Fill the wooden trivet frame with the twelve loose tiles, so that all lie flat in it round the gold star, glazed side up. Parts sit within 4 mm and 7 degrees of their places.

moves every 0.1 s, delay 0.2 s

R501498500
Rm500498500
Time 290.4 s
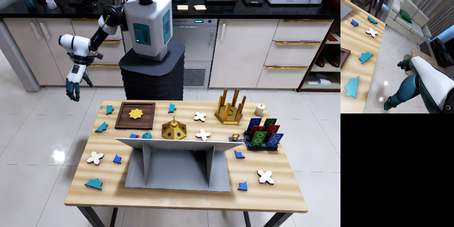C546 R388667455500600500464500407096t515488623i521606624m504606625r487607622l472604602e367665534

Ri498500500m500481499r500489501l500498501
R502499500i496500500m500456485r500458494l502476507
Ri495500500m502444462r502436467l506446496
Ri496500500m502457456r503447447l507438468
Rm502480467r502475452l504460454
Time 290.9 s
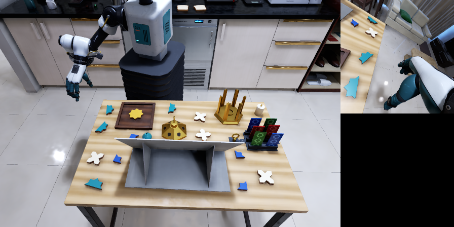C546 R388667455500600500464500407081t515488623i518606624m504563611r488565615l474579609e367665534

hold
Rm500498493l501500485
Rm500500495r500500498l501500497
R501496500l501500498
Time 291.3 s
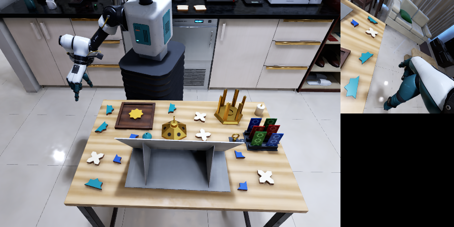C546 R388667455500600500464500407071t515488623i515605624m506543578r490540567l478539563e367665534

R501491500e499491503
R501487500r500500499l500500498e500488503
R502490500l500500498e501489504
hold
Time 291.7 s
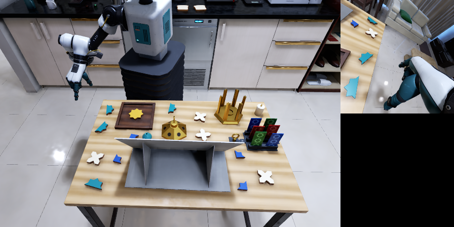C546 R388664455500600500464500407072t515488623i515605624m506543574r490540566l478539561e367663534

R502499500
R501497500
R501495500e498495502
R501494500e499494503
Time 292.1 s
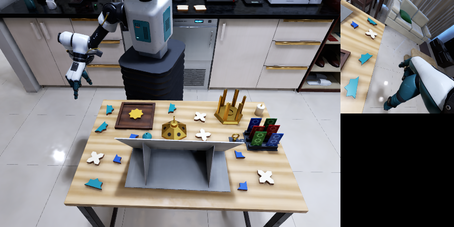C546 R388664455500600500464500407072t515488623i515605624m506543574r490540566l478539560e367662534

R502494500e500494503
R502495500e500495503
R501494500e499494503
R501494500e499493503
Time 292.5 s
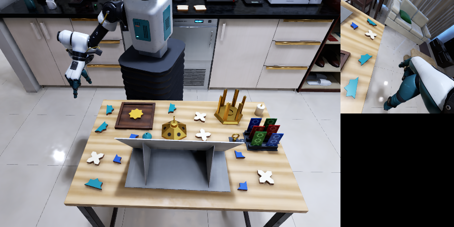C546 R388662455500600500464500407072t515488623i515605624m506543574r490540566l478539560e368660534

R501494500e499493503
R502494500e499494502
R502494500e499494502
R502494500e499495502
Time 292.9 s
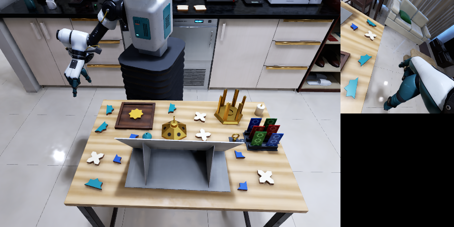C546 R388660455500600500464500407072t515488623i515605624m506543574r490540566l478539560e368658535

R501495500e499495502
R501496500e498496503
hold
hold
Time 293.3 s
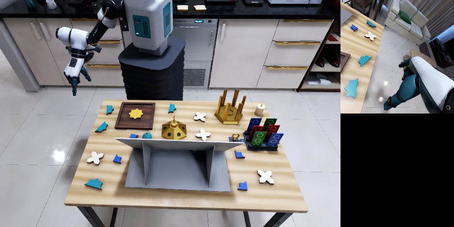C546 R388658455500600500464500407072t515488623i515605624m506543574r490540566l478539560e368657535

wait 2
R502498499
R502498498499500499500
R503499497498501498500
R504499497498501497500
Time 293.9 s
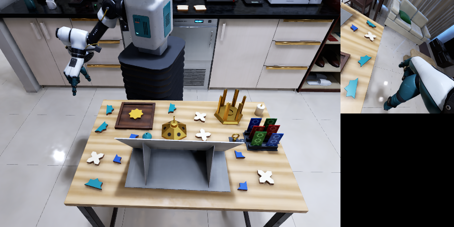C546 R388658455500600500464500407072t515488623i515605624m506543574r490540566l478539560e368657534

R505499495497501495500
R505499494496501494500
R506499493496502493500
R507498492495502491500
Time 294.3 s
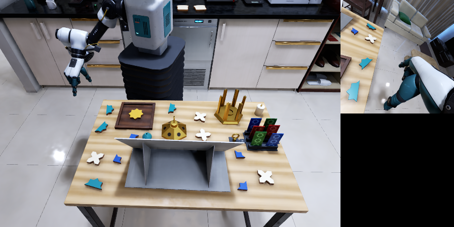C546 R390658453506600496463499407072t515488623i515605624m506543574r490540566l478539560e368657536

R508497490494502490500
R508497490494503488500
R508497490493504487500
R508496489493504485500
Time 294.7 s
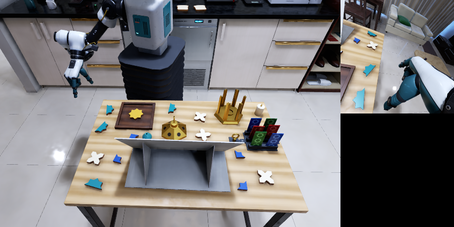C546 R393658449520597488459497409072t515488623i515605624m506543574r490540566l478539560e368656538

R509494488492505484500
R508493488492506482500
R507491488492507480500
R505489487492507478500
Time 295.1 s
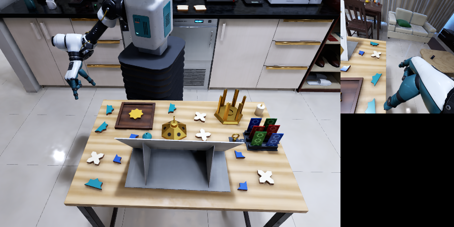C546 R396656445537590477453497412072t515488623i515605624m506543574r490540566l478539560e367655541

R504487487492508477500
R502485487491509475500
R499483488491510474500
R494481488491511472500
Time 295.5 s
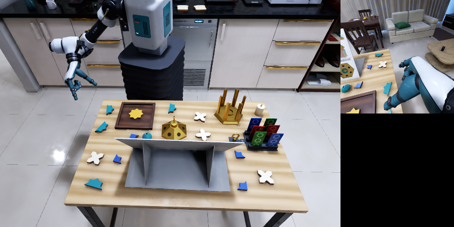C546 R398652439559572463444504417072t515488623i515605624m506543574r490540566l478539560e365654546

R489479488492512470500
R485478488491513469500
R479477489491514468500
R473477491490515467500
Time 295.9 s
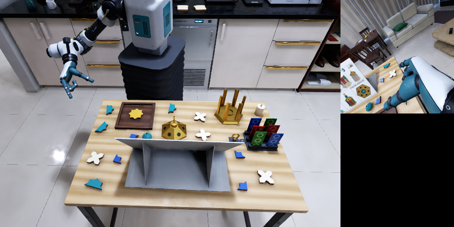C546 R395643433575538446436519425072t515488623i515605624m506543574r490540566l478539560e364651550

R468476493490515466500
R463475496489515465500
R458475499488516464500
R455474503487516463500
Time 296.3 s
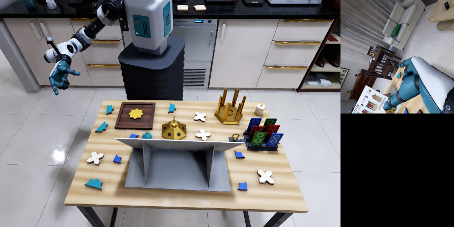C546 R383632429569495428435540435072t515488623i515605624m506543574r490540566l478539560e362648555

R453474508486515462500
R453473513485515461500
R455475516485514461500
R462477518486512461500
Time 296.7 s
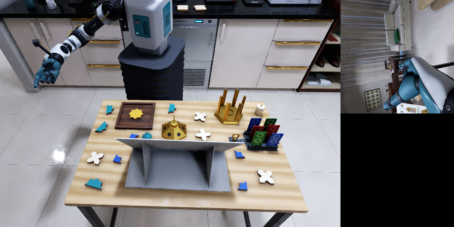C546 R360619432533447422451561438072t515488623i515605624m506543574r490540566l478539560e361644561

R469482518488510463500
R477488516490508466500
R482494514493507467500
R487501511495507468500e504500507
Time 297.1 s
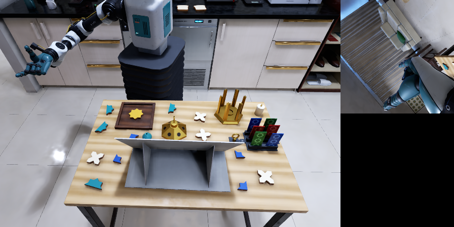C546 R343611440488429431476570432072t515488623i515605624m506543574r490540566l478539560e358636566

R491508510498506469500e504503505
R494515509501506470500e502500505
R496520508503506470500
R497527508505507470500
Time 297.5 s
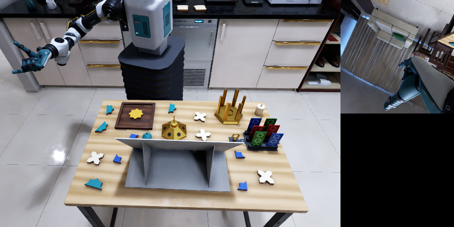C546 R337614444457437435499572431072t515488623i515605624m506543574r490540566l478539560e358634569

R499531508507507471500
R501534509509508472500e497491503
R502536510509509472500e498494502
R501537511509510472500e498497500
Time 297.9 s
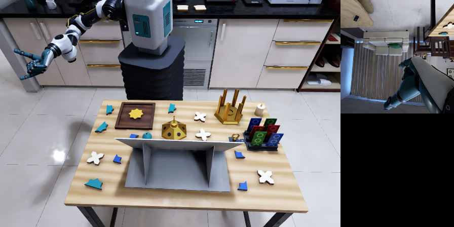C546 R335627449430466437523573435072t515488623i515605624m506543574r490540566l478539560e357630570

R498535511509511473500e499498498
R494532511508513473500e499502496
R490529510506516473500e500506493
R486525508504519472500e500510490
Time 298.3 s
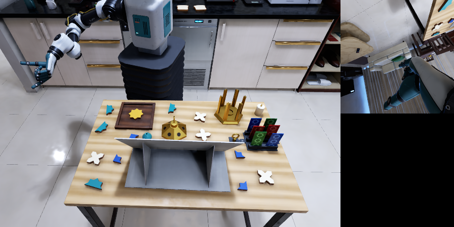C546 R333645455415508449543566439072t515488623i515605624m506543574r490540566l478539560e356630570

R483521505501521472500e501513486
R482515501499521473500e502514484
R484511498497519475500
R488506495496517477500
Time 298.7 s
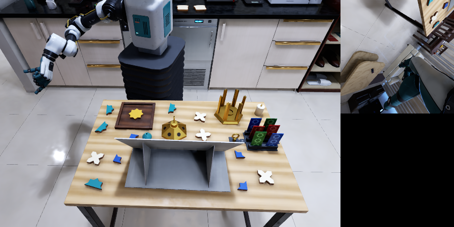C546 R327655459413539470548552429072t515488623i515605624m506543574r490540566l478539560e357636564

R491505493496516478500
R495503491496514479500
R499501489496512480500
R501500489497510481500
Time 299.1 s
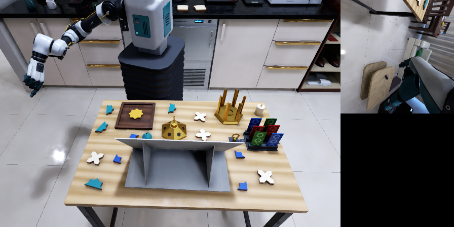C546 R322660457426565487543533416072t515488623i515605624m506543574r490540566l478539560e357641556

R504499488497509482500
R505497488497507483500
R507496488497506485500
R507495489497505486500
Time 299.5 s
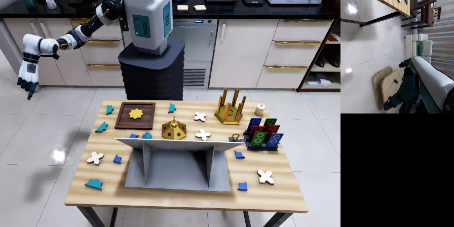C546 R323661453444582493538518409072t515488623i515605624m506543574r490540566l478539560e358644547

R508495489498504487500
R508494490498503488500
R508494491498502489500
R507494493499502491500
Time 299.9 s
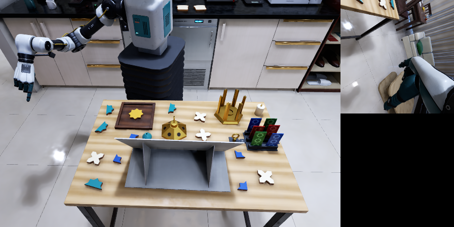C546 R326660448461592493534507406072t515488623i515605624m506543574r490540566l478539560e358645541

R506494494499501493500
R506494494499501494500
R504495496499501496500
R503497498500501498500
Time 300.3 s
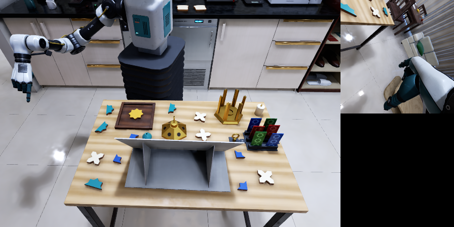C546 R329658445472596492533502405072t515488623i515605624m506543574r490540566l478539560e358645537

R502498499500500499500
R502498500
hold
hold
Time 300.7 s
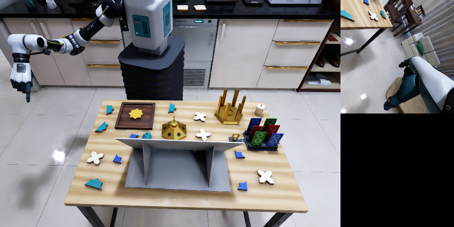C546 R330658444476597492532500405072t515488623i515605624m506543574r490540566l478539560e358645536

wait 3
R503497501
R503496501
hold
hold
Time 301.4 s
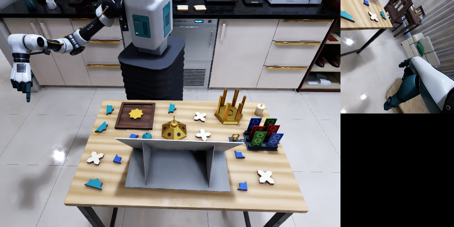C546 R330658445476597492532500405072t515488623i515605624m506543574r490540566l478539560e358645537

hold
B499501502
B493506509
B485514520
B475522531
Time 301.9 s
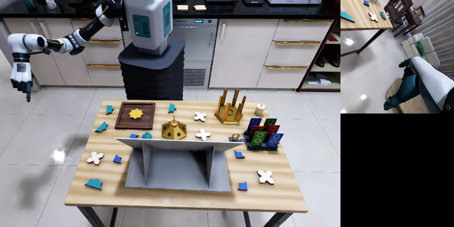C546 R331658444476597492533500406072t515488623i515605624m506543574r490540566l478539560e359645536

R506495502 B467529541
B460534550
B455538556
B453540559
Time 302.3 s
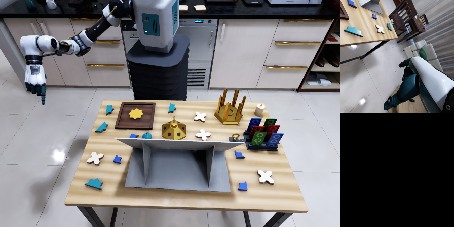C546 R357657437477597489543500410072t515488623i515605624m506543574r490540566l478539560e373645532

B453539559
B455537557
B460534551
B467529542
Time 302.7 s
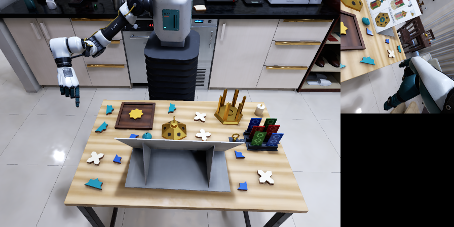C546 R399657432479597485559500419072t515488623i515605624m506543574r490540566l478539560e395645529

B474523533
B483515522
hold
hold
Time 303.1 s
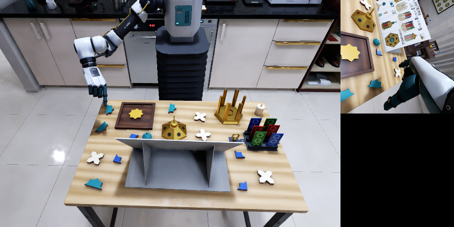C546 R418657433480597483565500424072t515488623i515605624m506543574r490540566l478539560e409645528

hold
hold
hold
hold
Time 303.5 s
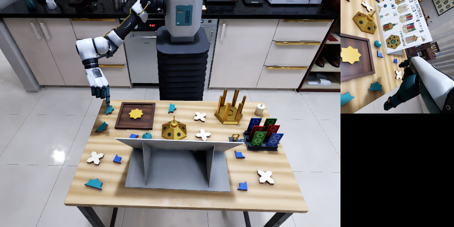C546 R417658432481597484565500424072t515488623i515605624m506543574r490540566l478539560e409645528

hold
hold
hold
hold
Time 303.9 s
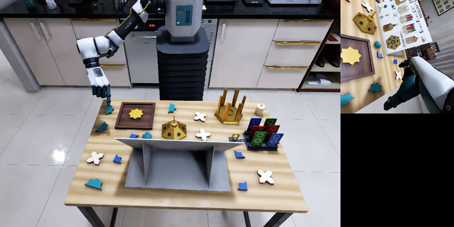C546 R418657432480597483566500424072t515488623i515605624m506543574r490540566l478539560e409645528

hold
B500500503
B502502510
B504504522
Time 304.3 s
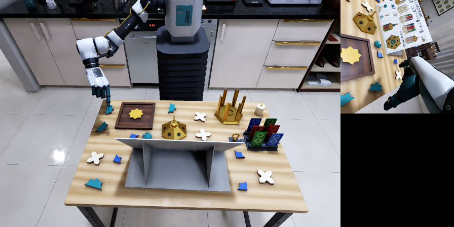C546 R418657432480597483566500425072t515488623i515605624m506543574r490540566l478539560e409645528

B505506534
B506507545
B508509556
B510511564
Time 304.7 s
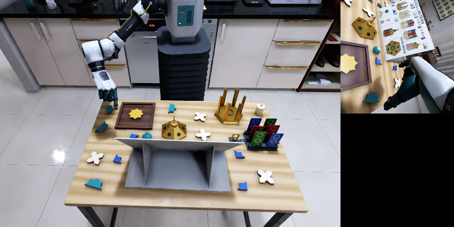C546 R432657422482597482572500431072t515488623i515605624m506543574r490540566l478539560e415645517

B511513572
B511514576
B512514581
B512514583
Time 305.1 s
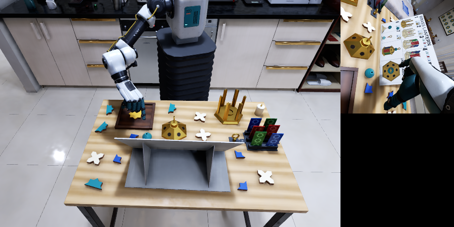C546 R467658404486597478584500446072t515488623i515605624m506543574r490540566l478539560e431645494

B512514582
B512514581
B511513576
B510513572
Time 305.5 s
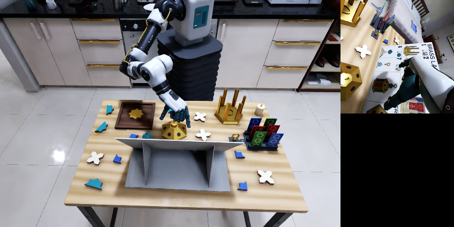C546 R517658392492597476595500470072t515488623i515605624m506543574r490540566l478539560e456645471

B509512565
B508509555
B507507546
B506506536
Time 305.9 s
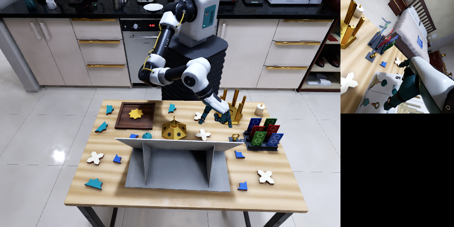C546 R548657391496597475599500486072t515488623i515605624m506543574r490540566l478539560e478645458

B504504523
B502502511
hold
hold
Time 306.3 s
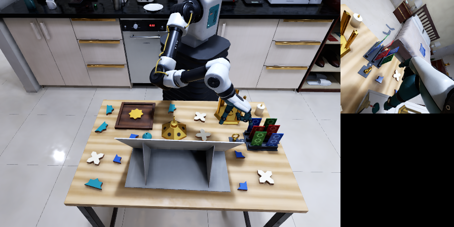C546 R563658392498597474600500493072t515488623i515605624m506543574r490540566l478539560e488645453

hold
hold
hold
R501500501t500509501i500486501
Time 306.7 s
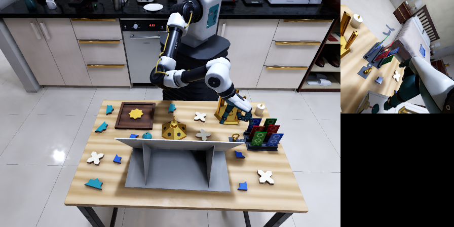C546 R563657392498597474600500493072t515488623i515605624m506543574r490540566l478539560e488645453

R501501500t500512501i500483501
R502503499t500514501i500485501
R502503499t500512500i500487500
R502504499500499500500t500513500i500486500
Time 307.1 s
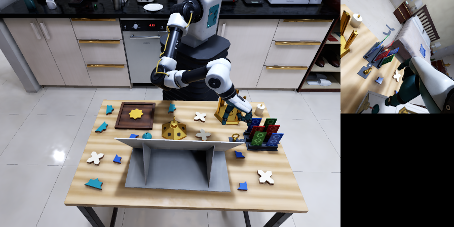C546 R563659392498597474600500493052t515499624i515589625m506543574r490540566l478539560e489646454

R503505498t500513500
R504507497t500512500i500495500
R505510496t500504500i500496500l501500499
R505512495499499500500t501515498i502483497m500500498r500501498l501500498
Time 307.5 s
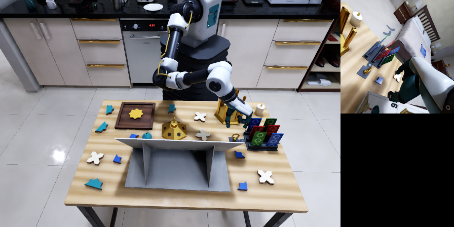C546 R564661391498597475600500494031t515514624i515576625m506543574r490540566l478539560e492648454

R506514495t500499500i500499500m500500501r500501500l501500500
R506515494500499500500t501514498i501488498m500500499r500500499l500500499
R507518493500499500500t499496501i498509502m500500501r500500501l500500501
R507520493500498500500i499506501
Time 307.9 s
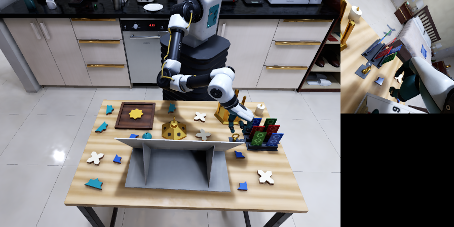C546 R567669387499597475600500496016t516524624i516567624m506543573r490540565l479539559e497651456

R507521493m500500501r500500501
R507520494499498500500t500497500
R506519495
R505518496
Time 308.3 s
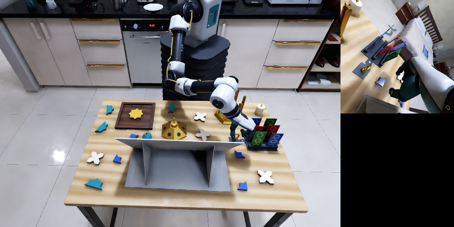C546 R569677384499597475600500498025t515519625i515575626m506543574r490540566l479539560e503654457

R504517496500499500500
R503514498
R502512499499499500500
R501510500
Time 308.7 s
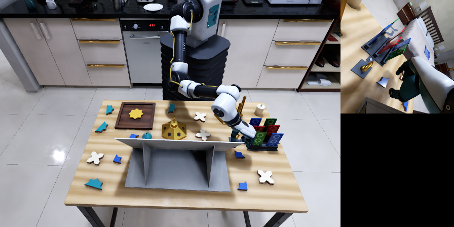C546 R571685382500597475600500499026t515518624i515575626m506543574r490540566l479539560e507656458

R500508500
R500504501
hold
hold
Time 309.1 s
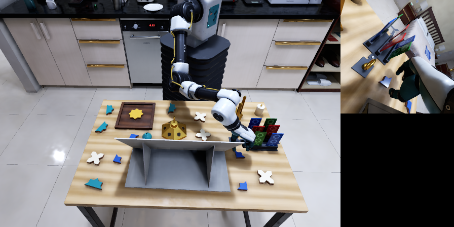C546 R571689382500597474600500500026t515518624i515575626m506543574r490540566l479539560e508657459

hold
R500502501
R500508501
R500514502
R501516502t500506500i500495500
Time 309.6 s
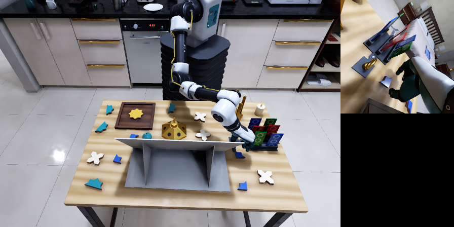C546 R571690382500597474600500500026t515518624i515575626m506543574r490540566l479539560e508657459

R501514501500499499500
R500510501i500494500
R499504501500500500500t500504500i500494500
R499501502t500504500i500494500
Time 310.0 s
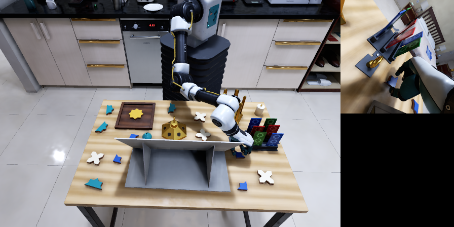C546 R572697382501597474600499501017t515524624i515570626m506543574r490540566l479539560e509658461

R500499502i500494500
Rt500504500i500494500
R500499501t500503500i500496499
R500499501t501507498i501492497m500500498r500500498l500500498
Rt501512497i501489496m500500497r500500497l501500497
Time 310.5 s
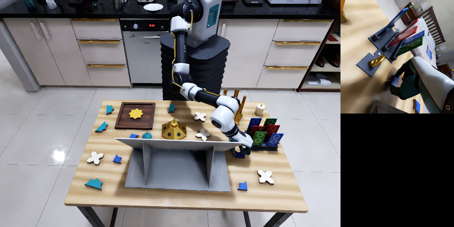C546 R571697382500597474600500500013t515526625i515565626m506543574r490540566l479539560e509658461

hold
Rt501512497i501489497m500500497r500500497l501501497
Rm500500497r500500497
Rm500500497l500500498
R500495501m500500497r500500497l500500498
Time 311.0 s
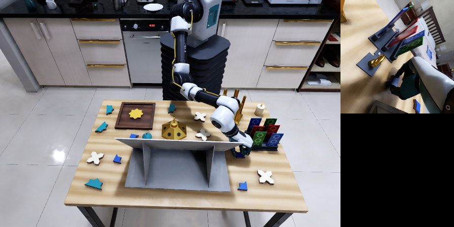C546 R571697382500597474600500500012t515527624i515564625m506544570r490540562l479540556e510658461

R500489501500501500500
R500480501500503500500m500500497r500501497l500501498
R499471502500507500500
R498462503500511500500m500500497r500501498l500501498
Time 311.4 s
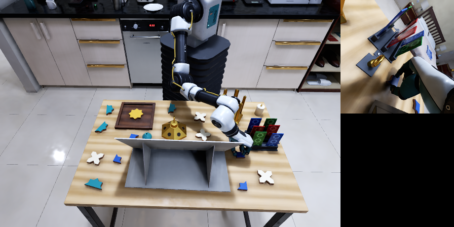C546 R571695382500597475600500499012t515527624i515564625m506544567r490540559l479540554e509658460

R497455504500514500500
R495452507500516500500
R492452510500517500500m500501498r500501499l500501499
R487458511500516500500
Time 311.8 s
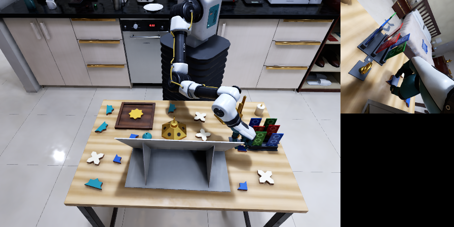C546 R570678383495597475598500480012t515527624i515564625m506544564r490541557l478541552e506657459

R482468510500514500500
R479479507500511501500i502488497m500501500r499502499
R481490503500508501500
R487495501500505500500
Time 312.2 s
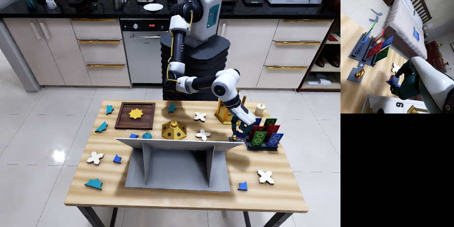C546 R563665387490597476592500461012t515527624i515565625m506545562r490542556l478542551e498654458

R494498501
hold
hold
hold
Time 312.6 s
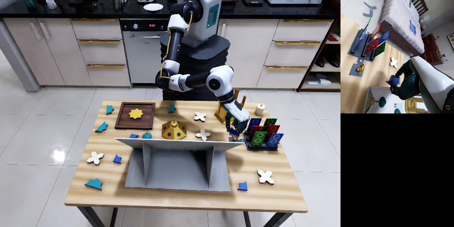C546 R560664387489597477590500457013t515527624i515564625m506545563r490543556l478542551e494653458

B500501495
B500503486
B501506475
B501508465
B501510455
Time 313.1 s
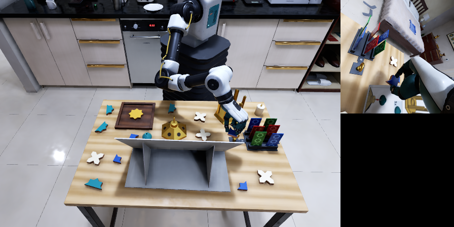C546 R556664386489597477589500455013t515527624i515565625m506545563r490543556l478542551e491653460

B501512446
B502514438
B502515431
B503516426
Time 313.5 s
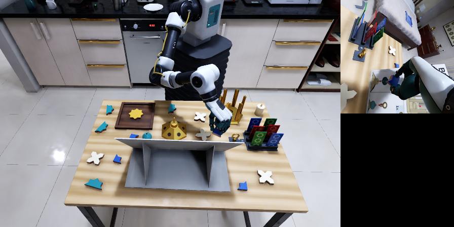C546 R537664389486597479582500443013t515527624i515564625m506545563r490543556l478542551e482653471

B503517421
B503518417
B503519416
B503519416
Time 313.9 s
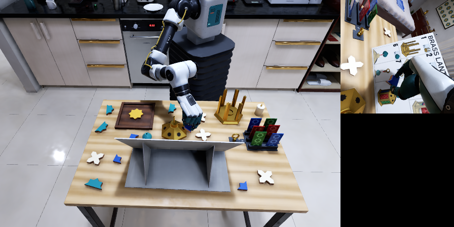C546 R507664397482597482568500427013t515527624i515564625m506545563r490543556l478542551e471653490

B503519416
B502518418
B502517421
B502516426
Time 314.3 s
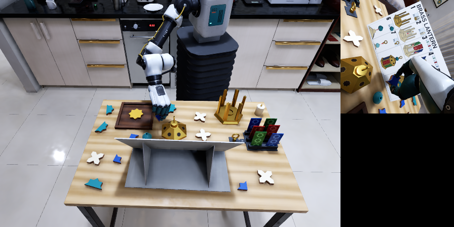C546 R477664414478597487549500413013t515527624i515564625m506545563r490543556l478542551e464652513

B503515434
B502513440
B502511448
B501509458
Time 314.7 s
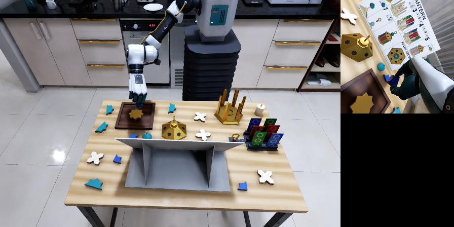C546 R453664435476597492528500404013t515527624i515564625m506545563r490543556l478542551e462652532

B501507469
B500505479
B500503489
hold
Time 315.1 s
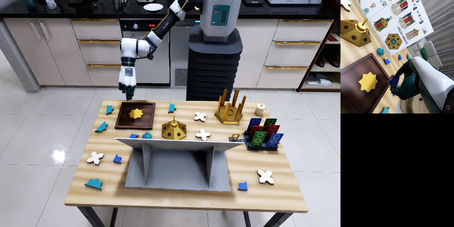C546 R444664446475597495518500402013t515527624i515564625m506545563r490543556l478542551e463652542

hold
R499503504500501500500
R496509509500503500500
R493516516500505500500
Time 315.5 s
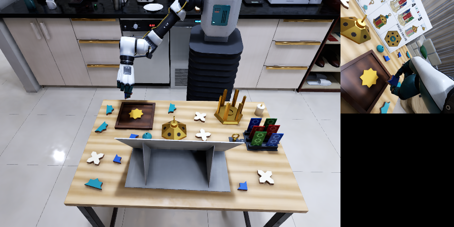C546 R444665447475597495518500402013t515527624i515564625m506545563r490543556l478542551e463652543

R491522520500507500500
R488529524500508501500
R487535525500509501500
R489535522500509500500
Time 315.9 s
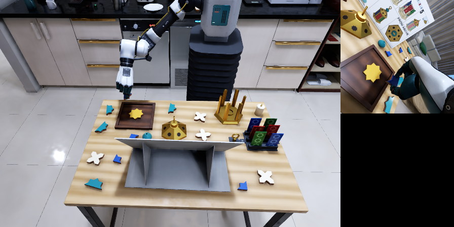C546 R440674455474597498509500400013t515527624i515564625m506545563r490543556l478542551e459651555

R491531517500508500500
R495524511500506500500
R498518506500504500500
R500509502
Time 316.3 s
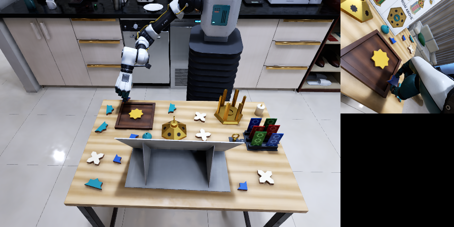C546 R436686462474597500498500400013t515527624i515564625m506545563r490543556l478542551e459651564

R501502500500501501500
hold
hold
R501498501
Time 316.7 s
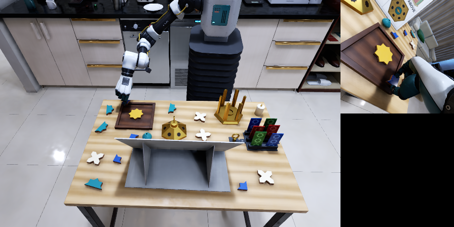C546 R435690463474597501496500400013t515527624i515564625m506545563r490543556l478542551e461653565

hold
hold
R501500499
R500502499
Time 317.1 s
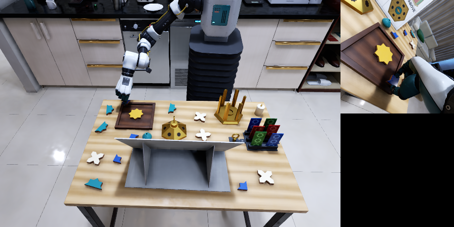C546 R435690463474597501496500400013t515527624i515564625m506545563r490543556l478542551e461653565

R500503499
R501504499
R501504499
R501505500
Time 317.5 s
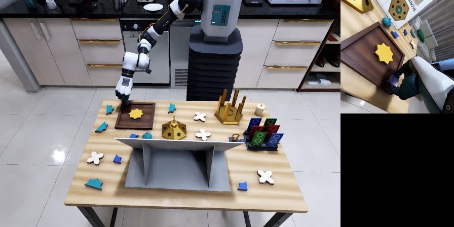C546 R435691462474597501496500400013t515527624i515564625m506545563r490543556l478542551e462654564

R501504500
R501504501t500508498i501492498
Rt500502500i500498500
R501500501t500498500i500502500
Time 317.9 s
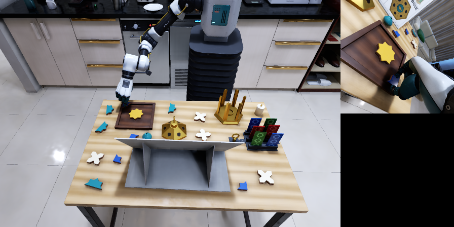C546 R435694462474597501496500400013t515527624i515565625m506545563r490543556l478542551e464656564

Rt500496500i500503500
Rt500494500i500507500m500500501r500499501l500500501
R501499500t500493500i500507500m500499505r500498504l501498503
Rt501494500i500504500m500498507r500499503l501497504
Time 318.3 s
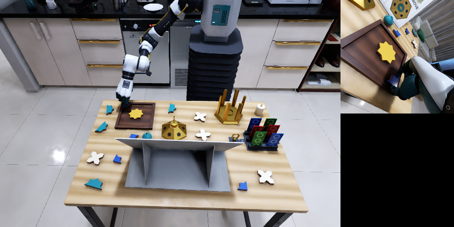C546 R435694462474597501496500400018t515524624i515568626m506545563r490543556l478542551e464656564

Rt501495500m500498508r500498506l500499504
Rt501500500m500500506r500500504l500500502
Rt500502500m500500504r500499503l500500502
Rt500503500r500500502
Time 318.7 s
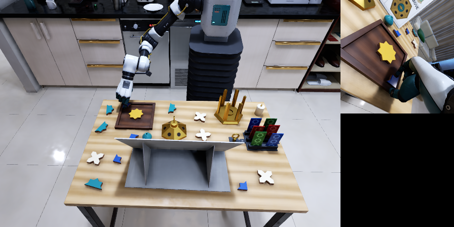C546 R435695462474597501496500400025t515518624i515573626m506543570r490541561l478540555e464656564

Rm500500502r500500502l501500502
Rr500500502
Rr500500502l501500502
R501495500
R501489500500499499500t500498500i500502500r500500501
R496484499500498497500t500487500i500513500l500499501
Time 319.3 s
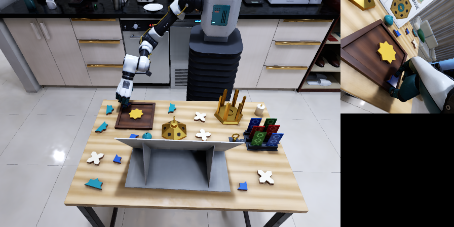C546 R435694462474597501496500400022t515521624i515573626m506543574r490541565l479540558e464656564

R490482498500497495500
R481483496500495493500
R474485494500494492500
R468489493500494491500
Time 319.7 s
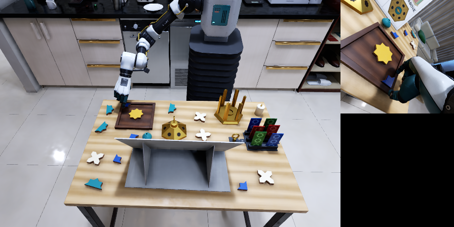C546 R433689462478598500499500400039t515510624i515584626m506543574r490541566l478539559e457648563

R466492492500494490500
R468497493501494491500
R474500494501494492500
R482505496500495494500
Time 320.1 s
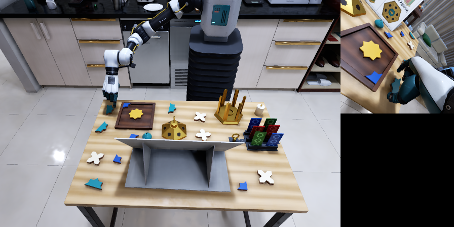C546 R420686459491600500508500400042t515508624i515585626m506543574r490541566l478539560e453642554

R489507498500497496500
R496506500500498497500
R500501500500499499500
hold
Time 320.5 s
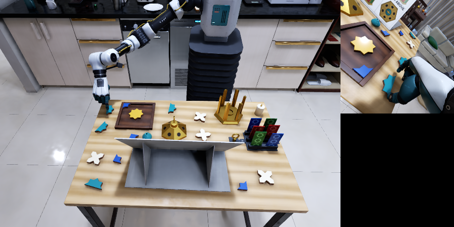C546 R413689457500600500514500401042t515508624i515586626m506543574r490541566l478539560e454642545

hold
hold
hold
hold
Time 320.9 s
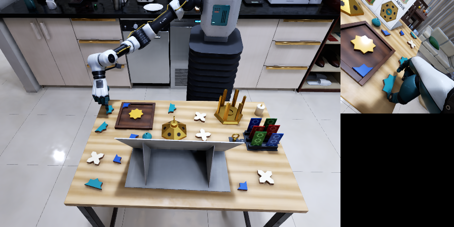C546 R413689457500600500514500401042t515508624i515586626m506543574r490541566l478539560e454642545

R501498502
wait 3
R501502501t500497500i500503499
R501508501
R501514501i500503500
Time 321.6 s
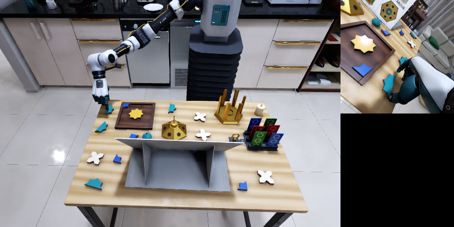C546 R413689457500600500514500401042t515508624i515586626m506543574r490541566l478539560e454642545

R501516501t500506500i500494500
R501514501t500506500
R502510501i500495500
R502504501t500504500i500495500
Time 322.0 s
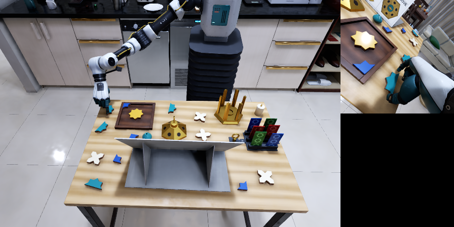C546 R412696457500600500514500401042t515508624i515585625m506543574r490541566l478539560e456644543

R501501501t500504500i500499500
hold
Rt499500500i500498500
Rt500504500i501493500m500500499r500500499l501501499
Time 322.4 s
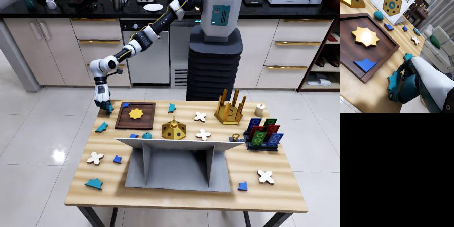C546 R412698457500600500514500401035t515513624i515582625m506543574r490541566l478539560e457645543

Rt500508499i501488499m500500497r500500497l501500497
Rt501511499i501488499
Rt501512499i501488499m500500497r500500497l501500497
R502498501t501513499m500500497r500500497l501501497
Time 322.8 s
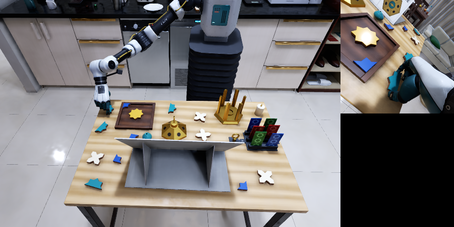C546 R412698457500600500514500401033t515513624i515579625m506544572r490541563l479539557e457645543

Rm500500497
Rm500500497r500500497l500500498
R501494501m500500497r500501497l500500498
R502488500
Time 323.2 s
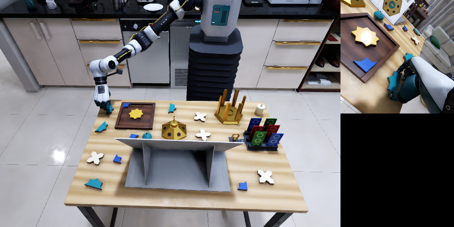C546 R412698457500600500514500401033t515513624i516579625m506544569r490541561l479540555e457645543

R506478498500502501500t501512499m500500497r500501497l500501498
R513471495500505500500
R524471491500507500500
R536477484500508500500m500501498r500501499l500501499
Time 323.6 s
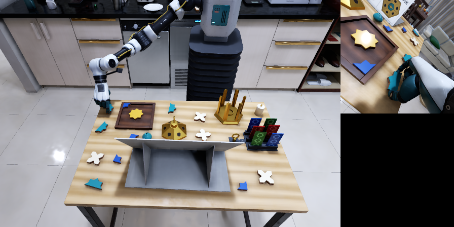C546 R414693456500600500512500401033t515513624i516579626m506544566r490541557l479540552e455644546

R542487481500508500500
R541497481500508500500
R531505486500506500500
R519511492500505500500
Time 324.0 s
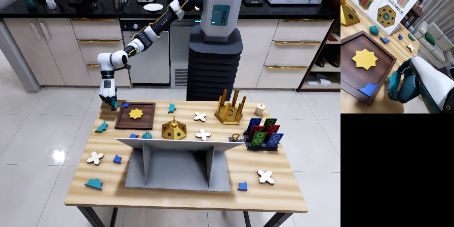C546 R429686449500600500500500400033t515513624i516579626m506545563r490542556l478541551e460650545

R508510497
hold
hold
R501498501
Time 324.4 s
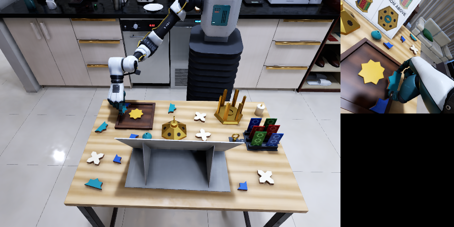C546 R434690447500600500495500400033t515513624i516579626m506545563r490542556l478541551e465654543

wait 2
R502500500
R502503500500501500500
R501504500
R501504500
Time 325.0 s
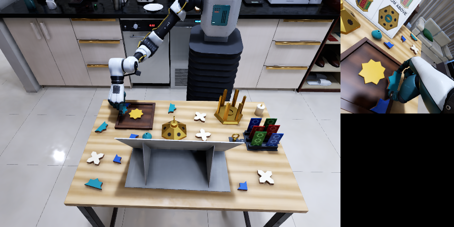C546 R434691446500600500495500400033t515513624i516579626m506545563r490542556l478541551e466655543

R501504500t502512499r499501499
R501504500
R501504501
R501504501
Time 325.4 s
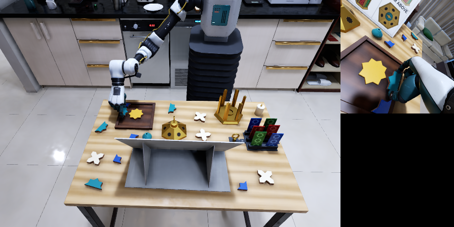C546 R434693446500600500495500400033t516513625i516579626m506545563r490543556l478541551e467656542

R502504501t501511499i500488499
R501502501t500505500i500494500
R501500501t500499500i500501500
Rt500498500i501503500
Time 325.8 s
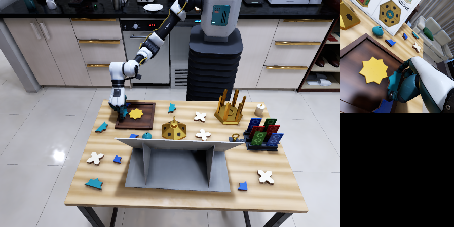C546 R434696446500600500495500400033t516513625i515579626m506545563r490543556l478541551e467656542

Rt500496500i501505500
Rt499494500i500506500m500499503r500498502l500499502
Rt499496500m500500506r500499504l500499503
Rm500500506r501497505l501497504
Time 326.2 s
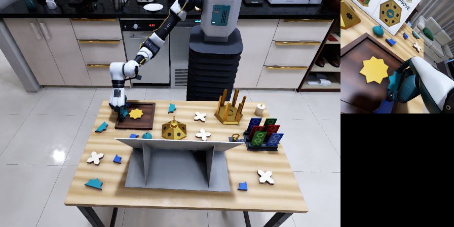C546 R434696446500600500495500400038t516510625i516583626m506545563r490543556l478541551e467656542

Rm500500506r500499506l501499505
Rm500499505
Rm500499504r500500504l501500503
Rl500500502
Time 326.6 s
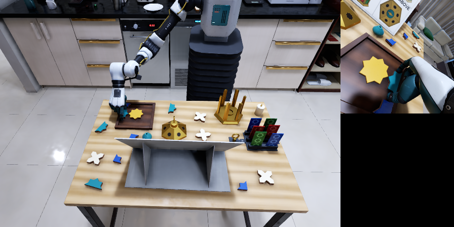C546 R434696446500600500495500400043t515507625i515587626m506544571r490540562l479539556e467656542

Rr500500502l500500502
Rm500500501r500500502
R501497501t500506500i500494500
R501490500t500511500i500489500
R503482497499501500500
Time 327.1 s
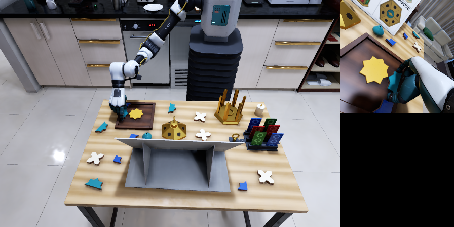C546 R434696446500600500495500400042t515508625i515586626m506543574r490540566l478539559e467656542

R507475487499503500500t500503500i500497500r500500499
R513475475500505500500t500508499i500493499m500500498r500500497l501500498
R518480462500506500500t500509498i500491498m500500497
R522487454500507500500t500500499i500497500m500501500r500500501l500500501
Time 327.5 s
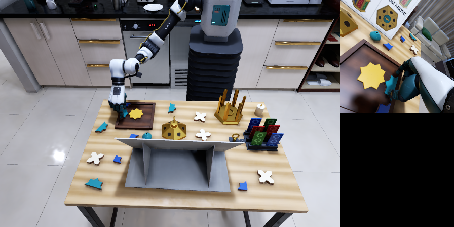C546 R437687439500600500490500401025t515519624i515574625m506543573r490540565l479539558e469656537

R525492449500507500500t500497500i500503500m500500502
R524495450500507501500l500500502
R522499455500506501500
R519503462500505501500
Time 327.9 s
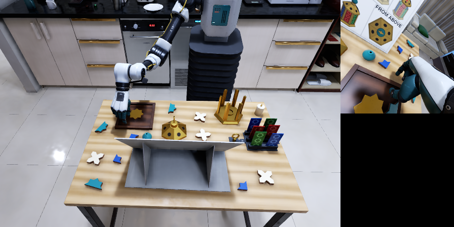C546 R445685421501600500481500402025t515519624i515574625m506543574r490540566l478539560e483654515

R513508475500504501500
R508511487499503501500
R503508496
hold
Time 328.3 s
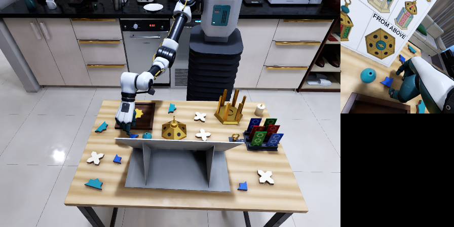C546 R451689409500600500475500403026t515518624i515575625m506543575r490540566l479539560e491648504

hold
hold
R502499501
R502502501
R501507502
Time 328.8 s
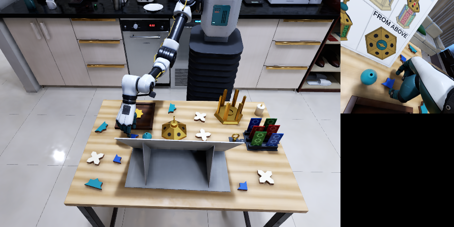C546 R451689409500600499475499403026t515518624i515575625m506543575r490540566l479539560e492648504

R501513502
R501516502t500505500i500496500
R501514501
R501510501
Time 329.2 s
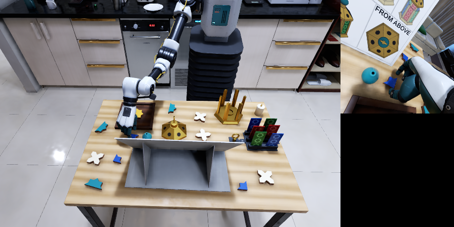C546 R451694409500600500475500403025t515519624i515574625m506543575r490540566l479539560e492649504

R501504501t500503500i500497500
R501501501t500503500i500497500
Ri500497500
Rt500503500i500497500
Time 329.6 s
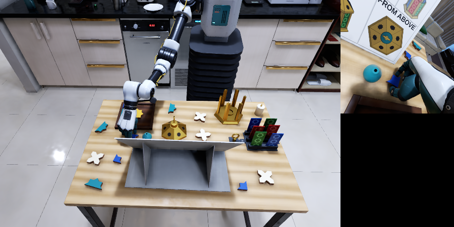C546 R450698409500600500475500403017t515524624i516570625m506543574r490540566l479539560e493649504

Rt499503500i499497500
R502498501t499503500i499497500
Rt500498500i500496500
Rt501500500i500499500
Rt501505499i501496499m500500499r500500499l500500499
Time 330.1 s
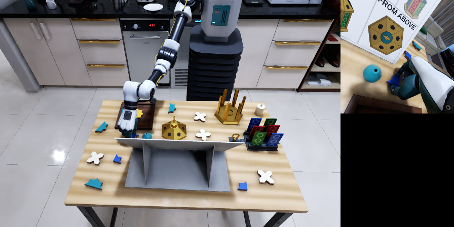C546 R451698409500600499475499403014t515526624i515566625m506543574r490540566l479539560e493649504

Rt501510498i501492498m500500497r500500497l500500497
Rt501511497i502490497l501500497
R501495501501501500500t500510498m500500497r500500497
R501488501501502500500i501490497m500500497r500500497l501501497
R502481503500505500500m500500497
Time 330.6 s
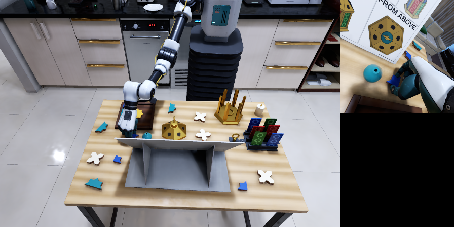C546 R451697409500600500475500403012t515528624i516565625m507543571r490540563l479539557e493649504

R503477509500511500500t501510498m500500497r500500497
R506478516500516500500m500500497r500500497l500500498
R508480522500519500500
R510485527500520500500m500500497r500501497l500500498
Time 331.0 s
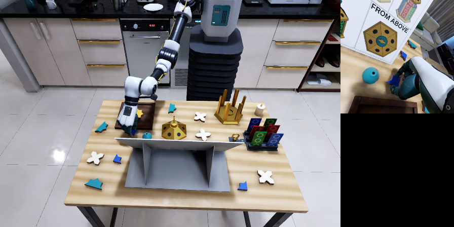C546 R452689413500600500459500409012t515527624i515565625m507543567r490540559l479540554e494653507

R510488529500520500500
R510490530501520500500m500500497l500501498
R510492530501520500500
R511494531501521500500m500501498r499501499
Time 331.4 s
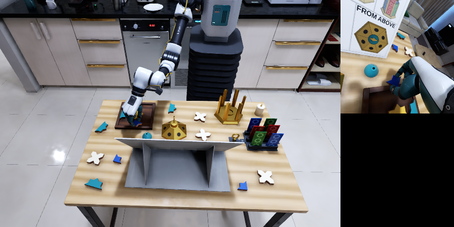C546 R456685425500600500435500424012t515527624i515565625m507543564r490541557l479541552e498661514

R511496531501521500500
R511496531501520500500
R510497531501520500500m500501500r500502499l500501500
R511498531501520500500
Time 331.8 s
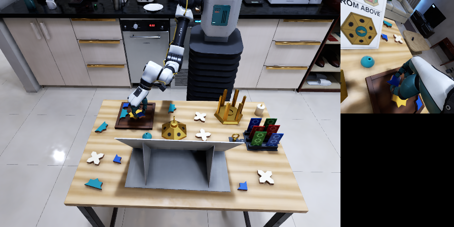C546 R460684437500600500416500445012t515527624i515565625m507544563r490542556l478541551e504666520

R511499531501520500500
R511499530500520500500
R511500531501521500500
R511503530501520500500
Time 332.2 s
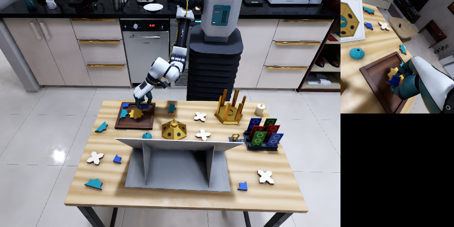C546 R463684448500600499405500468012t515527624i515565625m507545563r490543556l478542551e509670525

R510506529501520500500
R509510525501518500500
R506513517501516500500
R504511509501511500500
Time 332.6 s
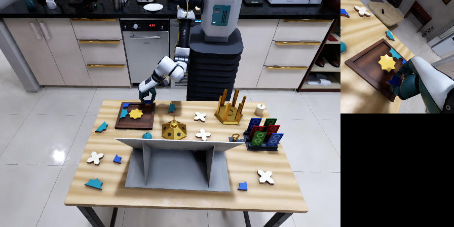C546 R467686459500600500400500495012t515527624i515565625m507545563r490543556l478542551e515673529

R502506504
hold
hold
hold
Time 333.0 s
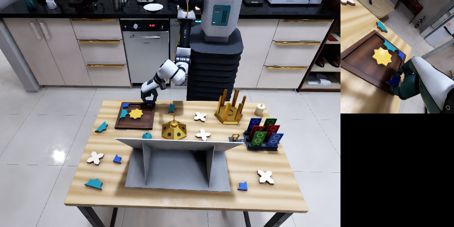C546 R468690462501600501400501505012t515527624i515565625m507545563r490543556l478542551e516674530

hold
hold
R501498500
hold
R501498500
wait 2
R501499500
R500501499
R500503499
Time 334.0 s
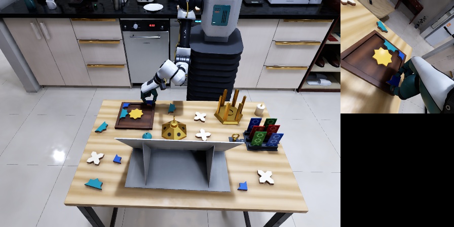C546 R468690461501600501400501505012t515527624i515565625m507545563r490543556l478542551e516674530

R500504500499500501500
R501505501
R502505501
R501504500
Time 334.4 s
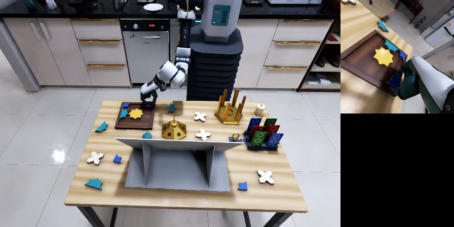C546 R467692461500600500400500505012t515527624i515565625m507545563r490543556l478542551e516674531

R501503500t501507499i501495499
R501502501t500501500i500499500
Rt500498500i500502500
Rt500496500i500503500
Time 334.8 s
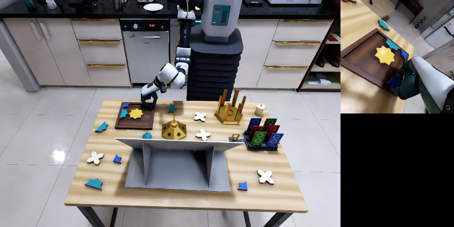C546 R467694461500600500400500505013t515527624i515566625m507545563r490543556l478542551e516674531

Rt500492500i500506500m500499502r500499501l500499501
Rt500492500i500507500m500499505r500500503l500500503
Rt500492500i500505500m500498507r500499505l500499504
Rm500499507r500497505l501498506
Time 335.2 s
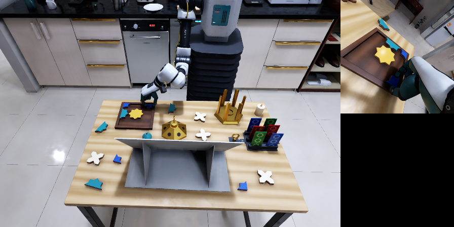C546 R468695461500600500400500505023t515520624i515573625m507544566r490543558l478542553e516674531

Rt500499500m499500506r500498506
Rt500502500r500500503l500499502
Rm500500503r500500503l500500502
Rr500500502
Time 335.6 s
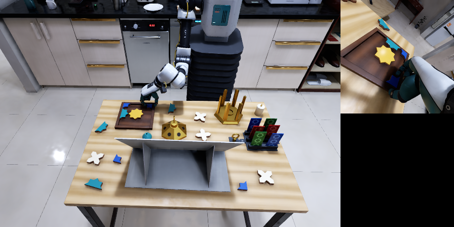C546 R468695461500600500400500505026t515518624i515574625m506543573r490541564l478540558e516674531

Rm500500501
Rt500499500i500501500
R501492500501499500500l501499501
R501484500501498500500
R501473499502493500500
R501465498504487500500
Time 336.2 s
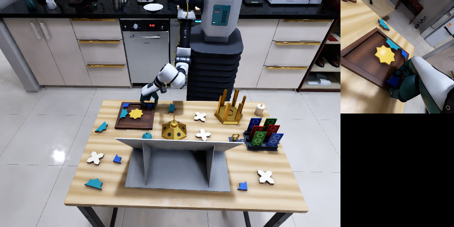C546 R468692461500600501400500503025t515519624i515575625m506543574r490541566l479539560e516674530

R503455491506483501500
R505450484507482501500
R507450474507483501500
R508455465507485502500
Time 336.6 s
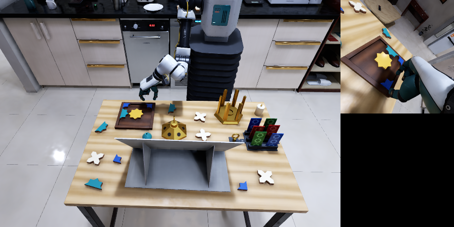C546 R468679458499600507401500486026t515518624i515575625m506543574r490541566l479539560e515670522

R505465456507489502500
R500473449507492502500
R493483450506496503500
R489491456505499503500
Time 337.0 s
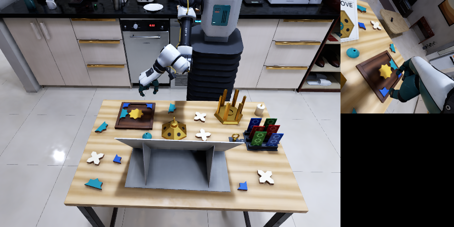C546 R470662443495599516406500467026t515518624i515575625m506543574r490541566l479539560e516656504

R489496466504500502500
R491498476502500501500
R495499487
hold
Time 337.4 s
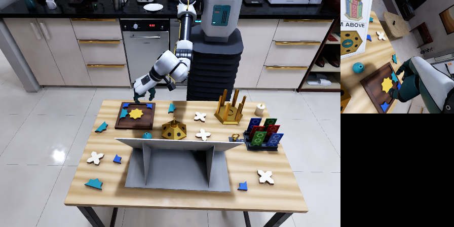C546 R465659426492597525406501465026t515518624i515575625m506543574r490541566l479539560e514643493

hold
hold
hold
hold
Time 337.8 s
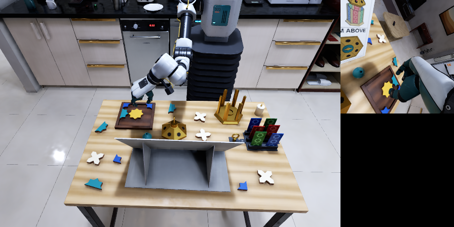C546 R464659424491597524406500465026t515518624i515575625m506543574r490541566l479539560e513642492

B500501503
B501502510
B502503519
B503504529
B504505538
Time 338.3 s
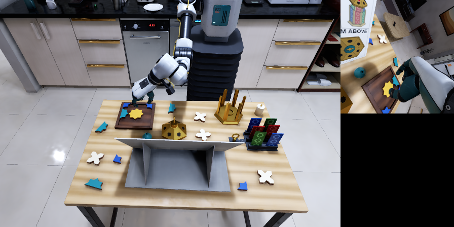C546 R467659422491597524407500463026t515518624i515575625m506543574r490541566l479539560e516642491

B505507547
B506508555
B507509562
B507510568
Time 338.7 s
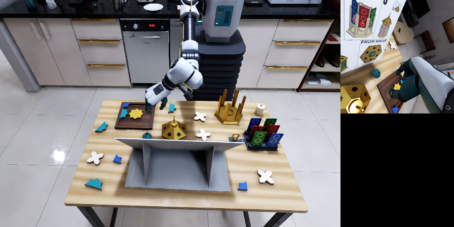C546 R489659407488597522413500451026t515518624i515575625m506543574r490541566l479539560e528642482

B507511573
B507512579
R501498502500500501500 B508512581
B509513585
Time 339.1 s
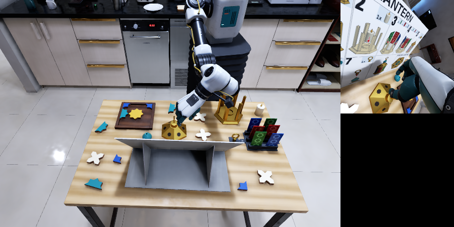C546 R527659391483597519425500434026t515518624i515575625m506543574r490541566l479539560e549642472

B509513586
B508513587
B508512586
B508512585
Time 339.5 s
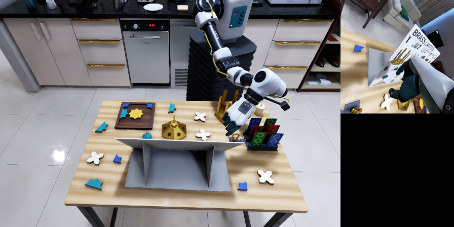C546 R574660382478597515443500418026t515518624i515575625m506543574r490541566l479539560e576642466

B508512582
R500498501 B508512580
B508512575
B507511569
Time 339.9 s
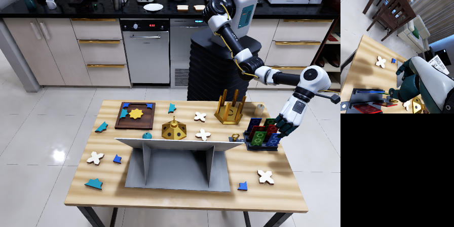C546 R620659385476597509464500407026t515518624i515575625m506543574r490541566l479539560e602642467

B506509563
B505508556
B505507547
B504506539
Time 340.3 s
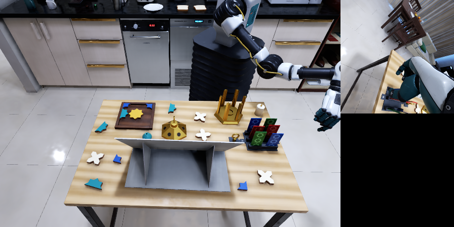C546 R656659395474597504482500402026t515518624i515575625m506543574r490541566l479539560e623642472

B503504531
B502503522
B501502512
hold
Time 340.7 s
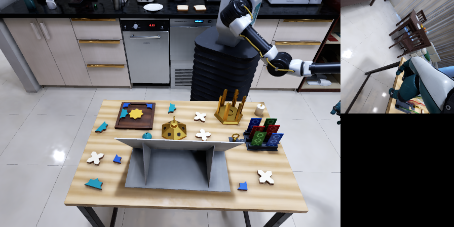C546 R673659402474597502491500400026t515518624i515575625m506543574r490541566l479539560e632642476

hold
hold
hold
hold
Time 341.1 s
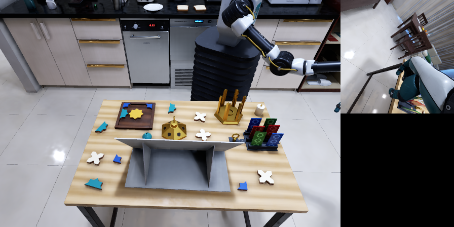C546 R674659403474597502492500400026t515518624i515575625m506543574r490541566l479539560e633642476

hold
R495499495
R489501487
R481503477
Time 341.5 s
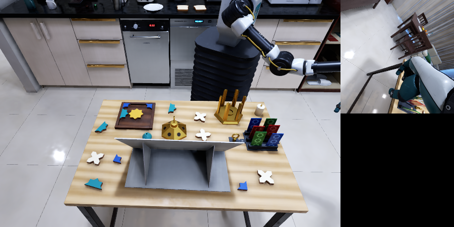C546 R673659402474597502492500400026t515518624i515575625m506543574r490541566l479539560e633642476

R475505471
R469506464
R466507460500501500500
R464507459
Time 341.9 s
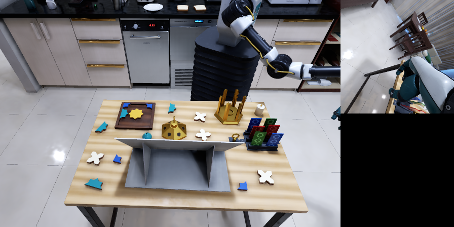C546 R664662390474597502492500400026t515518624i515575625m506543574r490541566l479539560e626643468

R463507460
R460507462
R459507464
R457508466
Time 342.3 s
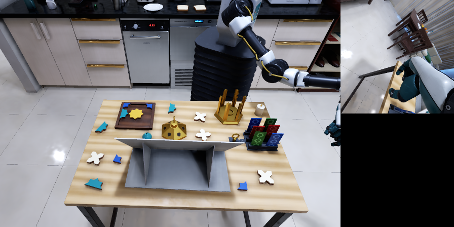C546 R647666371474596503491500400026t515518624i515575625m506543574r490541566l479539560e617642458

R455509469
R453509472499501500500
R451509474
R449509478
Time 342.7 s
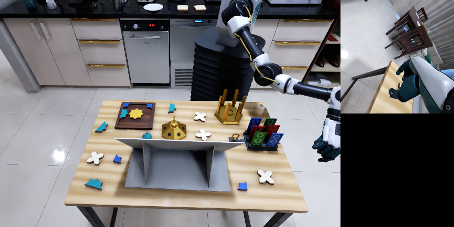C546 R628671358474597503490500401026t515518624i515575625m506543574r490541566l479539560e605641450

R447509481
R447509485
R446510487
R445511490500501500500
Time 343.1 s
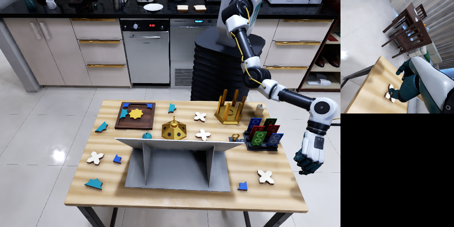C546 R607676350474597503490500401026t515518624i515575625m506543574r490541566l479539560e590643446

R445511492
R445512494
R446513495
R451513497
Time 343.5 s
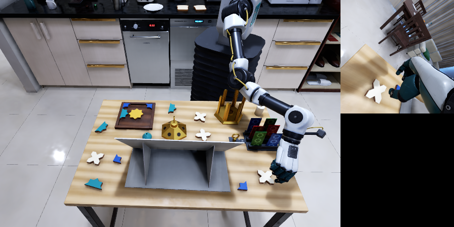C546 R587681347474596503489500401026t515518624i515575625m506543574r490541566l479539560e572643444

R457513498
R470513500
R481511500
R491506501
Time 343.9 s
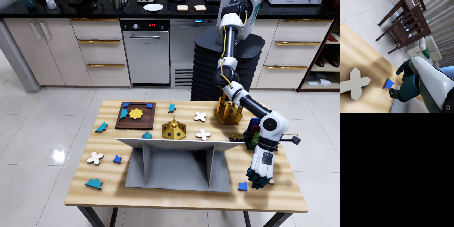C546 R570687345474597503489500401026t515518624i515575625m506543574r490541566l479539560e558641445

hold
hold
hold
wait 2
R501498503
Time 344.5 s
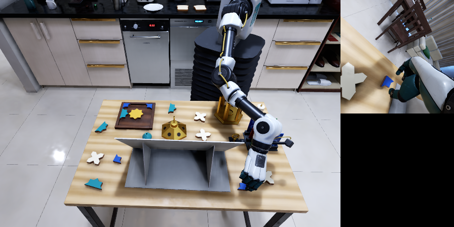C546 R568689345474597503489500401026t515518624i515575625m506543574r490541566l479539560e557641446

hold
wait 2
R499502501
R498507500500501500500
R498513501
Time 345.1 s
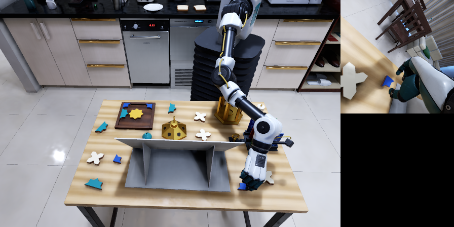C546 R568689345474597503489500401026t515518624i515575625m506543574r490541566l479539560e557641446

R499515501t500505500i500496500
R500514502
R500509502
R500505502t500504500i500496500
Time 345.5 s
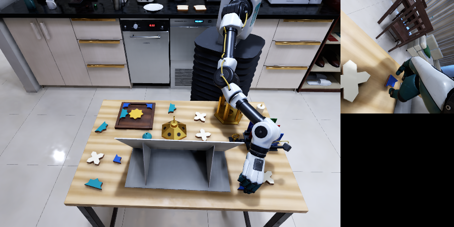C546 R568696345474597504488500401021t515522624i515573625m506543574r490541566l479539560e561643446

R500501502t500503500
Rt500503500i500496500
R499498502t500504500i500496500
hold
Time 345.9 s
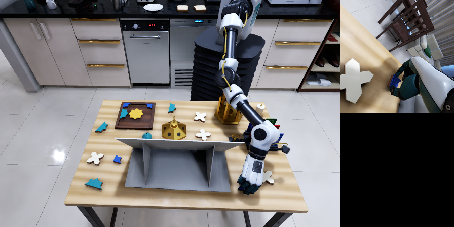C546 R568698345474597503488500401016t516525624i515569625m506543574r490541566l479539560e562644446

Rt500504500i500496500
Rt500501500i500499500
Rt500505499i500495499m500500499r500500499l500501499
Rt500509497i501490497m500500497r500500497l500500497
Rt500511497i501489497l501500497
Rt501511497i502489497m500500497r500500497l501500497
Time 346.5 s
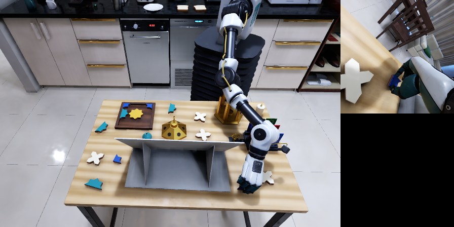C546 R567698345474596503488500401012t515528624i515567625m506543573r490541565l479539559e562644446

R500494502m500500497r500500497l501501497
R500486502499501499500m500500497
R500476502499503499500m500500497r500500497l500500498
R502466503500505500500m500500497r500500497l500500498
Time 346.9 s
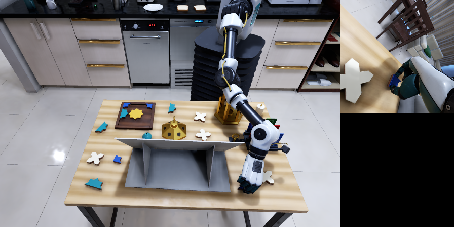C546 R568696345474597503488500401011t515529624i516566625m506543569r490541561l479540555e561644446

R507456505500507500500
R513451508500508500500m500500497r500501498l500501498
R520450511500509500500
R527453515500509500500
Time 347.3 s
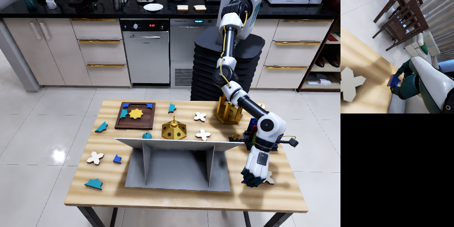C546 R570681346475597505479499402011t515529624i516566625m506543566r490541558l479540553e558640444

R534458518501509500500m500501498r499501499l500501499
R539465521501508500500
R543472523501507500500
R546476524500507500500m500501499r500501499
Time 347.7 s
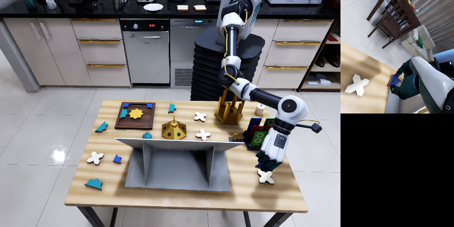C546 R583664352476597508467500406012t515529624i516566625m506544563r490542557l478541552e568639442

R547481525500506500500
R548485526500506500500
R548489527501505500500
R548492527501505501500
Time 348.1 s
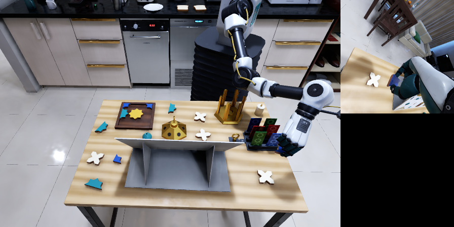C546 R602657362477597510459499409012t515529624i516566625m506545563r490543556l478541551e586641444

R545494526500504501500
R540496523500503500500
R532497518500502500500
R523498514500502500500
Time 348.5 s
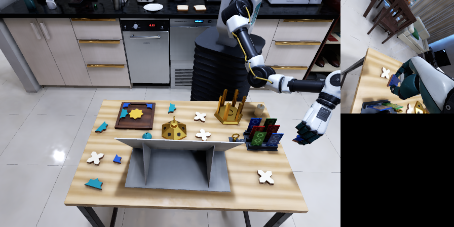C546 R622655372477597511453500412012t515529624i516566625m506545563r490543556l478541551e603641450

R514499509
R506498505
hold
hold
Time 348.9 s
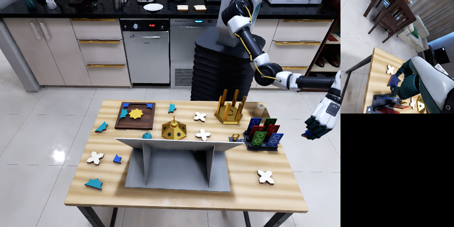C546 R627655375477597512452499412012t515529624i516566625m506545563r490543556l478541551e609641452

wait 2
Rt502511497i500489497
B495499502
B486497505
B476494508
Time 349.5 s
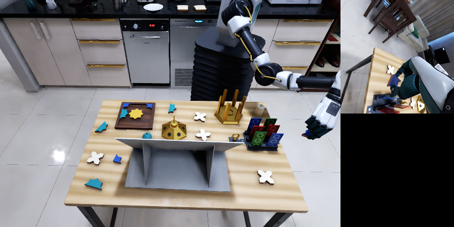C546 R627655375477597512452499412012t516529624i515566625m506545563r490543556l478541551e608641452

B466492510
B457489513
B449487517
R499498502 B444486519
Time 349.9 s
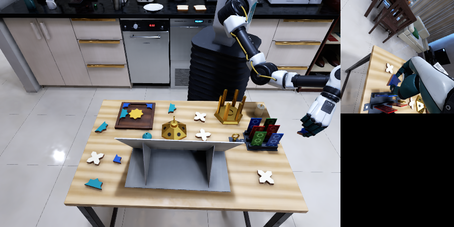C546 R621655380477597511454499411012t516529624i515566625m506545563r490543556l478541551e598641457

B437484520
B435483521
B433483522
B432483522
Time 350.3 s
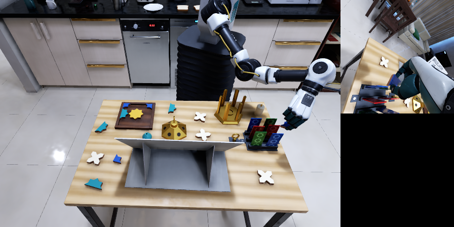C546 R605655391476597510460499408012t516529624i515566625m506545563r490543556l478541551e580641465

B434483521
B437484521
Rt500510498 B443485519
B447487517
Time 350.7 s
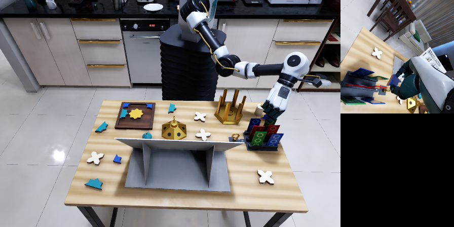C546 R588655400476597508466499406012t516529624i515566625m506545563r490543556l478541551e559641473

B456489514
B464491512
B473493509
B483496505
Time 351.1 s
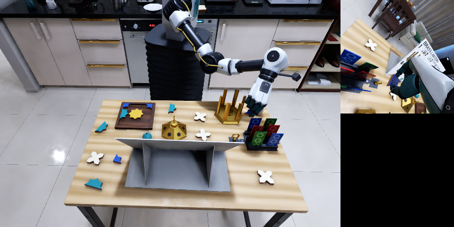C546 R577655406476597507469499405012t516528624i515566625m506545562r490543556l478541551e544641478

hold
hold
hold
hold
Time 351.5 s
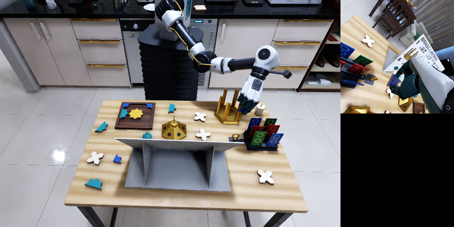C546 R573655408476597507471499404012t516528624i515566625m506545562r490543556l478541551e541641479

hold
hold
Rt499511497i502489497
hold
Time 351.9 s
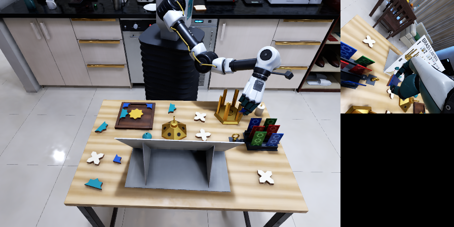C546 R574655408475597507471499404012t516528624i515566625m506545562r490543556l478541551e540641479

hold
hold
B498499500
B494497501
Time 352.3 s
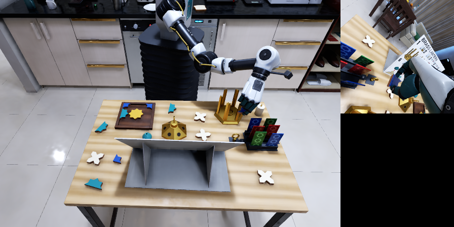C546 R574655408475597507471499404012t514529624i515566625m506545563r490543556l478541551e541641479

B489494502
B484492503
B480491503
B475489504
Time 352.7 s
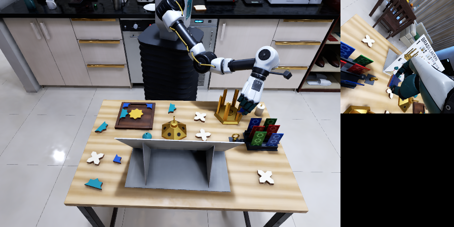C546 R571655408475597507471499404012t514529624i515566625m506545563r490543556l478541551e536641479

Rt502511497 B471486504
R499498502 B468484505
B464482506
B461481507
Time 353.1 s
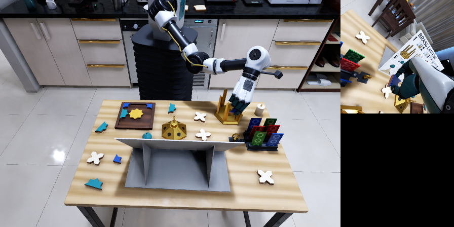C546 R562655408475597507472499404012t515529624i515566625m506545563r490543556l478541551e525641478

B457479507
B454478507
B452477507
B450475508
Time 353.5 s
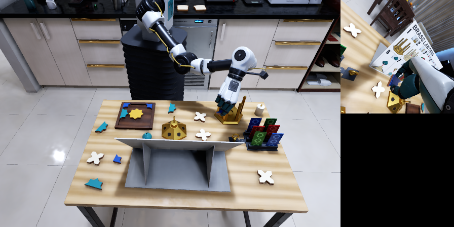C546 R547655407475597506474499403012t515529624i515566625m506545563r490543556l478541551e508641477

B448474509
B446473509
B445474509
B444473509
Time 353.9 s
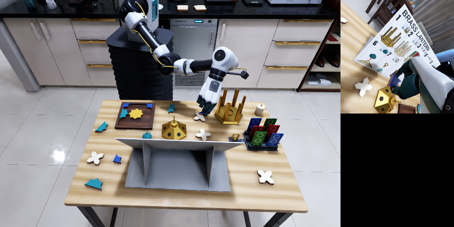C546 R525655406475597506477500403012t515529624i515566625m506545563r490543556l478541551e487641475

B444473509
B444472509
B443472509
B444472509
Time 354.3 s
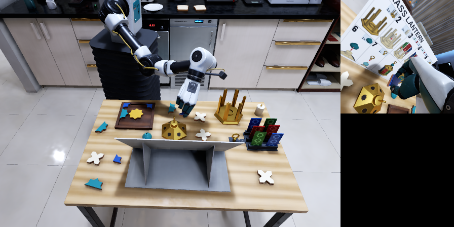C546 R506655405475597505479499402012t515529624i515566625m506545563r490543556l478541551e464641473

B445473509
B447474509
B449475508
B451476508
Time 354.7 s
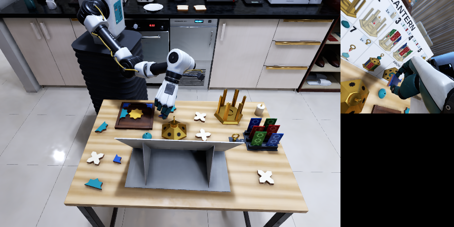C546 R485655403475597504481500402012t515529624i515566625m506545563r490543556l478541551e442641470

B454478507
B456478507
B459480507
B461481507
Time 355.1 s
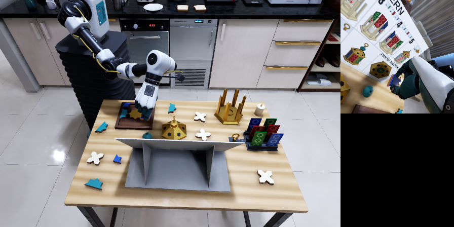C546 R465655400475597504484499401012t515529624i515566625m506545563r490543556l478541551e423641467

B465483506
B469485505
B474487504
B477489503
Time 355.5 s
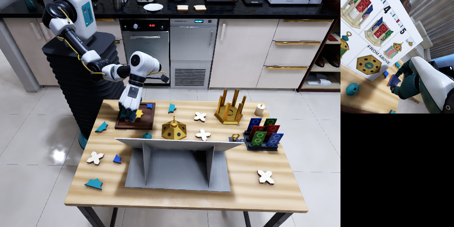C546 R452655398475597503485500401012t515529624i515566625m506545563r490543556l478541551e408641464

B481491503
B486494502
B491495502
B495498501
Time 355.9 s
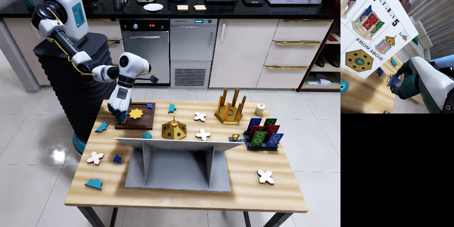C546 R445655397475597503486500401012t515529624i515566625m506545563r490543556l478541551e400641463

hold
hold
hold
hold
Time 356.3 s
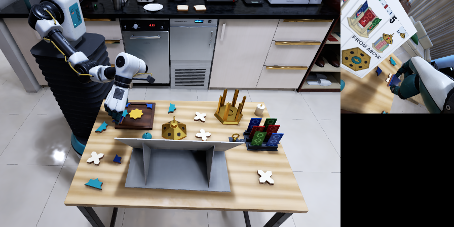C546 R444655397475597503486499401012t515529624i515566625m506545563r490543556l478541551e399641463

hold
hold
hold
hold
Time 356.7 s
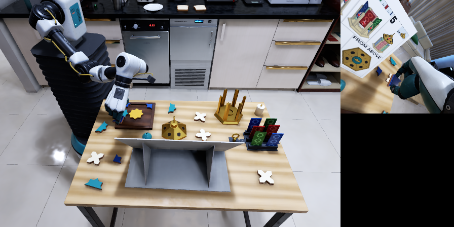C546 R444655397475597503486500401012t515529624i515566625m506545563r490543556l478541551e399641462

R503502506
R506506511500499500500
R511512519
R516515524500498500500
R520521530500498500500
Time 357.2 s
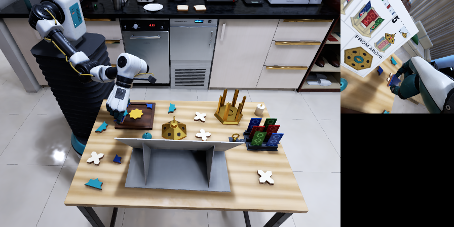C546 R445657400474597503487500401012t515529624i515566625m506545563r490543556l478541551e400642465

R523525533500498500500
R523529535500498500500
R523529535500497500500
R522531533500497500500
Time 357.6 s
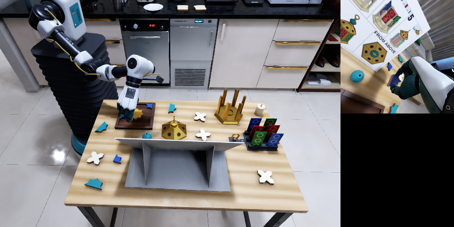C546 R454667412474597502490500401012t515529624i515566625m506545563r490543556l478541551e404646475

R521531531500498499500
R517531526500498499500
R513528521500498500500
R508523513500498500500
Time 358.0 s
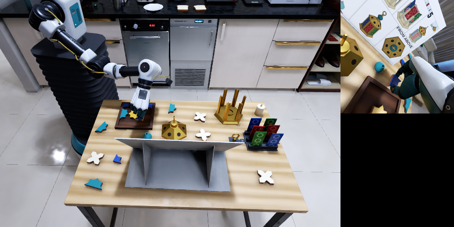C546 R464682425474597501494500400012t515529624i515566625m506545563r490543556l478541551e406648485

R504516507
R501508503
R500502502
hold
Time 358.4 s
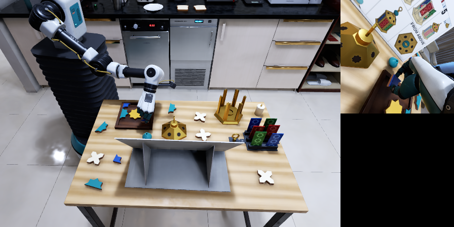C546 R467690429474597501495500400012t515529624i515566625m506545563r490543556l478541551e407648487

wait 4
R498498500
hold
R498498500
hold
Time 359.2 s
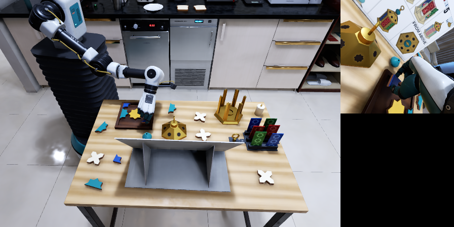C546 R467690429474597501495500400012t515529624i515566625m506545563r490543556l478541551e407648487

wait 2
R499499502500499500500
R500501502500496500500
R500503502500495500500
R499504501
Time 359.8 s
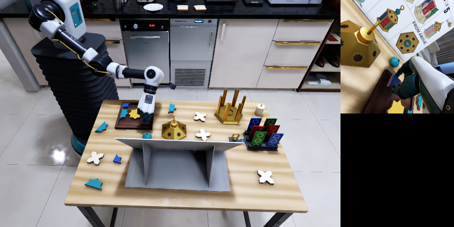C546 R467691429474597500499500400012t515529624i515566625m506545563r490543556l478541551e406649487

R499504501
R499504501
R500504501
R499503501t501506499i501494499
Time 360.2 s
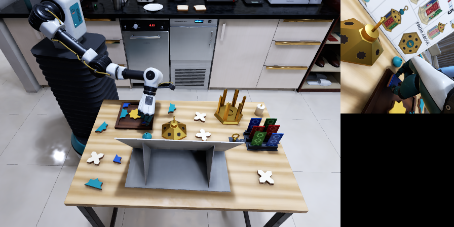C546 R467693429474597500500500400012t515529624i515566625m506545563r490543556l478541551e406650488

R499501501t500501500i500499500
Rt500498500i500502500
Rt500496500i500504500
Rt500492500i500507500m500499502r500499502l500499502
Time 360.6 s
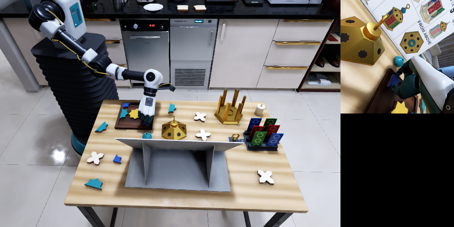C546 R467694429474597500500500400014t515527625i515567625m506545563r490543556l478541551e406650488

Ri500508500m500499506
Ri500508500m500498507r500498506l500498505
Ri500506500m500499507r500499504
Rm500500506
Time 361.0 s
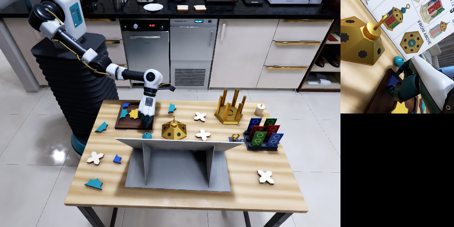C546 R467694429474597500500500400025t515520624i515576625m506543569r490541560l478540555e406650488

Ri500498500r500500502l501500502
Ri500496500m500500503r500500502
Rr500500502l501500502
Rm500500501r500500502l500500502
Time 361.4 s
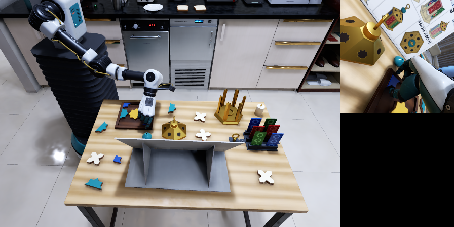C546 R467694428474597500500500400025t515519624i515576625m506544573r490541563l479539557e406650488

R500497502t500494500i500505500r500500502
R499491501500499500500t500486500i500516500r500500502
R498484500500498500500i500515500
R489479493500493500500i500509500
R479477485500488500500
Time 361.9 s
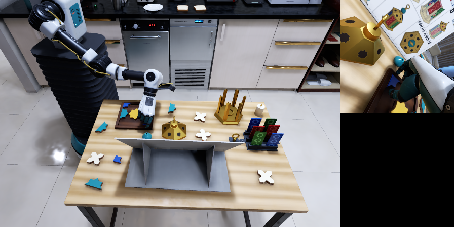C546 R467693428474597500501500400038t515511625i515584625m506543574r490541565l478539559e405650487

R468480476500484500500
R463484469500481500500t500499500
R460489465500480500500
R461491463500480500500
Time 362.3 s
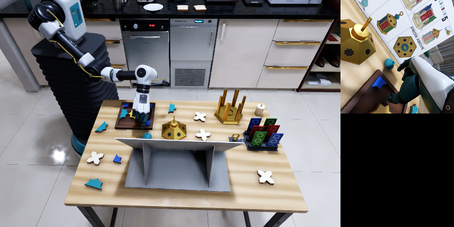C546 R457685421475597495518500402046t515505624i515589625m506543574r490541566l478539559e393659480

R462493462500480500500
R464495461500480500500
R467496458500480500500
R469496457500480500500
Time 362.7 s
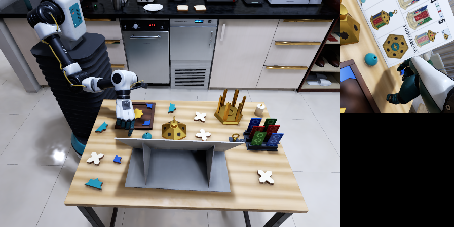C546 R440682403477597488549500413047t515504625i515589625m506543574r490541566l478539559e371662463

R472497455500480500500
R475498454500480499500
R478499452500480499500
R481499451500480499500
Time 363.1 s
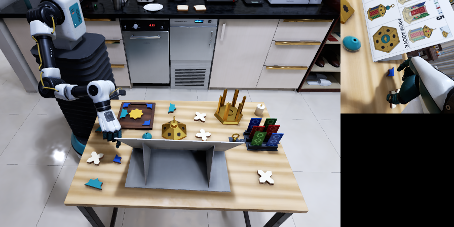C546 R430682387480596482569501428047t515504625i515589625m506543574r490541566l478539559e349650444

R483501449500480499500
R485503449500481499500
R487506452500482499500
R489508458500484499500
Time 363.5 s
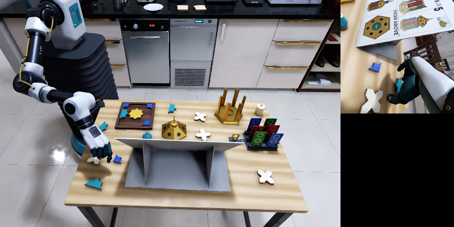C546 R422683364487597477588501453047t515504625i515589625m506543574r490541566l478539559e344637435

R493512471500487499500
R496513485499491500500
R498509496499495500500
hold
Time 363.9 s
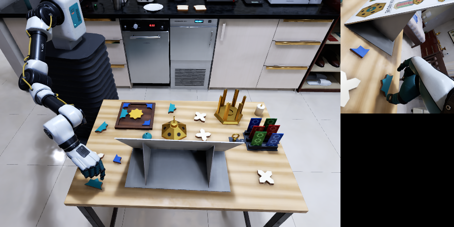C546 R419687350492597476595500469047t515504625i515589625m506543574r490541566l478539559e356635435

hold
hold
R499498502
R499499502
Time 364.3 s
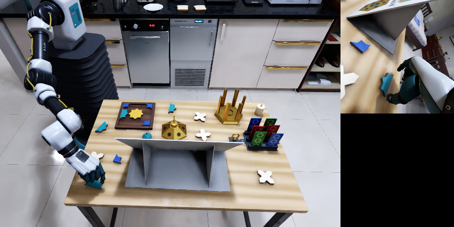C546 R419689350493597475596500472047t515504625i515589625m506543574r490541566l478539559e357635435

R499502502
R499507502
R499512502
R499516502t500504500i500495500
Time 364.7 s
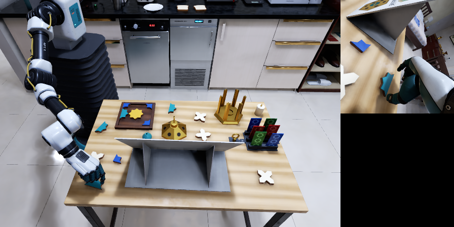C546 R419690349493597475596500472047t515504625i515589625m506543574r490541566l478539559e358635435

R499515502
R500511503t500504500i500495500
R499504503t500504500i500495500
R498500503i500495500
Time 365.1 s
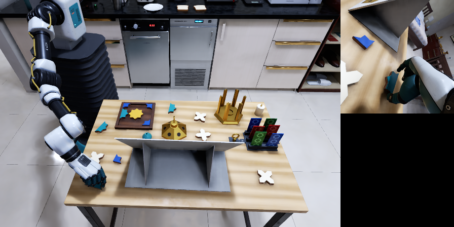C546 R419697349493597475596500472042t515508625i515585625m506543574r490541566l478539559e363636437

R498498503t500503500i500495500
Rt500504500i500495500
Ri500499500
Rt500502500i500497500
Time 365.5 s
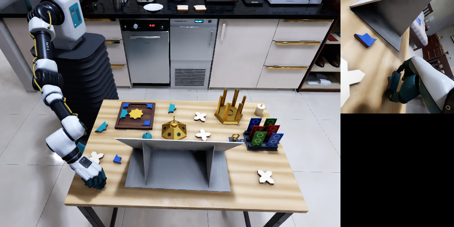C546 R419698349493597475596500472035t515511625i515580625m506543574r490541566l478539559e364636437

R499498503t500506500i500493500m500500498r500500498l501500499
Rt501510499i501488499m500500497r500500497l501500497
Rt501511499m500500497
Rt501513498i501488498m500500497r500500497
Rt501513499i501487498m500500497r500500497l501500498
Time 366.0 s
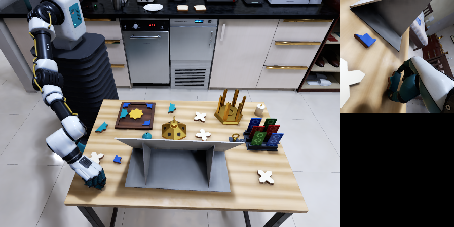C546 R419698349493597475596500472034t515512624i515578626m506544572r490540563l479539557e364636437

Rm500500497l501501498
Rm500500497r500500497l500500498
R498497504m500500497l500500498
R498497505
Rm500500497r500501497l500501498
hold
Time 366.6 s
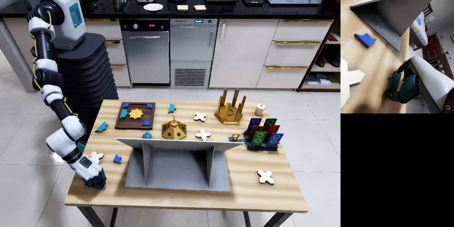C546 R419698350493597475596500472034t515512624i515578625m506544567r490540559l479540553e363637437

hold
R499489503m500501498r499501499l500501499
R500480504
R502473512500499501500
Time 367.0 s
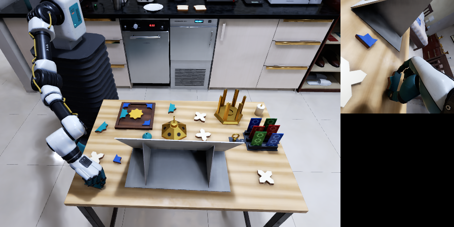C546 R419698350493597475596500471034t515512624i515578625m506544564r490541557l479541552e361637437

R506471523500497500500t500513499r500502499
R511473537500496500500
R515478547500496500500
R518485555500496500500
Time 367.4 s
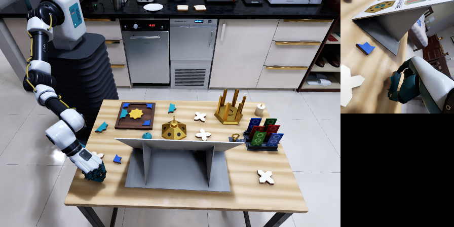C546 R422687358493597475597500475034t515512624i515578625m506545563r490543556l478541551e349636435

R519489556501495500500
R520492556501495500500
R520493554501496500500
R519495554500496500500
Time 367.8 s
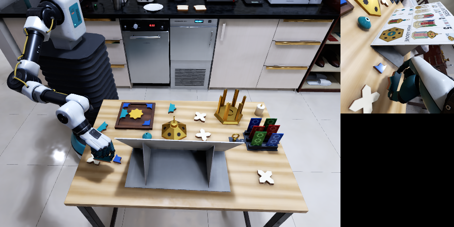C546 R429683377494596474598501480034t515512624i515578625m506545563r490543556l478541551e339636435

R520496555500495500500
R520497556500495500500
R521498555501496499500
R520500554501496500500
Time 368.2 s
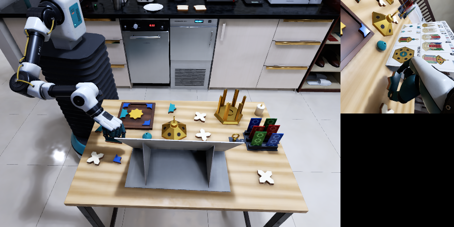C546 R438682401496596474599501487034t515512625i515578625m506545563r490543556l478541551e341646441

R520503553500496500500
R518507549500496500500
R515511541500496500500
R510514528
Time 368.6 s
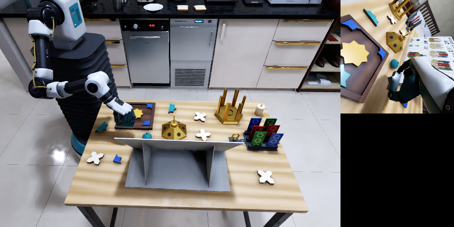C546 R446684422498597474600500492034t515512625i515578625m506545563r490543556l478541551e350661456

R505515516500498500500
R502510507
hold
hold
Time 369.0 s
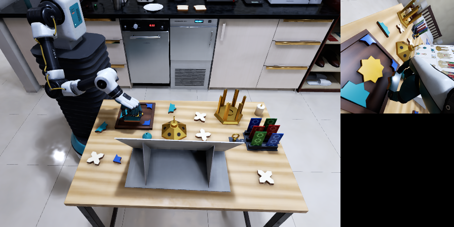C546 R449690430499597474600500495034t515512625i515578625m506545563r490543556l478541551e354667465

hold
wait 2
R500498500
R500499499
hold
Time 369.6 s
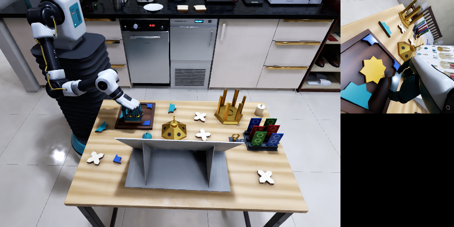C546 R450690430499597474600500495034t515512625i515578625m506545563r490543556l478541551e354667465

hold
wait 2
R501501502
R501503502
R501504501
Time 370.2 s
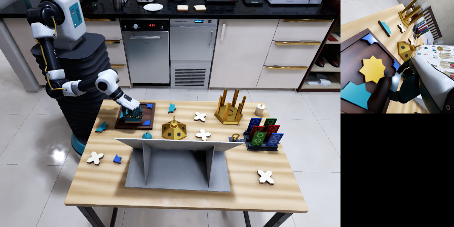C546 R450691430499597474600500495034t515512625i515578625m506545563r490543556l478541551e354668465

R500504501
R500504501
R499504501
R499504501
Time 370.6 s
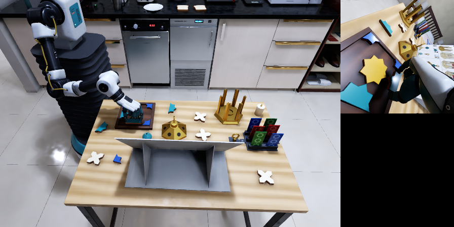C546 R450693430499597474600500495034t515512625i515578625m506545563r490543556l478541551e355668466

R499505501
R500505501
R500503501t500506500i501494500
Rt500499500i500499500
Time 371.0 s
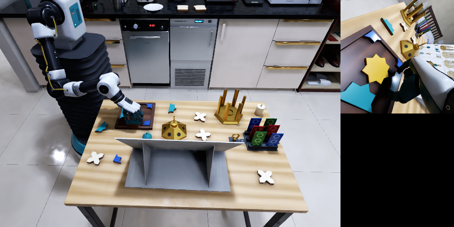C546 R450696430499597474600500495034t515512625i515578625m506545563r490543556l478541551e354669467

R499499501t500498500i500502500
Rt500496500i500504500
Rt500495500i500508500m500499503r500499502l500499502
Rm500500506r500498505l500499504
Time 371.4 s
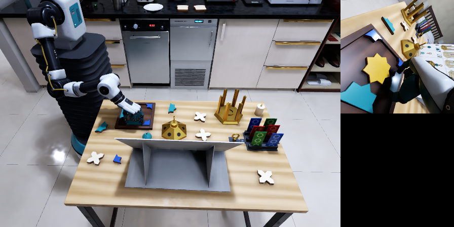C546 R450696430499597474600500495038t515510625i515580626m506545563r490543556l478541551e354669467

Rt500499500i500504500m500500506r500499504l500499503
Rm500500506r500498506l501499505
Rm500499505r500499505l501499504
Rt500501500m500499504l501499504
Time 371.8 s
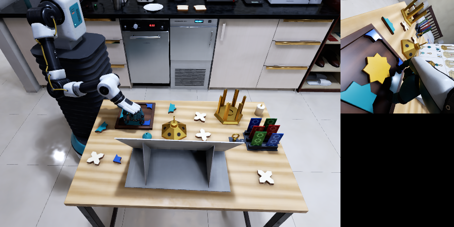C546 R450696430499597474600500495043t515507625i515586626m506544570r490541562l478540556e354669467

Rm500500503r500500502
Rr500500502
Rl500500501
R500497501
R500492501500499500500
R499486501501497500500t500498500i500503500
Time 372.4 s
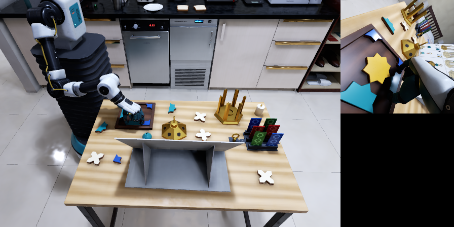C546 R450696430499597474600500495043t515507625i515586626m506544574r490541566l479539559e354669467

R495482500504492500500
R490481498506488500500
R483482497507484501500
R479485497508482501500
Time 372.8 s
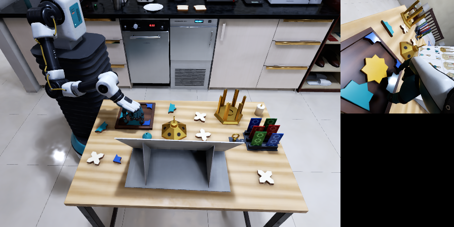C546 R449691430500597477600500503045t515506625i515589626m506544574r490541566l479539560e351664459

R476488497509481502500
R475491497509482502500
R474493497509482503500
R474494497509482503500
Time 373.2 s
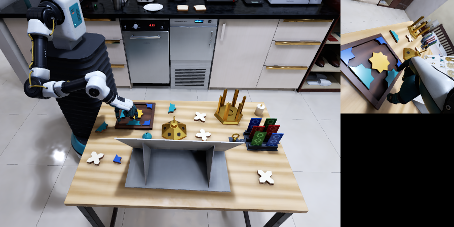C546 R440686428503599489595501530046t515505625i515589626m506544574r490541566l479539560e338646441

R475495496509482504500
R475496496508482504500
R475497496508481505500
R475497496508481505500
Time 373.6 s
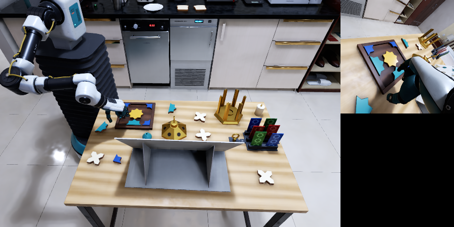C546 R429685427499600501585500553046t515505625i515589626m506544574r490541566l479539560e334629432

R475498497507481506500
R475499497506482506500
R475502498506482507500
R477505498506482507500
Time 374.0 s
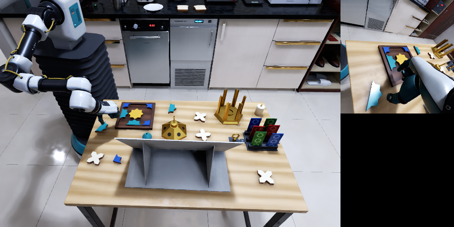C546 R419684426490599509568500573046t515505625i515589626m506544574r490541566l479539560e336628431

R482509498504484507500
R488511499503487506500
R494507500502492504500
R498502501
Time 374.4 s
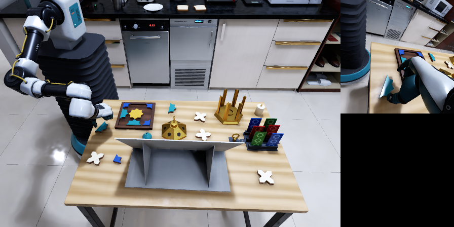C546 R412687425481597512552500586046t515505625i515589626m506544574r490541566l479539560e343636435

R499499501499499501500
hold
hold
R499503501
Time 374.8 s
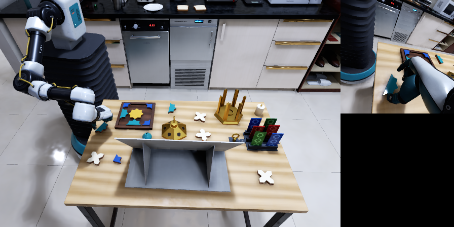C546 R411689425477597512547500588046t515505625i515589626m506544574r490541566l479539560e345638436

R499508501
R499514501
R500517501t500504500i500496500
R500515501
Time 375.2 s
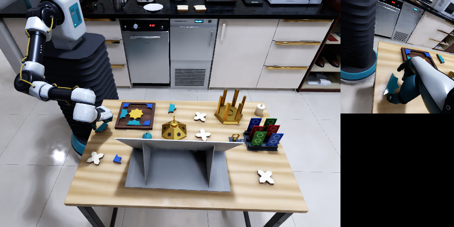C546 R410692424477597512547500588046t515505625i515589626m506544574r490541566l479539560e346640437

R500510501
R499505501t500503500i500496500
Rt500503500i500496500
Ri500496500
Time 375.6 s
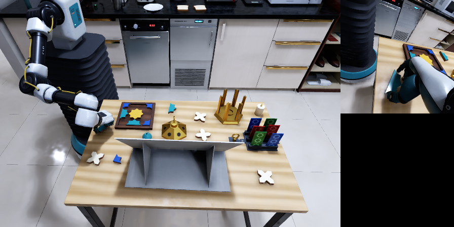C546 R410698424477597512547500588040t515509625i515585626m506544574r490541566l479539560e347643439

R500499501t500503500i500496500
Rt500503500i500496500
Rt500503500i500499500
Rt500501500i500498500
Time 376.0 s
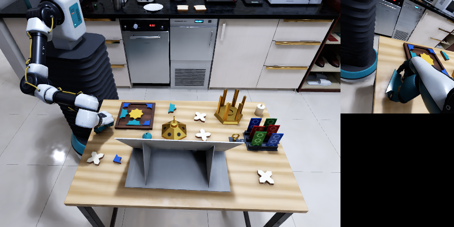C546 R411698424477597512547500588035t515512625i515581626m506544574r490541566l479539560e347644439

Rt500506499i500494499m500500498r500500498l500500499
Rt501510499i501489499m500500497r500500497l501500497
Rt501511499i501488499
Rt501512499i502487499m500500497r500500497
R499495502500501500500t500513499m500500497r500500497l501500497
R499490501500502500500m500500497
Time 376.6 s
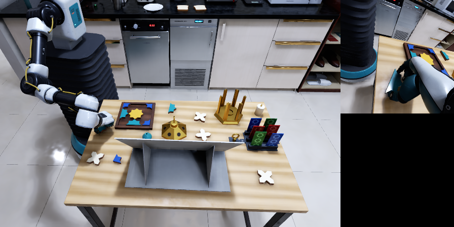C546 R411698424477597512547500588033t515513624i515579626m506544570r490540563l479539557e347644439

R500485501500505500500m500500497r500500497
R503483500500511500500i500488498m500500497r500500497l500500498
R506484501500516500500
R510485500500520500500t502513498m500500497r500501497l500501498
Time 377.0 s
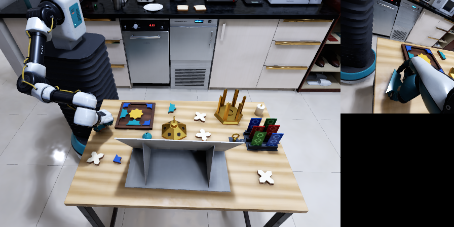C546 R411694424478597514554500584033t514513624i516579626m506544567r490540560l479539554e344640437

R513487501500521500500
R515488500500520500500
R516490501500520499500t501512499m500501498r499501499l500501499
R516492500500521499500
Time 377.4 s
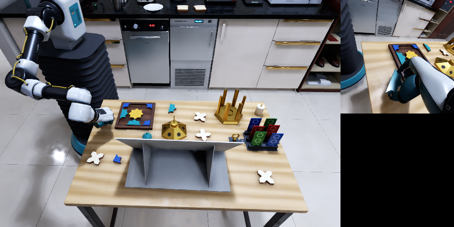C546 R417689424483596520577500563033t515513624i515579625m506544564r490541557l479540552e339633433

R516493501500521500500
R516493501500520500500r500501499l500501499
R517494502500520499500
R517495502500521499500
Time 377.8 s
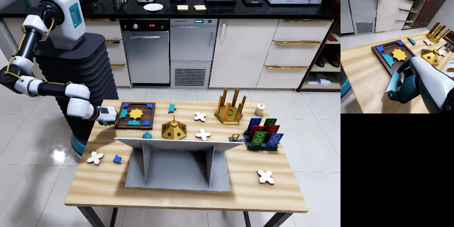C546 R423687424489596524591500542034t515513624i515579625m506545563r490542557l478541551e335629432

R517495503499521500500
R517495503499520500500
R517495504500520500500
R517496505500521499500
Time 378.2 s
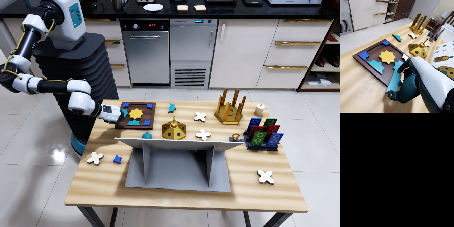C546 R431685425497597526599500511034t515513624i515579625m506545563r490542556l478542551e333627432

R517497506500521500500
R517497506500520500500t500513499r500501500
R517497507500520500500
R517496508499521500500
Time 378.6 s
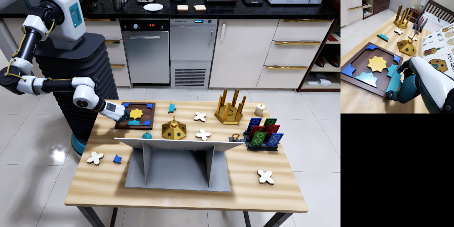C546 R438684426503596526599500486034t515513624i515579625m506545563r490543556l478542551e333635435

R516497508499521500500
R516497508499521500500
R516498509500520500500
R515498510500520500500
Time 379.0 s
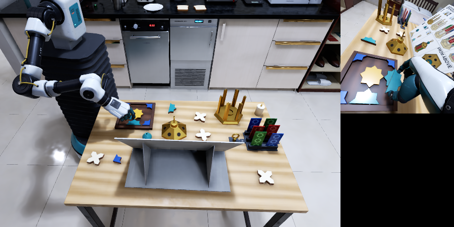C546 R446684429512597523589500455034t515513624i515579625m506545563r490543556l478542551e339650444

R515498511500520500500
R515498512499520500500
R515498512499520500500
R514499512499521501500
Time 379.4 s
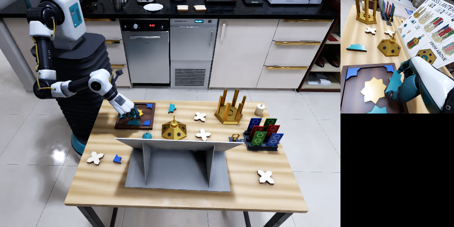C546 R452683433518596519573500431034t515513625i515579625m506545563r490543556l478542551e350664459

R514499512500521501500
R514498513500520500500
R513499513499520500500
R513499514499520500500
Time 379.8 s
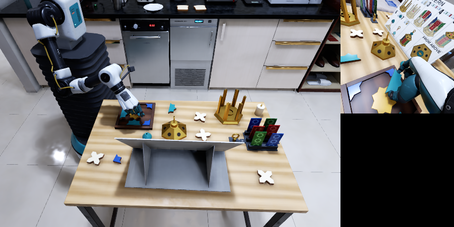C546 R458683438523596514550500413034t515513625i515579625m506545563r490543556l478542551e365671476

R513500514499520501500t500512499i502488499
R513502513500520501500
R512505512500520500500
R510508511499521500500
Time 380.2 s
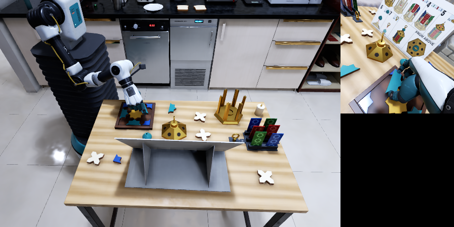C546 R463684442525597508527501404034t515513625i515579625m506545563r490543556l478542551e377672491

R507510509499519500500
R504511507500517500500
R501509504500512500500
hold
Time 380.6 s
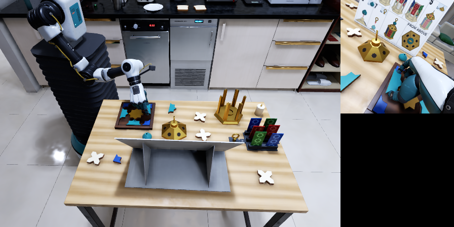C546 R467689445526597500500500400034t514513625i516579626m506545563r490543556l478542551e384670499

hold
hold
R499499500500500500500
R499502500500501500500
R499504500
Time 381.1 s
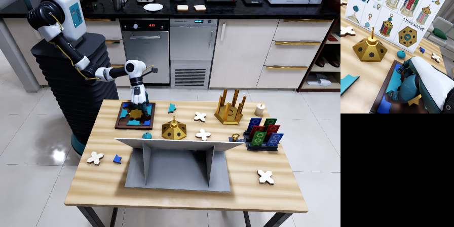C546 R467690445526597499495500400034t514513625i516579626m506545563r490543556l478542551e385670500

R498504500500501500500
R498504500
R499504501
R500504501t502513498
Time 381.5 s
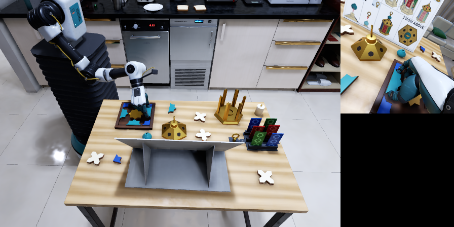C546 R466693444526597499494500400034t514513625i516579626m506545563r490543556l478542551e384670500

R500504501
R499505501
R499504501t501510499i500489499
R499502501t500504500i500496500
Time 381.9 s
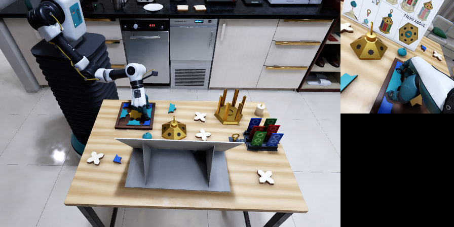C546 R466695444526597499494500400033t515513624i516579626m506545563r490543556l478542551e383670500

Rt499499500i500501500
Rt500497500i501503500
Rt500495500i501505500
Rt500494500i500506500m500499504r500498503l500499503
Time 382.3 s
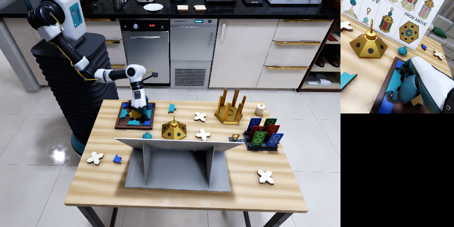C546 R466696444526597499494500400036t515512624i515581626m506545563r490543556l478542551e383670500

Rt500496500m500499506r500497504
Rt500499500i499502500r500498507l501498506
Rm500500506l500499503
Rm500500506r500500504
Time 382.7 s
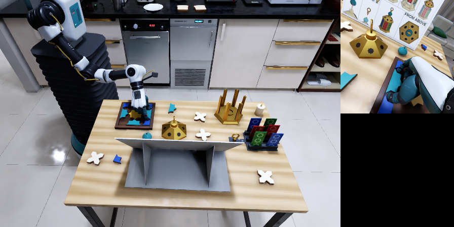C546 R466696444526597499494500400043t515507624i515586626m506544568r490540560l478540554e383670500

Rr500500502l500500502
Rr500500502
Rm500500501r500500502
Rl500500502
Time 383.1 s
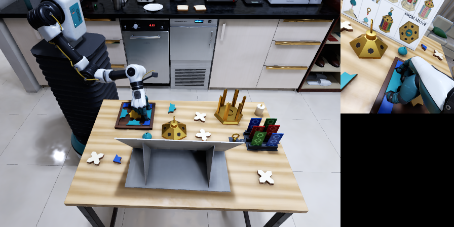C546 R466696444526597499494500400043t515507624i515586626m506544574r490540565l478540558e383670500

R499496501t500509500i500493500l501499502
R499489501t500511500i500490500
R497481496499501501500i500490500
R493476485500502502500t500502500i500499500
R488477472500503504500t501508499i501493499m500500498r500500498l500501498
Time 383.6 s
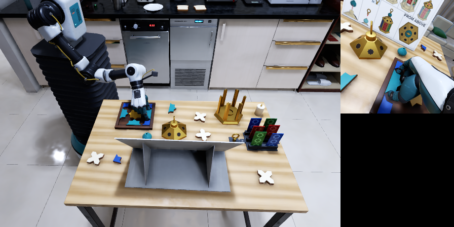C546 R466691443525597498493500400028t515517624i515577626m506544574r490540566l479539560e384670499

R483480460500504505500t500499500i500498499m500500501r500499500l500501500
R480485453500505505500t500501500i500495499m500500501r500500501
R479488451501505505500i500502500m500500501r500500501l500500501
R478491451501505505500
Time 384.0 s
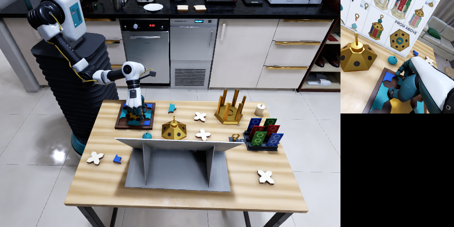C546 R459685426519598498488500401025t515518624i515574625m506544574r490540566l479540559e384667486

R478493451500505506500
R478495451500505506500
R478496450501505505500
R477496450501504505500
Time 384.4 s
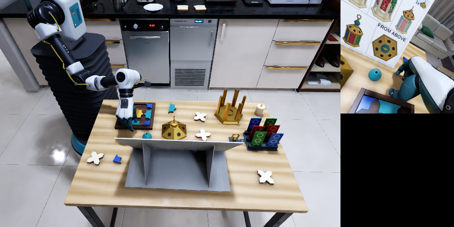C546 R451683408511599498482500402026t515518624i515575625m506544574r490540566l479539560e382661471

R477498450500504505500
R478501452500504505500
R481505459501504504500
R485508468500504504500
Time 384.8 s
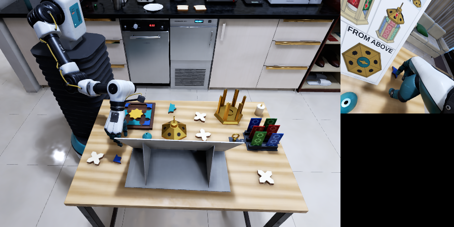C546 R441684388504600499476500403026t515518624i515576625m506544574r490540566l479539560e381654459

R490511480500503503500
R495511491
R498506498
hold
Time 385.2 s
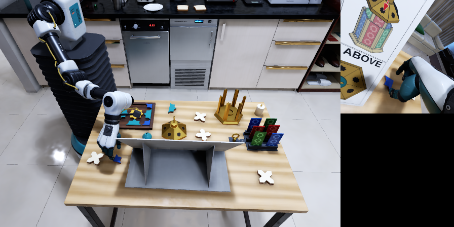C546 R437688378500600501472501404026t515518624i515576625m506544574r490540566l479539560e383649456

hold
R499502502
R499507502
R499513502
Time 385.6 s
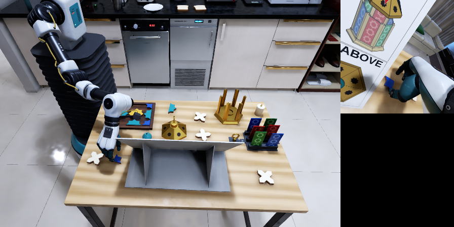C546 R437690378500600500472500404026t515518624i515576625m506544574r490540566l479539560e383649456

R500515501500501500500t500505500i500496500
R500513501
R499509502t500505500
R499504502t500504500i500496500
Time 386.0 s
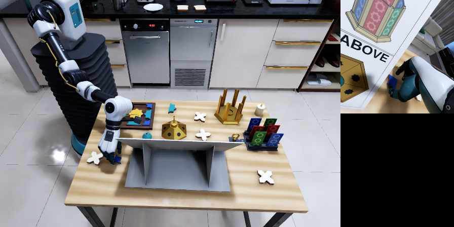C546 R437696378500600500471500404020t515522624i516572625m506544574r490540566l479539560e384650457

R498501501t500504500
R499498501i500496500
Rt500504500i500496500
Rt500504500i500496500
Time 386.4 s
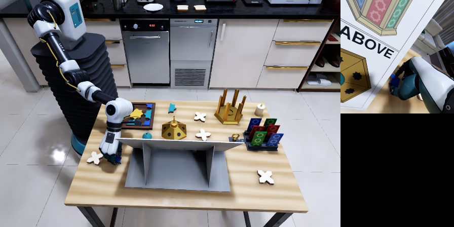C546 R437698378500600500471500404015t515526624i516569625m506544574r490540566l479539560e384650457

R500498501t500504500i500496500
Rt500502499i500497499
Rt500506498i500493498m500500498r500500498l500500498
Rt501511497i501489497m500500497r500500497
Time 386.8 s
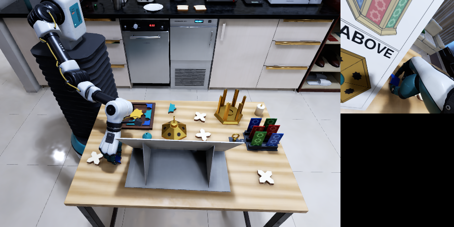C546 R437698378500600500471500404013t515528625i515567626m506544574r490540566l479539560e384650457

Rm500500497l501500497
Rm500500497r500500497
Rt501511497m500500497r500500497l501501498
Rm500500497l500500498
R498498501m500500497r500500497l500500498
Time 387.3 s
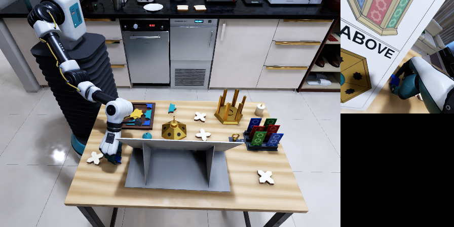C546 R437698378500600500471500404011t515529624i515566625m506544570r490540562l479540556e384650457

hold
Rm500500497r500501497l500501498
hold
R499497502m500500497r500501498l500501498
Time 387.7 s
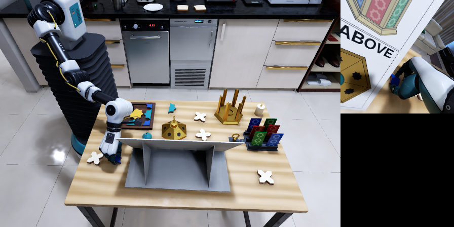C546 R437698378500600500471500404011t515529624i515566625m507544566r491540559l479540553e384650457

hold
R499493502m500501498r499501498l500501498
R499486502500499500500
R499477508499498500500
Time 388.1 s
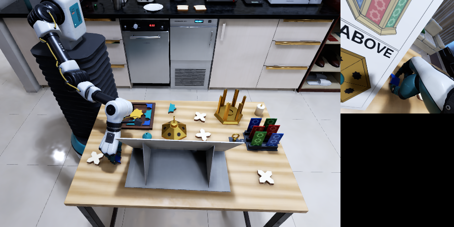C546 R437697378500600500471500404011t515529624i515566625m507544564r490541557l478541552e384650457

R498472520499496500500r500502499
R496473535500495500500
R495477548501494500500
R495485555501493501500
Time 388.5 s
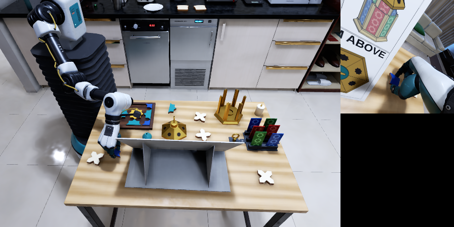C546 R436688385500600499476499403012t515529624i515566625m507545563r490543556l478542551e377654457

R496491558500493501500
R496495560500493500500
R496498560501493500500
R495501556501494500500
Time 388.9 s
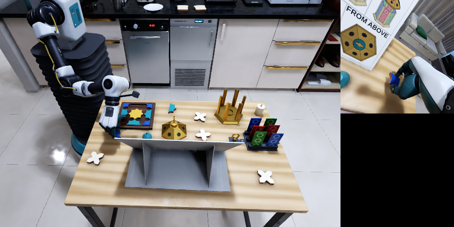C546 R435684407500600499485499401012t515529624i515566625m507545563r490543555l478542551e370664465

R496506550501494501500
R497511539501495501500
R498514525501496500500
R499512512
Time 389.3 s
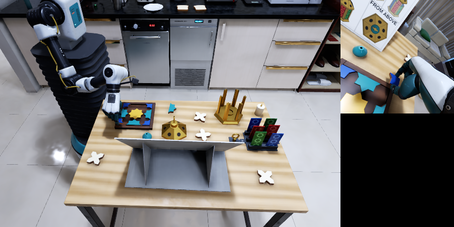C546 R433686427500600499493499400012t515529624i515566625m507545563r490543555l478542551e367672479

R499506504
hold
hold
R500497502
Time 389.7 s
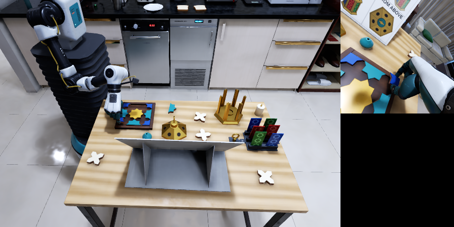C546 R433690430500600500495500400012t515529624i515566625m507545563r490543555l478542551e365673482

R500498502
R501500502
R501503501t500510497i502489497
R501504501
R500505501
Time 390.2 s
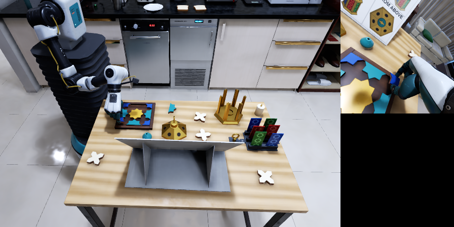C546 R434691430500600500495500400012t515529624i515566625m507545563r490543555l478542551e366673483

R499505501
R499504501
R499504501t501507498i501493498
Rt500502500i500498500
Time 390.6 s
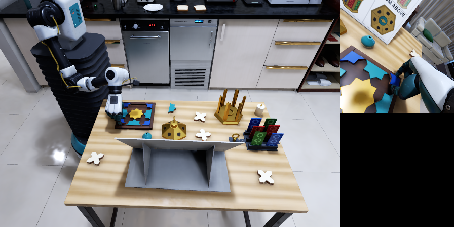C546 R434693430500600500495500400012t515529624i516566625m507545563r490543555l478542551e365674483

Rt500499500i500501500
Rt500497500i500503500
Rt500494500i500505500m500500501
Rt501492500i500507500m500499505r500499502l500499501
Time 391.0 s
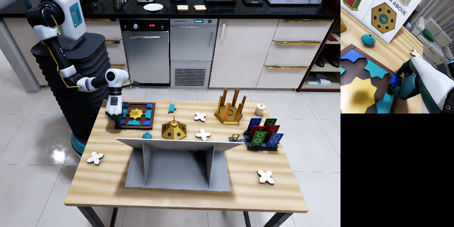C546 R434694430500600500495500400014t514527624i516568625m507545563r490543555l478542551e364674483

Rt501494500i500504500m500500506r500498506l501498505
Rm500500506r500498505l500498504
Ri499500500m500500506r500498507l501499506
Rm500499505l500499504
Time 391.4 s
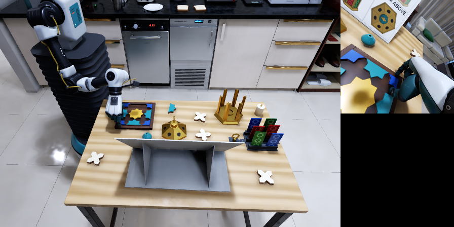C546 R434694430500600500495500400024t515520624i516574625m507544568r490542559l478540554e364674483

Rr500499505l501499504
Rr500500502l500500502
hold
hold
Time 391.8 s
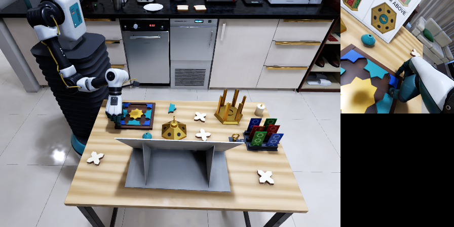C546 R434694430500600500495500400024t515520624i515574625m507543573r490540565l479539559e364674483

Rr500500501
R500499501
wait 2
R500497501t500498500i500502500
R500491501t500495500i500505500
R498483498499501500500
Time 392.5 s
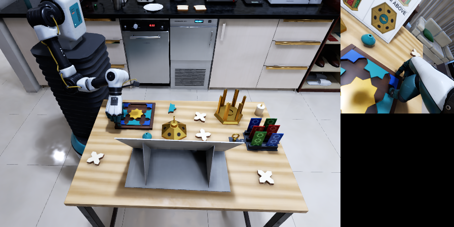C546 R434694430500600500495500400024t515520624i515574625m507543574r490540566l478539559e365674483

R494478486499502500500
R488478472500504500500
R482482459500505500500
R479487452500506500500
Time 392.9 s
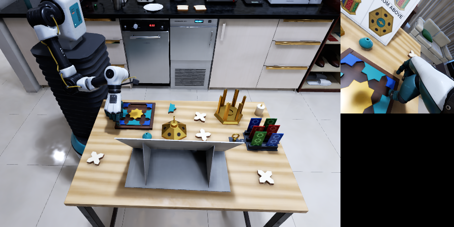C546 R432687425500600500492500400031t515515624i515579625m507543574r490540566l478539559e364671476

R477491448500506500500
R477493447500506500500m500500501
R477496448500506500500
R477498449499507500500
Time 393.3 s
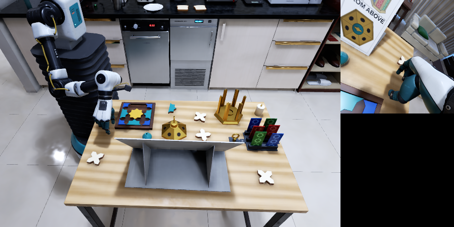C546 R423684404500600500484500401031t515515624i515579625m507543574r490540566l478539559e355662457

R479502453499506500500
R482506460500505500500
R488509473500504500500
R493510484
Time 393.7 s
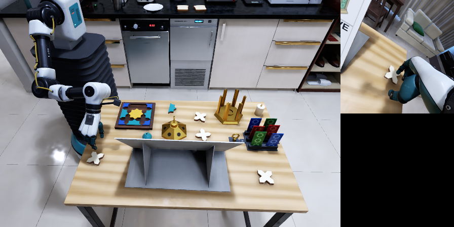C546 R415685386500600500477500403031t515515624i515579625m507543575r490540566l478539559e349652446

R497508495499501500500
hold
hold
hold
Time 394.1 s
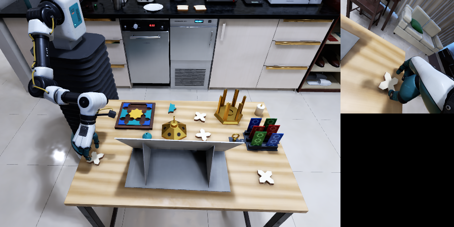C546 R413689380500600500474500404031t515515624i515579625m507543575r490540566l478539559e349652446

R499503501
R500508501
R500513501
R500514501t500505500i500495500
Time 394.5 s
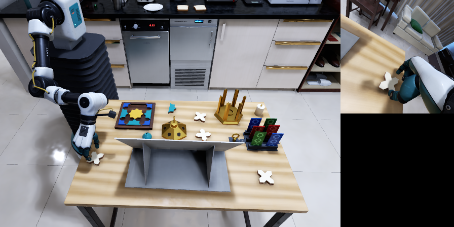C546 R412691380500600500474500404031t515515624i515579625m507543575r490540566l478539559e349653446

R499514501
R499510501i500495500
R499505501t500504500i500495500
Ri500495500
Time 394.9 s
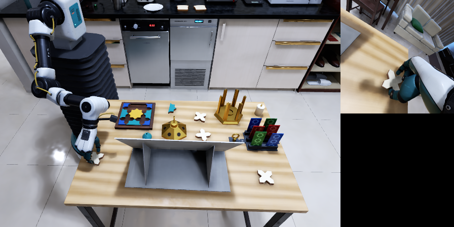C546 R412696380500600500474500404026t515518624i515575625m507543575r490540566l478539559e350655449

R500499501t500503500i500498500
Rt500503500i500501500
Ri501496499m500500499r500500499
Rt500506499i501491498m500500497r500500497l501500498
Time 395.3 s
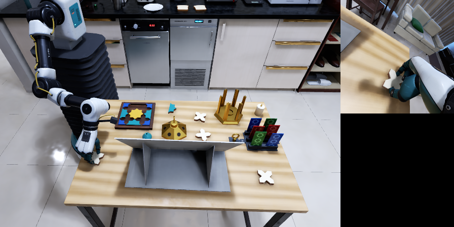C546 R413698380500600500474500404022t515521624i515572625m507543575r490540566l478539559e351655449

Rt500503500i501493499
Rm500500497r500500497l501500497
Rt500504500m500500497r500500497
Ri500496499m500500497l500500498
Rt501505499m500500497r500501498l500501498
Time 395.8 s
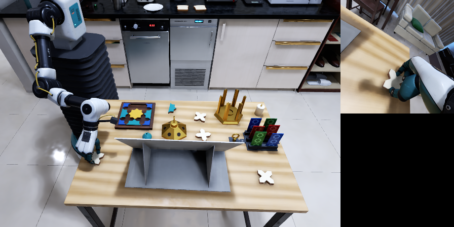C546 R413698380500600500474500404021t515521624i515570625m507544571r490540563l479539556e351655449

R499495502
R499488502500499500500
R502480506500495500500m500500499r499501499l500500499
R506474514500489500500
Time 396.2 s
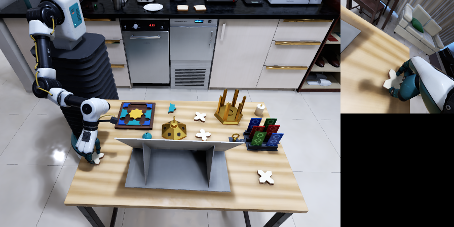C546 R412696380500600500474500403021t515521624i515571625m507544568r490541561l479540555e350655448

R511473525500485500500i501495499
R516477535500482500500t500506499i501494499m500501499r500501499
R519484540500481500500t500507499i501493499m500501498r500501498l500501499
R520489543500480500500t501508499i501492499m500501497r500501497l500501498
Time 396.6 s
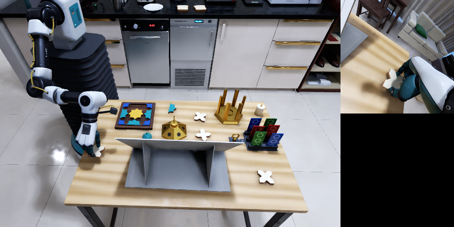C546 R417687389500600500493500400021t515521624i515570625m507544567r490541560l478540554e345653446

R520492543500480500500t501509498i501491498
R521494544501480500500t501510498i501489498m500500498r500501498l500501498
R521495543501480500500
R521496543500480499500t500511498i501489498m500500499r500501499
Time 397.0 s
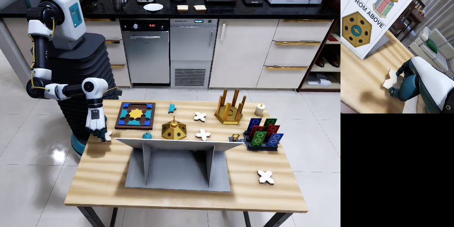C546 R425684406500600499521500402020t516522624i515570625m507545564r490542557l478541552e345658452

R521498544500480499500
R521500544500481500500
R520503543500481500500
R518507539500482500500
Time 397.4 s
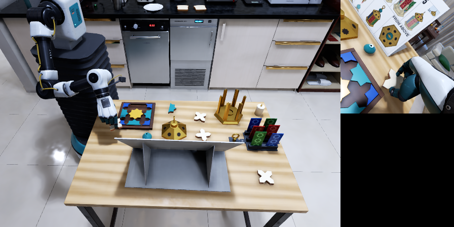C546 R433683421500600500544499410020t515522624i515570625m507545563r490543556l478542551e350667463

R514511531501484500500
R509514519501488500500
R504512509500493500500
hold
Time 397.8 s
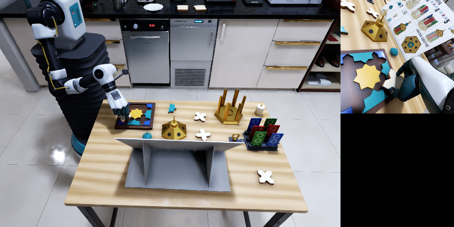C546 R440687435500600500564500423020t515522624i515570625m507545563r490543556l478542551e353673474

R500500502500499499500
hold
hold
hold
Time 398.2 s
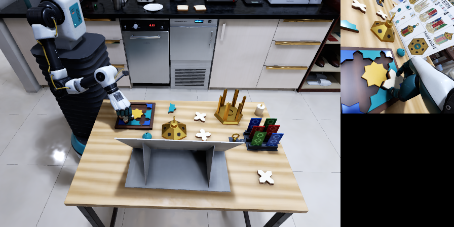C546 R440690436500600500568500426020t515522624i515570625m507545563r490543556l478542551e352673475

R500500500
R500502500500499500500
R499504500
R499505501
R499505501t501508499i501492499
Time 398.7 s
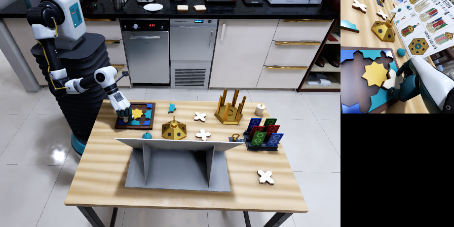C546 R440691436500600500568500427020t515522624i515570625m507545563r490543556l478542551e352673475

R500502501t500502500i500498500
Rt500499500i500501500
R500499501t500497500i500503500
Rt500495500i500506500m500500501
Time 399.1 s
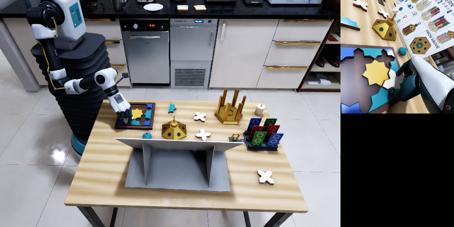C546 R440693436500600500568500427022t515521624i514570626m507545563r490543556l478542551e351673475

Rt500494500i500508500m500499505r500500503l500500503
Rt500495500i501508500m500500506r500498506l501498505
Rt500499500i501504500m500500506r500496505l501497506
Ri501500500m499500506r500498505l501499503
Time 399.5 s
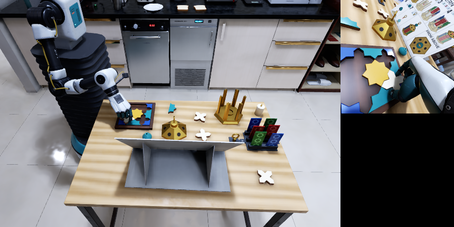C546 R440693436500600500568500427029t515516624i515577626m507544566r490543558l478542552e351673476

Ri500498500r500500502l500500502
Rm500499504r500500502l500500502
Rr500500502l500499503
Rm500500501r500500502
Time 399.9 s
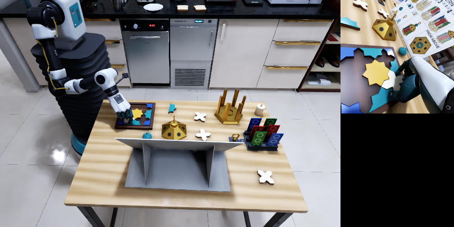C546 R440693436500600500568500427030t515516624i515578626m506544573r490541564l478540558e351673475

Rr500500502
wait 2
R500497501
R500495501t500501500i500499500
R500493501t500512500i500488500
R499493501
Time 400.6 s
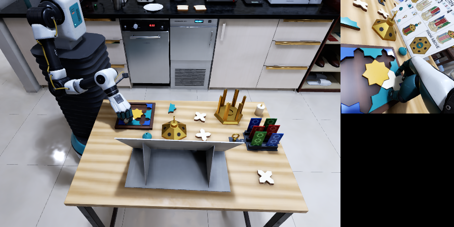C546 R440693436500600500568500427030t515516624i515578626m506544574r490540566l478539560e351673475

R499493500t500512500i500489500
R498493500t500503499i500495499r500500499l501500499
R498493500t501507498i501491498m500500497r500500497l501500498
R497494499t500500499i500497499m501500500r500499500l501500500
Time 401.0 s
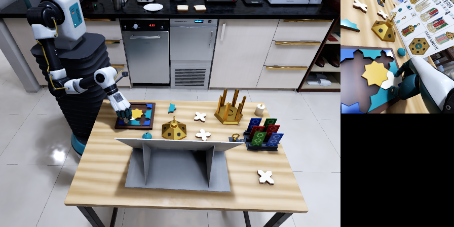C546 R440691436500600500568500427012t515528624i515566626m506544574r490540566l478539560e351673474

R497495498t500504499i500495499m500500499r500500499l500500499
R496497498t500506499i501494498m500500497r500501498l500500498
R496498498t500498501i500501501m500500501r500501501l500500501
R496498498t500502500i500499500m500500501r500500501l501500500
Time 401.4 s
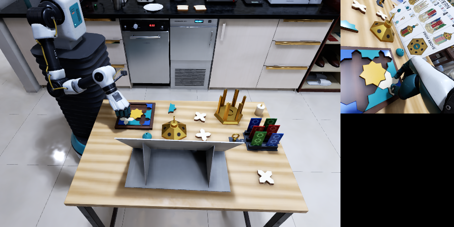C546 R439689435500600500568500427006t516531623i516560624m506544573r490540565l479539559e350672472

R497498499t499496502i498507502r500500502l500500502
R497499499m500500502r500500501
Rm500500501
R498500500t500499500i500502500
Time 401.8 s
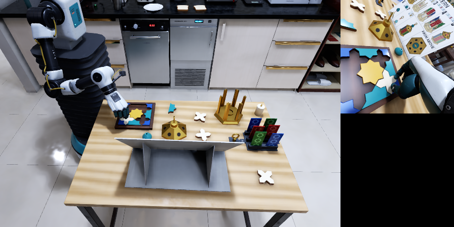C546 R437689434500600500568500427008t515530624i515563625m506544573r490540565l479539559e348671470

R499501501
R500503501
R500503501
R500503501
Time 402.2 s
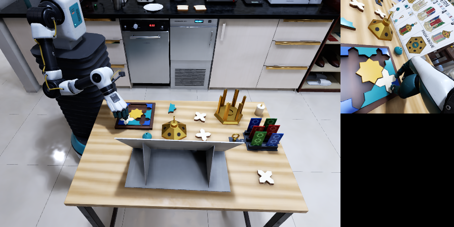C546 R437690433500600500568500427009t515530624i515564625m507544574r490540566l479539560e347671470

R500502501
R500503501
R500503501
R499503501
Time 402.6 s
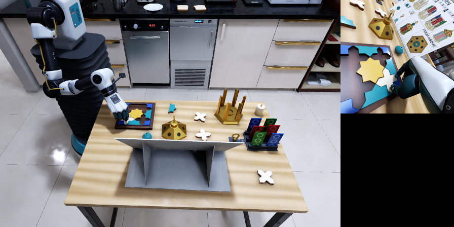C546 R437692433500600500568500427009t515530624i515564625m507544574r490540566l479539560e347671471

R499502501
R500501501
R500500501
hold
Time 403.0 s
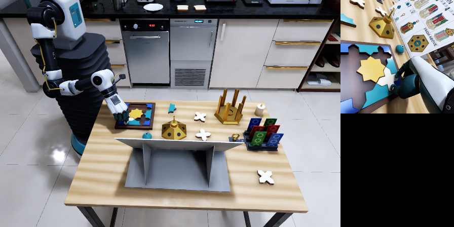C546 R437693433500600500568500427009t515529624i515564625m507544574r490540566l479539560e346671471

hold
R500498501t500498500i499502500
R500493501t500484500i499515500
R500485501t501481500i500517500
R500473500500501500500t500487500i500512500
R500464497500502500500t500496500i500503500
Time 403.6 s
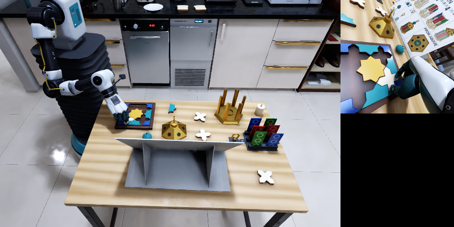C546 R437691433500600500568500427026t515518625i515576625m507543574r490540566l479539560e347671470

R499457493500504500500t500501500
R498452487500504500500i500499500
R496452479500504501500t500501500
R495456471500504501500
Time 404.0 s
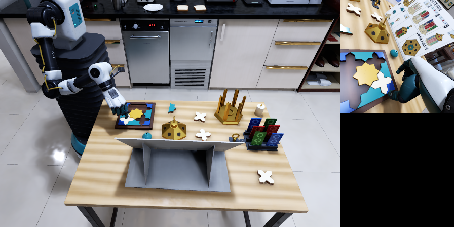C546 R437675430501600500565500424032t515514624i515579625m506543574r490540566l479539560e350665461

R494462464500505500500
R493469459500505500500
R492477456500505500500
R492483454500504500500
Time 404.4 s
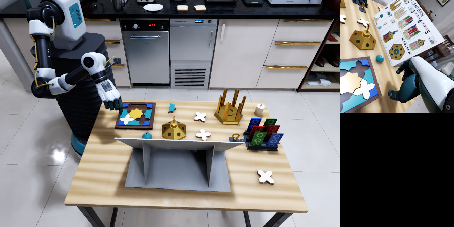C546 R435662418500600500561500420031t515515624i515579625m506543574r490540566l479539560e347648442

R493489458500504499500
R494492463
R496495471499502500500
R497497480499502500500
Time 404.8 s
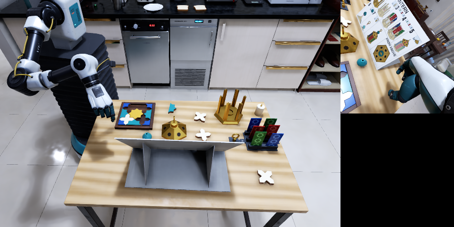C546 R431656398500600501556500417031t515515624i515579625m506543574r490540566l479539560e339629431

R499498491
hold
hold
R500499501
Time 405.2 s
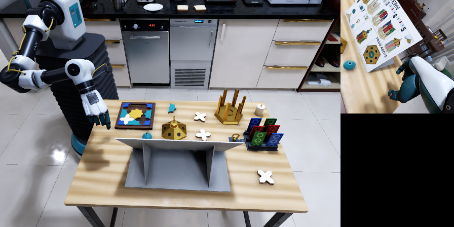C546 R430655393500600500554500416031t515515624i515579625m506543574r490540566l479539560e339627431

R500499501
hold
B502501499
B505503498
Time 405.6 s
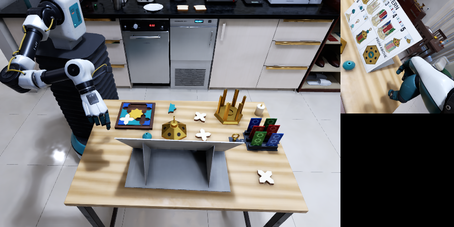C546 R430655393500600500554500416031t515515624i515579625m506543574r490540566l479539560e339627431

B509505498
B511506497
B514508496
B517509495
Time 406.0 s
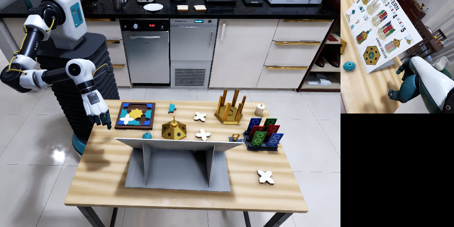C546 R432655393500600500554500416031t515515624i515579625m506543574r490540566l479539560e342627432

B519511494
B522512493
B525514493
B528515492
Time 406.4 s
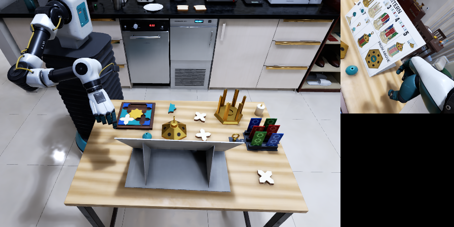C546 R439655394500600500552500415031t515515624i515579625m506543574r490540566l479539560e348627435

B530517491
B532518490
B534519490
B537521489
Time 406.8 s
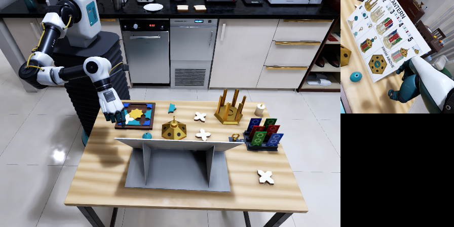C546 R449655396500600500550500413031t515515624i515579625m506543574r490540566l479539560e358627438

B539522488
B542523487
B544523487
B546525487
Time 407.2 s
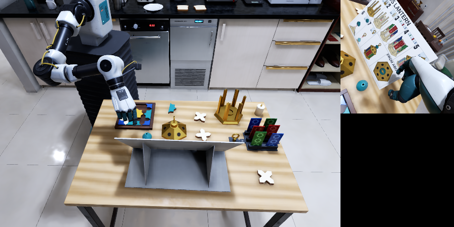C546 R459655398500600500547500412031t515515624i515579625m506543574r490540566l479539560e372627443

B547526486
B549527486
B551528485
B552529484
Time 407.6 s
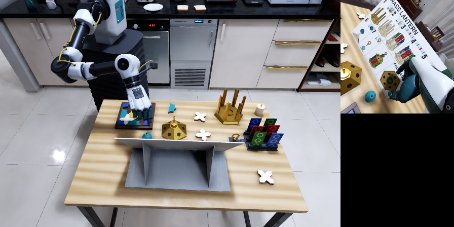C546 R476655400500600500543500410031t515515624i515579625m506543574r490540566l479539560e389627448

B553529484
B554529484
B556530484
B556531483
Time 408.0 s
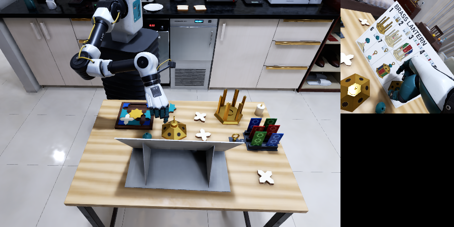C546 R491655401500600500539500408031t515515624i515579625m506543574r490540566l479539560e408627453

B557531483
B558532483
B558532483
B559532482
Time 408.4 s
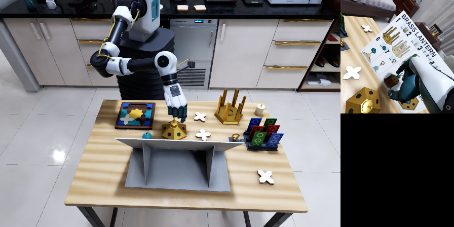C546 R512655401500600500534500406031t515515624i515579625m506543574r490540566l479539560e429627458

B559531482
B560532482
B559532483
B559532483
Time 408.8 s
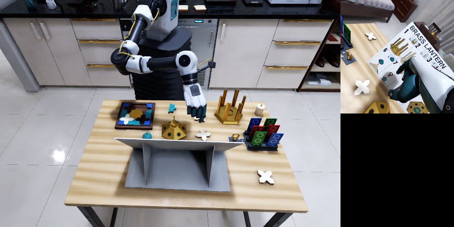C546 R530655401500600500529500404031t515515624i515579625m506543574r490540566l479539560e450627461

B559532483
B558532482
B557531483
B557531483
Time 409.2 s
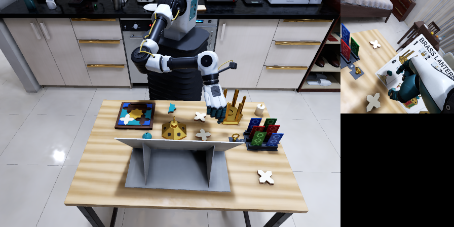C546 R547655399500600500525500403031t515515624i515579625m506543574r490540566l479539560e472627464

B555530484
B555530483
B553529484
B552528485
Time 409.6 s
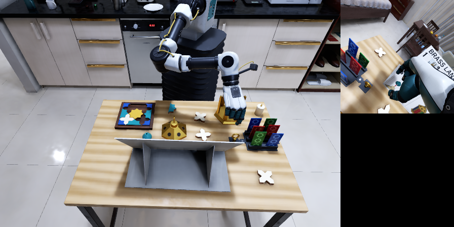C546 R564655397500600500521500402031t515515624i515579625m506543574r490540566l479539560e493627465

B551528485
B550527485
B547526486
B545525486
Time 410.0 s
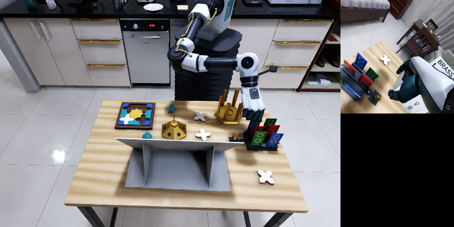C546 R583655394500600500516500401031t515515624i515579625m506543574r490540566l479539560e512627466

B544524487
B542523488
B540522488
B538521488
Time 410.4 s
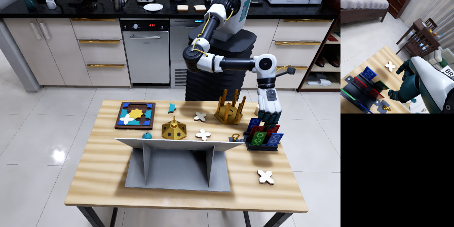C546 R596655391500600500512500401031t515515624i515579625m506543574r490540566l479539560e529627465

B535519489
B533518491
B530517491
B528516491
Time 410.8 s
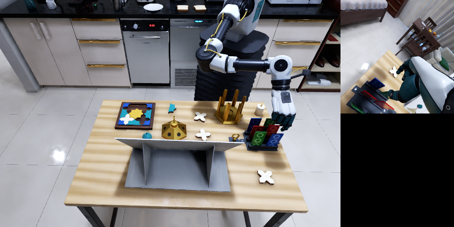C546 R606655389500600500509500400031t515515624i515579625m506543574r490540566l479539560e542627464

B525514492
B523512494
B521511494
B517510495
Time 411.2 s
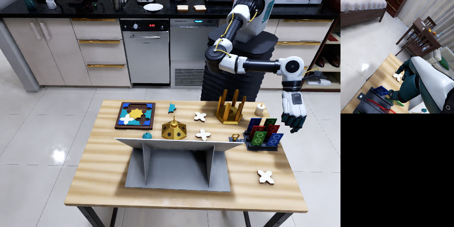C546 R614655386500600500507500400031t515515624i515579625m506543574r490540566l479539560e552627463

B514508496
B512507497
B509505497
B506503498
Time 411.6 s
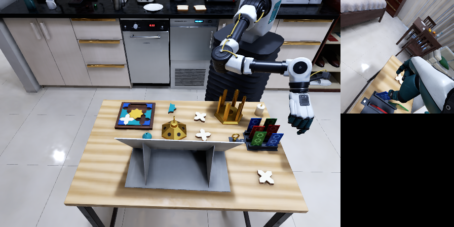C546 R619655385500600500506500400031t515515624i515579625m506543574r490540566l479539560e557627463

hold
hold
hold
hold
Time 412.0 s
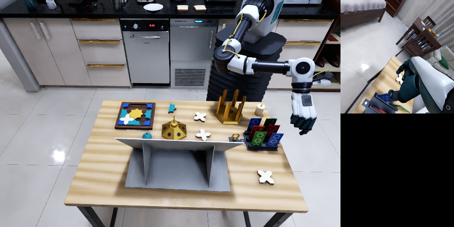C546 R619656384500600500506500400031t515515624i515579625m506543574r490540566l479539560e559627463

hold
hold
hold
hold
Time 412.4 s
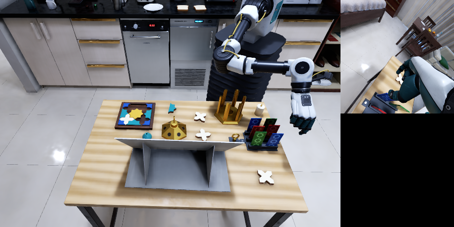C546 R619655385500600500506500400031t515515624i515579625m506543574r490540566l479539560e559627463

R500499500
R496502497500501500500
R492505492
R486511486500502500500
R482515480500503500500
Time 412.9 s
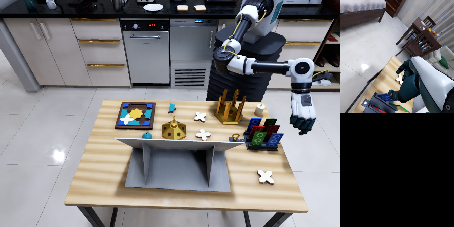C546 R618656384500600500505500400031t515515624i515579625m506543574r490540566l479539560e559627463

R477521474500505500500
R474524471499505500500
R472527470499505500500
R471528470499506500500
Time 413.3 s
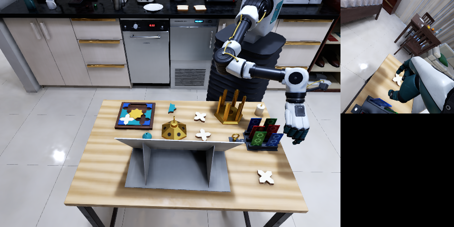C546 R610664374500600501500501400031t515515624i515579625m506543574r490540566l479539560e562633463

R473529471499506500500
R474531472499506501500
R479530477499505501500
R485527483499504501500
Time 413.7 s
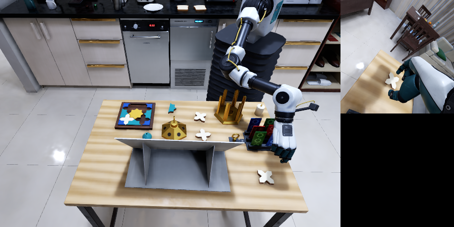C546 R599676362501600500492501400031t515515624i515579625m506543574r490540566l479539560e573639461

R491522490
R495516496499502500500
R497508500
hold
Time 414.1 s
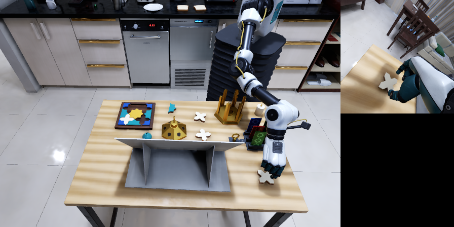C546 R593688355500600501487501401031t515515624i515579625m506543574r490540566l479539560e582641460

hold
hold
hold
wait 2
R500497502
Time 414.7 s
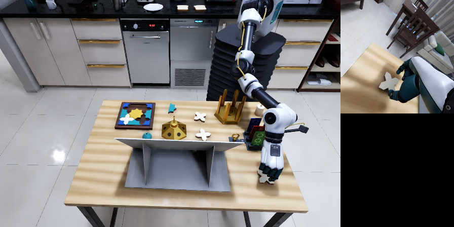C546 R592689355500600500487500401031t515515624i515579625m506543574r490540566l479539560e582642460

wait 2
R499502502
R499507502
R500513502
R500514502500500501500t500505500i500495500
R500513502
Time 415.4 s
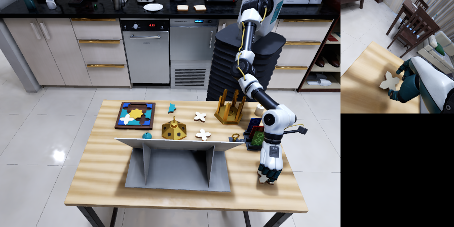C546 R592692355500600500487500401031t515515624i515579625m506543574r490540566l479539560e583642460

R500509502i500495500
R500504502t500504500i500495500
Rt500504500i500495500
R500499502t500504500i500495500
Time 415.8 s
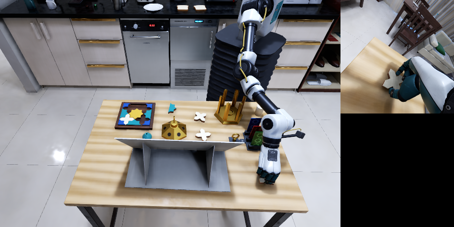C546 R592697355500600500487500401024t515520624i515573625m507543574r490540566l479539560e586643460

Rt499500500i500499500
Rt500504499i501495499
Rt500509498i501491498m500500497r500500497l500500498
Rt501512497i501488497l501500497
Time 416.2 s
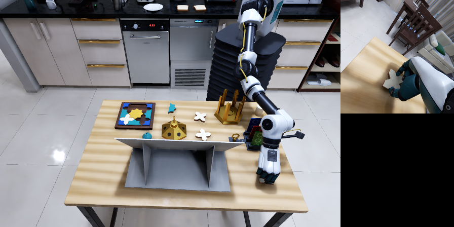C546 R592697355499600500487500401020t515522624i515571625m507543574r490540565l479539559e586643460

Rt501511498m500500497r500500497
Rt501511498m500500497r500500497l501501497
Rm500500497r500500497
Ri502489498m500500497l500500498
R500494503m500500497r500500497l500500498
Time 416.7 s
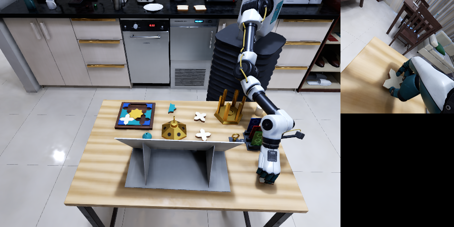C546 R592698355499600500487500401019t515522624i515570625m507544569r490540561l479540555e586643460

R500488503
R500478502499499500500m500500497r500501497l500501498
R500468502
R501458504500499499500
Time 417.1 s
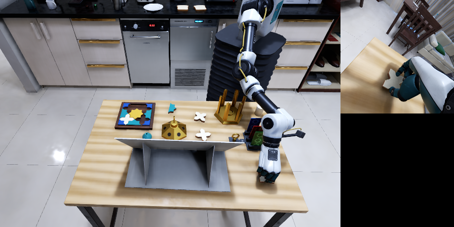C546 R592692355499600500487500401019t515522624i515570625m507544566r490541558l479540553e584643460

R503451506500498499500m500501498r499501499l500501498
R505448508500497500500
R507447510500497500500
R511449514501497500500m500501499r500501499
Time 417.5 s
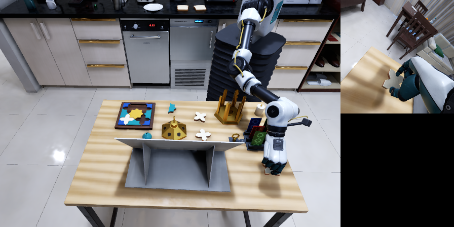C546 R593676356500600499490499401020t515522624i515570625m507544564r490542557l478541551e575638460

R516450519501497500500
R521456524501496500500
R527464527500496500500
R530474528500496499500
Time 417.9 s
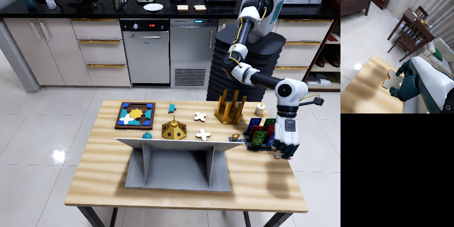C546 R601656364499600500495500400020t515522624i515570625m507545563r490543556l478541551e567630459

R530483526500496499500
R526490522501496500500
R520495516501497500500
R513497511
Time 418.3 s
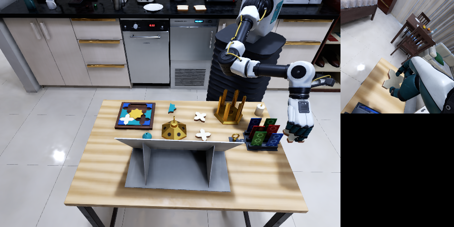C546 R612650374499600500500500400020t515522624i515570625m507545563r490543556l478541551e566629460

R506498505
hold
R500498501
Rt502512498
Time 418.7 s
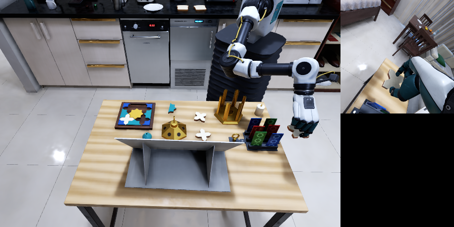C546 R615650375500600500501500400020t515522624i515570625m507545563r490543556l478541551e568632460

hold
B500499495
B501498486
B501496476
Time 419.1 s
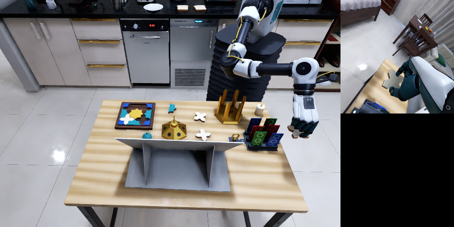C546 R614650375500600500501500400020t516523624i515570625m507545563r490543556l478541551e567631460

B502495465
B502493455
B502491446
B502490439
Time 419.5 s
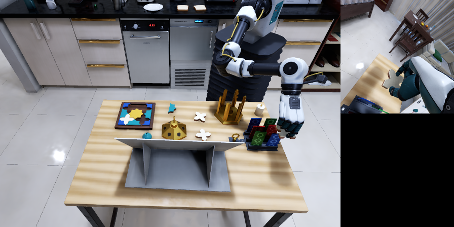C546 R592650376500600500490500401020t516523624i515570625m507545563r490543556l478541551e557631464

B503489432
B503488426
B503487421
B503487418
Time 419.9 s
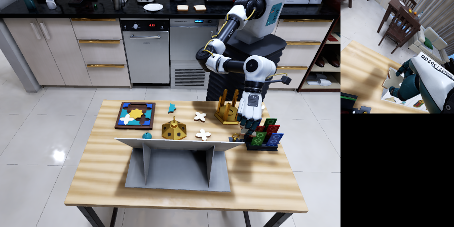C546 R558650381500600500473500404020t516523624i515570625m507545563r490543556l478541551e537631475

B503487415
B503486414
B503486416
B503487416
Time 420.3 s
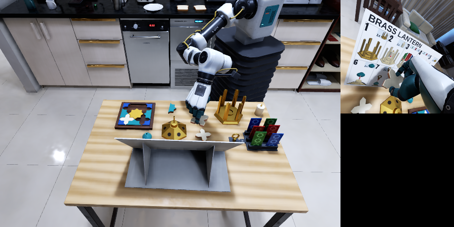C546 R514650398500600500451500413020t516523624i515570625m507545563r490543556l478541551e515631495

B503487418
B503488424
B503488429
B503490437
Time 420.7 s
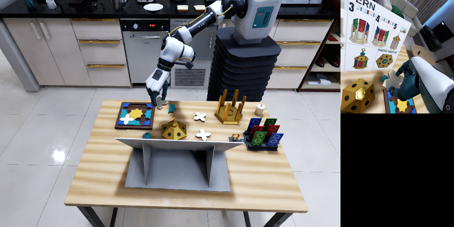C546 R475650424500600500432500427020t516523624i515570625m507545563r490543556l478541551e499631518

B502491444
B502493452
B502494463
B501496472
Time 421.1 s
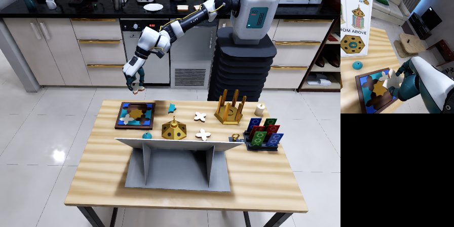C546 R451650450500600500420500440020t516523624i515570625m507545563r490543556l478541551e492631537

B501497482
hold
hold
hold
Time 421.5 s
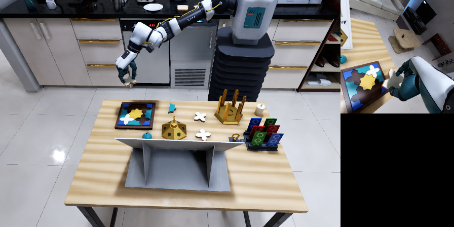C546 R445650457500600500417500444020t516523624i515570625m507545563r490543556l478541551e490631543

hold
hold
R504504497500499500500
R508510491
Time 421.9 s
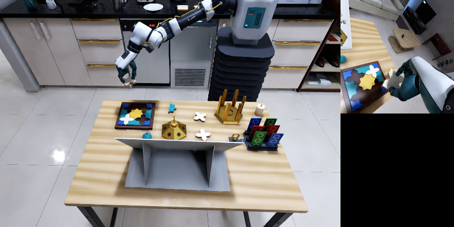C546 R446650457500600500417500444020t516523624i515570625m507545563r490543556l478541551e490631543

R513520484500498500500
R516527479500497500500
R519535475500496500500
R520540473500495501500
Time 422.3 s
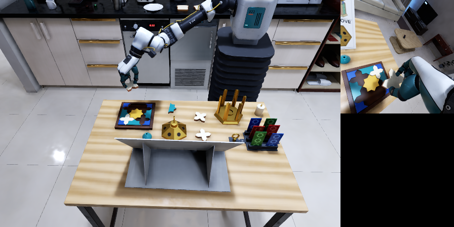C546 R449658451500600500419500441020t516523624i515570625m507545563r490543556l478541551e496641536

R521544473500495501500
R520544475500495500500
R516541480499496500500
R512537485499497501500t500511498
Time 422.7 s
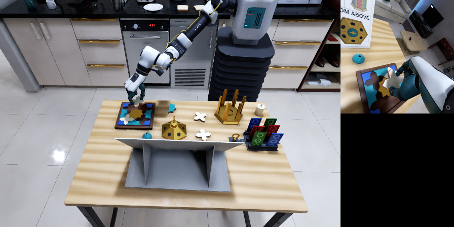C546 R457675440500600501423501436020t516523624i515570625m507545563r490543556l478541551e509652525

R507530492499497501500
R504520496
R502510500500499500500
hold
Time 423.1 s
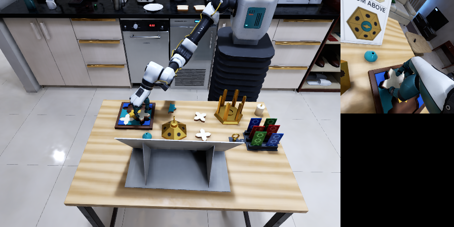C546 R460689435500600500426500433020t516522624i515570625m507545563r490543556l478541551e515657522

hold
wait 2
R500500500
R499502500500498500500
R499503500
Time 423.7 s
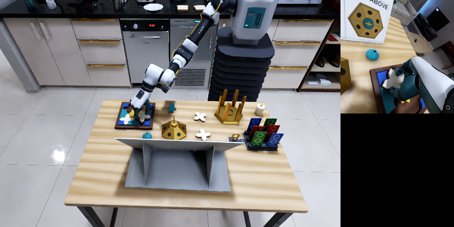C546 R460690435500600500426500433020t516522624i515570625m507545563r490543556l478541551e515657522

R500503500
R501503500t501510498i501490498
R501502501t500504499i500496499
R501500501t500499500i500501500
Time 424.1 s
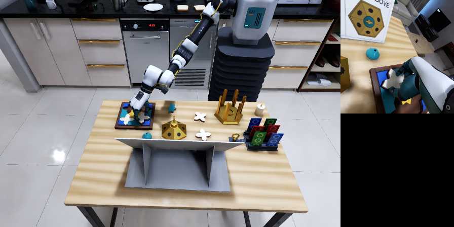C546 R460693435500600500427500431020t516522624i515570625m507545563r490543556l478541551e516657522

Rt500497500i500503500
Rt500496500i500504500
Rt500494500i500506500m500499504r500498502l500499502
Rt500496500m500499506r500498506l500498505
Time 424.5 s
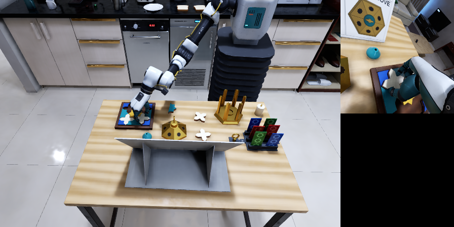C546 R460693435500600500427500431023t516520624i515572625m507545563r490543556l478541551e516657522

Rr500500505l500499504
Rm500500506r500500503l501498504
Rm500500505r500500502l501499504
Rm500499505r500500502l501499504
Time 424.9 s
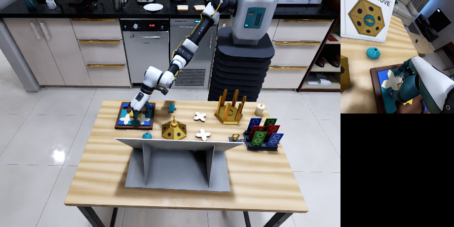C546 R460693435500600500427500431030t516516624i515577625m507544569r490541561l478540555e516657522

Rr500500502l500501503
Rr500500502l500500501
Rr500500502l500500501
R501496501
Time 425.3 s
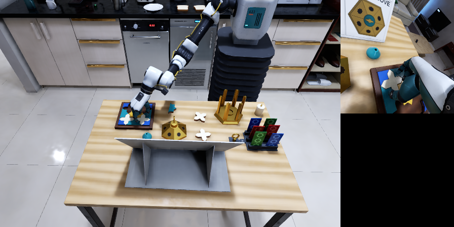C546 R460693435500600500427500431029t516516624i515577625m507543574r490541565l478539559e516657522

R502490501499499500500r500500502
R504484503499497500500t500492500i500509500r500499501
R513481509500493501500t500489500i500511500
R523482515500488501500
R533485520500484500500
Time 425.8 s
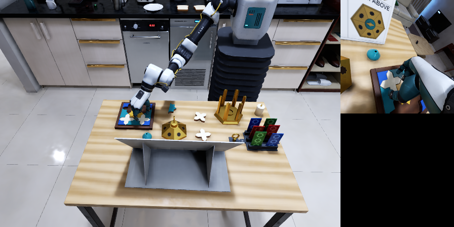C546 R461689436500600500431499428039t515510624i515584625m507543574r490540566l478539560e514657525

R539489524500482499500
R542493526500481499500
R542496526500481499500t499500500
R543498526500481499500
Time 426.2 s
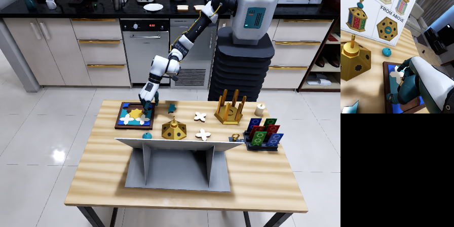C546 R476684445499600499449499414046t516505624i515588625m507543574r490540566l478539560e508657542

R542500525501482499500
R538503522501484499500
R532506518500486499500
R522510513500489499500
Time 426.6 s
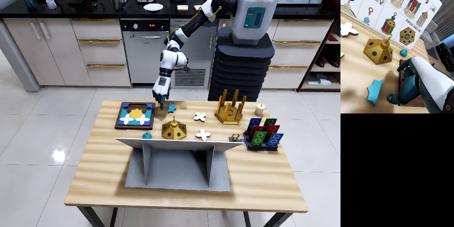C546 R492685455499600500472500404046t515505624i515588625m507543574r490540566l478539560e502651557

R512510507500492500500
R505506502
hold
hold
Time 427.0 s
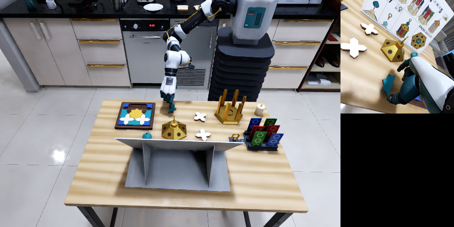C546 R498689458499600500483499401046t515505624i515588625m507543574r490540566l478539560e502650563

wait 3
R501499499
hold
hold
R501499500
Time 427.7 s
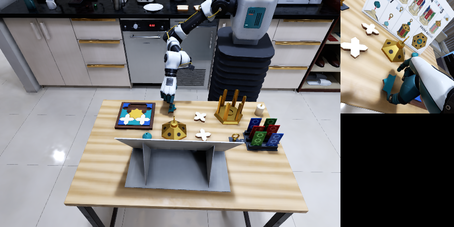C546 R498689458500600500483500401046t515505624i515588625m507543574r490540566l478539560e502650562

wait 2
R501504500
R501509500
R501515500
R500517500500499500500t500505500i500495500
R500515500
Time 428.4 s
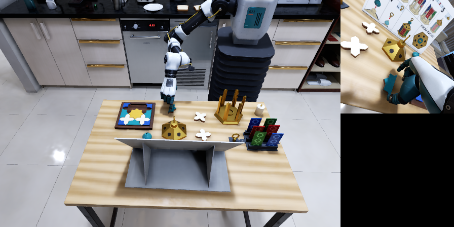C546 R498692458500600500483500401046t515505624i515588625m507543574r490540566l478539560e505653562

R501511500i500495500
R501505500t500504500i500495500
R501502500t500504500i500495500
Rt500504500i500495500
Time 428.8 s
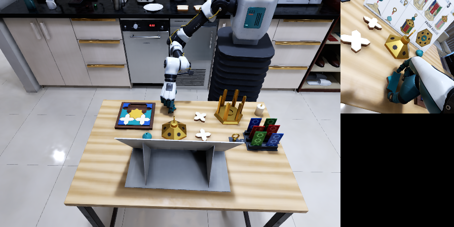C546 R498698458500600500484500401039t515509624i515583625m507543574r490540566l478539560e508657562

Rt500504500i500499500
Rt500503500i500496500
Rt501507500i501492500m500500498r500500498l501501498
R501499500t501510499i501488499m500500497r500500497
Rt501511499m500500497l501500497
Rt501513499i501487498m500500497r500500497l501500497
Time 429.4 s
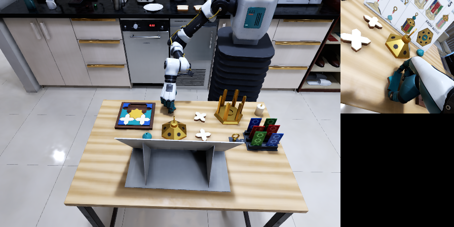C546 R498698458500600500484500401034t515512624i515579626m507543573r490540565l479539559e508657562

Rm500500497r500500497
Rm500500497l500500498
R501496500500501500500m500500497r500500497l500500498
R502490501500502500500
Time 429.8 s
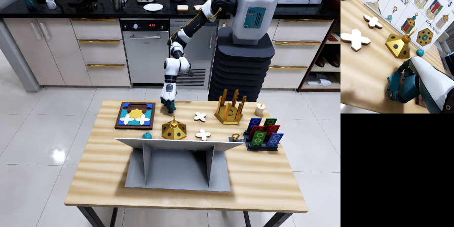C546 R498698458500600500484500401033t515513624i515578625m507543569r490540561l479539555e508657562

R500484501500505500500m500500497r500501497l500501498
R497481500500510500500
R492480500500515500500
R487481501500518500500m500501498r499501498l500501498
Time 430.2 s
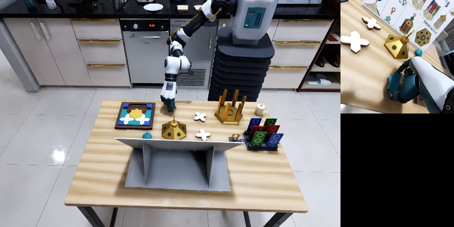C546 R497694458500600500479500402033t515513625i515578625m507543566r490540558l479540553e506655562

R482484501500519500500
R479487501500519500500
R477489502500519500500m500501499r500502499l500501499
R477492502501519500500
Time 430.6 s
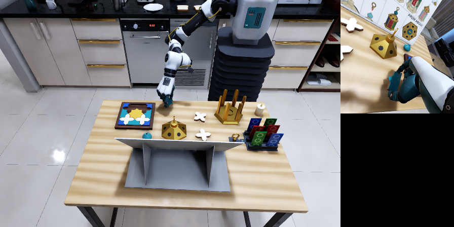C546 R490687459501600499453500412034t515513625i515578625m507544563r490541556l478541551e504653561

R477494502501519501500
R477494502500520501500
R478495502500519500500
R477496502500519500500
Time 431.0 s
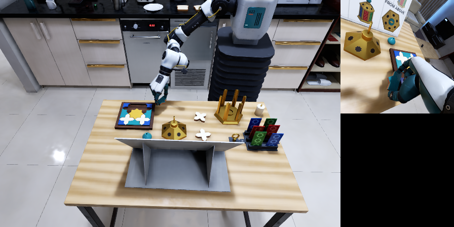C546 R480685460500600500431500428034t515513625i515578625m507545563r490543556l478542551e503653557

R476497502500519501500
R476498502500520501500
R477498502500520500500
R477498502501519500500
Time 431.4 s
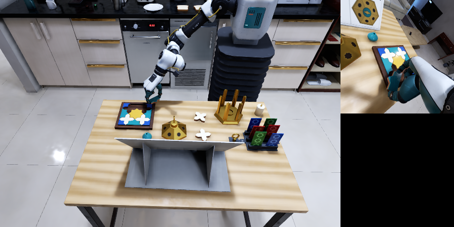C546 R470684460500600499414500450034t515513625i515578625m507545563r490543556l478542551e505655551

R476498503501519501500
R476500502500519501500
R477502502500519501500
R478505502500519500500
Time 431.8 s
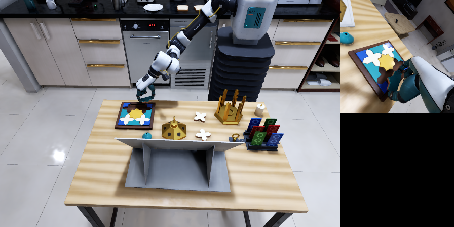C546 R461684461500600500404500471034t515513625i515578625m507545563r490543556l478542551e507656543

R482508502500518501500
R489511502500516501500
R495510501500511501500
hold
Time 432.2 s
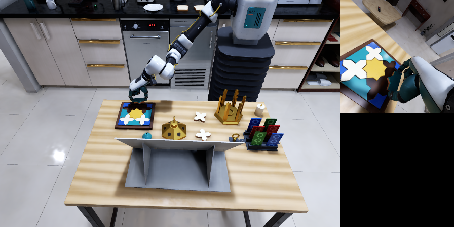C546 R452688462500600500400500497034t515513625i515578625m507545563r490543556l478542551e510657535

hold
hold
R501498501500500500500
hold
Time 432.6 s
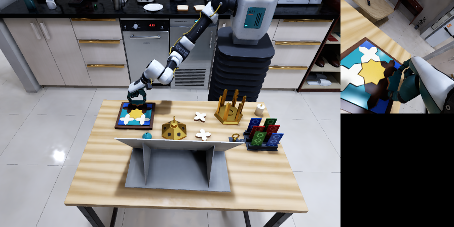C546 R451690462500600500400500504034t515513625i515578625m507545563r490543556l478542551e511658533

R501500501
R500502501500501500500
R500504501
R500504500
R500504500
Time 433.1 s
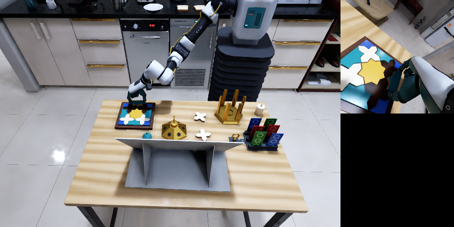C546 R451692462500600500400500505034t515513625i515578625m507545563r490543556l478542551e512658533

R501503501
R501504501
R501504501
R501504501t500511499i501489499
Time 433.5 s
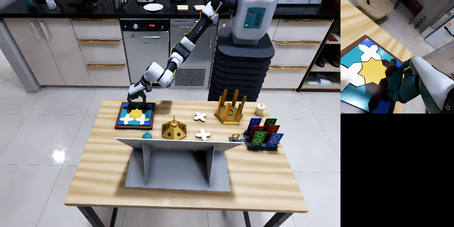C546 R451695462500600500400500505034t515513625i515578625m507545563r490543556l478542551e512659533

R501502501t500505500i500495500
Rt500499500i500501500
R501499500t500497500i500502500
Rt500496500i500504500
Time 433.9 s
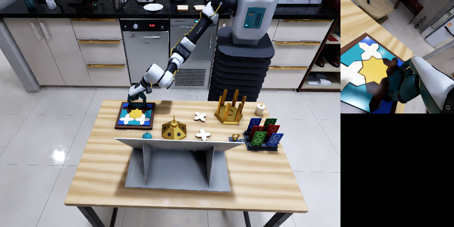C546 R451696462500600500400500505036t515511625i515579626m507545563r490543556l478542551e513659533

Rt500494500i500507500m500499504r500499502l500499501
Rt500497500i500506500m500498507r500498506l501498505
Rm500498507r500499505l500498504
Rt500501500i500501500m500500506r500499503l501498506
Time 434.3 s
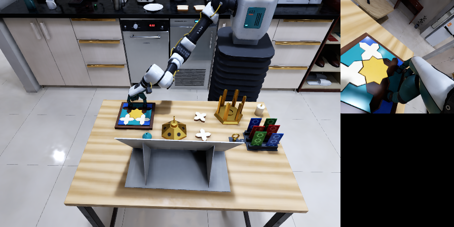C546 R451696462500600500400500505043t515507625i515586626m507544566r490542558l478541552e513659532

Rm500500505r500498504
Rl501499504
hold
Rr500500502
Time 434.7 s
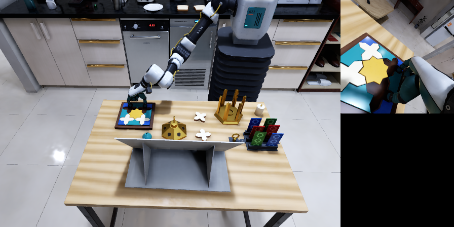C546 R451696462500600500400500505042t515507625i515587626m507543573r490540563l479539558e513659532

hold
hold
Rr500501501
R501497502
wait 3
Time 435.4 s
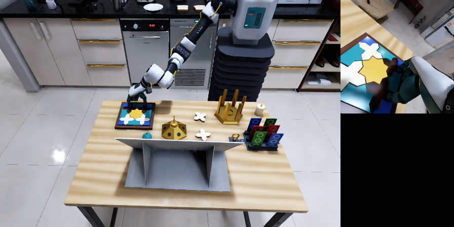C546 R451696462500600500400500505042t515507625i515587626m507543574r490540566l479539559e513659533

R502492501500499500500
R503485500500498500500t500503500i500496500
R511478499499493500500
R521476496497488500500t500503500i500496500
R532479494496484500500t500503500i500496500
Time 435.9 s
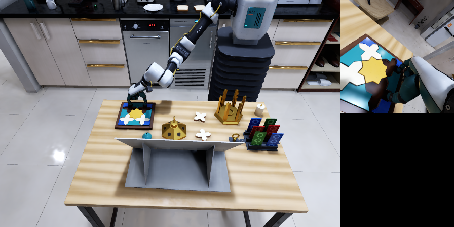C546 R452693462500600500400500503040t515509625i515585626m507543574r490540566l479539559e511658534

R538483492496482500500t500503500i500496500
R542487491497481499500t500503500
R543490491497481499500t500499500i500499500
R544493490497481498500t500504500i500495500
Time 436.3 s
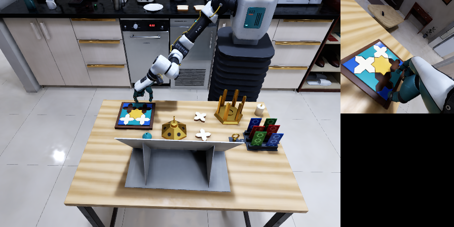C546 R464685459500600495402499481034t515512625i515580626m507543574r490540566l479539559e511660542

R543495490496481498500t500502500i500499500
R544496490496481498500t500504499i500496499
R543496491497481498500t500501500i500502500
R544497490497481497500
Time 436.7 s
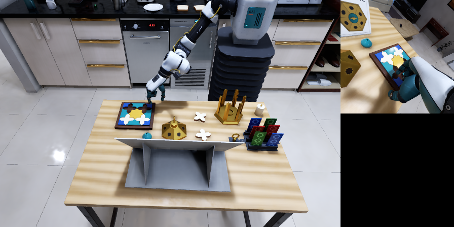C546 R484683454505599490412499452030t515515625i515577625m507543574r490540566l479539559e516664545

R543497490497481497500t500499500
R543498489497481497500
R543498490497482497500
R543498489497482497500
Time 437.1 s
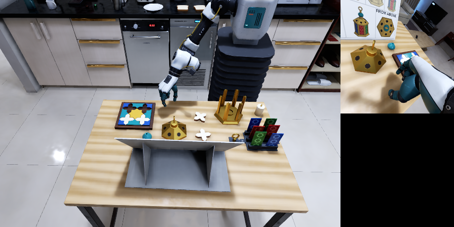C546 R499682450510599489426500433031t515515624i515578626m507543574r490540566l479539559e524669545

R544499489498481497500
R543501489498481497500
R542504490498481497500
R540507491498482497500
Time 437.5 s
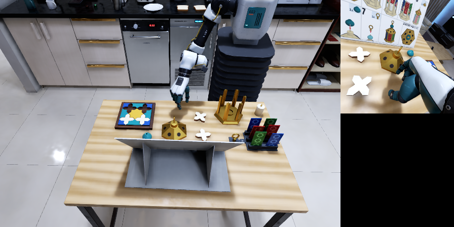C546 R519682445518598489448500414031t515515624i515578626m507543574r490540566l479539559e536674541

R536509492499484497500
R526512494499487497500
R514512496499491498500
R506508499
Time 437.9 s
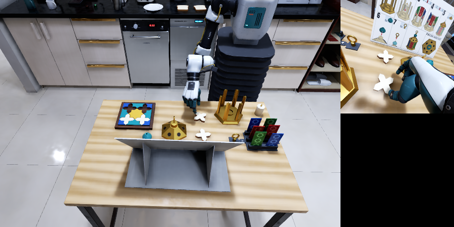C546 R532686442523597492467500406031t515515624i515578626m507543574r490540566l479539559e545677538

R503502500500498499500
hold
R501498501500500500500
hold
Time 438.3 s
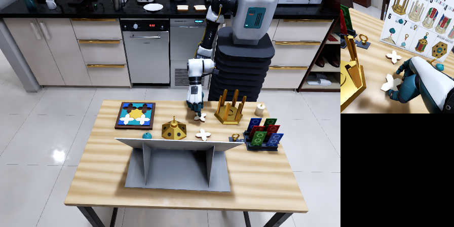C546 R535689441525597493474500404031t515515624i515578626m507543574r490540566l479539559e545677539

R501501501
R501505500
R501511500
R501515500
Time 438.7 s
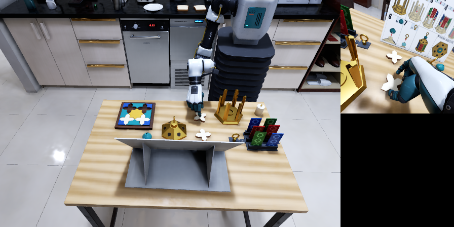C546 R535690442525597493473500404031t515515624i515578626m507543574r490540566l479539559e546677539

R501516501t500505500i500494500
R501513501
R501508500t500505500
Rt500504500i500494500
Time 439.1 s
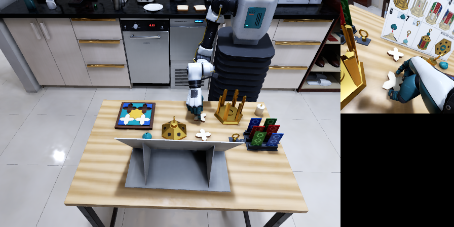C546 R535696442525597493473500404026t515518624i515574626m507543574r490540566l479539559e547678541

R501500500t500504500i500499500
hold
R501499501t500502500i500496499
Rt501505499i501490498m500500498r500500498l500501499
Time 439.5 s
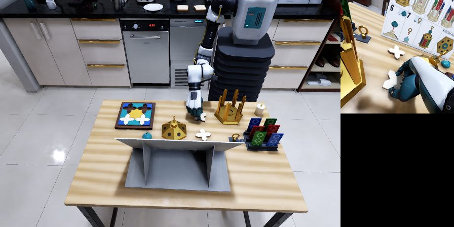C546 R535698442525597493473500404021t515521624i515572626m507543574r490540566l479539559e547678541

Rm500500497r500500497l501500497
Rt501506499m500500497
Rt500507499m500500497r500500497l501500497
Rm500500497r500500497
Rt500508499m500500497l500500498
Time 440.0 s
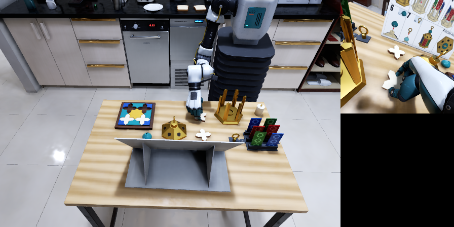C546 R534698442525597493473500404021t515521624i515569625m507543570r490540563l479539556e547678542

R501497500m500500497r500500497l500500498
R500491500500501500500m500500497l500501498
R498483500i501492499m500500497r500501498
R489476502500503500500m500501498r500501498l500501498
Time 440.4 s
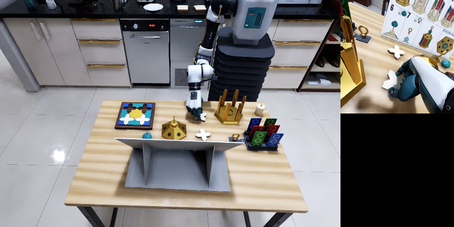C546 R535697442525597493473500404020t515521624i515569625m507543567r490540560l479539554e547678541

R478473504500505500500t501509498m500501498
R463475507500508501500t501510498i501490498r499501498l500501499
R453480508500509500500t501511498i501489497m500501498l500501499
R448485509500509500500i501488497
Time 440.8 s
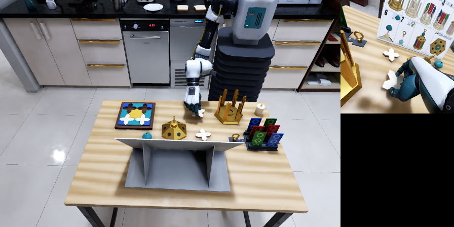C546 R526687443524597491466500406020t515522624i515570626m507544564r490541557l479540552e535674542

R446488509500509500500r500501499l500501499
R447491510500509500500
R447493509500509500500t501511498r500502499
R446495509500509500500
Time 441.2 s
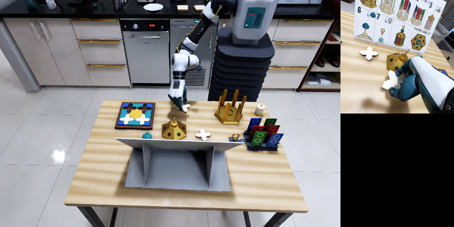C546 R506683446523597489456500410020t515521624i515569625m507545563r490542556l478542551e510660551

R446496509500509500500
R446496509500509501500
R446497509500509501500
R445498509500509501500
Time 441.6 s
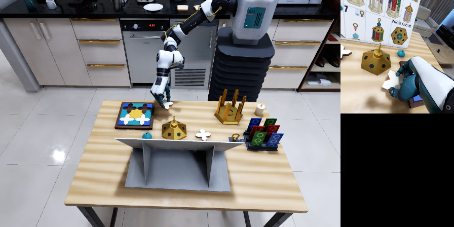C546 R484682450522597486445501416020t515521624i515569625m507545563r490543556l478542551e495642558

R445500510499509500500
R447502509499509500500
R448504509500509501500
R454508508500508501500
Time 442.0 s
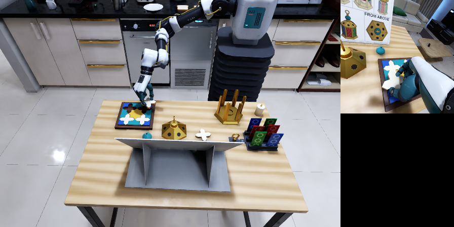C546 R461682453520596483435500424020t515521624i515569625m507545563r490543556l478542551e490632559

R462511507500507501500
R476514505500505500500
R488514502500503501500
R497509501500502501500
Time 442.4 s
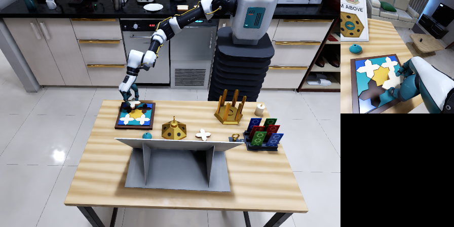C546 R442687456518596481427500432020t515521624i515569625m507545563r490543556l478542551e492636554

hold
Rt500512498
hold
hold
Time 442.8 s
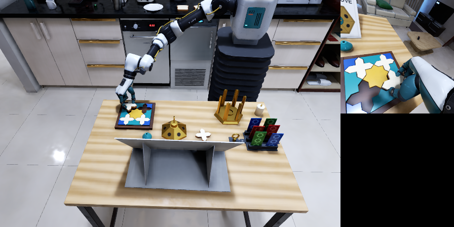C546 R441690456517597481426500433020t515521624i515569625m507545563r490543556l478542551e493639552

R501499500
R500501500
R499503500
R500503500
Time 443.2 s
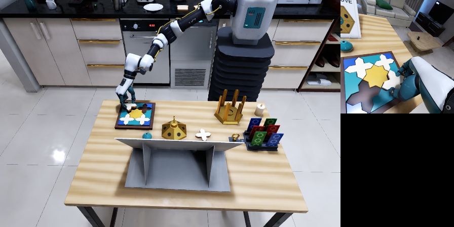C546 R441690456517597481426500433020t515521624i515569625m507545563r490543556l478542551e493640552

R501503500
R501503501t500508499i501493499
R501502501t500502500i500498500
Rt500498500i500502500
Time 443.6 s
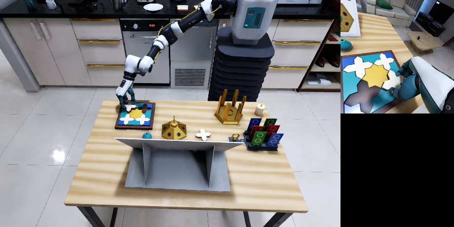C546 R440693456517597481426500433020t515521624i515569625m507545563r490543556l478542551e494641551

Rt500496500i500503500
Rt500493500i500507500m500500501r500499501l500500501
Rt500493500i500507500m500499505r500498503l500498504
Rt500494500m500499506r500498507l500499503
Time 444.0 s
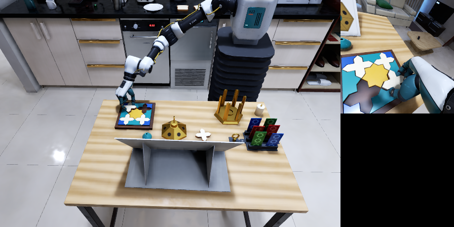C546 R440693456517597481426500433024t515520624i515572626m507545563r490543556l478542551e495641550

Rt500495500i500504499m500500506r500500505l500499504
Rm499500506r500500502
Ri500501500m499500505r500500502l501498504
Rt500498500i500499500m500499504
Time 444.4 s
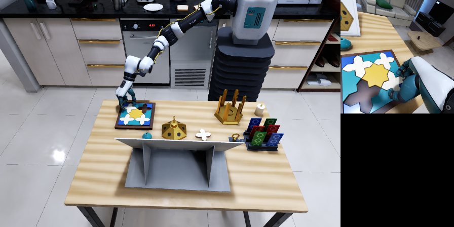C546 R440693456517597481426500433032t515514624i515579625m507544570r490542562l478541555e495641551

Rt500499500i500498500l501499503
Rm500500501r500500502
Rt500498500i500501500
R502494500500499500500l500500501
R503487500r500499501
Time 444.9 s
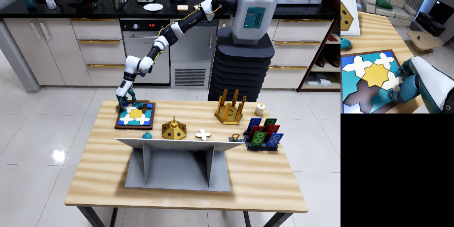C546 R440693456517597481426500433032t515514624i515578625m506543574r490541564l479539559e495641550

R511480500501494501500t500501500
R523478499501488502500t500502500r500499501
R534481498502483502500
R541486497502481502500t500502500
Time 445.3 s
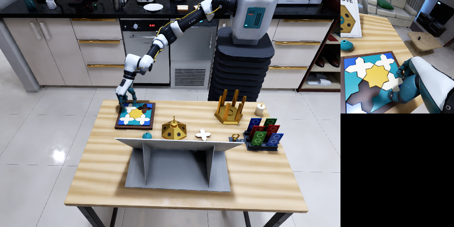C546 R444687456518597483432500427033t515513624i515579625m506544574r490540566l478539560e492636554

R545489496502480502500
R547491496501480502500
R546493495501481502500
R547494493501480502500
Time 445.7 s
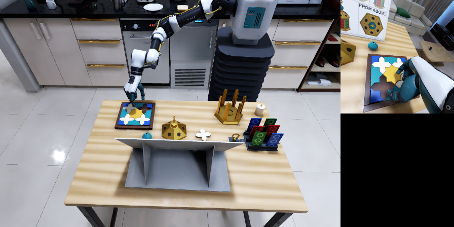C546 R461683455518598491454500411032t515515624i515579625m506544574r490540566l478539560e489630558

R546495490501480502500
R546496489501480503500
R545496487500481503500
R544497485500480503500
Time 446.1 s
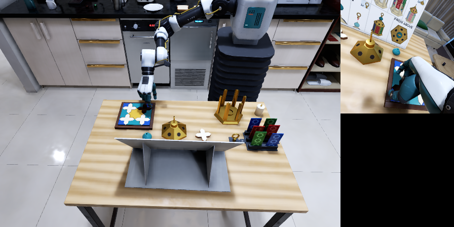C546 R480682451516599497480500402032t515515624i515579625m506544574r490540566l478539560e492637556

R544498482500480503500
R543498480500480503500
R542498478500481502500
R539498476500481503500
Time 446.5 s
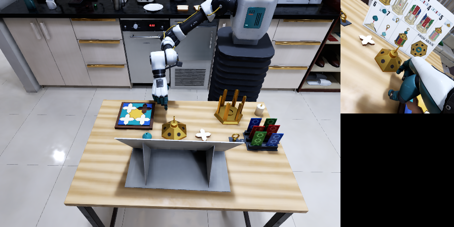C546 R497682444512599501508500400032t515515624i515579625m506544574r490540566l478539560e503652545

R538499474499480503500
R537499473499480503500
R536500472499480503500
R536500470499481503500
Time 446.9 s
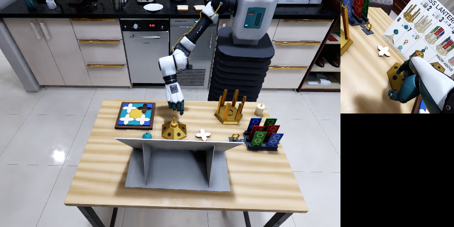C546 R511682435508600502532500405032t515515624i515579625m506544574r490540566l478539560e518661526

R535501469498481503500
R533502469498481502500
R531505470498481502500
R528508472498482503500
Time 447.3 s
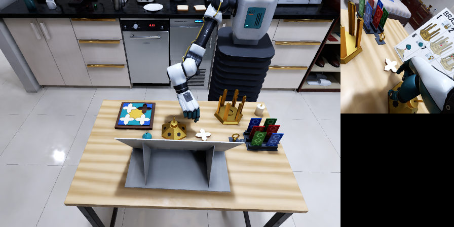C546 R526683421503600502559500419032t515515624i515579625m506544574r490540566l478539560e533660508

R523511478498484502500
R515511487498489501500
R508508494498494501500
R503503499499497501500
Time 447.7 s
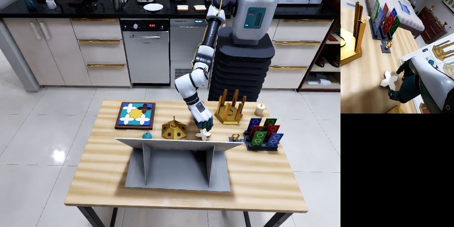C546 R534687412501600501574500433032t515515624i515579625m506544574r490540566l478539560e542655497

hold
hold
hold
R501503501
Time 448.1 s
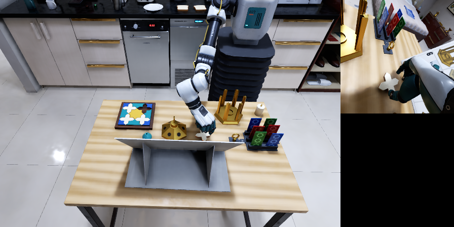C546 R535689411500600500577500436032t515515624i515579625m506544574r490540566l478539560e542655496

R501508501
R501513501
R501515500t500505500i500495500
R501515501
R501511501i500495500
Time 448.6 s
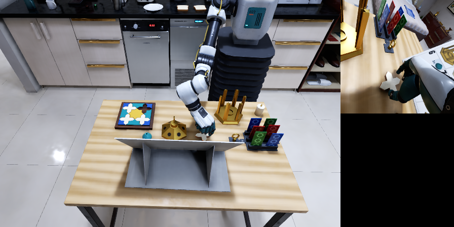C546 R535694411500600500577500436031t515515624i515578625m506544574r490540566l478539560e543655497

R501505501t500504500i500495500
R501501501
Rt500504500i500496500
Rt500499500i500496500
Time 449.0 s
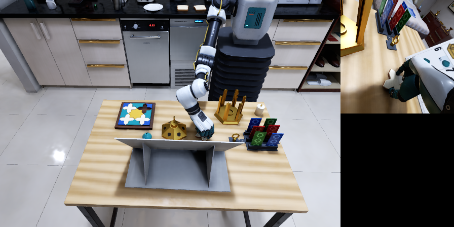C546 R535698411500600500577500436023t515520624i515573625m506544574r490540566l478539560e543656497

Rt500502500i500497500
Rt501506499i501494499m500500497r500500498l501501498
Rt501506499i501497499r500500497
Rt500506499i500495499m500500497l501500497
Ri500495499m500500497r500500497l500500498
Rm500500497r500500497l500500498
Rm500500497l500500498
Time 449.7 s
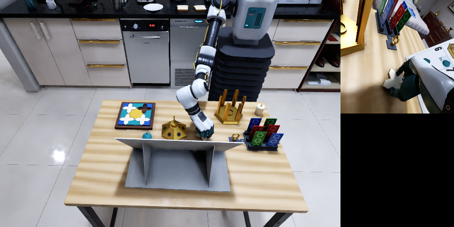C546 R535698411500600500577500436020t515522624i515571625m506544570r490540563l479539557e543656497

R501495501
R501488501500501500500r500501499l500501499
R498479505
R493472513500501500500
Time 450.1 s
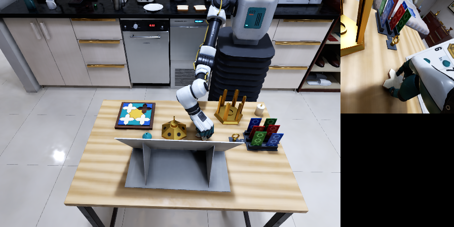C546 R535696411500600500577500436020t515522624i515571625m506544567r490540560l479540555e543656497

R485471525500501500500t501506499r500501499l500500499
R479475535500502500500t501507499i501493499m500500499
R472481542500502500500t501508499i501492499m500501498r500501498l500500498
R470487543500502500500t500509498i501491498m500500497r499501498l500501498
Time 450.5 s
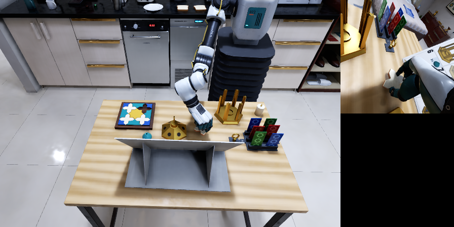C546 R530686419500600500575500434020t515522624i515571625m506544567r490541559l478541554e536659505

R467491542501502500500t500510498i501490498m500500497r499501498
R465494541501502499500t501511498i502489498m500501498r500501498l500501499
R461496537500502499500m500501498
R457497535500502500500l500500499
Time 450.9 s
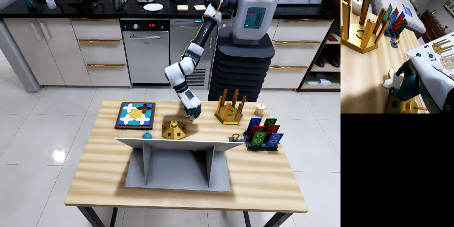C546 R516682436500600500574500432020t515522624i515570625m506544564r490543557l478542552e518659522

R455498529500503500500
R452499525
R450500520500502500500
R450501516500502500500
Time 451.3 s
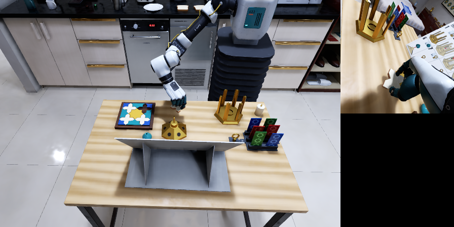C546 R500682447500600500571500430020t515523624i516570625m506545563r490543556l478542551e501648538

R449502512500503500500
R448503509
R451506506500502500500
R457508505
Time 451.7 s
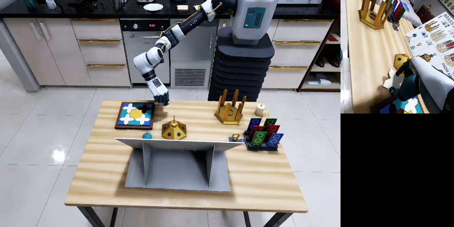C546 R479684453500600500569500428020t515523624i516570625m506545563r490543556l478542551e495640539

R469510503501502501500
R481511502
R492509502
R498504502
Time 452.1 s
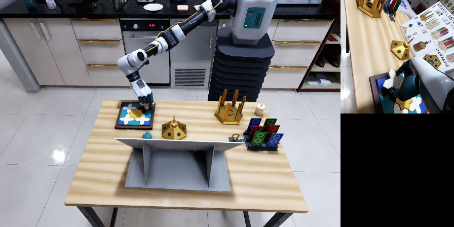C546 R462688455500600500567500426020t515523624i516570625m506545563r490543556l478542551e496638530

hold
hold
hold
R501499500
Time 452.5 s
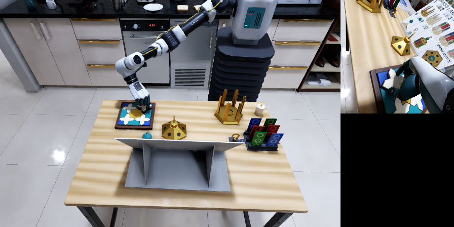C546 R461690455500600500567500426020t515523624i516570625m506545563r490543556l478542551e496639529

R501501499
R501502499
R501503500
R501504501
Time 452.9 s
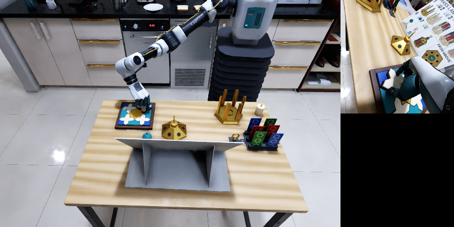C546 R461691455500600500567500426020t515523624i516570625m506545563r490543556l478542551e497639528

R502503501t501506499i500495499
Rt500499500i500499500
R501498501t500498500i500502500
Rt500496500i501504500
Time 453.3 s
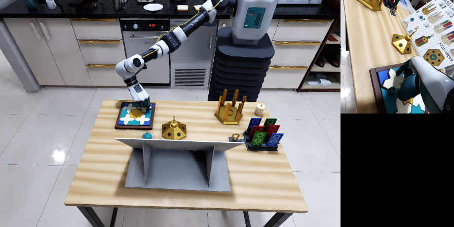C546 R461693454500600500567500426021t516522624i516571625m506545563r490543556l478542551e498639527

Rt500494500i500507500m500499503r500499502l500500501
Rt499494500i499507500m500499507r500498504l500500503
Rt499497500m500498507r500499504l500499503
Ri500501500m500499507r500497504l501498505
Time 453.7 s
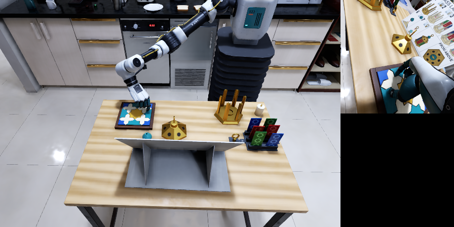C546 R461693454500600500567500426029t515516624i516577625m506544566r490542558l478541552e498639527

Rm500500505r500499505l501499503
Ri500499500
Rm500501502r500501504l500500502
Rr500500502
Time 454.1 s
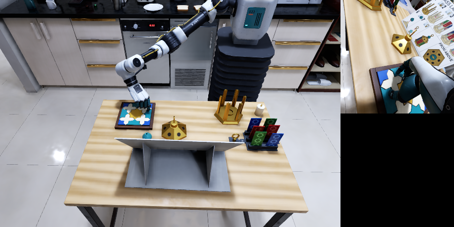C546 R461693454500600500567500426030t515515624i516578625m506543573r490540564l478540556e498639527

Rm500500501
R502497501l500500501
R502491501
R502484502t500494500i500506500l501499501
R502474502t500487500i500514500l501499501
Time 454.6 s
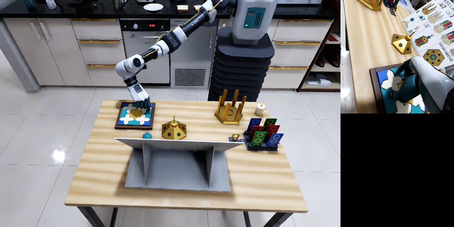C546 R461691454500600500567500426030t515515624i515578625m506543574r490540566l478540559e497639527

R505467502499500499500i500513500
R510459503
R517456504
R527459505
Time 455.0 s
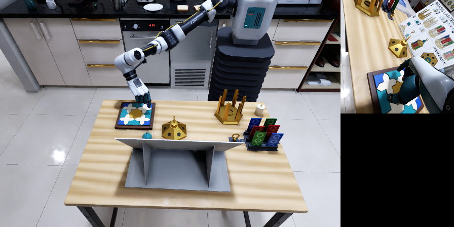C546 R463678455500600500567500426049t515503624i515591626m506543574r490540566l479539559e494636533

R534465506500500500500
R537477507
R536486507
R530493505
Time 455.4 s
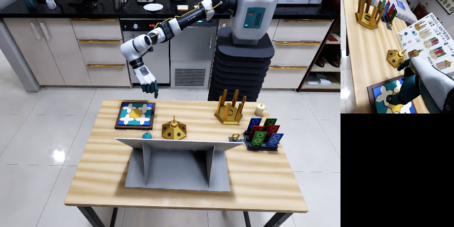C546 R476666457499600500567500426050t515502624i515591625m506543574r490540566l479539559e488629545

R521496504
R511498502
hold
hold
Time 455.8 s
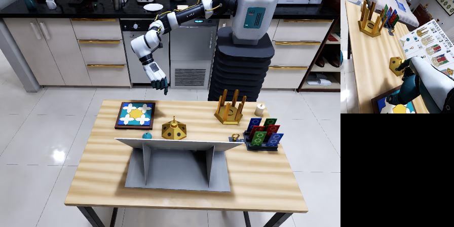C546 R483665458500600500567500426050t515502624i515591625m506543574r490540566l479539559e486623551

hold
hold
hold
hold
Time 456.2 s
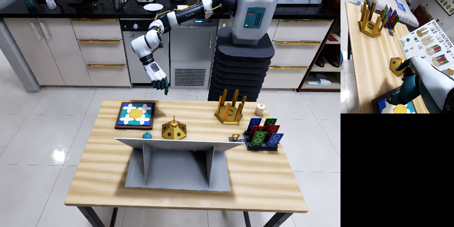C546 R483666458500600500567500426050t515502624i515591625m506543574r490540566l479539559e486623551

hold
hold
hold
hold
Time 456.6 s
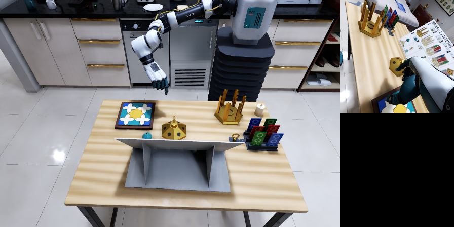C546 R483665458500600500567500426050t515502624i515591625m506543574r490540566l479539559e486623551

hold
hold
hold
hold
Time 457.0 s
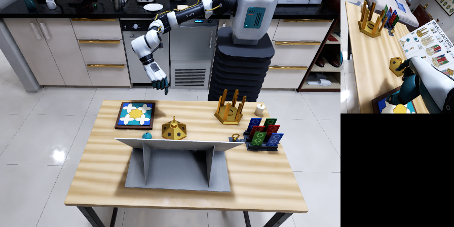C546 R483665458500600500567500426050t515502624i515591625m506543574r490540566l479539559e486623551

done
